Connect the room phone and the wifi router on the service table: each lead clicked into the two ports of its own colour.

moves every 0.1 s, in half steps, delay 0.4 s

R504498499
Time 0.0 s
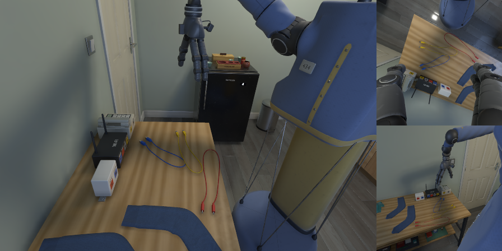C532 R501558441500600499542499409152t500408677i515590678m485590678e516449548

hold
R502496500
R502496502500502500500
R499496504
R499496504500504502500
R499496506500506502500
R499496508500506502500e506502513
R497496510500506502500e508500515
R495496511498508502500e508502517
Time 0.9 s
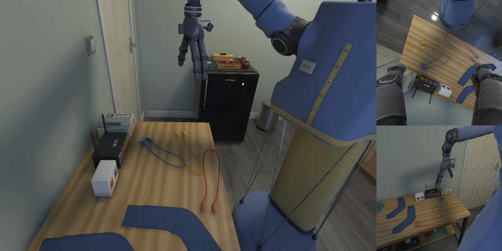C532 R500557442500600499541499409152t500408677i515590678m485590678e516449549

R494496513498510500500e509502521
R494494515498510502500e511504522
R492494517500510502500e511504522
R492494519500512502500e511504524
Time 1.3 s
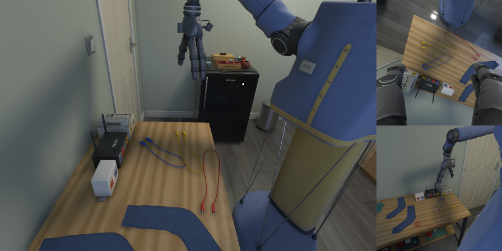C532 R499557444498600499536499407152t500408677i515590678m485590678e518448552

R492494519498512502500e513504526
R491494521498514502500e515504528
R491496523498516502500e515506528
R489494523498516502500e516506530
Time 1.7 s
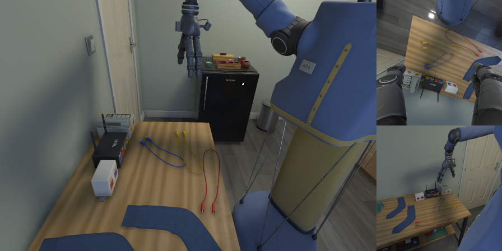C532 R497557448498600498529498404152t500408677i515590678m485590678e521448556

R489494525498516502500e518506533
R489496527498518502500e518506535
R490496529496518501500e520508537
R490496531496520501500e521508539
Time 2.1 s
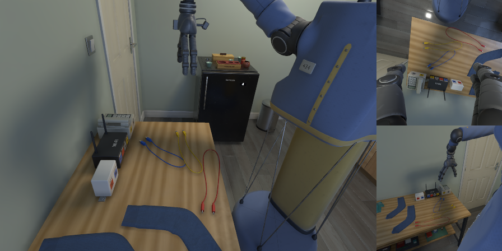C532 R494556453497600496518496402152t500408677i515590678m485590678e525448561

R490494531496520501500e523510537
R490496531496520501500e523512537
R490498533496522501500e523514539
R490498533496522501500e523514541
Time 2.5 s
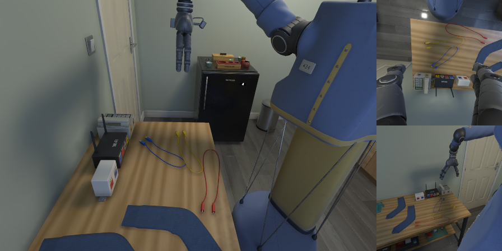C532 R491556459495600493505493400152t500408677i515590678m485590678e529449568

R490498533494522501500e523516541
R490500533494524501500e525518543
R491502535494524501500e525520541
R491504535492524499500e527524544
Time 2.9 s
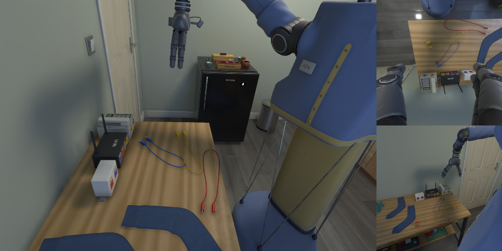C532 R488555466493599490489490401152t500408677i515590678m485590678e534451576

R491502535492524499500e527524544
R494504533492526499500e525526541
R494506531492526499500e525530541
R494508531490526497500e525532541
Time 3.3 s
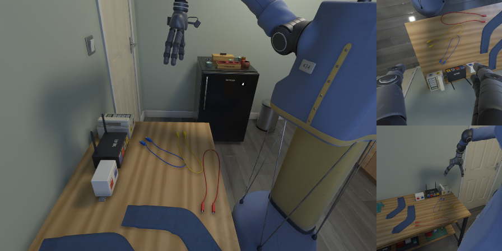C532 R485556474491599486472484405152t500408677i515590678m485590678e540454584

R496510532490526497500e525534541
R496510530490526497500e525536543
R498514528490526497500e523540541
R499514526488526497500e525542541
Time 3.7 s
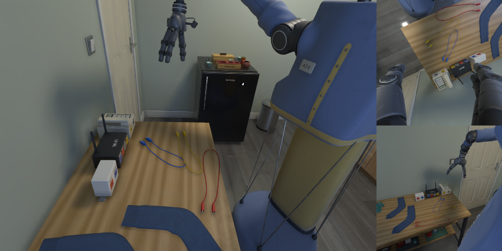C532 R483558481490598481455479413152t500408677i515590678m485590678e546460593

R499516524489526495500e523544541
R499518522489528495500e520546537
R499520520489528493500e518548537
R500522516487526492500e518552537
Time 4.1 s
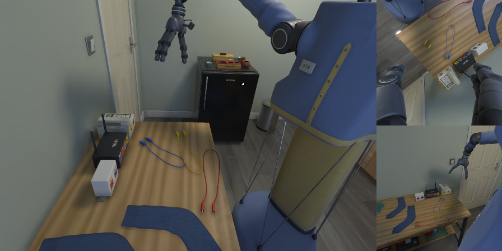C532 R482561488489596475438474426152t500408677i515590678m485590678e551467601

R500524514487524492500e516554534
R501524510487524492500e514556532
R501524508489524493500e512556530
R501526506489522493500e511558528
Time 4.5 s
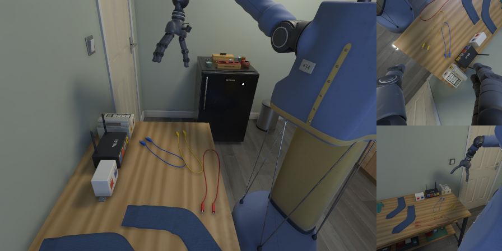C532 R481566492489594469423472443152t500408677i515590678m485590678e555476608

R501526504489520493500e511560528
R502528502489516493500e507558523
R502528500489514493500e505560521
R500528500491512493500e502560518
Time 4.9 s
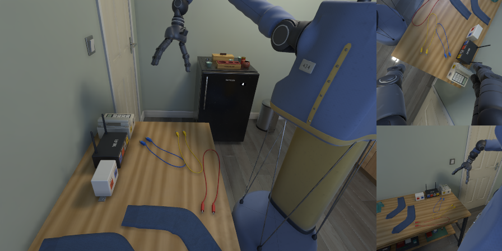C532 R480572495488592462413472460152t500408677i515590678m485590678e558486614

R500530500493510493500e500558516
R500530498493506495500e500554512
R499530496493504495500e499552510
R499530494495502495500e495548507
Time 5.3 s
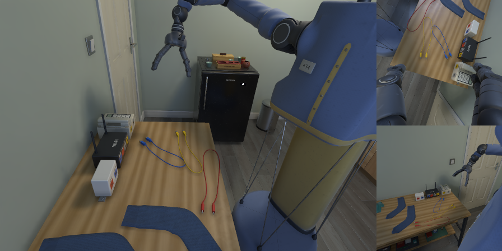C532 R480578495489589455407475473152t500408677i515590678m485590678e559498619

R501534492497500496500e493544507
R501534490496500498500e492542501
R500532486496500498500e488544498
R500530484496498498500e486542496
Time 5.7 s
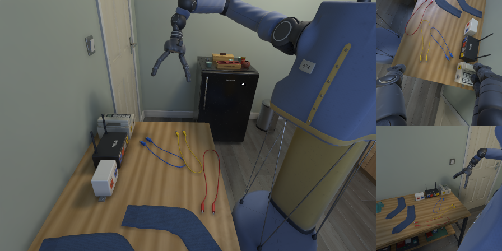C532 R479585495491586451405478479152t500408677i515590678m485590678e558510621

R502532482497496496500e484538496
R503532478497496496500e481542494
R503532476496496498500e481538492
R504530472498496498500
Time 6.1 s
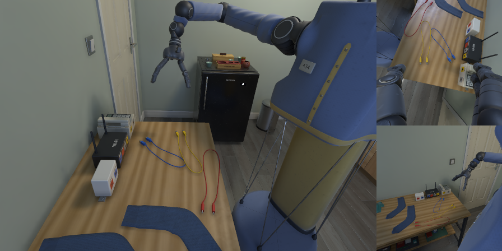C532 R479593493493585448404479479152t500408677i515590678m485590678e555521621

R504528470498494498500
R504530468498494498500
R502528468498494498500
R504526466500494498500e470528484
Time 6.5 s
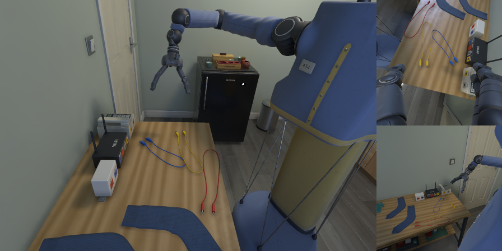C532 R479600488497584446405482476152t500408677i515590678m485590678e550530619

R505526464500492498500e470520482
R505524460500492498500
R506526456500490498500
R505524460502490500500e465516475
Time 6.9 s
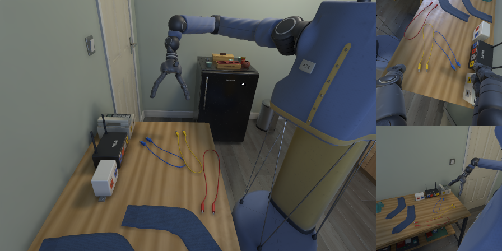C532 R479607481502583444405483472152t500408677i515590678m485590678e544537615

R505520464502490500500e467510476
R507518463502490500500e465512473
R507520465504490501500e463512471
R506516467504492501500e467506474
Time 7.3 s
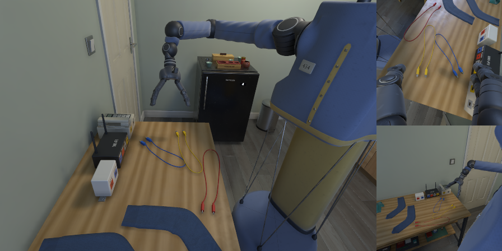C532 R480613474506583445407485466152t500408677i515590678m485590678e536542610

R504514466504492501500e469506474
R504514466504490501500e467504472
R504514468504490501500e467498472
R504512470506490503500e466494469
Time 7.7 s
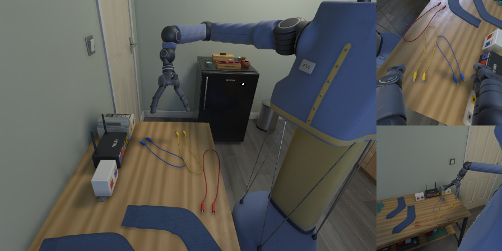C532 R481618466510584447410486459152t500408677i515590678m485590678e528544603

R504510472506490503500e468496470
R504508472506490503500e466492467
R503510476508490503500e470490470
R503508478508490503500e468486468
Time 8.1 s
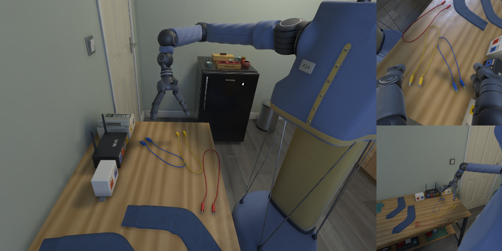C532 R481622460514586451413487453152t500408677i515590678m485590678e520544597

R503506480508490503500e472486470
R501504480507490505500e475484473
R498504482507492505500e472478470
R498504486507492505500e475478473
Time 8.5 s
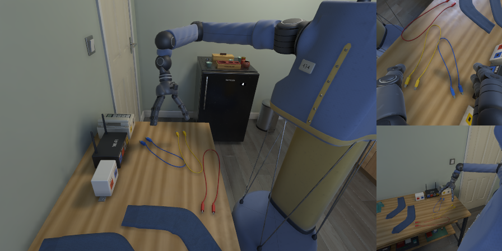C532 R481624454516588456417487445152t500408677i515590678m485590678e513542590

R498504488507492505500e475482473
R497502490507492505500e475478473
R495502491509492505500e476476471
R495500493509492505500e477476473
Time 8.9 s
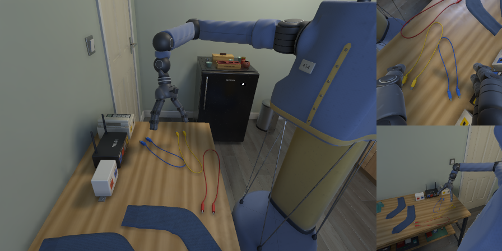C532 R481626451516591462421488439152t500408677i515590678m485590678e507538583

R495500495509492505500e481474473
R493496495509492505500
R492496497509494505500e483476476
R492496499507494505500e487470476
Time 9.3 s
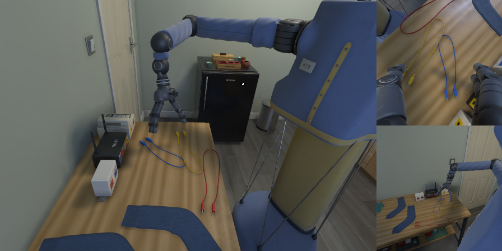C532 R479627449515594468426489434152t500408677i515590678m485590678e502532577

R492496501507494505500e489472478
R492496501509494505500e487474478
R492494503509494505500e488474480
R490492503509496505500e489472478
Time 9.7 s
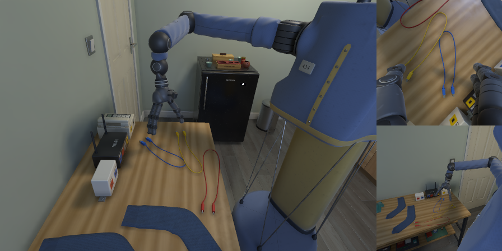C532 R477628449513596475430491429152t500408677i515590678m485590678e498526571

R489494505507496505500e492474483
R489494505507496505500e492474481
R491492507507496505500e494476483
R491490507507496505500e494478483
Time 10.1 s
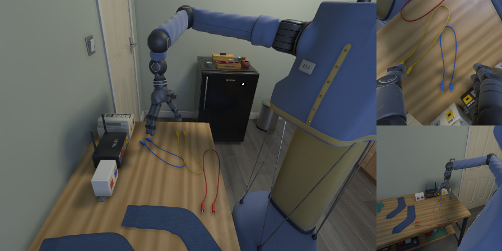C532 R475627450511598481433493426152t500408677i515590678m485590678e496520566

R491490507507496505500e494478483
R491492507507496505500e494476481
R491492507507498505500e496480485
R491492507505498505500e498482488
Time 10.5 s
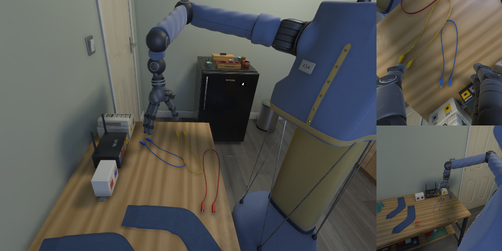C532 R472626451508599487436495424152t500408677i515590678m485590678e495514563

R491492505505498505500e497484490
R491490505506498503500e496488487
R493492507506498503500e497486490
R493492507506498503500e499486494
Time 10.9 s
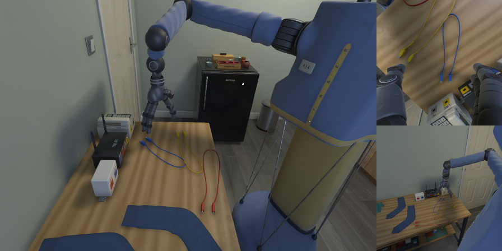C532 R469625453505600492437497422152t500408677i515590678m485590678e494509560

R495492505505498505500e499488494
R496492503e499490494
R498492504504498502500e499490494
R498492504e501490496
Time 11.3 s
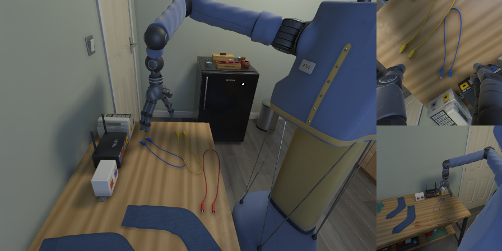C532 R467624455503600496439499421152t500408677i515590678m485590678e493506557

R498494504502500502500
R498494504502500502500
hold
R500496500502500500500
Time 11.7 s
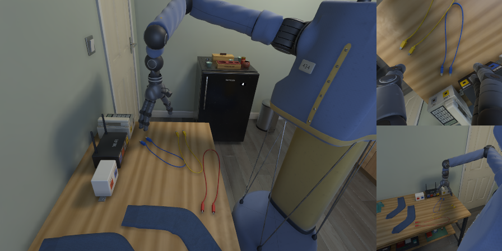C532 R465623456501600498440499420152t500408677i515590678m485590678e493503556

hold
hold
hold
R504496501
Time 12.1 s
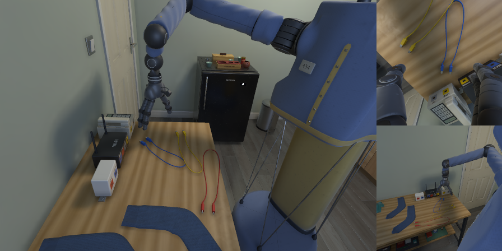C532 R464623457500600499440499420152t500408677i515590678m485590678e493502556

hold
R506494499
R506494499
R504494499
hold
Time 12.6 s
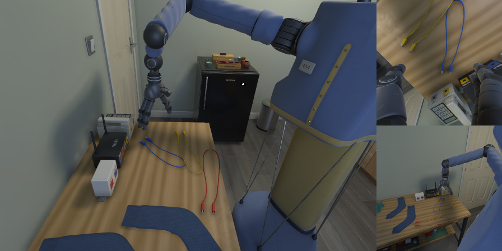C532 R464623457500600500440500420152t500408677i515590678m485590678e493502556

hold
Rt500501500i500499500m500499500
Rt500509500i500491500m500491500
Rt500512500i500488500m500488500
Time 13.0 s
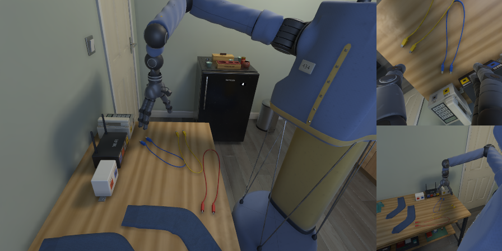C532 R465622457500600500440500420152t500408677i515590678m485590678e493502556

Rt500511499i500489499m500489499
Rt500508499i500490499m500490499
Rt500506500i500489500m500489500
Rt500506500i500488500m500488500
Rt500506500i500488500m500488500
Rt500507500i500488500m500488500
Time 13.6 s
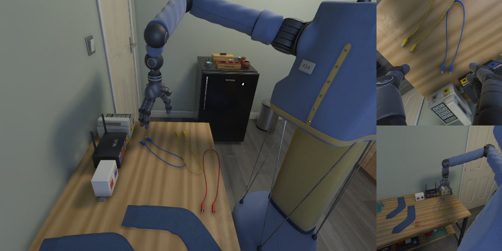C532 R465622457500600500440500420132t500421677i515577678m485577678e493502556

Rt500508500i500488500m500488500
Rt500509500i500488500m500488500
Rt500509500i500488500m500488500
Rt500509500i500488500m500488500
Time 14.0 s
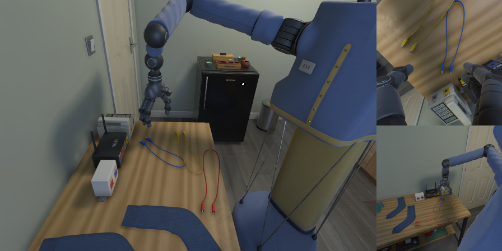C532 R465622457500600500440500420110t500429677i515562678m485562678e493502556

Rt500509500i500488500m500488500
Rt500510500i500488500m500488500
Rt500511500i500488500m500488500
Rt500512500i500488500m500488500
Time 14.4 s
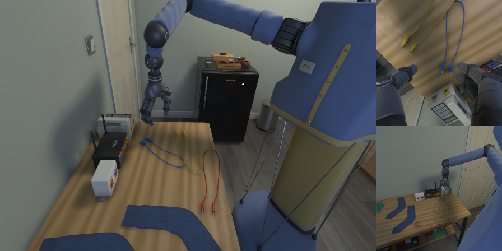C532 R465622457500600500440500420085t500440677i515547678m485547678e493502556

Rt500512500i500488500m500488500
Rt500512500i500488500m500488500
Rt500512500i500489500m500489500
Rt500512500i500495500m500495500
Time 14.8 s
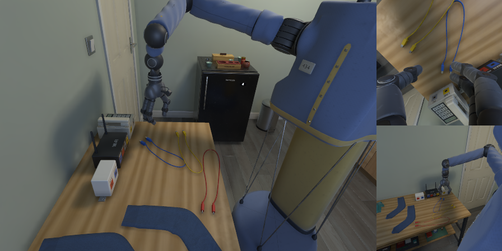C532 R465622457500600500440500420058t500452677i515533678m485533678e493502556

Rt500513500i500496500m500496500
Rt500513500
Rt500503499i500495499m500495499
Rt500510495i500489496m500489496
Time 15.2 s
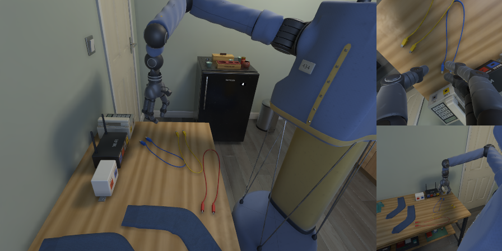C532 R465622457500600500440500420029t500468677i515519678m485519678e493502556

Rt500504499i500498499m500498499
Rt500511497i500495498m500495498
Rt500514495i500492497m500492497
Rt500497501i500503501m500503501
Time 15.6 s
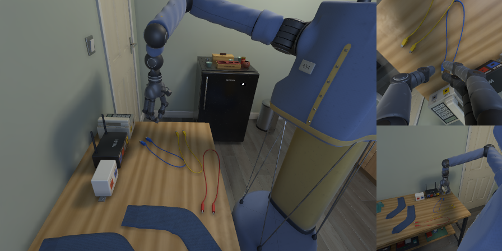C532 R465622457500600500440500420013t500479676i515515678m485515678e493502556

R502498500t500492504i500508503m500508503
R502500500
R502502498t500496502
R500506498
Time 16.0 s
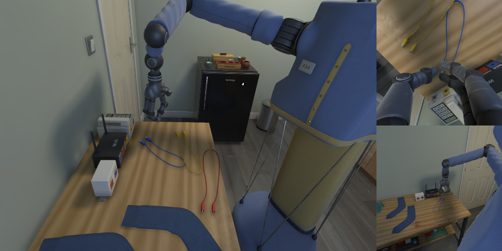C532 R465622457500600500440500420000t500493672i515507675m485507675e493502556

R498508498
R498512500
R498514500
R496518499
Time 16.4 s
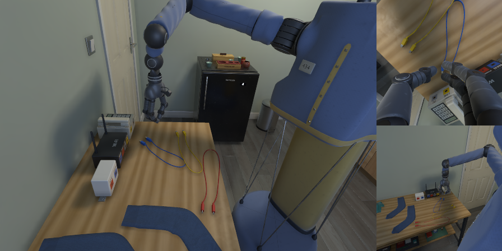C532 R465623457500600500440500420010t500483676i515516678m485516678e493502555

R494518497
R492520497e495508493
R492520499
R494520499
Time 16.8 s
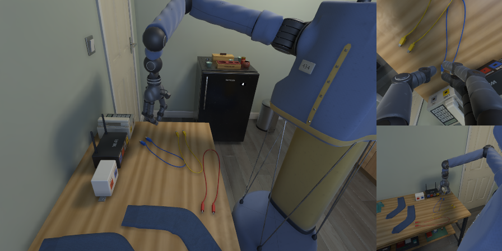C532 R463626457500600500440500420011t500482676i515516678m485516678e492504555

R496522499
R494522499
R494520499
R496518499
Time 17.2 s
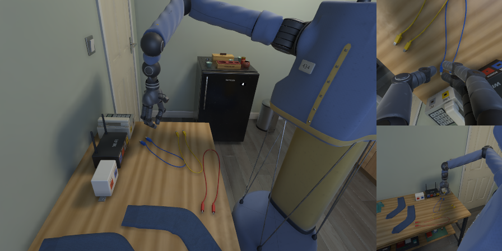C532 R461631457500600500440500420011t500482676i515516678m485516678e491506553

R498518500
R496518499
R496516498
R496514498
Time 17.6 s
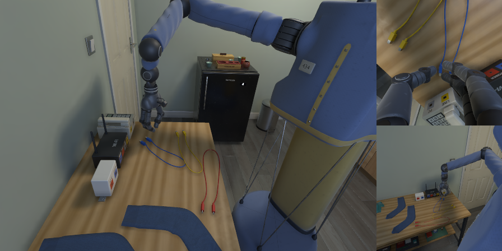C532 R460636457501600500440500420011t500482676i515516678m485516678e490509552

R498512500
R500512500e497504494
R500510500e497504494
R500508498
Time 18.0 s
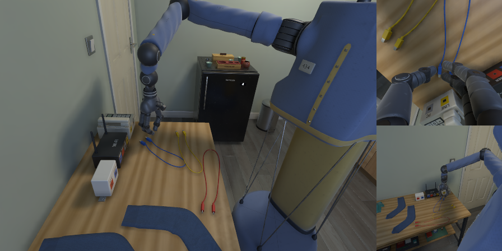C532 R458641457500600500440500420011t500482676i515516678m485516678e489511551

R500506498
R500504498
R500504498
R502502498
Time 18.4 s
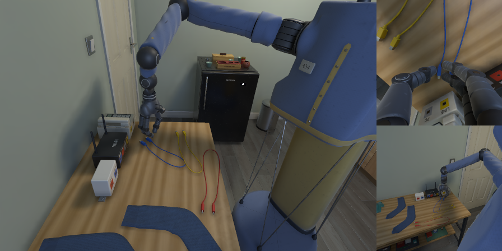C532 R458644457500600500440500420011t500482676i515516678m485516678e489512550

R502502498
hold
hold
R502498500
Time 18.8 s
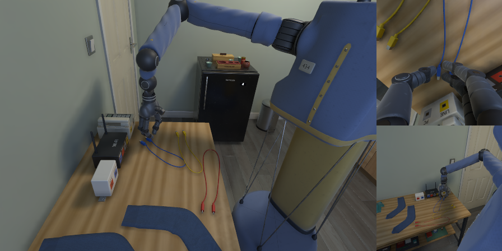C532 R457646457500600500440500420011t500482676i515516678m485516678e488512550

hold
hold
hold
hold
hold
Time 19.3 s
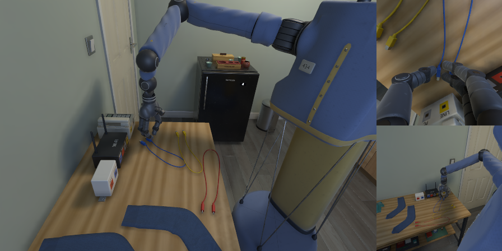C532 R457646457500600500440500420011t500482676i515516678m485516678e488513550

hold
hold
R502498498
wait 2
R500496498
R492500499
R482504498
R480512497
R484518498502502502500
R492518499
R498516498
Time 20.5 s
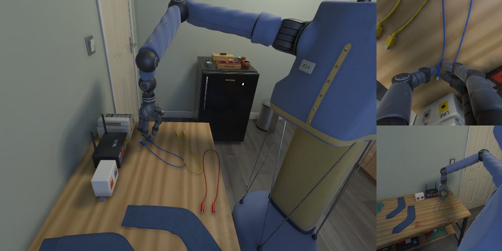C532 R456647457500600500440500420011t500482676i515516678m485516678e488513549

R502514498
R504510501
R506508503
R507510505t500499501
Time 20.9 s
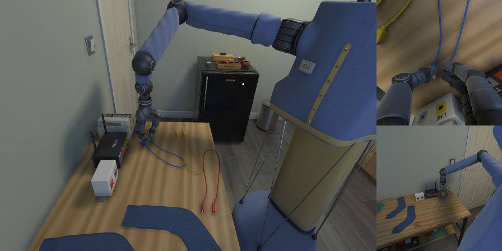C532 R452651456500600501439500421011t500482676i515516678m485516678e486516546

R509510509t500498502e503506508
R511512509e503508508
R511516509t500494503e503508508
R511518509t500493504e503512510
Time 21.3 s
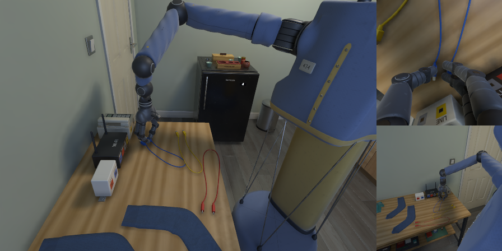C532 R453652457500600501439500421009t500485675i515516678m485516678e486516547

R507518505t500495503
R506512503t500497502i500496500m500496500
R504512501t500501500i500495500m500495500
Ri500495500m500499500
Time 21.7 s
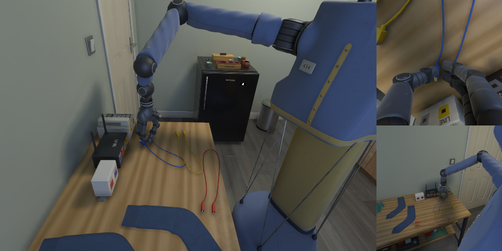C532 R454654459500600501439501421010t500483676i515516678m485516678e487516548

Ri500495500m500501500
Ri500495500
Rt500506498i500499499m500496499
Rt500508497i500498498m500493498
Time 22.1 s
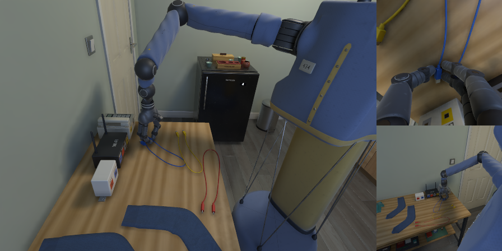C532 R455655459500600501439501421012t500479678i515513678m485515678e487517548

Ri500498498
Rt500508497i500496498
Rt500509497m500493498
Ri500495498
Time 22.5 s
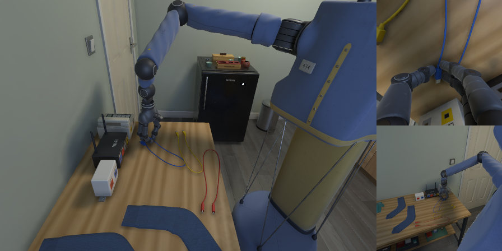C532 R455655459500600501439500421010t500480677i515510678m485516678e487517549

Rt500510496m500492497
R504496499
R504488499t500511496i500493498m500491497
R503472492
R502454482498498500500t500512496i500492497m500490497
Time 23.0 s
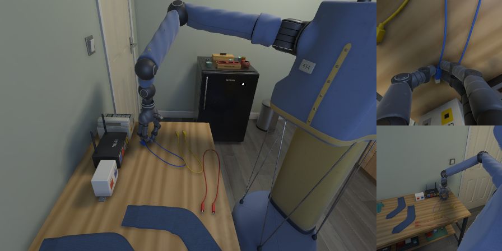C532 R455655459499600501439500421009t500481677i515510678m485515678e487517549

R505442458496492501500
R508440437491486505500t500513495i500491496m500489496e496476481
R509450416485474508500t500514494i500490496m500488495e498480488
R508464406478466511500e499498496
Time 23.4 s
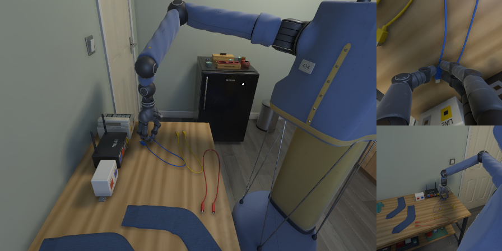C532 R455651458499600500439500420007t500482676i515510678m485515678e488515549

R506476402474462511500e497508494
R503486398473462509500e495514493
R499494395471462506500e492526487
R495502397471460504500e490534487
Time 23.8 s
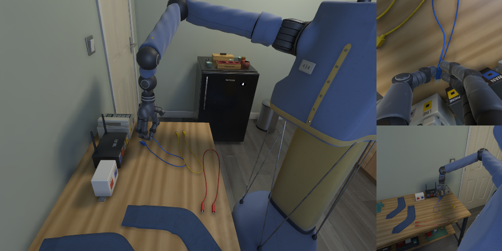C532 R456641441495599489454488412007t500483676i515510678m485515678e487511546

R489508398469460504500e488538480
R482516401467460502500
R475522410472466500500
R469528426480476499500
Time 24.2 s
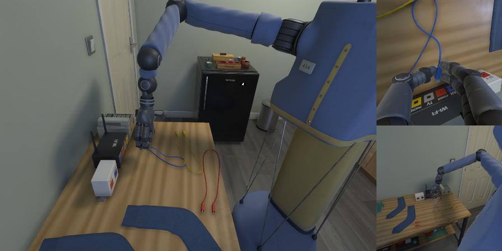C532 R456639418496595469482469407007t500483676i515510678m485515678e485514542

R466528449488488500500
R469524472e490522470
R481514490
R493504495
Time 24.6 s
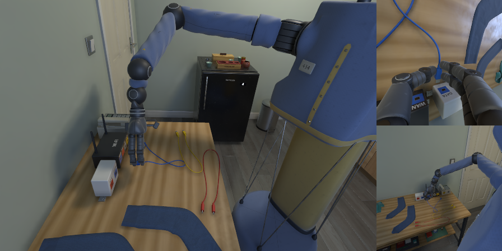C532 R451644399506588453504453412007t500483676i515510678m485515678e481522533

R496504501500500500500
R492498499
R494498499
R494496499
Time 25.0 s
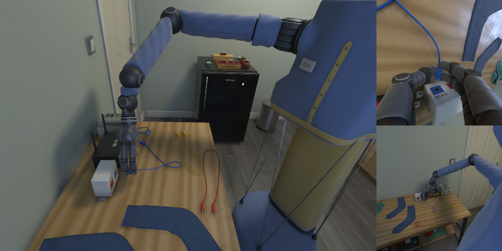C532 R446648395507587451505451413007t500483676i515510678m485515678e480525529

R496496499
hold
R500498500
hold
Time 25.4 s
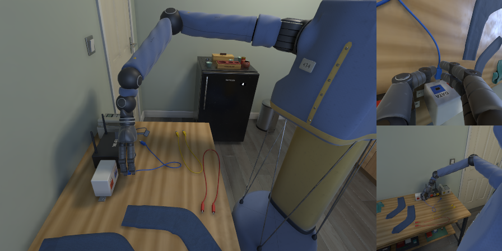C532 R444648395507587451506451413007t500483676i515510678m485515678e480525528

hold
hold
R497494496505500507500
R491494493513500512500
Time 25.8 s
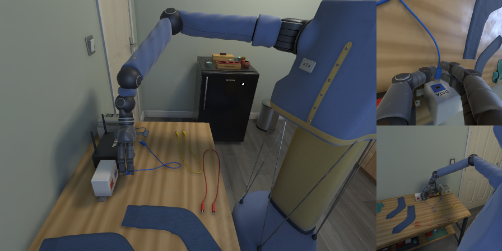C532 R444648395507587451506451413007t500483676i515510678m485515678e480525528

R491494491511500509500
R493498495
R494498501
R494496501
R492496499
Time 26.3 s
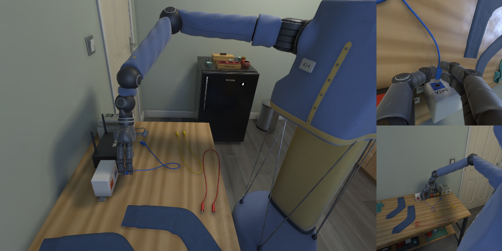C532 R442648394502590456508456411007t500483676i515510678m485515678e479523524

R490496497
R490496497t500510496i500493497m500491497
R490496499t500506498i500496498m500494498
hold
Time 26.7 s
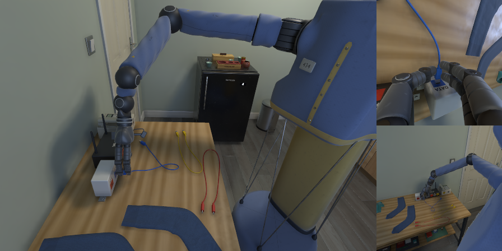C532 R440648395502590457508457410007t500483676i515510678m485515678e479523523

hold
Rt500501500i500499500m500499500
Rt500500502i500499502m500499502
Ri500500502m500499502
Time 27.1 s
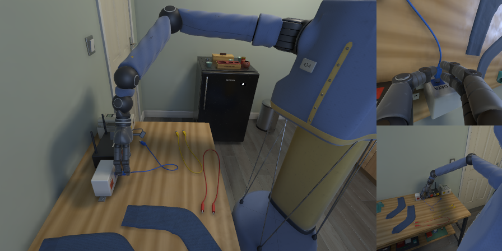C532 R438648394502590457508457410000t500488675i515507677m485510677e479523523

Rt500501502m500498501
Rm500499500
Rt500505498i500496498m500495498
Rt500510495i500492496m500491496
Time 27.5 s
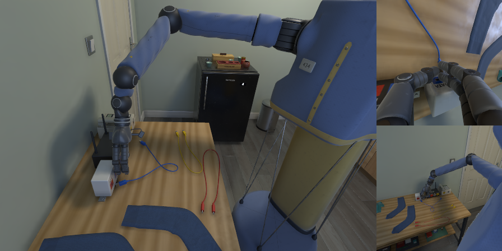C532 R438648394502590457508457410000t500489676i515506678m485509678e479523523

Rt500512494i500490496m500489496
R504494499t500507497i500495498m500494498
R504488497502502502500t500501500i500499500m500500501
R502486496t500499500i500501500m500501500
R502490498500502500500
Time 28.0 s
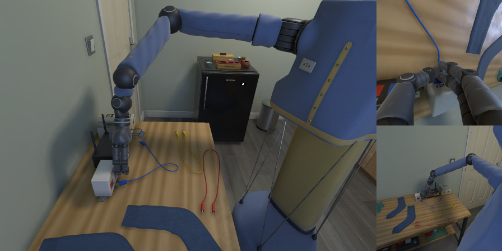C532 R438648394502590457508457410000t500492675i515504677m485504677e479523523

Rt500501500
hold
R502492496502498500500t500499500i500501500m500501500
R505486495504496501500t500493501i500508501m500508501
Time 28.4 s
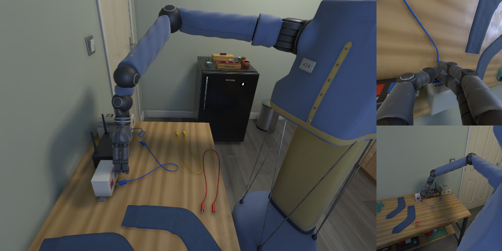C532 R438646394501590457508457410000t500491676i515505677m485505678e479522523

R505484489516490502500t500485501i500516501m500516501
R506488483534478504500t500485501i500518501m500518501e485486393
R509490475546470506500e485498365
R512498473548470506500i500506500m500506500e492494346
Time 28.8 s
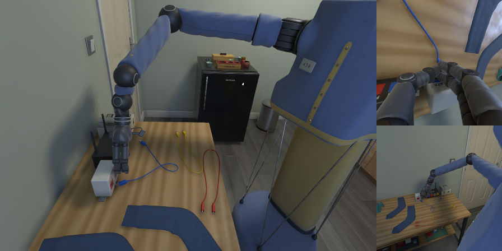C532 R438646394501591458508458410000t500491676i515506677m485506677e479521522

R513504479541474507500e500482355
R510502485531480508500e505480382
R507504493519488506500t500506500i500494500m500494500e506492424
R505502495
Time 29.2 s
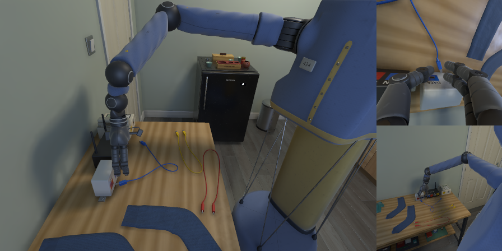C532 R439644391503598480524480405026t500475677i515524678m485523678e476518498

R504504499t500506500m500494500
R502500500502500500500t500504499i500497499m500497499
Rt500510496i500492497m500493497
R502498498t500503499i500497499m500497499
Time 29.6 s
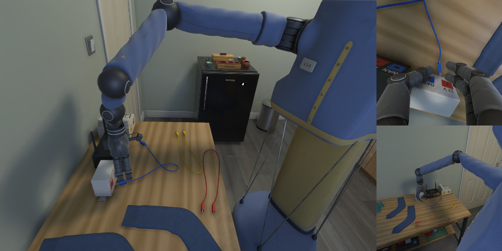C532 R440646389500600499536499407022t500477677i515522678m485522678e477515483

Rt500506498i500495499m500495499
Rt500508497i500494498m500493498
Rt500496502i500502502m500502502
Ri500504502m500504502
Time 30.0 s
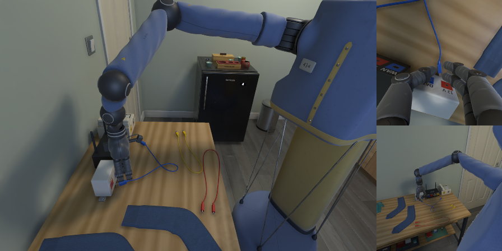C532 R441646388500600500536500407006t500486675i515515677m485515677e477515481

R502498498m500505502
R503510492500502500500
R503522488500504500500
R503526490
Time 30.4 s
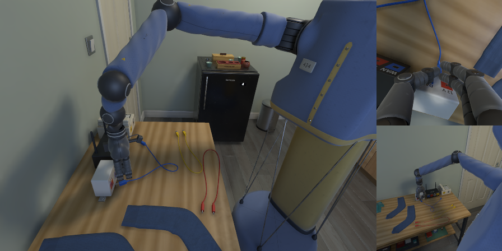C532 R441646388500600500536500407002t500488675i515513677m485512677e477515481

R503520494500502502500
R504514499
R504510501
R500504502
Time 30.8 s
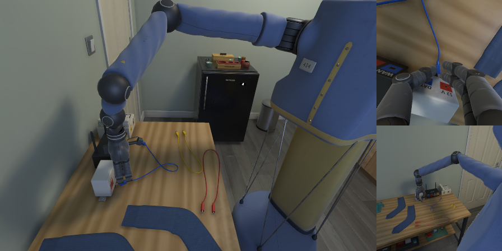C532 R441650387500600500535500406010t500483677i515516678m485516678e477518479

R497502506
R497504510
R497506510t500499500
R497504510t500499500
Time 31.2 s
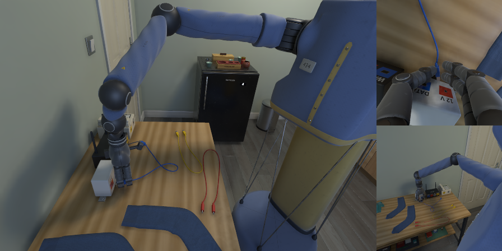C532 R441653387500600500534500406010t500483676i515516678m485516678e477520479

R497504508
R497502506
R499502504
R502500502
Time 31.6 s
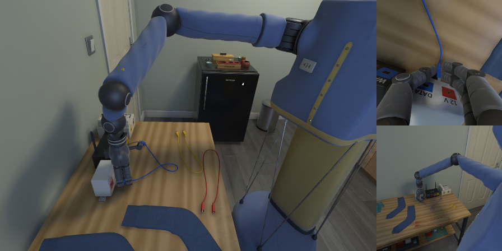C532 R440655389500600500534500406011t500483677i515516678m485516678e477521481

hold
Rt500505500i500495500
hold
Rt500505500i500495500
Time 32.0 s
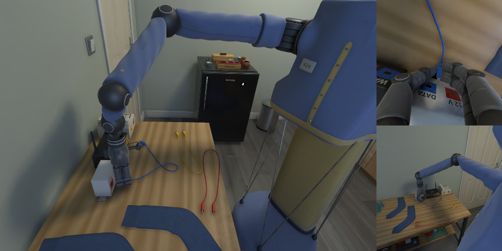C532 R439656390500600500534500406011t500482677i515516678m485516678e477521481

Rt500503499i500498499m500497499
Rt500507496i500494497m500492497
Rt500512494i500490495m500489496
Rt500514494i500489495m500488496
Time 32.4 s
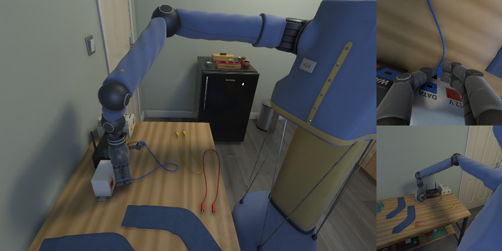C532 R439655390499600500534500406008t500485677i515513679m485517678e477521481

hold
hold
R502496500t500511496i500491497m500491497
R502494500t500503498i500499498m500498498
R502492498t500494500i500507500m500505500
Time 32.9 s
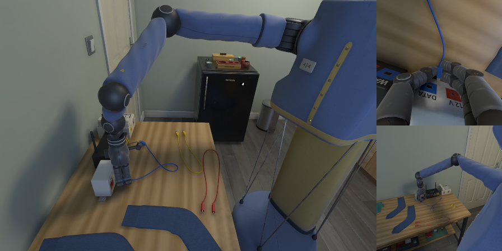C532 R439656390500600500534500406005t500486676i515513678m485515678e477521481

R502490498t500491500i500509500m500507500
R502480498t500491501i500509501m500507501
R504468499t500498500i500501500m500501500e502482500
R507456491t500506499i500495499m500496499e503476494
R510454485t500503500i500497500m500497500e503478492
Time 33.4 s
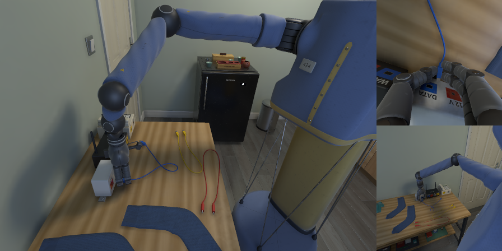C532 R439655390500600500534500406011t500483676i515516677m485517678e477521482

R508468487m500499500
Rt500504499i500496499m500496499
R502498500t500502500i500498500m500497500
Rt500503499i500497499m500497499
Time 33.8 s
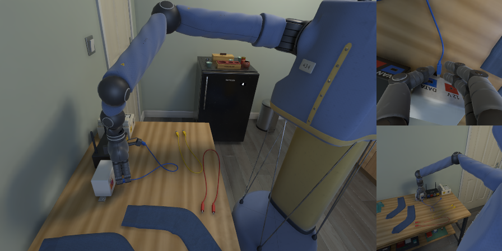C532 R439648389499600500534500406015t500481676i515518678m485519678e477515482

Rt500499501i500500501m500500501
Rt500503499i500498499m500498499
Rt500498501i500501501m500501501
Rt500499501m500500501
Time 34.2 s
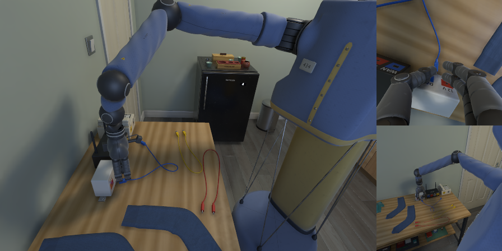C532 R440646388500600500534500406010t500483676i515516677m485516677e477515481

R502500500t500493501i500506501m500506501
R503510504500502500500
R503520508500504500500
R503524506
R502524502
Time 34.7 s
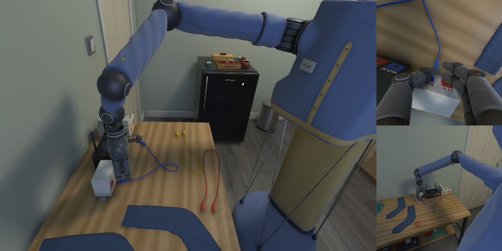C532 R440646388500600500534500406013t500481677i515517678m485517678e477515481

R502524498
R504524499
R502516498
R502510500
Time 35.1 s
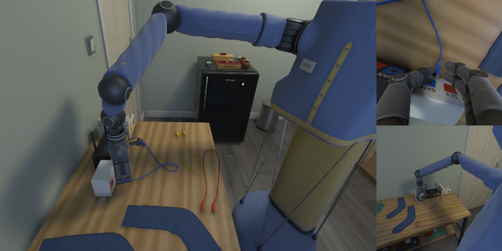C532 R440651389500600500532500405021t500477677i515521678m485521678e477518482

hold
Rm500501500
Rt500504500i500495500m500496500
Rt500505500m500495500
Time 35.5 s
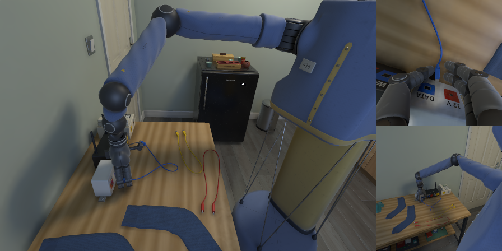C532 R440656389500600500533500405021t500477677i515521678m485521678e477521481

Ri500494500m500495500
Rt500505500i500494500m500495500
Rt500505500i500494500m500495500
Rt500505500i500494500m500495500
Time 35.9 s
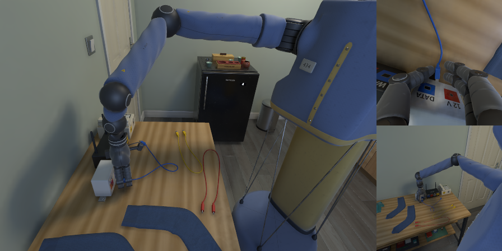C532 R440656389500600500533500405016t500479677i515518678m485519678e477521481

Rt500501500i500494500m500499500
Ri500494499
Ri500493499
Ri500493499
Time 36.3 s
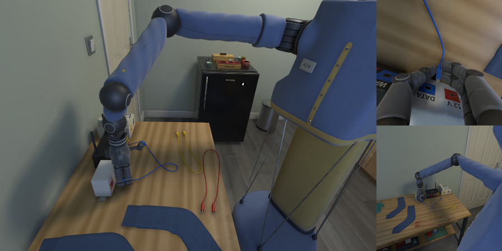C532 R440655389499600500533500405008t500483677i515512679m485514679e477521481

Rt500504499i500497499m500497499
Rt500507497i500496497m500495498
Rt500510496i500494496m500492497
Rt500510496i500493496
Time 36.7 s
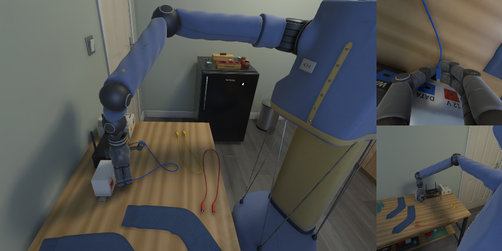C532 R440655389500600500533500405008t500481677i515509679m485515679e477521481

Ri500493497
hold
hold
R510500499500508500500
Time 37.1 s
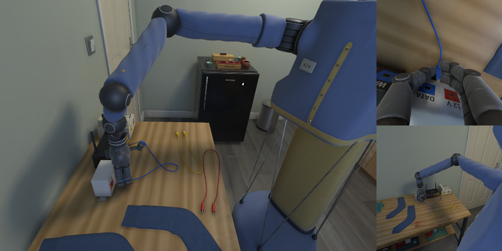C532 R440656389500600500533500405006t500483676i515509678m485514678e477521481

R518496500500514500500
R526496501500520498500
R530496500500524498500e499506504
R528496500500524500500e500506502
R522496499500518500500e500508502
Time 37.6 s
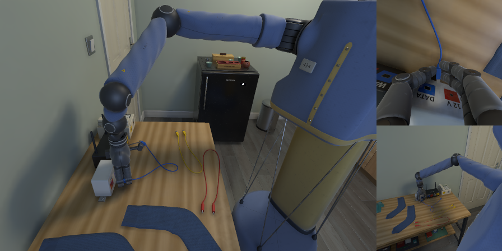C532 R441656389499600500529500404005t500483676i515509678m485514678e477522482

R514498500500510500500t500505498i500498498m500497498e498512502
Rt500499499i500506499m500503499
Rt500494500i500512500m500507500
Ri500512500m500507500
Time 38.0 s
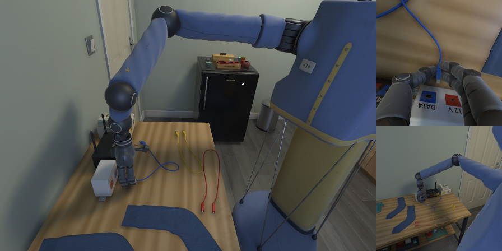C532 R446655389500600500513500401005t500483676i515509678m485514678e476522484

Rt500494501i500508501m500507501
Rm500503500
Rt500499500
R502494500
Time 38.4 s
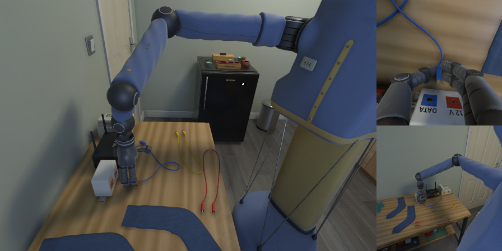C532 R447656389500600500511500401014t500480676i515517678m485518678e476523484

R502482498
R502466498t500504500i500495500m500496500
R503456494
R503456490t500504500i500495499m500496500
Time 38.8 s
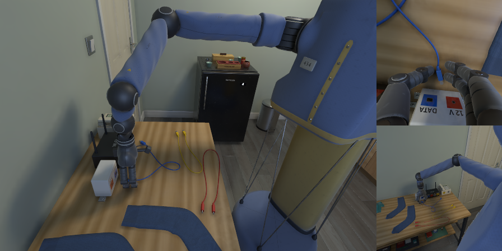C532 R447656390500600500511500401023t500477676i515522678m485522678e476523484

R503472492t500501500i500498499m500499500
R502488496t500504499i500496499m500497499
Rt500501500i500500501m500499500
Rt500503499i500498499m500498499
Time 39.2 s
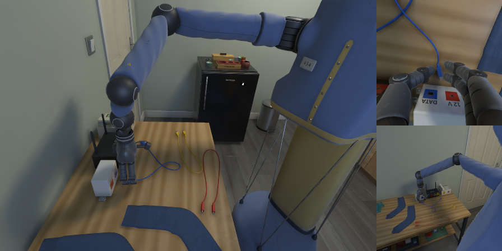C532 R447649389500600500511500401016t500480676i515518678m485519678e476519485

Rt500500501i500501501m500499501
Rt500501500i500498500m500499500
Rt500504499i500497499m500497499
Rt500499500i500501500m500500501
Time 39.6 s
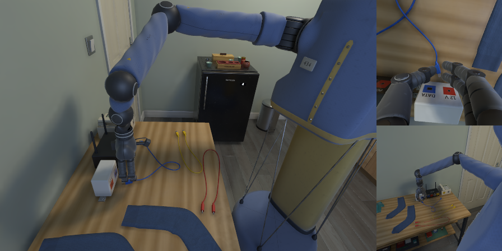C532 R447647388500600500511500401010t500483676i515516678m485516678e476518485

R502498500500498500500m500501501
R504500499500484500500
R504504497500468500500
R505512495500462500500
R504520497500466502500
R504522497500480502500
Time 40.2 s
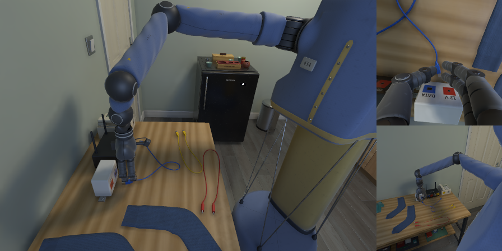C532 R447647388500600500515500401011t500483676i515516678m485516678e476518485

R504518497
R504512499
R502510500
R501508504
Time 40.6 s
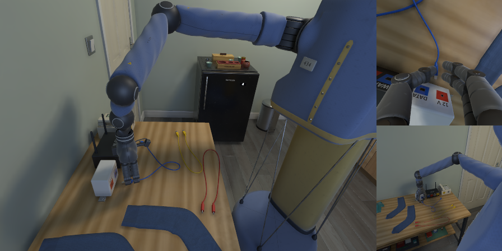C532 R447651388500600500537500407011t500482676i515516678m485516678e477519483

R499508508t500499501
R499510510t500498502e500504500
R499512510e500504500
R499512508t500496503e500510502
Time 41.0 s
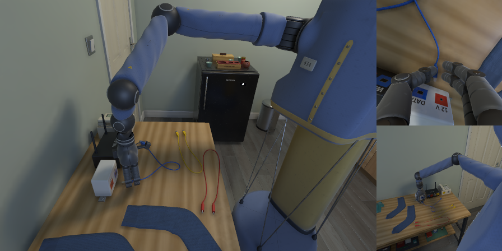C532 R447653388499600500538500407010t500484675i515516678m485516678e477520482

R499514508t500496503e498516504
R501514506t500496503e500518502
R502514502t500499501i500496500m500495500
Rt500502499i500495500m500499500
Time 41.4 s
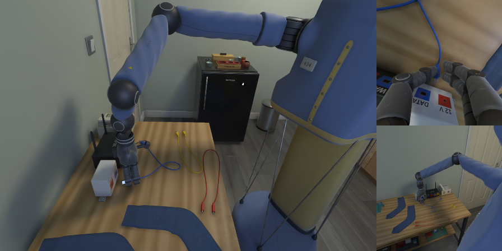C532 R446654390499600500537501407009t500484676i515516678m485516678e477519483

Rt500501499i500495500
Ri500495500
Ri500495500
Ri500495500
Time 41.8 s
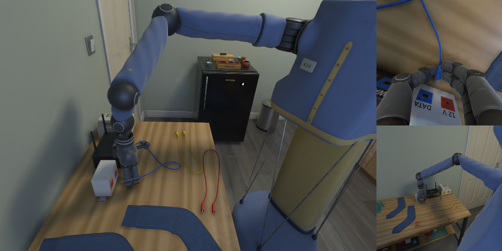C532 R446655391499600500538501407011t500481677i515513678m485516679e476520484

Ri500494500
Rt500504499i500497499m500497499
R504504502t500510497i500494497m500492498
Rt500515494i500490495m500489496
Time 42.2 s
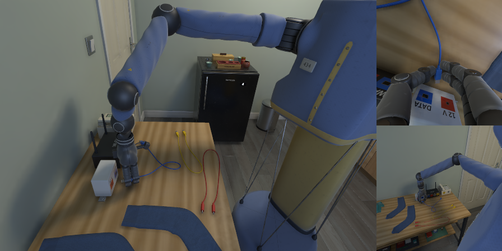C532 R446655391499600500538500407010t500481677i515510679m485516678e476520484

Rt500515494m500489496
Ri500490495
hold
hold
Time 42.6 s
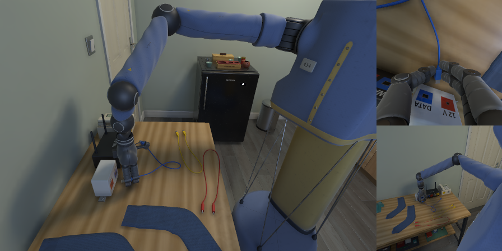C532 R446656391499600500538500407007t500482676i515508678m485515678e476520484

R504500501
R504494501
R506476501
R508458503496504498500
R511446507485518494500
R513448512473530489500
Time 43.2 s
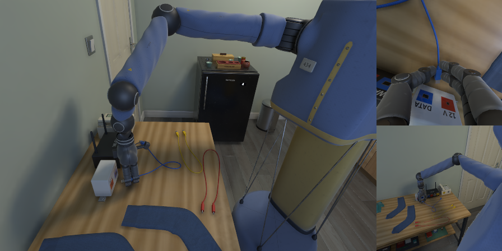C532 R446656391499600500538500407007t500482676i515508678m485515678e476520484

R508464515465538488500
R500486512463538489500e506544628
R487504508473528493500
R480514501482516496500
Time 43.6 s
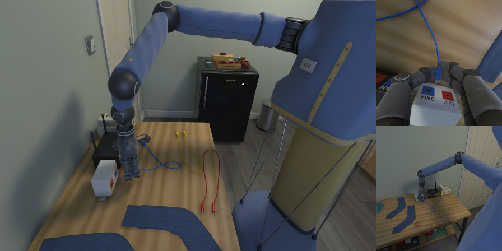C532 R448646392503599490526489404007t500482676i515508678m485515678e476519498

R484514498
R490506501
R494498499
R496498499
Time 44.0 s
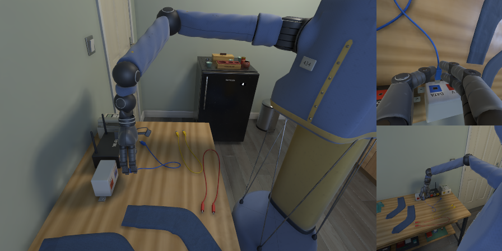C532 R445646393504595470505470405007t500482676i515508678m485515678e477526516

R496498499
R496498499
R496496498
R498496498
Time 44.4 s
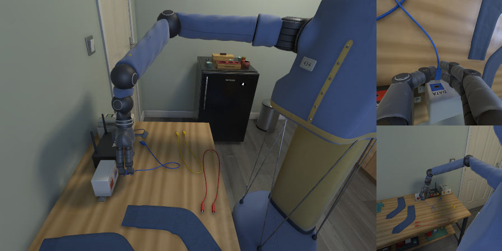C532 R443647394504595469505468405007t500482676i515508678m485515678e477527517

hold
R502498500
hold
hold
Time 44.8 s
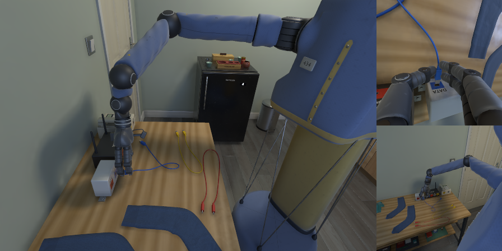C532 R442647393504595468505468405007t500482676i515508678m485515678e477527516

hold
R498502500498500500500
R496504499498498500500
R498504500
hold
R498498500
R494496499
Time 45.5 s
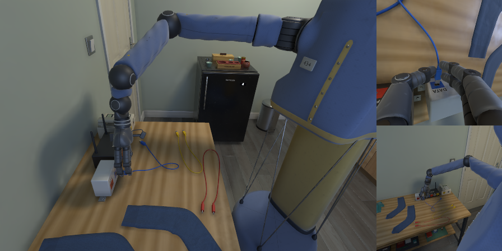C532 R441648393505595468505467406007t500482676i515508678m485515678e477528516

R490496499
R490496499
R494498499
R496498499
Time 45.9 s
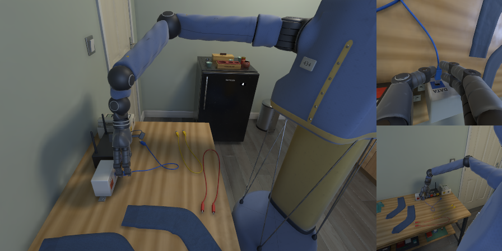C532 R440648393505595468506467406007t500482676i515508678m485515678e477528516

hold
hold
R496496499t500517493i500488495m500487495
R490496499t500525488i500481491m500480491
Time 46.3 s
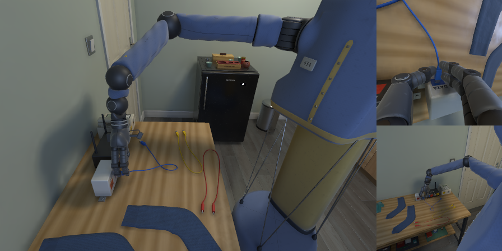C532 R439648393505595468506467406007t500482676i515508678m485515678e477528515

R488496498t500528486i500479489m500478490
R486496498500502502500
R482496500499502504500
R482498500
R486496498499502504500
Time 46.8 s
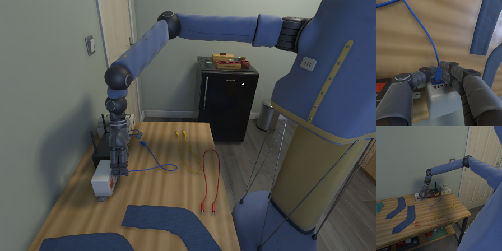C532 R438648393505595468506468406005t500483676i515508678m485514678e477528514

hold
R496496499
R504496499
R506496499
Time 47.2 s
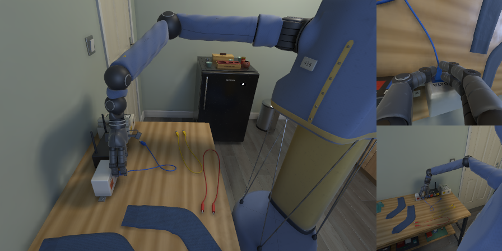C532 R437648393503595468506468406005t500483676i515508678m485514678e477529514

hold
hold
Rt500524488i500482491m500480491
Rt500513494i500494496m500491496
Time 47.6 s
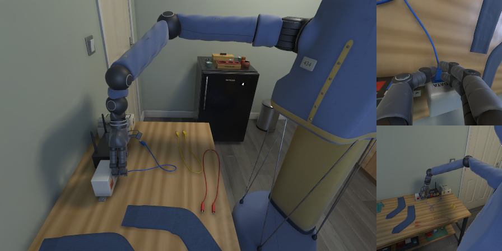C532 R437648393503595468506468406005t500483676i515508678m485514678e477529515

Rt500499499i500508499m500502499
Rt500494500i500513500m500506500
Rt500494501i500513501m500506500
Rt500495501i500508501m500506500
R502498500t500498500i500502500m500502500
Rt500501500
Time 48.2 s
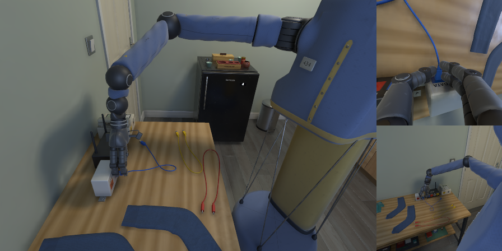C532 R437648393502595468505468406010t500482676i515512677m485516678e477528516

R502492502t500501500i500499500
R503484504
R509468523500502500500t500505500i500496500m500496500
R516450552502506500500e510468552
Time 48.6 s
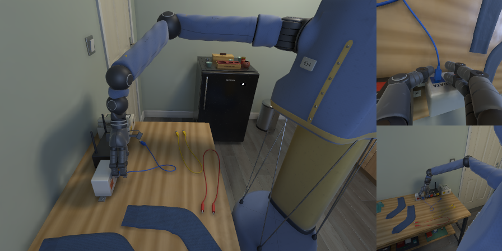C532 R437648393503595467505467406022t500477676i515522678m485522678e477529516

R520444583508518499500i500496500m500496500
R523454602518534498500t500503499i500498500
R526480612523546497500t500508497i500494498m500494498
R522490614525550495500t500502500i500499500m500499500e515486544
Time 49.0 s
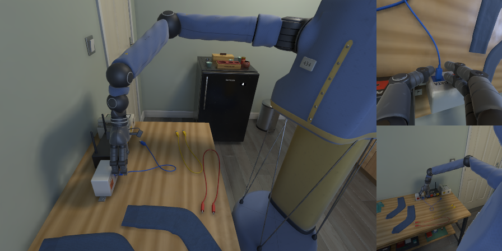C532 R438644397502595468504468405017t500480677i515519678m485520678e478525522

R520504613525550493500t500505499i500496499m500496499e512486532
R518512609525552491500t500496502i500502501m500501501
R516518599523548491500t500496501
R515528585519538490500m500502501
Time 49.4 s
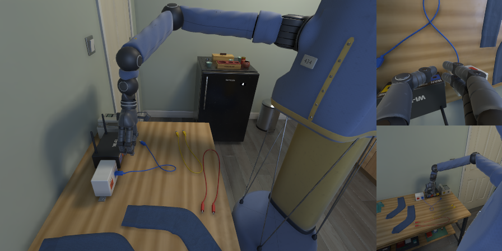C532 R443636419496598479478478405006t500487675i515515677m485515677e482519536

R512532562513526492500
R507532539
R504522519504504499500
R503512506
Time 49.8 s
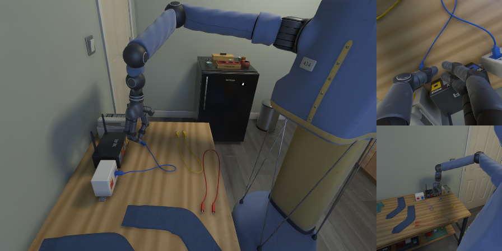C532 R446640442497600495446495416009t500484676i515515677m485515678e484520543

hold
hold
hold
hold
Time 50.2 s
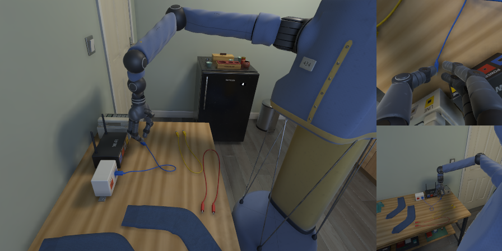C532 R447646450500600500438500421010t500483676i515516678m485516678e485523544

R505512495
R505526491500500502500e495514489
R503528492e495514489
R501518496e497512492
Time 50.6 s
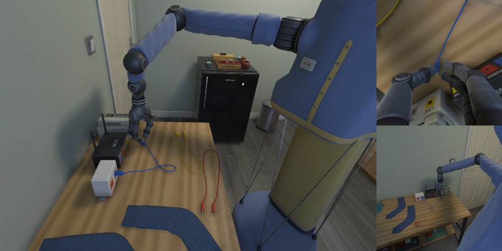C532 R447647450500600500438500421010t500483676i515516678m485516678e485523544

R500514498
R502510500
R506510503
R507510507t500499501
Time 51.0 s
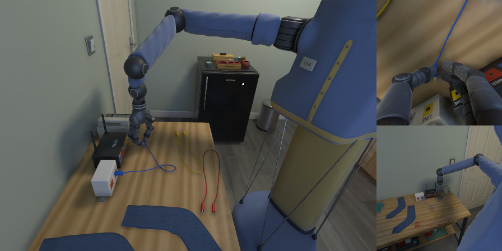C532 R447652448500600500438500421010t500483676i515516678m485516678e484525542

R509512509
R511514509
R511516509t500494503
R509518509t500492504
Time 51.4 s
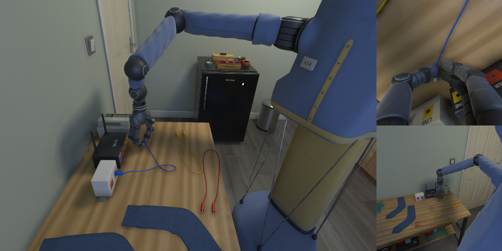C532 R448653449500600500438500421008t500485675i515516678m485516678e484525542

R507516507t500492504
R506514503i500497500m500496500
Rt500500499i500496500m500500501
R504506501
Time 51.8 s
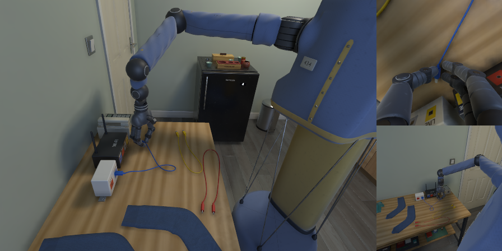C532 R449654451500600500438500421010t500484675i515516678m485516678e485526544

Rt500501500i500496501m500501500
Rt500501500i500496500
Rt500500501i500495500
Rt500500499i500494500
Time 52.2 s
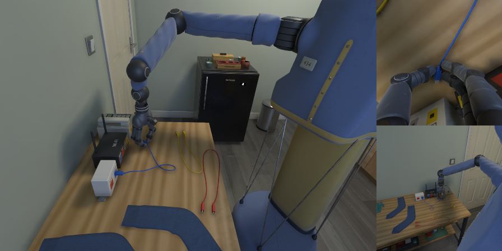C532 R449656451500600500438500421012t500479677i515513678m485515678e485527544

hold
Ri500494500
Rt500500501i500494500
Rt500502500i500498499m500498500
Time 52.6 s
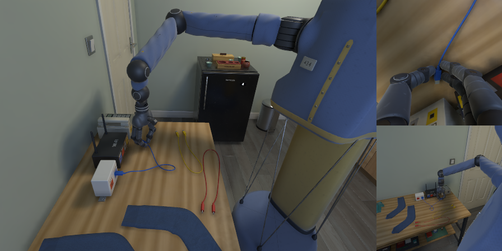C532 R449656451500600500438500421011t500479677i515510678m485515678e485527544

Rt500508498i500495497m500494498
Rt500513495i500490495m500489496
Rt500514495i500489495m500488496
hold
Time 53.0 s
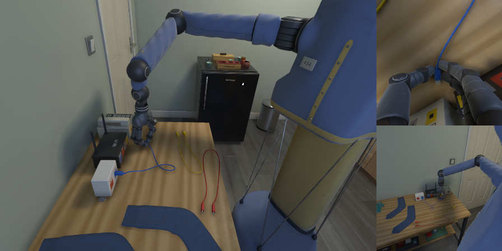C532 R449655451499600499438499421010t500478677i515507679m485516678e485527545

hold
R504500501
R504492499
R505472489
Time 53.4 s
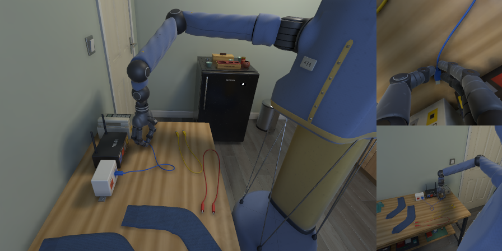C532 R449656451500600500438500421007t500480676i515506678m485514678e485527544

R506452472496494501500
R505446446489478505500e499476496
R506452424481460506500e499484494
R504464406477450505500e496496487
R498480401473446505500e494506483
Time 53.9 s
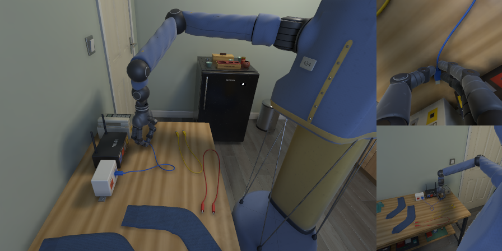C532 R450653450500600500439499421007t500480676i515506678m485514678e485525544

R488494402471446502500
R481504413472450500500
R476514434480466499500
R473516458490482501500
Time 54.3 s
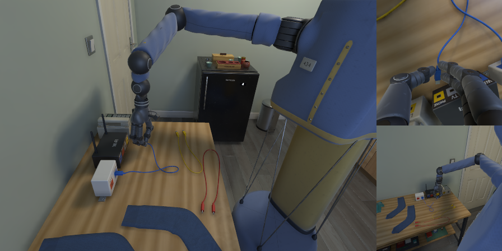C532 R450644432498599486465486407007t500480676i515506678m485514678e484522541

R480514479
R489504493
R494500499498500500500
R494498499
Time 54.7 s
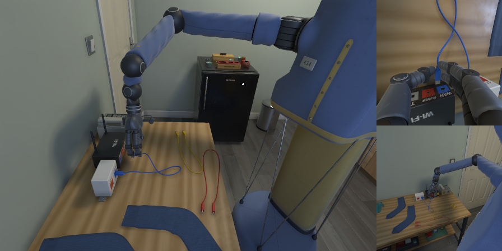C532 R446646416505596471494471404007t500480676i515506678m485514678e481526535

R494498499
R496498499
R498498500
R498496498
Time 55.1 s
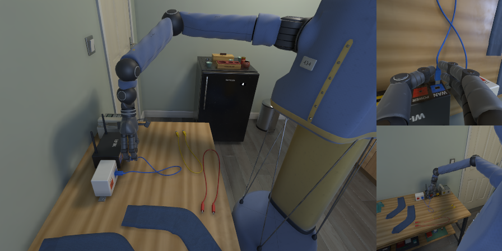C532 R443648414505595470496470405007t500480676i515506678m485514678e481527533

R500496498
hold
hold
R500498500499496504500
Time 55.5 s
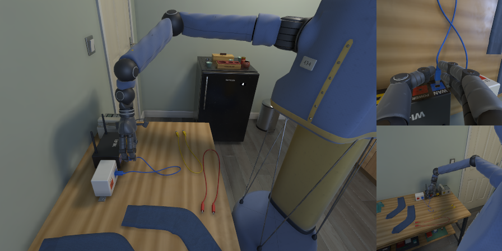C532 R441648414505595470496470405007t500480676i515506678m485514678e481527533

R498498502501494506500
R496498501501496506500
R494498499
R492496499
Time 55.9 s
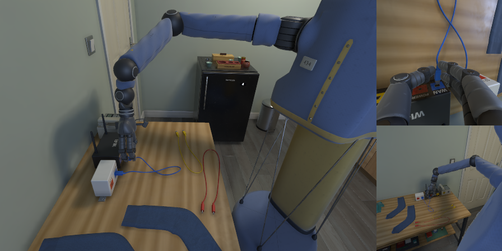C532 R441648414505595470497470405007t500480676i515506678m485514678e481527533

R490496499
R492496499
R494496499500500500500
Re499498494
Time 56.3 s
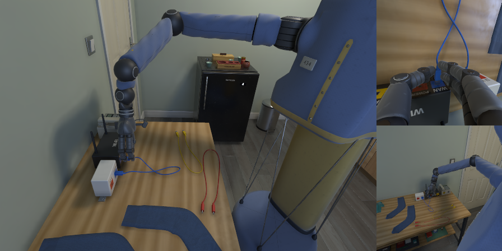C532 R439648414503595470500470405007t500480676i515506678m485514678e481527533

hold
R500496498
hold
Rt500517493i500487494m500487494
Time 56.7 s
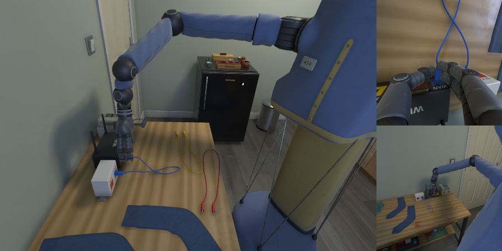C532 R438648414504595470500470404007t500480676i515506678m485514678e481527532

R494498499t500525488i500480490m500480491
R490498501t500527487i500479489m500479490
R486498500m500479490
R482496500500500502500
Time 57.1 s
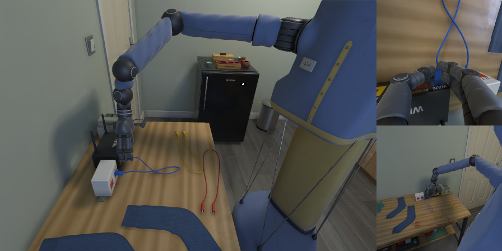C532 R438648414503595470500470405006t500480676i515506678m485513678e481526532

R478496499
R480498499
R482496500500500502500
R486496498
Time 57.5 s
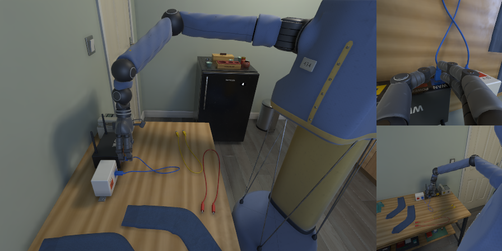C532 R437648414504595470500470405005t500481676i515505677m485513678e480527531

R494496499
R502496500
R504496501
hold
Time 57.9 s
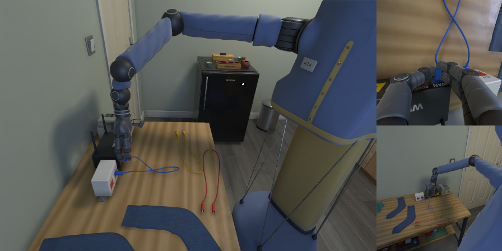C532 R436648414504595470501470404005t500481676i515505677m485513677e480527530

hold
Ri500480490
Rt500518492i500490494m500486494
Rt500505498i500505499m500499499
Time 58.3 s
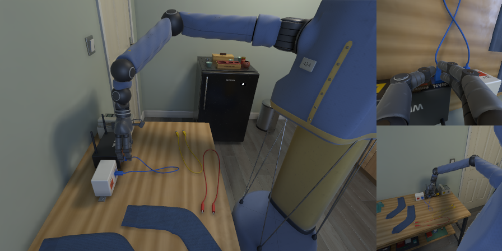C532 R437648414503595470501470405005t500481676i515505677m485513678e481527531

Rt500497500i500515500m500507500
Rt500496501i500516501m500507500
Rt500496501m500507500
Ri500505501m500503501
Rt500499500
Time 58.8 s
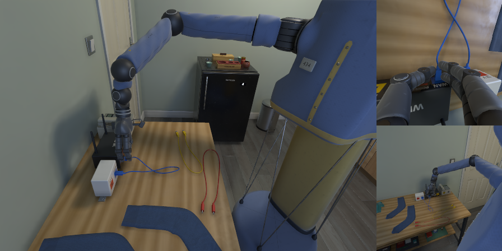C532 R436648415503595470501470405010t500481676i515511677m485516678e481527532

Ri500499500m500499500
R504488502t500501500
R511476511t500505500i500495500m500494500
R526460532502504500500i500495500m500495500e511480540
R546450552504512501500t500503499i500497499m500498499e520476563
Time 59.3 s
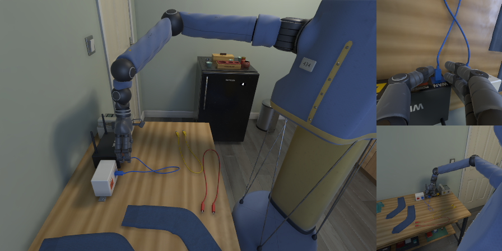C532 R436648414503595470500470405022t500477677i515522678m485522678e481527532

R564452569508530499500t500511496i500491497m500492497e527478576
R575466580512548500500t500504499i500496499m500496499e529486574
R578478581514556498500t500508497i500493498m500493498e528492566
R579488579517560496500t500495503i500503502m500503502e522494549
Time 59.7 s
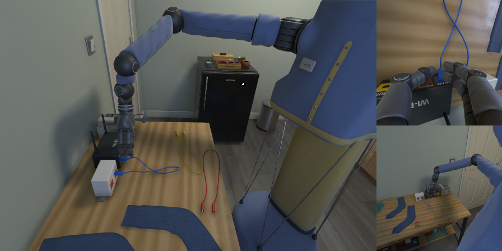C532 R441641421502596471497471404013t500481676i515517678m485517678e483523540

R581498579517562492500e519500541
R581500579515562492500e519500539
R580508581515562490500t500498500e519506541
R578510581514562488500i500501500e520508537
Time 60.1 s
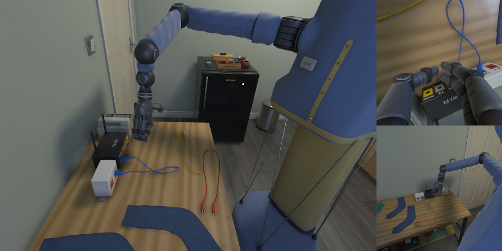C532 R457636438493598481460480411001t500488674i515511676m485512676e489520555

R573516576512562487500e520510535
R568520567512558487500
R559524558509546489500
R549528546507530491500
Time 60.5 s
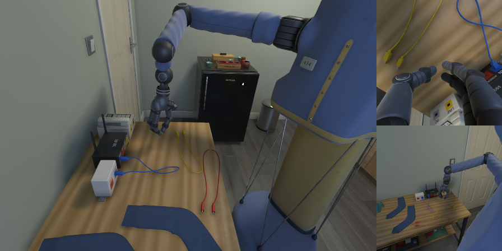C532 R473637456493600493423490437010t500483676i515515678m485516678e494520564

R532528532503516494500
R520522517
R511514507
R506506501
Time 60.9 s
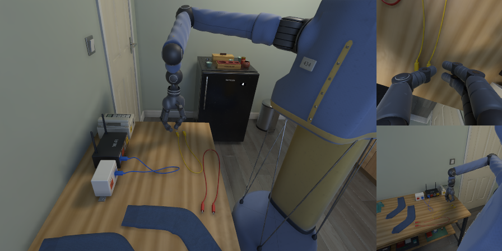C532 R486643469499600499406499466010t500483676i515516678m485516678e498524571

R502500498
hold
hold
R500512498502500500500
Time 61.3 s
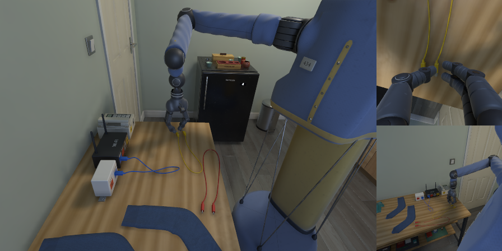C532 R488647471500600500405500468010t500483676i515516678m485516678e499526573

R501526496e492506487
R501526496e495508493
R499518496
R500514500
R504510501
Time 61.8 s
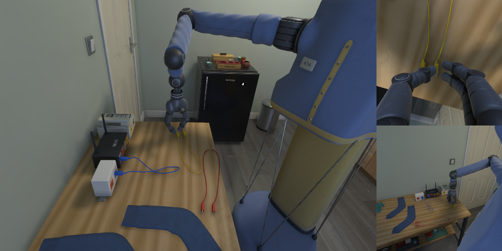C532 R488649471500600500405501468010t500483676i515516678m485516678e498527571

R508510501
R510510501t500498502
R512510503
R514512504t500495503
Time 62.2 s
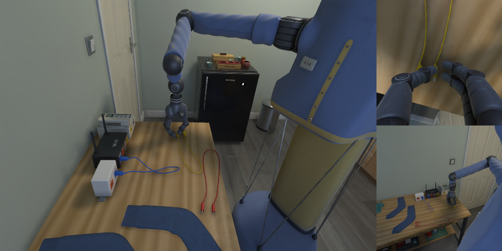C532 R487653471501600501405501468010t500483676i515516678m485516678e498528570

R516516504t500493504
R514518504t500491505
R510516501t500490505
R506516501t500495503i500495500m500495500
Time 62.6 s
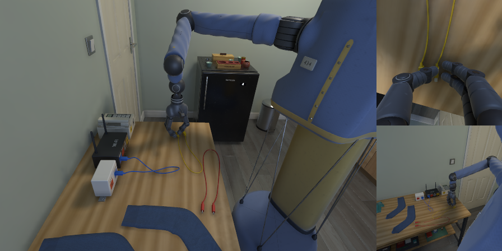C532 R489653471501600501405501468005t500488674i515516678m485516678e498528571

Rt500501499
Rt500502499i500495500m500499500
Ri500494500
hold
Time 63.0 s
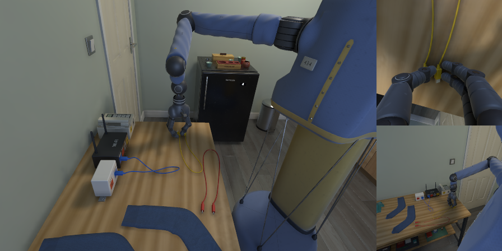C532 R491655472501600501405501468013t500480678i515516678m485516678e498530571

Ri500494500
Ri500494499
Ri500493499
Rt500505499i500497499m500497499
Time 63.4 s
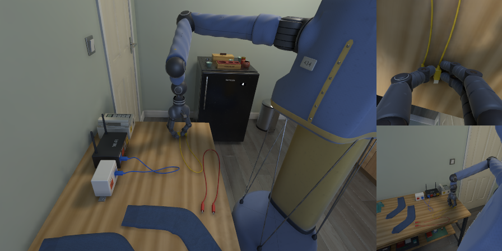C532 R491655472500600500405501468010t500480677i515511679m485514678e498530571

Rt500510496i500493497m500493497
Rt500515494i500490495m500489496
Rt500516494i500489495m500488496
hold
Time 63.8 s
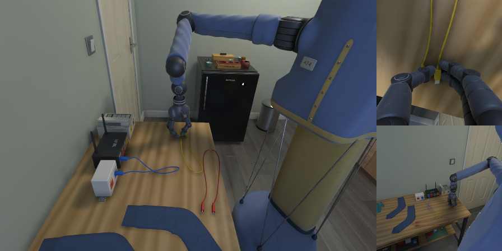C532 R491655472500600500405500468009t500480677i515508679m485515679e498530571

Rm500489496
hold
hold
R504500501
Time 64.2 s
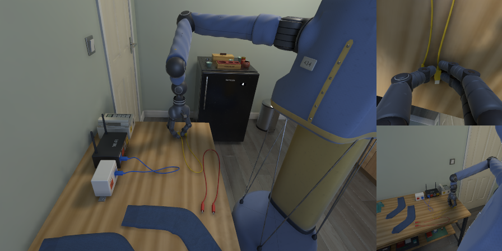C532 R491656472500600500405500468006t500481677i515507678m485513678e498530571

R502494500
R498478498
R493458491500498502500
R478442479499484504500e497470496
R462438469497466506500e494470487
R450450463495448507500e495476491
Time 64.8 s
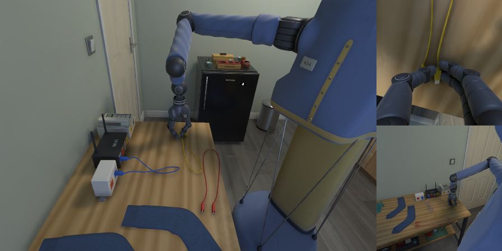C532 R491654472500600500405501468006t500482677i515508678m485514678e498529572

R445466461493436509500e497486494
R439478460491430509500e499494496
R437488460489428509500
R432494461487430506500
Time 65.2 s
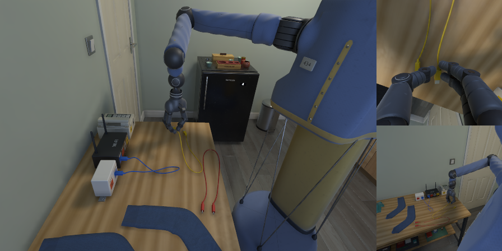C532 R483643466497600498415496447006t500482677i515508678m485514678e497523569

R430496461487430506500e495502491
R430504461485430504500e492500487
R428510463486434502500e487506478
R427518469488446502500e482514465
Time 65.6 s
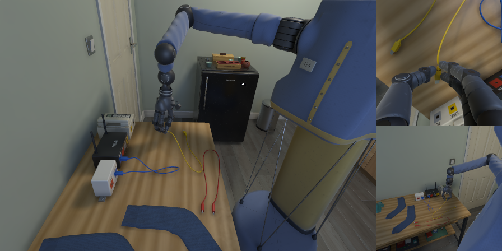C532 R469640458495599488453487413006t500482677i515508678m485514678e496523568

R429522473492462501500e477512459
R444522481496480501500e480510465
R459518489
R480508495
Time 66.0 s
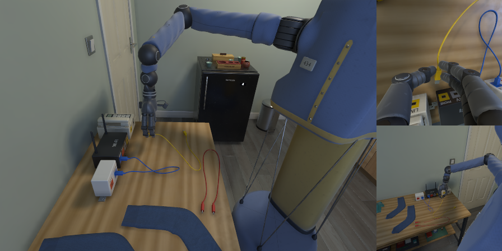C532 R453643450502598479498479402006t500482677i515508678m485514678e493523562

R492502499500500502500
R496500499
R494498497
R494498497
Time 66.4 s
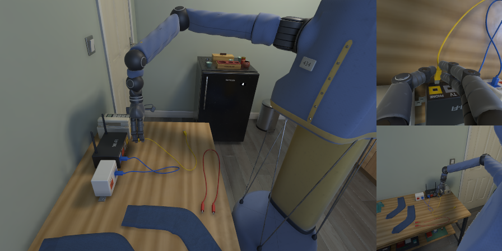C532 R443647447504597477506477403006t500482677i515508678m485514678e490524556

R496496498
R498496500
R498496500
hold
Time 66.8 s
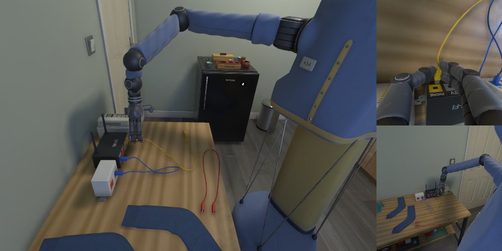C532 R442648447503597477507477403006t500482677i515508678m485514678e489524555

hold
hold
R498498502498498504500
R491500505495498505500
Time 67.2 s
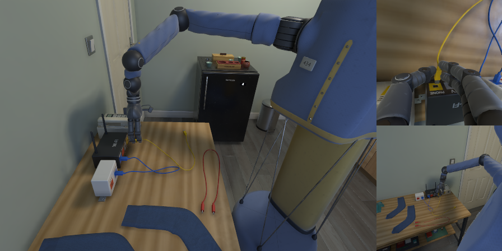C532 R441648447503597477507477403006t500482677i515508678m485514678e489524555

R491498505497498506500
R492496501
R490496497
R490498499
R492496499
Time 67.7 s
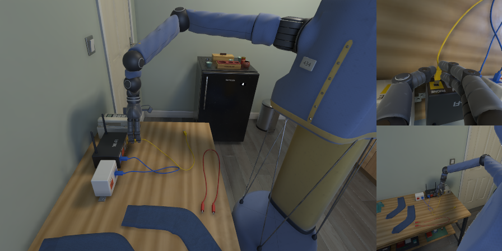C532 R439648448501597475509475403006t500482677i515508678m485514678e490525557

hold
hold
hold
R494496499t500517493i500487494m500486495
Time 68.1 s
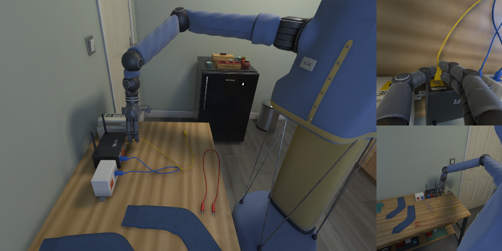C532 R437648447501597475509475403006t500482677i515508678m485514678e490525556

R490496499t500525487i500480490m500479491
R486496498t500528486i500478489m500477490
R484496498m500477489
R480496497
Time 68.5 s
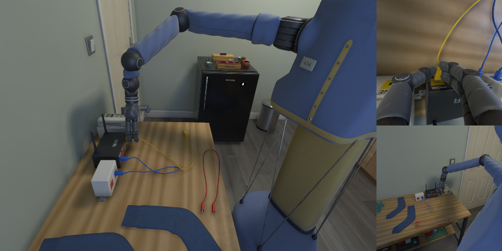C532 R437648447501597475509475403006t500482677i515508678m485514678e490525556

R478496497t500527486
R482496498
R486496498
R496496498
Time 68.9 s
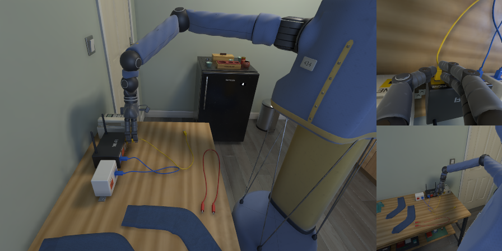C532 R435648447501597475509475403005t500483676i515507678m485513678e489525555

R504496499
R504496499
R504496499
Re499494496
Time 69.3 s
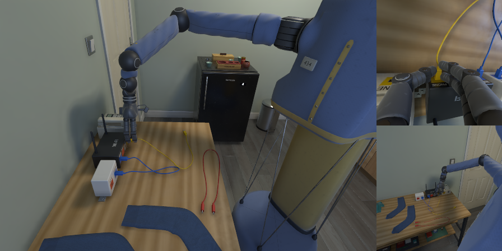C532 R435648447501597475509475403004t500483676i515507678m485513678e489526555

hold
hold
hold
Ri500479489m500478490
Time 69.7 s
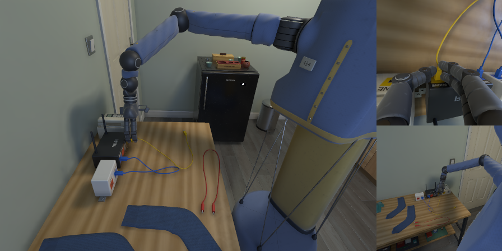C532 R435648447500597475509475403004t500483676i515507678m485513678e489525555

Rt500519491i500488493m500486493
Rt500505497i500504498m500499498
Rt500495500i500513500m500507500
Rt500494500i500514500m500507500
Rt500495501i500511501m500507500
Ri500504501m500503500
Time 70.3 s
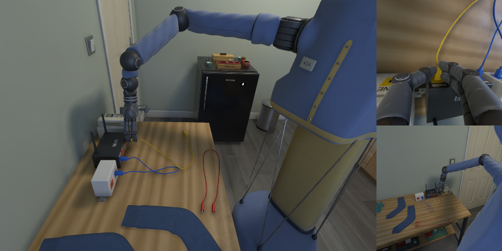C532 R435648448500597475509475403006t500483676i515509678m485514678e489524555

hold
R502496500t500501500
R504488502t500501500m500499500
R511478505500502500500t500505500i500495500m500496500
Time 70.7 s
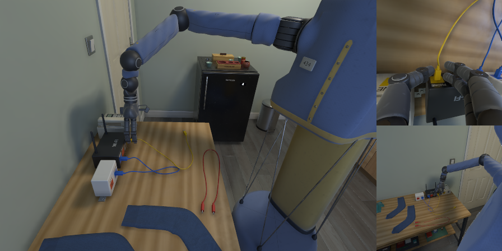C532 R435648447500597475509475403022t500477677i515522678m485522678e489524555

R532460518500506500500t500505500m500496500
R555448529502512500500m500496500
R578450538506532499500t500506498i500494498m500495499
R592464540510550497500t500501500i500499500m500498500e530492550
R598478539513562496500e523492537
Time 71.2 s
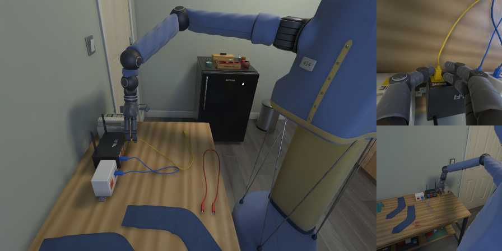C532 R437645448500597475508475403017t500480677i515519678m485520678e491523559

R598488537513566494500t500498501e517496526
R600496537513566492500e512502518
R600502537513566492500e507504509
R598508537511568489500e507508511
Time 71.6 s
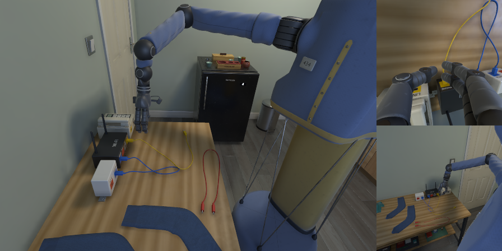C532 R453636457494598480481480404009t500484676i515515678m485516678e498520570

R596512536511568489500e503510506
R590516534509564489500e503508506
R583522529507558489500
R570526523505546489500
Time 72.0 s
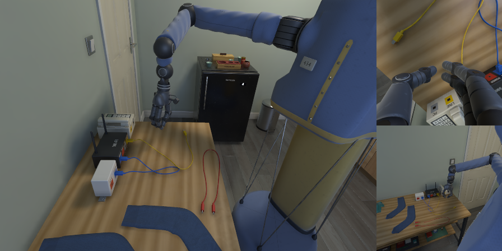C532 R474636465492599492437489423010t500483677i515516678m485516678e501521574

R556528519503532492500
R537526513
R521522507500504498500
R512512502
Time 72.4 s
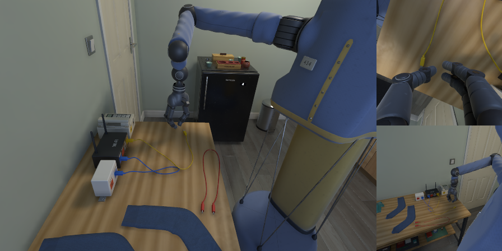C532 R492640472497600499409497458010t500483677i515516678m485516678e501523576

R504504499
R502500498
hold
hold
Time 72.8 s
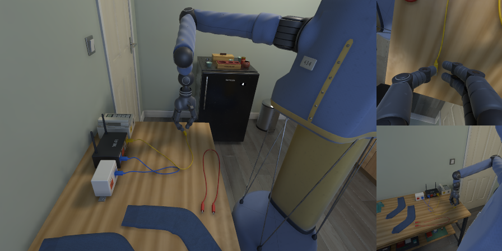C532 R499646475500600500405500468011t500483677i515516678m485516678e502526577

R502498498
R500510498
R498524498502500502500
R498526498
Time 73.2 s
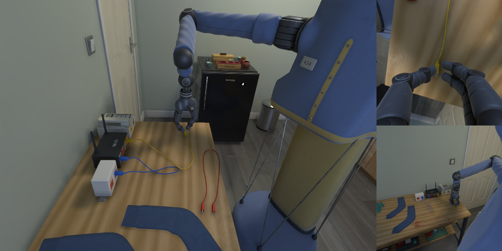C532 R499647475500600500405500467011t500483677i515516678m485516678e502526577

R498520498
R500514498e500504502
R504510501e500500502
R508508501
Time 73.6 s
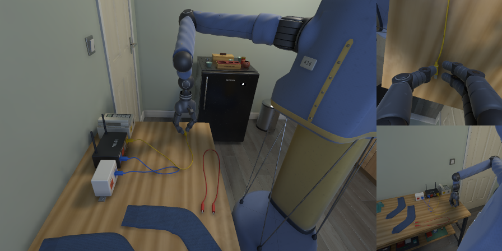C532 R498651475500600500405500467011t500483677i515516678m485516678e501528575

R510508501
R512510502t500497502
R514512504t500495502
R514514504t500493503
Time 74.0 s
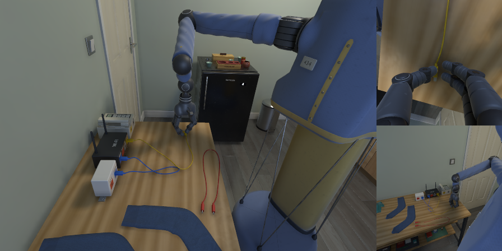C532 R498653475500600501405500468008t500485675i515516678m485516678e500528574

R514516502t500493503
R510514501t500495503
R506510501t500498501i500495500m500496500
R504504501t500500499m500501500
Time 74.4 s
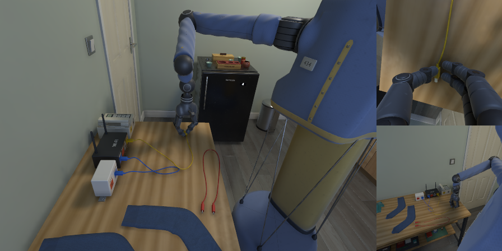C532 R501654476500600501405500467009t500484675i515516678m485516678e501529575

Ri500494500m500501500
Ri500495500
Ri500495500
Ri500495500
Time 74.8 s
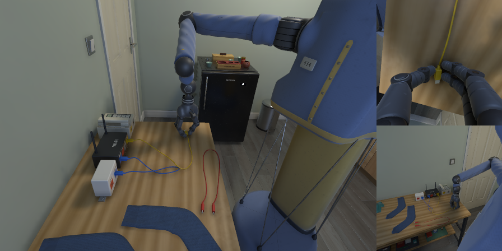C532 R502655476500600500405500467012t500480677i515513678m485515678e501530575

Ri500495500
Rt500500501i500495500
Ri500494500
Rt500503499i500497499m500497499
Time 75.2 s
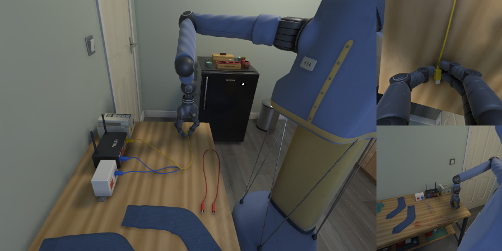C532 R501656476499600500405499468011t500479676i515509678m485517678e501530576

Rt500509497i500493497m500492498
Rt500514494i500490495m500489496
Rt500514494i500489495m500489496
hold
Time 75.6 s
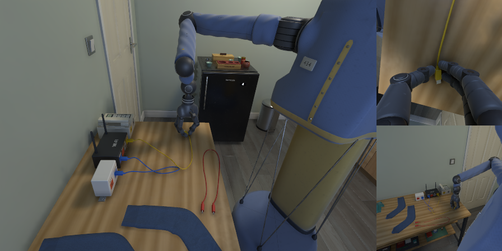C532 R501655476499600500405499468010t500479677i515506679m485517678e501530576

hold
R504498501
R504492501
R498474500
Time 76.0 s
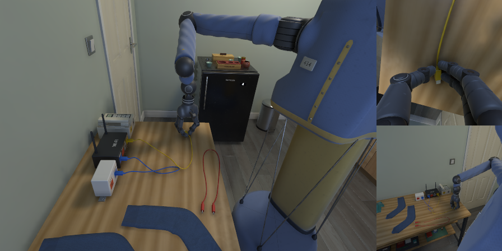C532 R502656476500600500405500468007t500481676i515506678m485515678e501530575

R490454499500498500500
R470440496498486504500
R450436496495472507500
R434448494493454509500e522476531
R426464495490438513500e528484536
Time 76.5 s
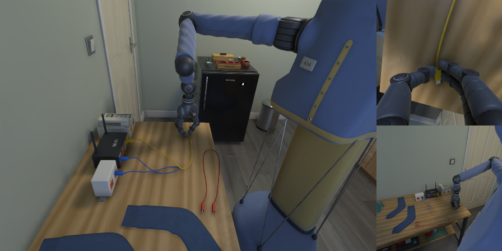C532 R501653476500600500405500467007t500481676i515506678m485515678e502528577

R418478496486434512500
R416488495484434512500
R412494495483434510500
R410502495481436508500
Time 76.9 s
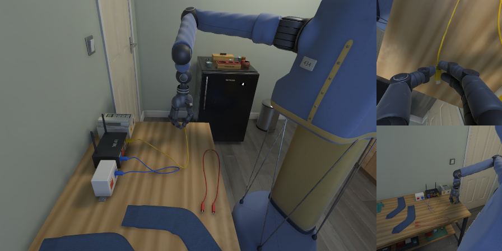C532 R489641475495600495417493444007t500481676i515506678m485515678e506523582

R408508496481438506500e507504507
R408514496481440504500
R410518495486452502500
R418524496490468503500
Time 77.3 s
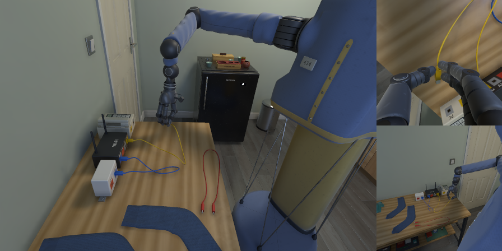C532 R470639474494598481454480413007t500481676i515506678m485515678e511525588

R436524496494484503500
R456520498
R478512497500500502500
R492502497
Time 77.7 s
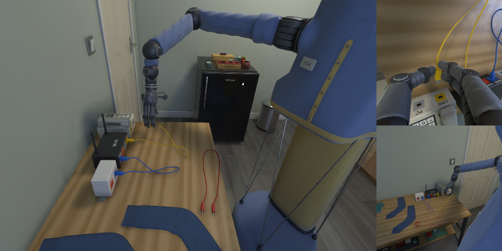C532 R450643473503595469490470405007t500481676i515506678m485515678e507526583

R496498499
R494498499
R494498499
R496498499
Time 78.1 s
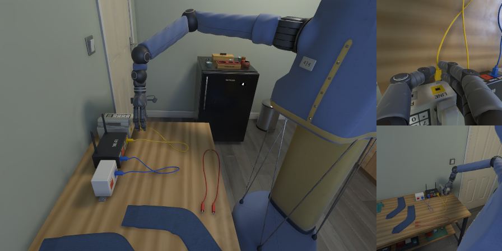C532 R442647472503595467495468406007t500481676i515506678m485515678e504527580

R498496500
hold
R500496498
hold
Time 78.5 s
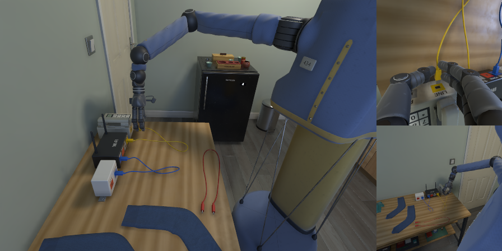C532 R440648472503595468495468406007t500481676i515506678m485515678e504528579

hold
hold
R498498502498498502500
R492500503494496503500
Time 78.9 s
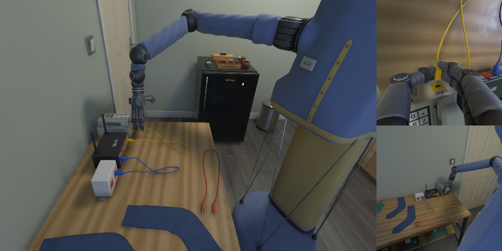C532 R439648472503595468495468405007t500481676i515506678m485515678e503528579

R492500503496496501500
R494498501e495496491
R490496497
R488496496
R492496499
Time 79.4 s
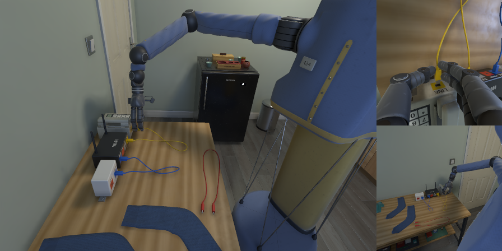C532 R438648472503594465497465406007t500481676i515506678m485515678e504528579

hold
hold
hold
R496496499
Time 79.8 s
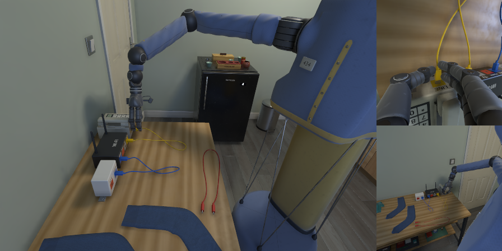C532 R436648472503594465497465406007t500481676i515506678m485515678e503527578

R490496499t500520492i500485493m500484494
R488496498500498502500t500527487i500479489m500479491
R484496500499496504500t500527487
R482496500499496504500
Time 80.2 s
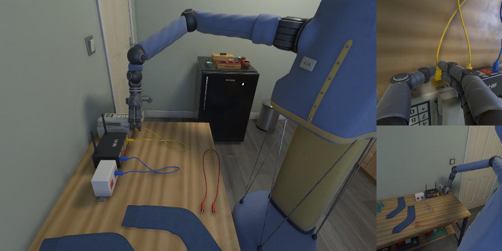C532 R435648472503594465497465406007t500481676i515506678m485515678e503527578

R482498500499496504500
hold
R486496498500500502500
R494496499
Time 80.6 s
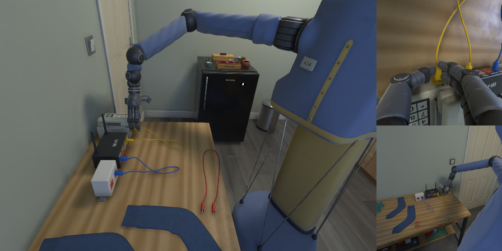C532 R434648472503594465500465406005t500482676i515505678m485514677e502527577

R504496501
R504496501
R504496499
hold
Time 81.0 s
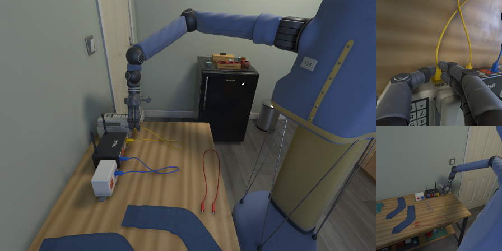C532 R434648472503594465502465406005t500482676i515505678m485514677e502527577

R502496498
hold
Rt500519491i500488493m500486494
Rt500506497i500503498m500498498
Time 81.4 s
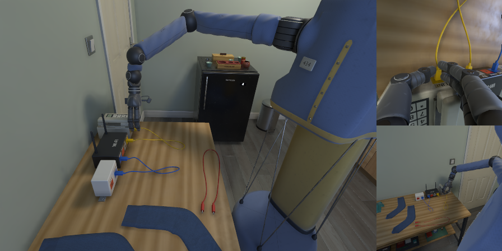C532 R434648472502594465502465406005t500482676i515505678m485514677e503527578

Rt500497500i500514500m500506500
Rt500495501i500515500m500507500
Rt500495502i500513501m500506501
R502494498t500497501i500505501m500505501
R504488501t500499500
R508478501502500500500
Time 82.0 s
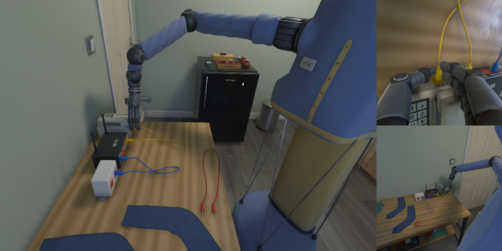C532 R434648473502594465502465406015t500480676i515516677m485518677e503527578

R516458488512500500500i500499500
R526442471522500501500m500499500
R528446457536500503500m500498500
R526458455548500502500
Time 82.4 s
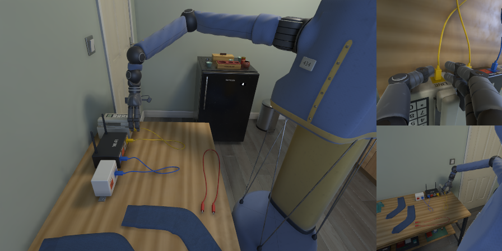C532 R435646473502594465502465406022t500477676i515522678m485523678e503527578

R519470460542498501500
R515478474526498501500e464464423
R511486491514500502500
hold
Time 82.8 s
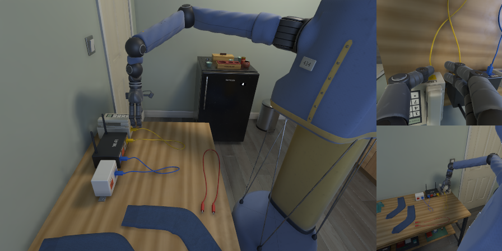C532 R439636466501599488502488401022t500477676i515521678m485521678e494519564

R504496500
hold
hold
hold
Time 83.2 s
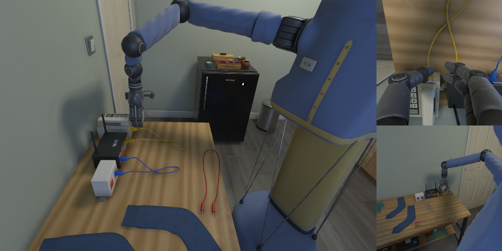C532 R441634464499600500502500400021t500477676i515521678m485521678e490513555

Ri500501500m500501500
Rt500489504i500512503m500512503
Rt500470507i500533506m500535506
Rt500445503i500555502m500553503
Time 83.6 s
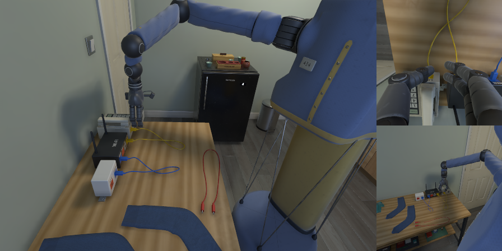C532 R441634463500600500503500400021t500477676i515521678m485521678e490513554

Rt500447497i500555496m500551497
Rt500464494i500537494m500537494
Rt500481494
Rt500491497i500506498
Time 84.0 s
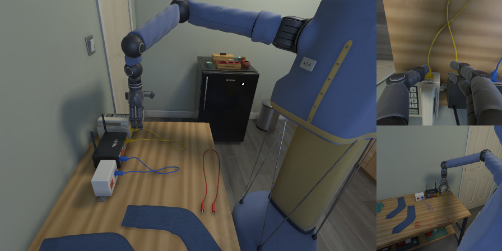C532 R441634463500600500503500400084t500446684i515553684m485554684e490513554

hold
Rt500505500i500496500m500496500
R505496495t500513500i500488500m500488499
R512496487t500512500i500489500
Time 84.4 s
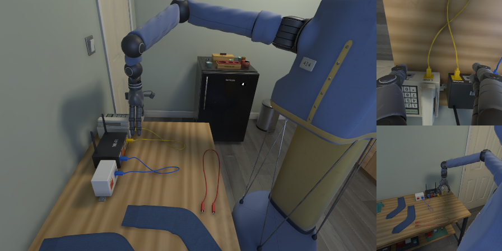C532 R441634463500600500503500400152t500408677i515589679m485590679e490513554

R524494473t500510499i500490499m500490499
R534494458t500507500i500490500m500489500
R546492441t500506500i500489500m500488500e484498464
R555494428500498500500t500506500i500489500m500488500e482478451
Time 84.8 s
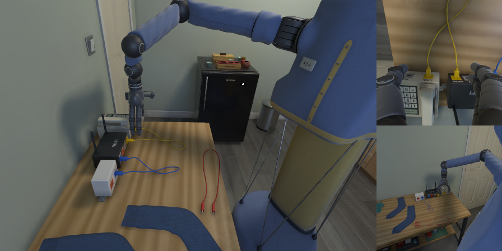C532 R442634462500600500503500400138t500419677i515579679m485579678e490513554

R558494425500494500500t500507500i500489500m500488500e481468441
R560496425500488498500t500507500i500489500m500488500e481480441
R560496425498482498500t500508500i500489500m500488500e483494445
R560500427498478500500t500509500i500489500m500488500e483502443
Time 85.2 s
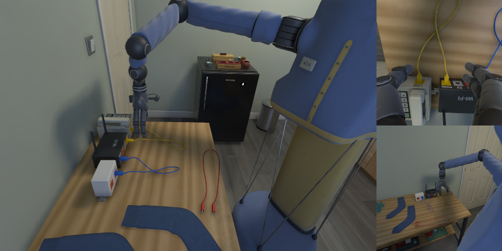C532 R451633451500600500503500400116t500427677i515566678m485566678e487511546

R558500427500472500500t500509500i500489497m500488494e483500443
R558500427500468500500t500509500i500488492m500488489e484498437
R558502425500464500500t500509500i500488487m500487484
R560504425498464500500t500509500i500488485m500489488
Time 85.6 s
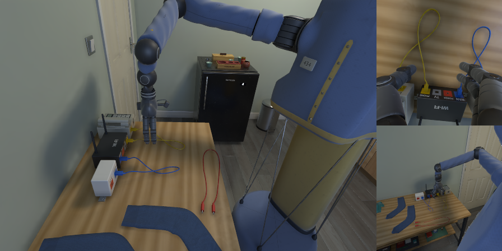C532 R463633435500600500515500401092t500437677i515553678m485551678e483508534

R560504427498462498500t500511493i500489490m500490493
R557504429500462498500t500512488i500490495m500491498e489500426
R558506427500462500500t500512484i500491499m500494499e492496420
R558508427500462500500t500512488m500495500e494500423
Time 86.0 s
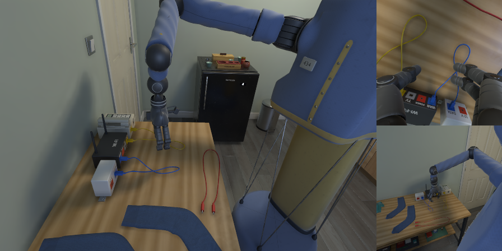C532 R475634419500600500539500408064t500448677i515536665m485533662e480507519

R558508427498460500500t500509494i500495500m500496500e495506425
R558508427498460500500t500507498e498506423
R557510429500458500500t500505500i500498500m500498500e500506419
R555512430500458500500t500505500e502510422
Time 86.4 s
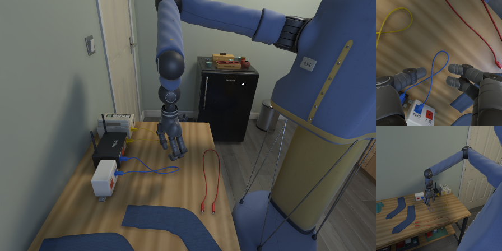C532 R487636404500600501564501423038t500465661i515525660m485525660e478506501

R555512430498456500500t500503499i500499499e506508420
R555516432498454500500t500506498i500496498m500497498
R553518434500454500500t500501499i500498499m500499499
R548518438500458500500t500504499i500496499m500496499
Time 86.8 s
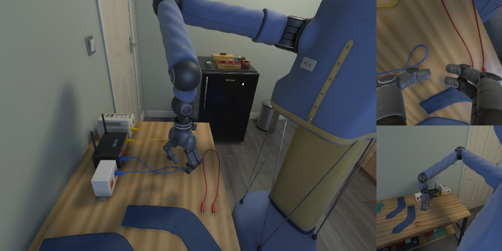C532 R499639388500600501584500446027t500473659i515522660m485522660e478507483

R543520445498466500500t500499501i500501501m500501501
R538520454498474500500t500500501i500502501e506532456
R529520465500486500500t500500501
R521522474500494500500
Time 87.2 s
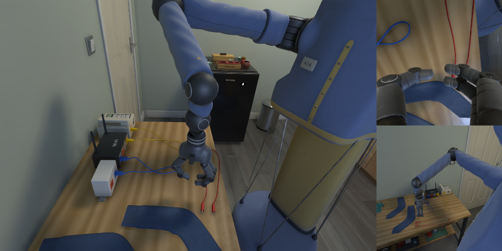C532 R510643374500600501597500477021t500476657i515519659m485520659e480508466

R514518484
R511512491
R504506497
hold
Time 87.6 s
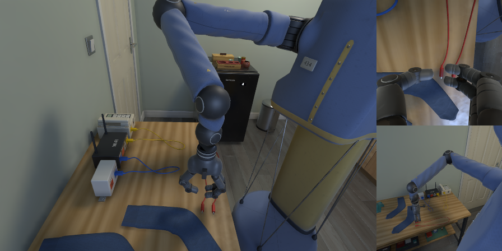C532 R516648366500600501599500490021t500477658i515521660m485521660e482514457

hold
hold
hold
R504514497
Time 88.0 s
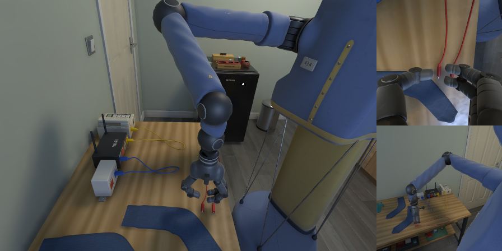C532 R517650365500600500599500490021t500477658i515521660m485521660e482515455

R507528495
R505536495
R500532498
R500524500
R494514499498500502500
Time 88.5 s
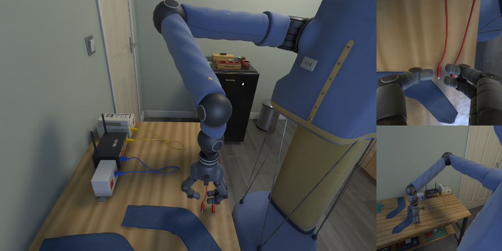C532 R517653365500600500599500490021t500477658i515521660m485521660e482518454

R486506500
R479502503
R475504503
R473506503
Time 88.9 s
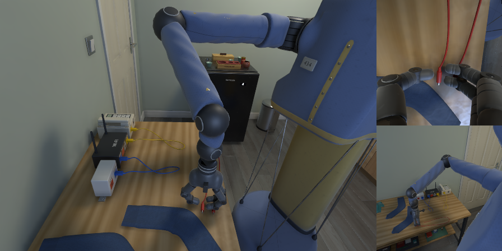C532 R516659364500600500599500490021t500477658i515521660m485521660e482522454

R484508502
R496508499e503504492
R502504498
Rt500505501i500496501m500495501
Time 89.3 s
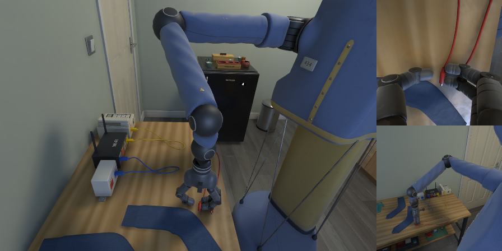C532 R511660365500600499599500490022t500477658i515521660m485521660e481523456

Rm500496501
Ri500496500m500495500
Rt500503500i500495500m500495500
Rt500503500m500495500
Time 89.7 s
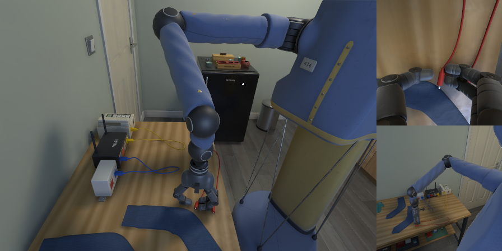C532 R510661365500600499599500490020t500478658i515521660m485521660e481522456

Ri500496500m500496500
Rt500498501i500496501m500499501
Ri500496500m500501500
Ri500495500
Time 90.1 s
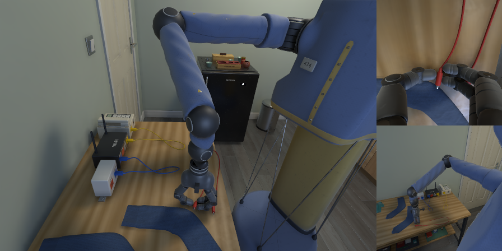C532 R510661365500600499599500490009t500483658i515515659m485514660e481522456

Ri500495500
hold
Ri500496501
Ri500495501
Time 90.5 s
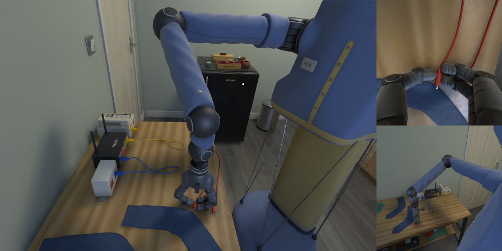C532 R510661365500600499599500490008t500482658i515512660m485514659e481522456

hold
Ri500495500
Rt500501500i500499500
Rt500503499i500499499m500498500
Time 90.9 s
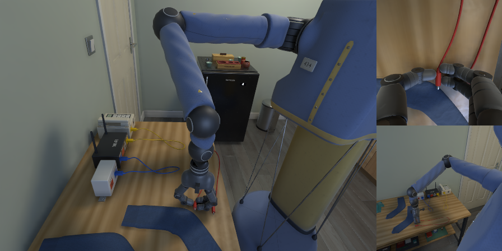C532 R510661365500600500599500490007t500482658i515509660m485515660e481522456

Rt500505498i500497498m500497499
Rt500506498i500496498m500496498
hold
hold
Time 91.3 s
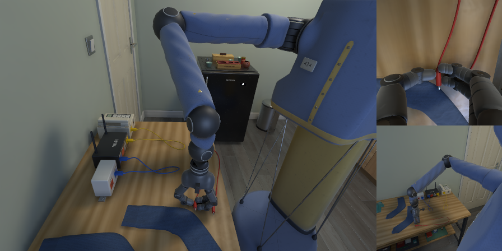C532 R510661365500600500599500490007t500482658i515507660m485515660e481522456

Rm500496499
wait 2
R502500500t500510495i500492496m500492496
R502494500t500516490i500486492m500486493
R498476502t500519488i500483490m500483491
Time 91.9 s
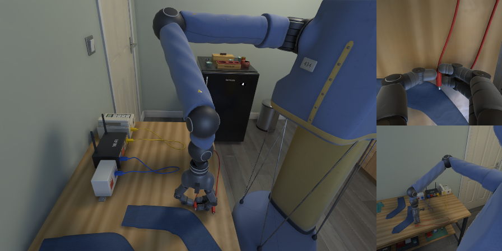C532 R510661365500600500599500490005t500484658i515507659m485515659e481522456

R490456503500502500500t500519488
R471442508500514500500i500483489m500483491
R452440516500528500500
R437448518500546502500i500482489e493476539
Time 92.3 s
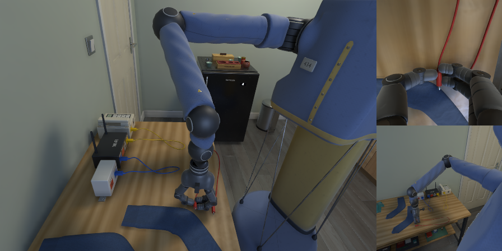C532 R510659365500600500599500490002t500485657i515507660m485514659e481521457

R431462519502560502500
R425476519501568504500
R421484520501570504500
R419490522501568504500
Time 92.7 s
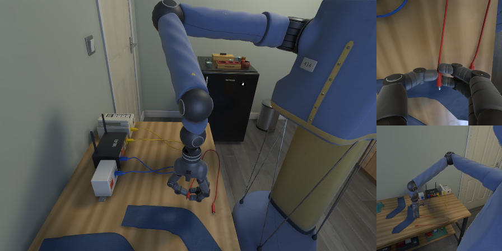C532 R500648368499600499595501470002t500486657i515507660m485514660e480515464

R419494522501566504500e495512522
R417498520501566504500e496510516
R417502520501566504500e500494502
R415510517501564504500e501498494
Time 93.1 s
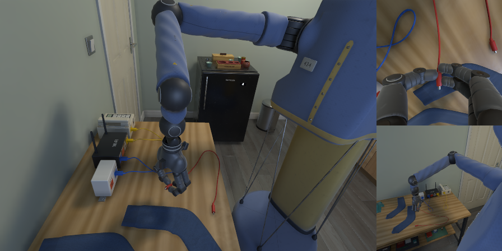C532 R483644373497600501569502427002t500486657i515507661m485514660e478516472

R413512515501560504500e501512490
R418518514502548502500
R424522512502530502500
R440520509502514502500
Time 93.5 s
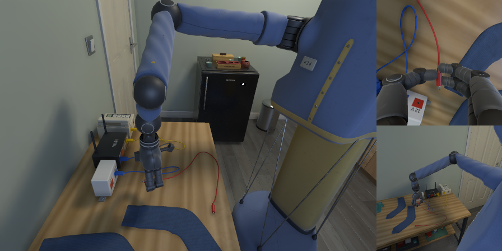C532 R464645377496600503526504404002t500486657i515507661m485514660e478516474

R459518503500504502500t500517489i500483489m500484491
R478512501t500519488i500482488m500482490
R490504501t500517490i500484490m500485492
R496498499t500514493i500487492m500487494
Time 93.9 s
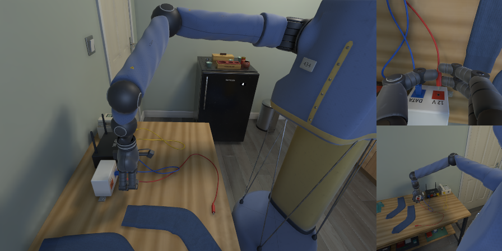C532 R447650380497600505501505400002t500486657i515507661m485514660e478521472

R498496498
R498496498t500514492
R498498500
R498498500
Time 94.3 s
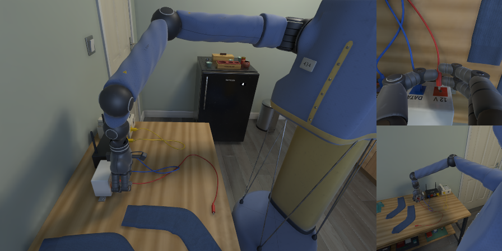C532 R444652380497600505501505400002t500486657i515507661m485514660e478523471

hold
hold
hold
R502496496
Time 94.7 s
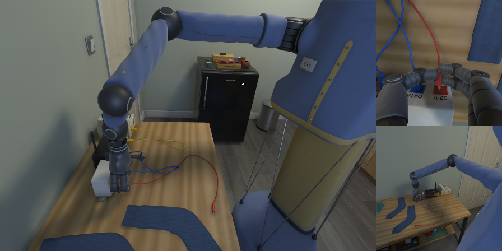C532 R443652380497600505501505400002t500486658i515507661m485514661e478523471

R503498490
R505500480
R508502469
R509506461
R509514459496498498500
R507520465493498495500e503522476
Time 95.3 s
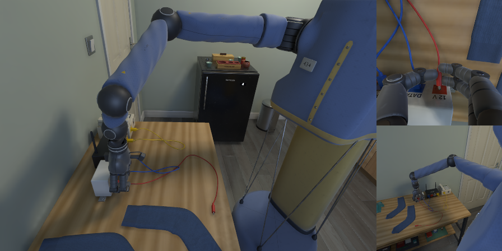C532 R443652379497600505501505400002t500486658i515507661m485514661e478523469

R505524474493498495500t500515491i500485491m500485492
R502522484494498497500t500516490i500484490
R505520493t500517490m500484491
R502510496
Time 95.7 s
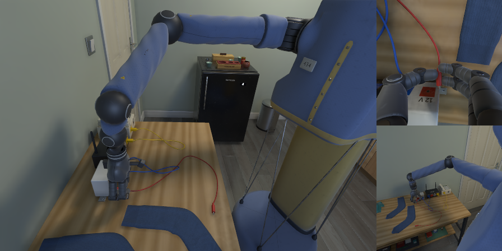C532 R444655371498600503502503400002t500486658i515507661m485514661e479526462

R502502498
Rt500511493i500491493m500489494
Rt500500498i500504497m500499497
Rt500492500i500514498m500506499
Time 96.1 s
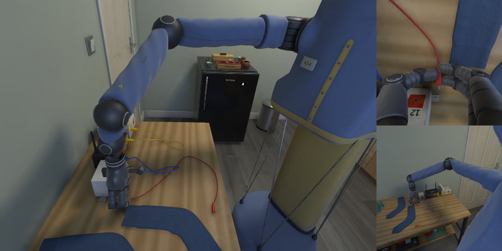C532 R444660368500600500503500400002t500486658i515507661m485514661e480530461

Rt500491501i500515499m500507499
Rt500491502m500508500
Rt500497501i500504501m500504501
Rm500501500
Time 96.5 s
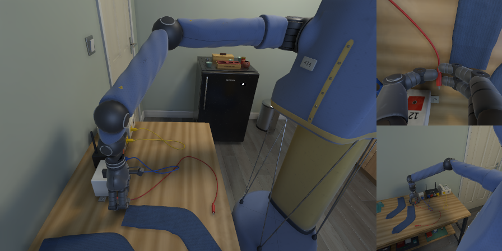C532 R444660367500600500503500400005t500485657i515510660m485515660e480530461

Rt500501500m500499500
R502486498m500499500
R504474499
R504462501
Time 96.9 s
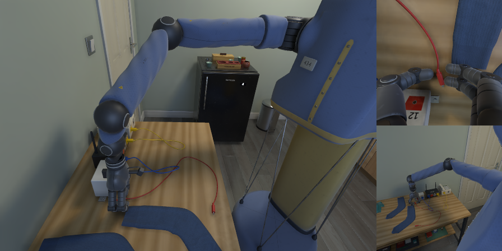C532 R444660367500600500503500400024t500476659i515522660m485522660e480530461

R504458501
R502462500
R502470498
hold
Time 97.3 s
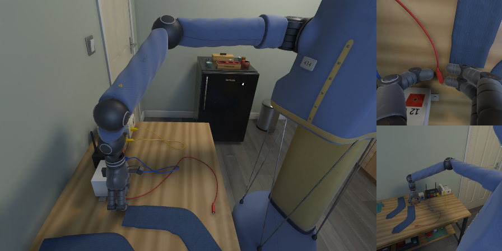C532 R444657367500600500503500400022t500477659i515522660m485522660e479527462

R502492500
R502498500
hold
hold
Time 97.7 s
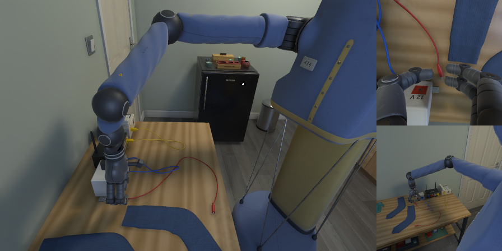C532 R444650367500600500503500400022t500477659i515522660m485522660e479524463

hold
R502490500500494500500
R502482498500488500500
R502484498500472500500e503486488
R502492496500460500500e504486486
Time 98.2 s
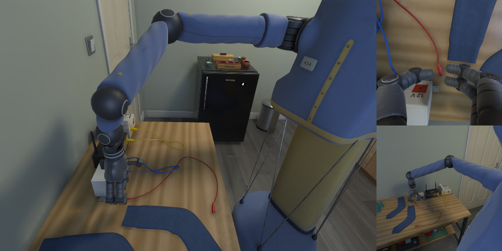C532 R444650367500600500503500400022t500477659i515522660m485522660e479524463

R501500496500460500500e504490486
R501506496500468500500
R502508498500482500500
R502506498
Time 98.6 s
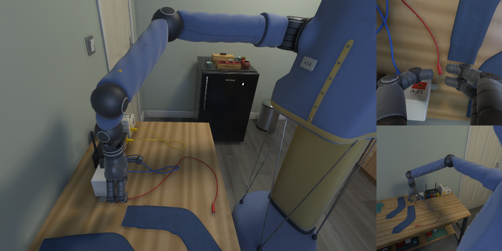C532 R444648367500600500518500402022t500477659i515522660m485522660e480521462

hold
hold
hold
R504512501500498502500
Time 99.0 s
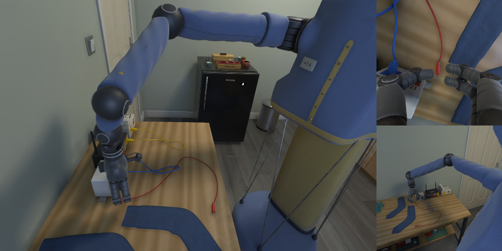C532 R444650367501600500536500407022t500477659i515522660m485522660e480520461

R504528502
R504538502
R502534500
R502526500
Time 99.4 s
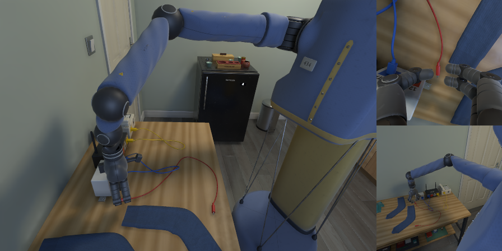C532 R444650367500600500536500407022t500477659i515522660m485522660e480521461

R504520501
R502512498
R502508498500500502500
R502504500
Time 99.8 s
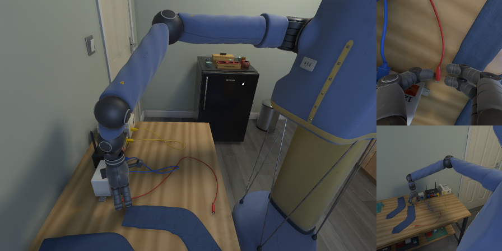C532 R444658367500600500537500407022t500477659i515522660m485522660e480526460

hold
hold
Rt500504500i500495500m500496500
hold
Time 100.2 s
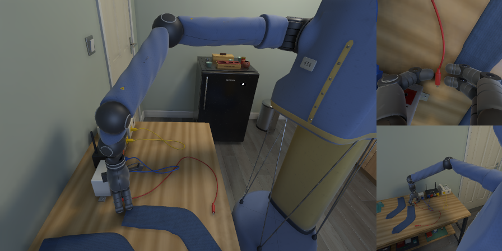C532 R444661367499600500537500407022t500477658i515521660m485521660e480527460

Rt500504500m500496500
Rt500503501i500496501m500496501
Rt500503501i500496501m500496501
Rt500503501i500496501m500496501
Rt500504500i500495500m500495500
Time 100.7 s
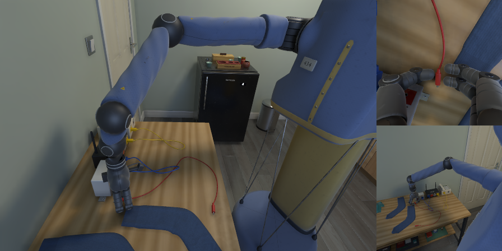C532 R444661367499600500537500407015t500480658i515518659m485518659e480527460

Rt500499500i500495500m500495500
Ri500495500m500501500
Ri500495500m500501500
Ri500495500
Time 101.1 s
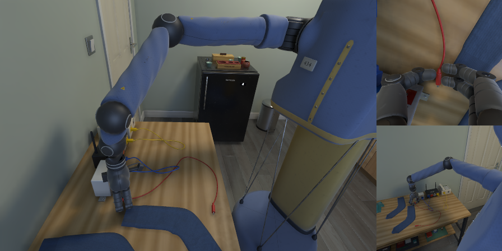C532 R444661367499600500537500407008t500483659i515514660m485514660e480527460

Ri500495500
Ri500495500
Ri500495500
Ri500495500
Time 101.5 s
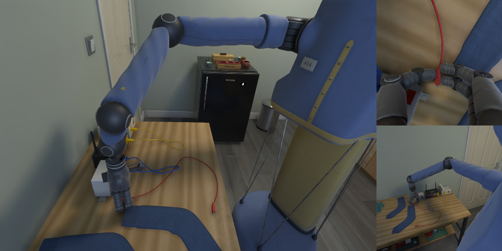C532 R444661367499600500537500407007t500482658i515510660m485513660e480527460

Rt500503499i500499499m500499499
Rt500506498i500498498m500497499
Rt500507497i500496497m500495498
Ri500496498
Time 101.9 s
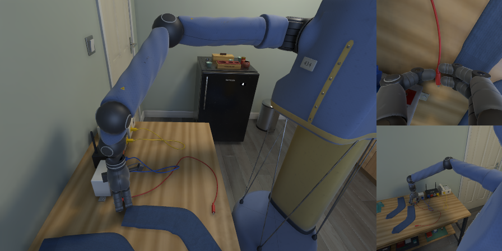C532 R444661367499600500537500407007t500481658i515507660m485514660e480527460

hold
hold
R502498502t500510495i500492496m500492496
R504488502t500517490i500487492m500486493
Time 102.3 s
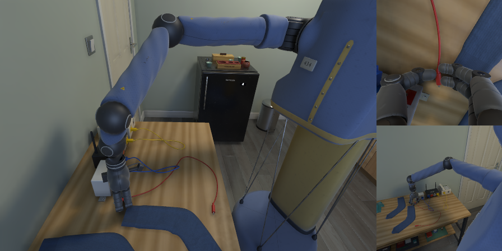C532 R444661367499600500537500407005t500483658i515507659m485514659e480527460

R507466509500504500500t500520488i500483490m500484491e499478508
R512444516500512502500m500484491
R518442535500532502500t500519488m500484491
R520456549500548502500
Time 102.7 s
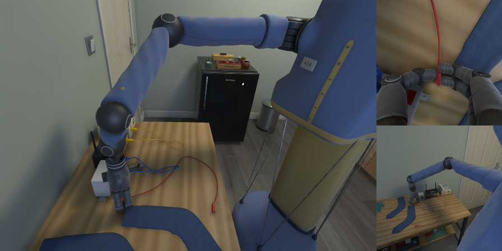C532 R444660367499600500537500407003t500484657i515507660m485513659e480527460

R504486547500546502500t500518488m500485492
R486508530500532502500
R484516514502516500500
R490508503t500520487i500481488m500484491
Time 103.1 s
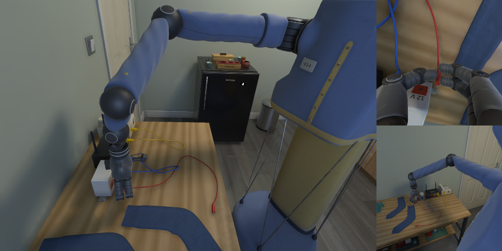C532 R447650374498600499517500401001t500485658i515507660m485511659e478521471

R494500499
R496496499
R498496500
R498498500
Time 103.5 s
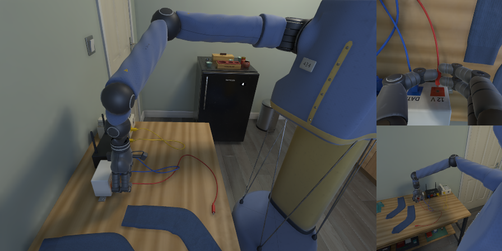C532 R444652378497600500501500400001t500485658i515507661m485511659e477524474

hold
R500498498
hold
hold
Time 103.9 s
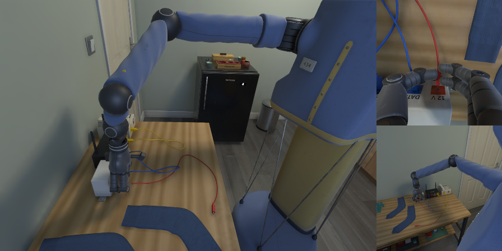C532 R443652379497600500502500400001t500486658i515507661m485511659e477524474

R502496500
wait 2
R498498498
R494498497500498498500
R492498499
R490498499500500500500
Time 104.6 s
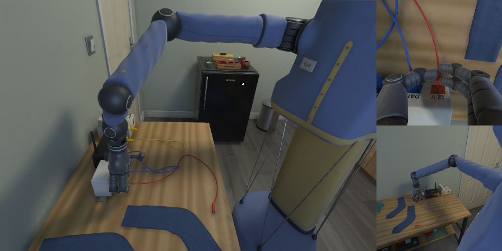C532 R442652379497600500502500400001t500486658i515507661m485511659e477524474

R490498499
R490498501
hold
hold
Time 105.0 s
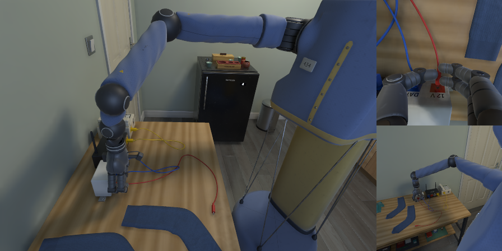C532 R441653378498600500503500400001t500486658i515507661m485511659e477524473

hold
R492496499t500521486i500480487m500482490
R488496498
R484496500e502500488
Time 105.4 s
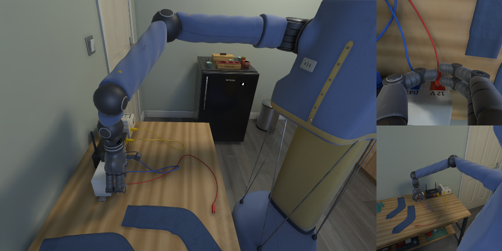C532 R440653378498600500502500400001t500486658i515507661m485511659e478525472

R482496500
R480496501
R482498500
R480498499
R482500500
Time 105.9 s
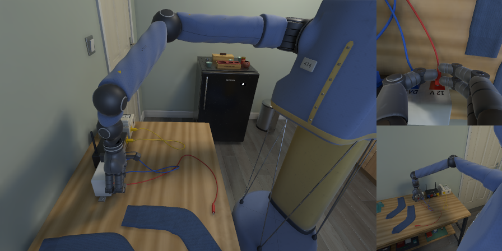C532 R438652378498600500502500400001t500485658i515507661m485511660e478524471

R492500501
R500498502
R502498500
hold
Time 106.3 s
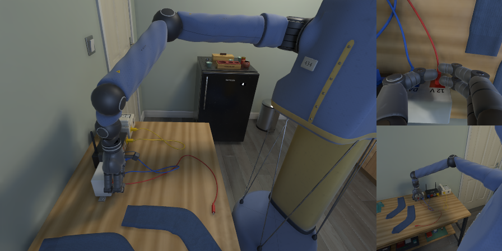C532 R438652378498600500502500400001t500485658i515507661m485511660e478524471

hold
hold
Rt500515490i500488491m500489493
Rt500503497i500502496m500501497
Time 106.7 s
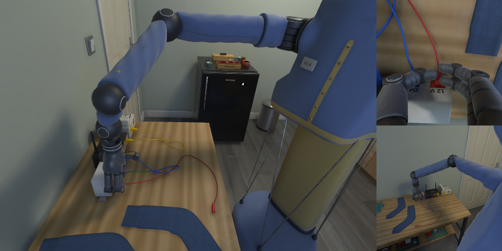C532 R438652378497600500502500400001t500485658i515507661m485511660e478524472

Rt500493501i500513499m500509500
Rt500491501i500513499m500510500
Rt500491501i500512500m500509501
Rt500493501i500505500m500504501
Ri500501500
hold
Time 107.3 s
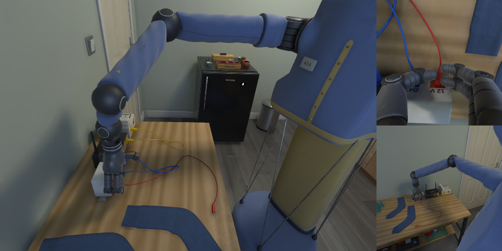C532 R438652378498600500502500400013t500481658i515517660m485517659e478524472

R505492505t500496501
R512482504t500495502
R536464499498496500500
R566448490498488500500t500501500
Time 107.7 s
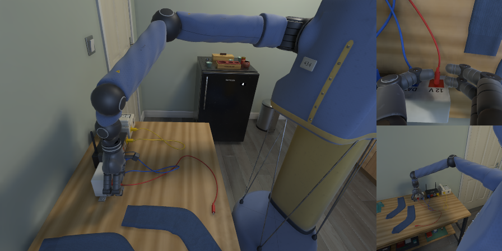C532 R438652377498600500502500400021t500477658i515522660m485522660e478524471

R593448484500472500500t500503499e501464504
R609462480502456498500t500504499e505460495
R614476478502444498500
R613484480500438498500
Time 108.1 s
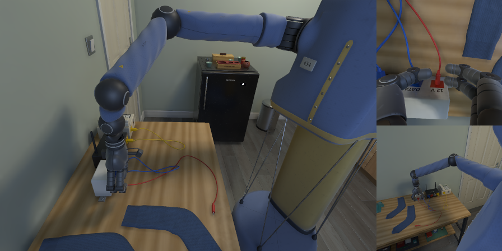C532 R445646377497600499506499400026t500473659i515521660m485522660e477520475

R614488478500438498500
R616494478501438496500e506484472
R616500478502440496500e509482459
R614502478502440498500
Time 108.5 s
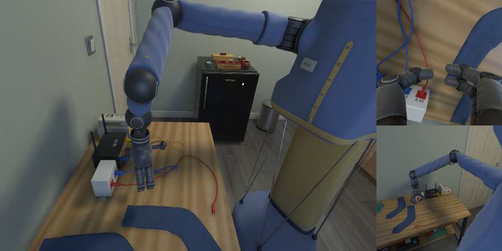C532 R468640373497600499543500410022t500477659i515521660m485522660e478512474

R616508478500438498500
R611508480500438498500
R607514481500440498500e515498443
R599518480502444498500
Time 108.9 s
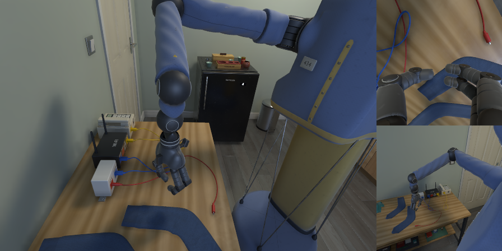C532 R493640369499600500578501437022t500477659i515521660m485522660e480507466

R587522483500456498500
R572526487500470498500
R547524492500484498500
R529522494
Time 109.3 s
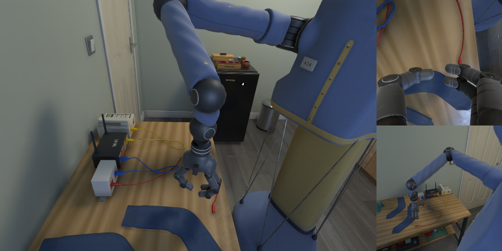C532 R515643365499600500597501477022t500477659i515521660m485522660e483506455

R515514496
R508506499
R502500500
hold
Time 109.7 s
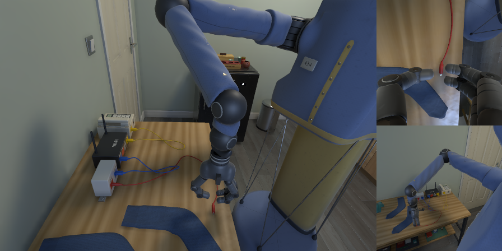C532 R526649363500600500600500492022t500477659i515521660m485522660e485510448

hold
hold
R504514501500502502500
R506530503e501522490
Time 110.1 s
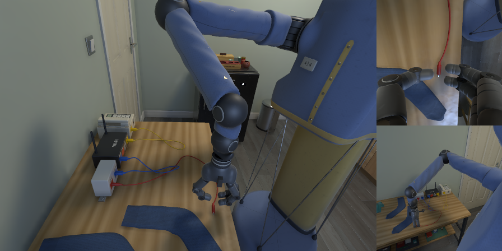C532 R527650363500600500600500492022t500477659i515521660m485522660e485511448

R506538503e499526494
R502534500e499526496
R502528500
R502520500
R502514498
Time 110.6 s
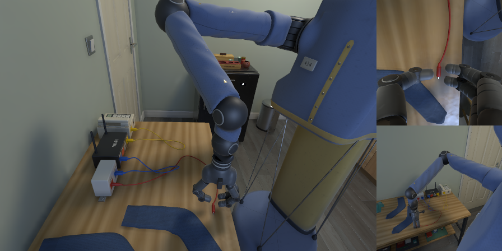C532 R527654363500600500600500491022t500477659i515521660m485522660e485514446

R502510498
hold
hold
Rt500504501i500496501m500496501
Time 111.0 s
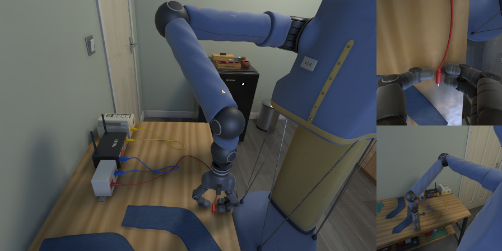C532 R527660363500600500600500491022t500477659i515521660m485522660e485518446

hold
Ri500495500m500496500
Rt500503500i500495500m500495500
R502504500t500503500i500495500m500495500
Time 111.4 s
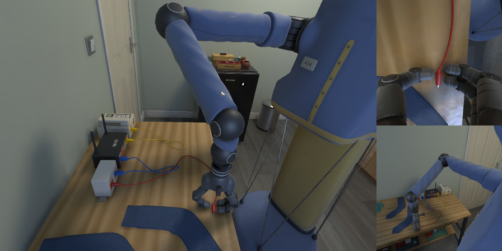C532 R527661363500600500600500491020t500478658i515521660m485520660e485518446

Ri500496500
Rt500503501i500496501m500496501
Rt500498501i500496501m500501501
Rt500498500i500495500
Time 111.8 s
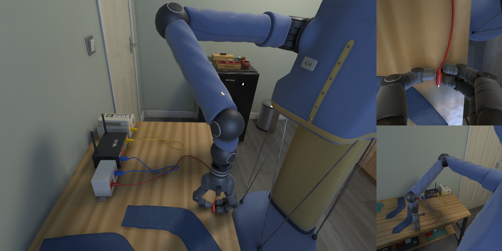C532 R527661363500600500600500491010t500482658i515514659m485515659e485518446

Ri500495500
Ri500495500
Ri500495500
Ri500495500
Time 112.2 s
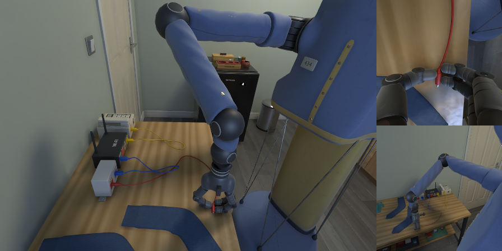C532 R527661363500600500600500491008t500482658i515511660m485513660e485518446

Ri500495500
Ri500495500
Rt500503500i500499500m500499500
Rt500505499i500498499m500497499
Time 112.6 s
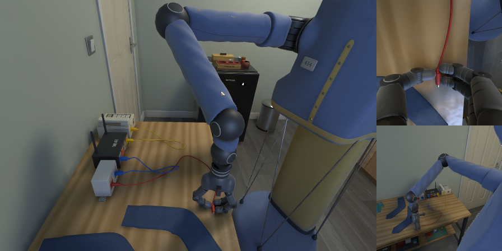C532 R527661363500600500600500491007t500481658i515508660m485514660e485518446

Rt500507498i500497498m500496499
Ri500496498
hold
Rt500506498m500495499
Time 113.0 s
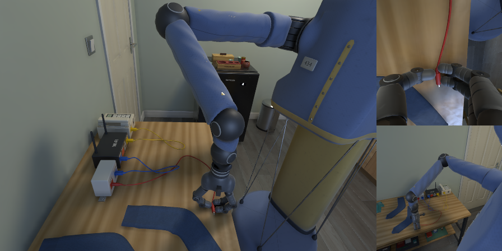C532 R527661363500600500600500491006t500481658i515507660m485514660e485518446

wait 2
R502500500t500511495i500491496m500491496
R502494502t500517490i500486492m500486493
R495476507t500521487i500483489m500483490
R486458514500502500500i500482489
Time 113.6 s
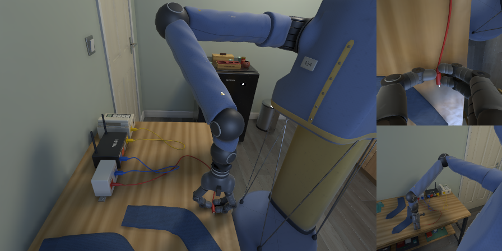C532 R527661363500600500600500491005t500483658i515507660m485513660e485518446

R466446530500510500500t500518489i500484490m500485492
R450448546500518498500t500516490i500485491m500486493e483464570
R434454558499532496500t500517490i500484491e478472596
R427464563499546496500e476488608
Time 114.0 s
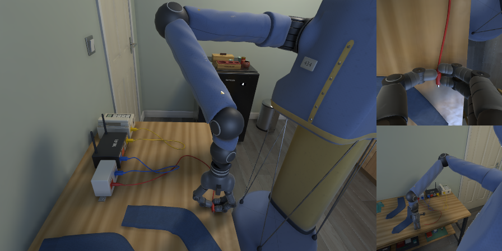C532 R526658364500600500600500491002t500485658i515507660m485512660e484515449

R423474567499552496500t500518488i500483490m500485492e477504614
R423480567499554496500e484504609
R421486567497552496500t500520487i500482489m500484491
R421488565497550496500
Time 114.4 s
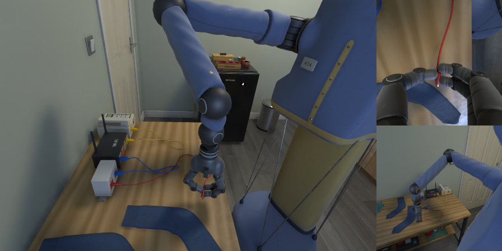C532 R514648375501600499596498473002t500485659i515507661m485511660e480509468

R419492566496550498500t500521486i500481488m500483490
R419496566496550498500e500516597
R419500566496550498500t500522485i500480487m500482489e504512595
R419500564496550499500e507516588
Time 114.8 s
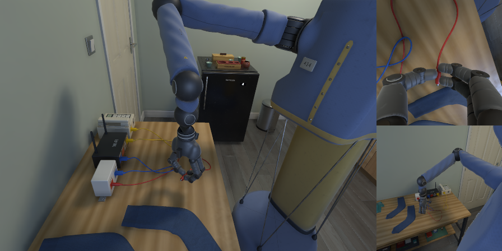C532 R496644389504600495578494438001t500485659i515507662m485511660e477510492

R418504562496552499500e509522586
R416504560494552501500e510522576
R418512560496548501500e511524572
R416512556496544501500e510528562
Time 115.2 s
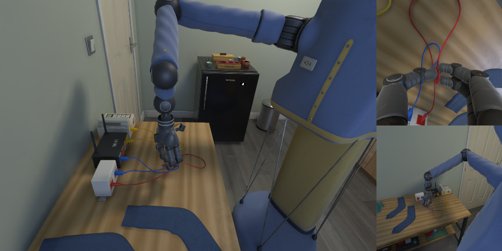C532 R478644403504599490550490414001t500485660i515506662m485511661e478513512

R419518550496534501500e509524543
R422518541498524502500
R440520527
R456514513
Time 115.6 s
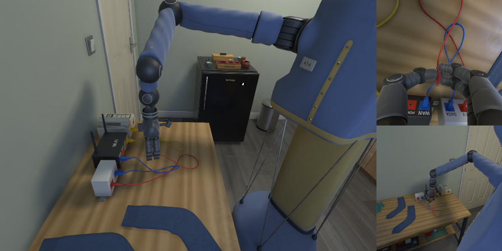C532 R460646416500599486516486402001t500485660i515506662m485511661e480518528

R477508505500500502500
R490502501
R496500499
R496498498
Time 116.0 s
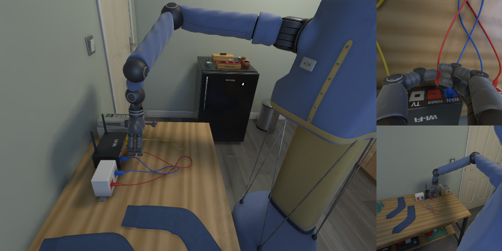C532 R444651424498599485501485401001t500485660i515506662m485511661e481521530

R498496500
R498496500
hold
R500498498
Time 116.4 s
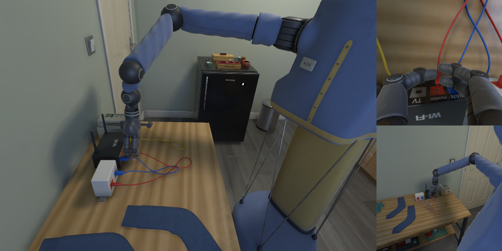C532 R441652424497599484501484401001t500485660i515506662m485511661e480521530

R500496498
hold
hold
hold
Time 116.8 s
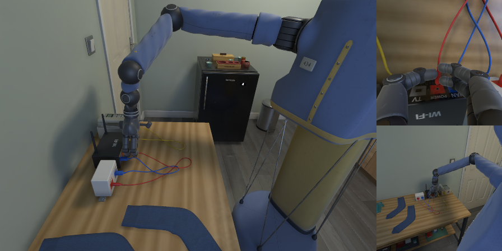C532 R441652424497599484501484401001t500485660i515506662m485511661e480521530

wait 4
R500498500500498502500
R496500501499496504500
R492500501
R490498499
R490496499
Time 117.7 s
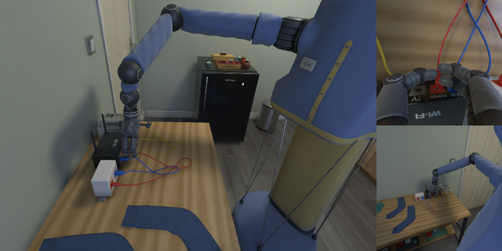C532 R440652424497599484501484401001t500485660i515506662m485511661e480521530

R490498499
hold
hold
hold
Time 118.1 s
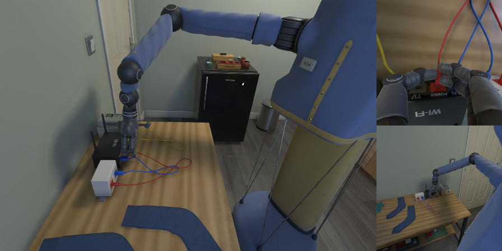C532 R438652424496599484503484401001t500485660i515506662m485511660e480522530

R492496499t500523483i500479485m500481488
R488496498
R484496498
R482496500
R484498500
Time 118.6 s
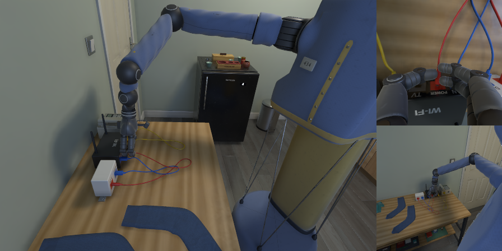C532 R438652424496599484503484401001t500485660i515506662m485511660e480522530

R482498500
R480498499
R482498500
R492498499
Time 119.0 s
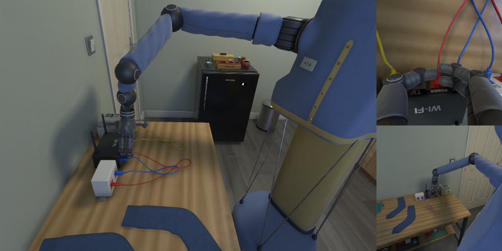C532 R436652424496599484503484401001t500485660i515506662m485511660e480522529

R500498500e500496500
R502498500
hold
hold
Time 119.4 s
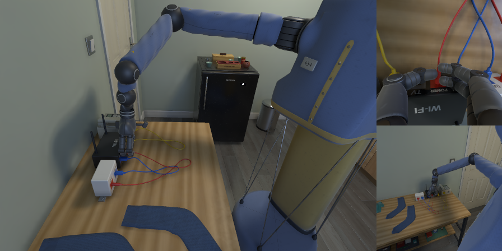C532 R436652424496599484503484401001t500485660i515506662m485511660e480522529

R496498499
R492498499
R488496498
R484496498
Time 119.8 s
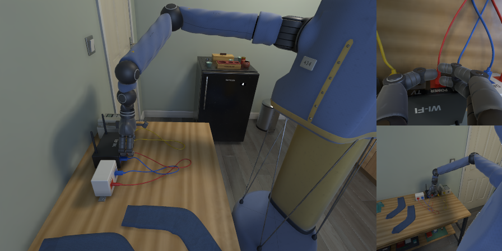C532 R436652424496599484503484401001t500485660i515506662m485511660e480521529

R480498499
R476498499
hold
hold
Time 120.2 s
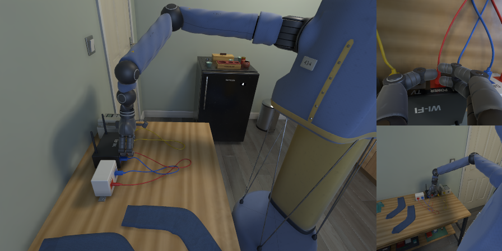C532 R436652424496599484503484401001t500485660i515506662m485511660e480521528

hold
R492498499
R504496501
R506498501
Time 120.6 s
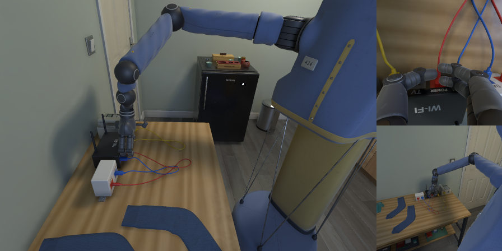C532 R436652424497599484503484401001t500485660i515506662m485511660e480522528

hold
hold
hold
Rt500517488i500487490m500488492
Rt500503496i500503496m500500497
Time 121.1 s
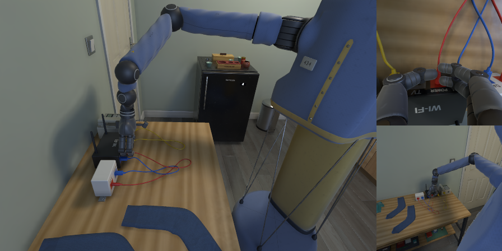C532 R436652424496599484503484401001t500485660i515506662m485511661e480521529

Rt500494500i500513498m500509499
R504496499t500492501i500515499m500510500
Rt500491501i500512500m500510501
Rt500496499i500505500m500504500
Rt500499499i500501500m500501500
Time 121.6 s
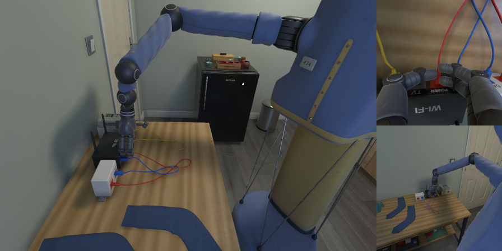C532 R436652425496599484503484401003t500485658i515509660m485512659e480522530

hold
R504492501t500501500
R506484501t500496500i500504500m500504500
R510466503t500488500i500512500m500512500
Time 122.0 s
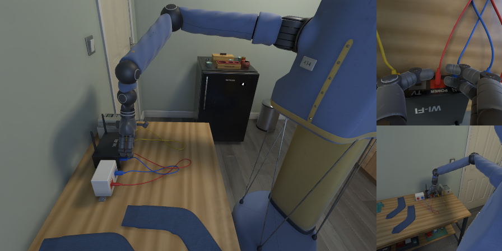C532 R437652424496599484503484401022t500477658i515522660m485521660e480521529

R513446506t500484507i500520512m500520512e505472509
R518430504t500479516i500519516m500519516
R522420503t500473516i500524514m500524514
R526418501504500499500t500471510i500525507m500525507
R528418500506500497500t500472504i500524503m500525503e505454495
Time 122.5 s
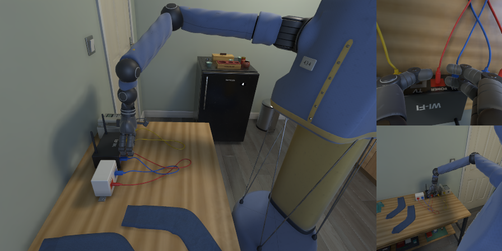C532 R438647425496599484503484401037t500469659i515529661m485529661e481518532

R531420496511500495500t500474500i500529501m500527501
R531420494515500496500t500477499i500522501m500527500
R529426492517500496500t500484499i500514500
R527432491517500496500t500493499i500509499e498454455
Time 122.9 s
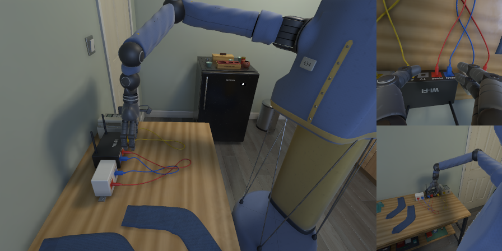C532 R442631426496599485503485401101t500436678i515560678m485560678e483509535

R525444493513500496500e502448456
R519454494508500497500e507442465
R514466498506500497500e507458479
R510474499
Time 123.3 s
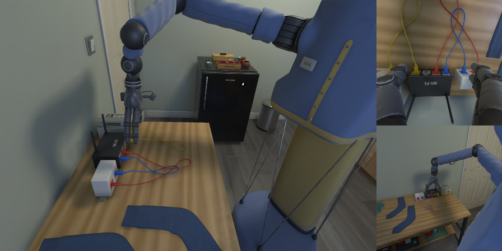C532 R448616425498600494503494400152t500408677i515586679m485590678e483498528

R506488499
R502492498
hold
hold
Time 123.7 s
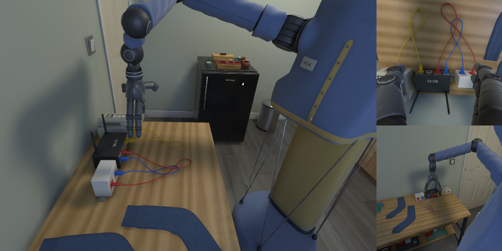C532 R451607425500600500503500400152t500408676i515591678m485591678e485489524

hold
R504498501
hold
hold
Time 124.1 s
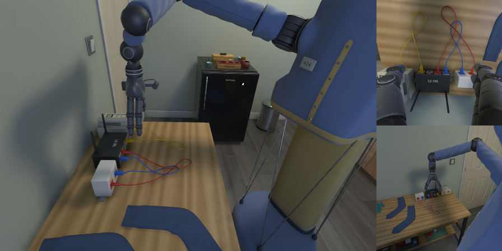C532 R451606425500600500503500400152t500408676i515591678m485591678e485488523

R502496498
hold
hold
hold
hold
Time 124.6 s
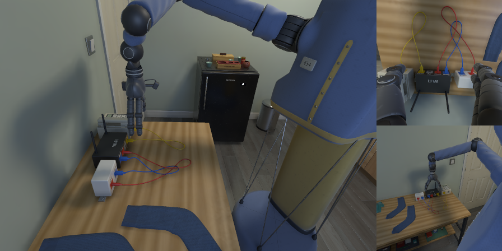C532 R452606425501600500503500400152t500408676i515591678m485591678e485488524

hold
hold
hold
hold
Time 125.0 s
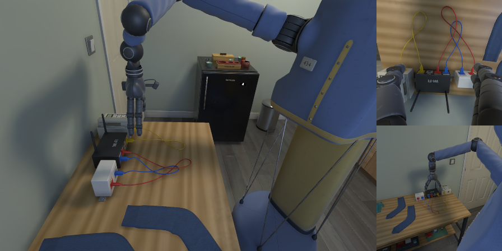C532 R451606425501600500503500400152t500408676i515591678m485591678e485488524

hold
hold
hold
hold
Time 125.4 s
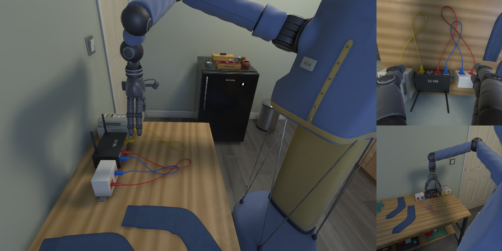C532 R451606425501600500503500400152t500408676i515591678m485591678e485488524

done
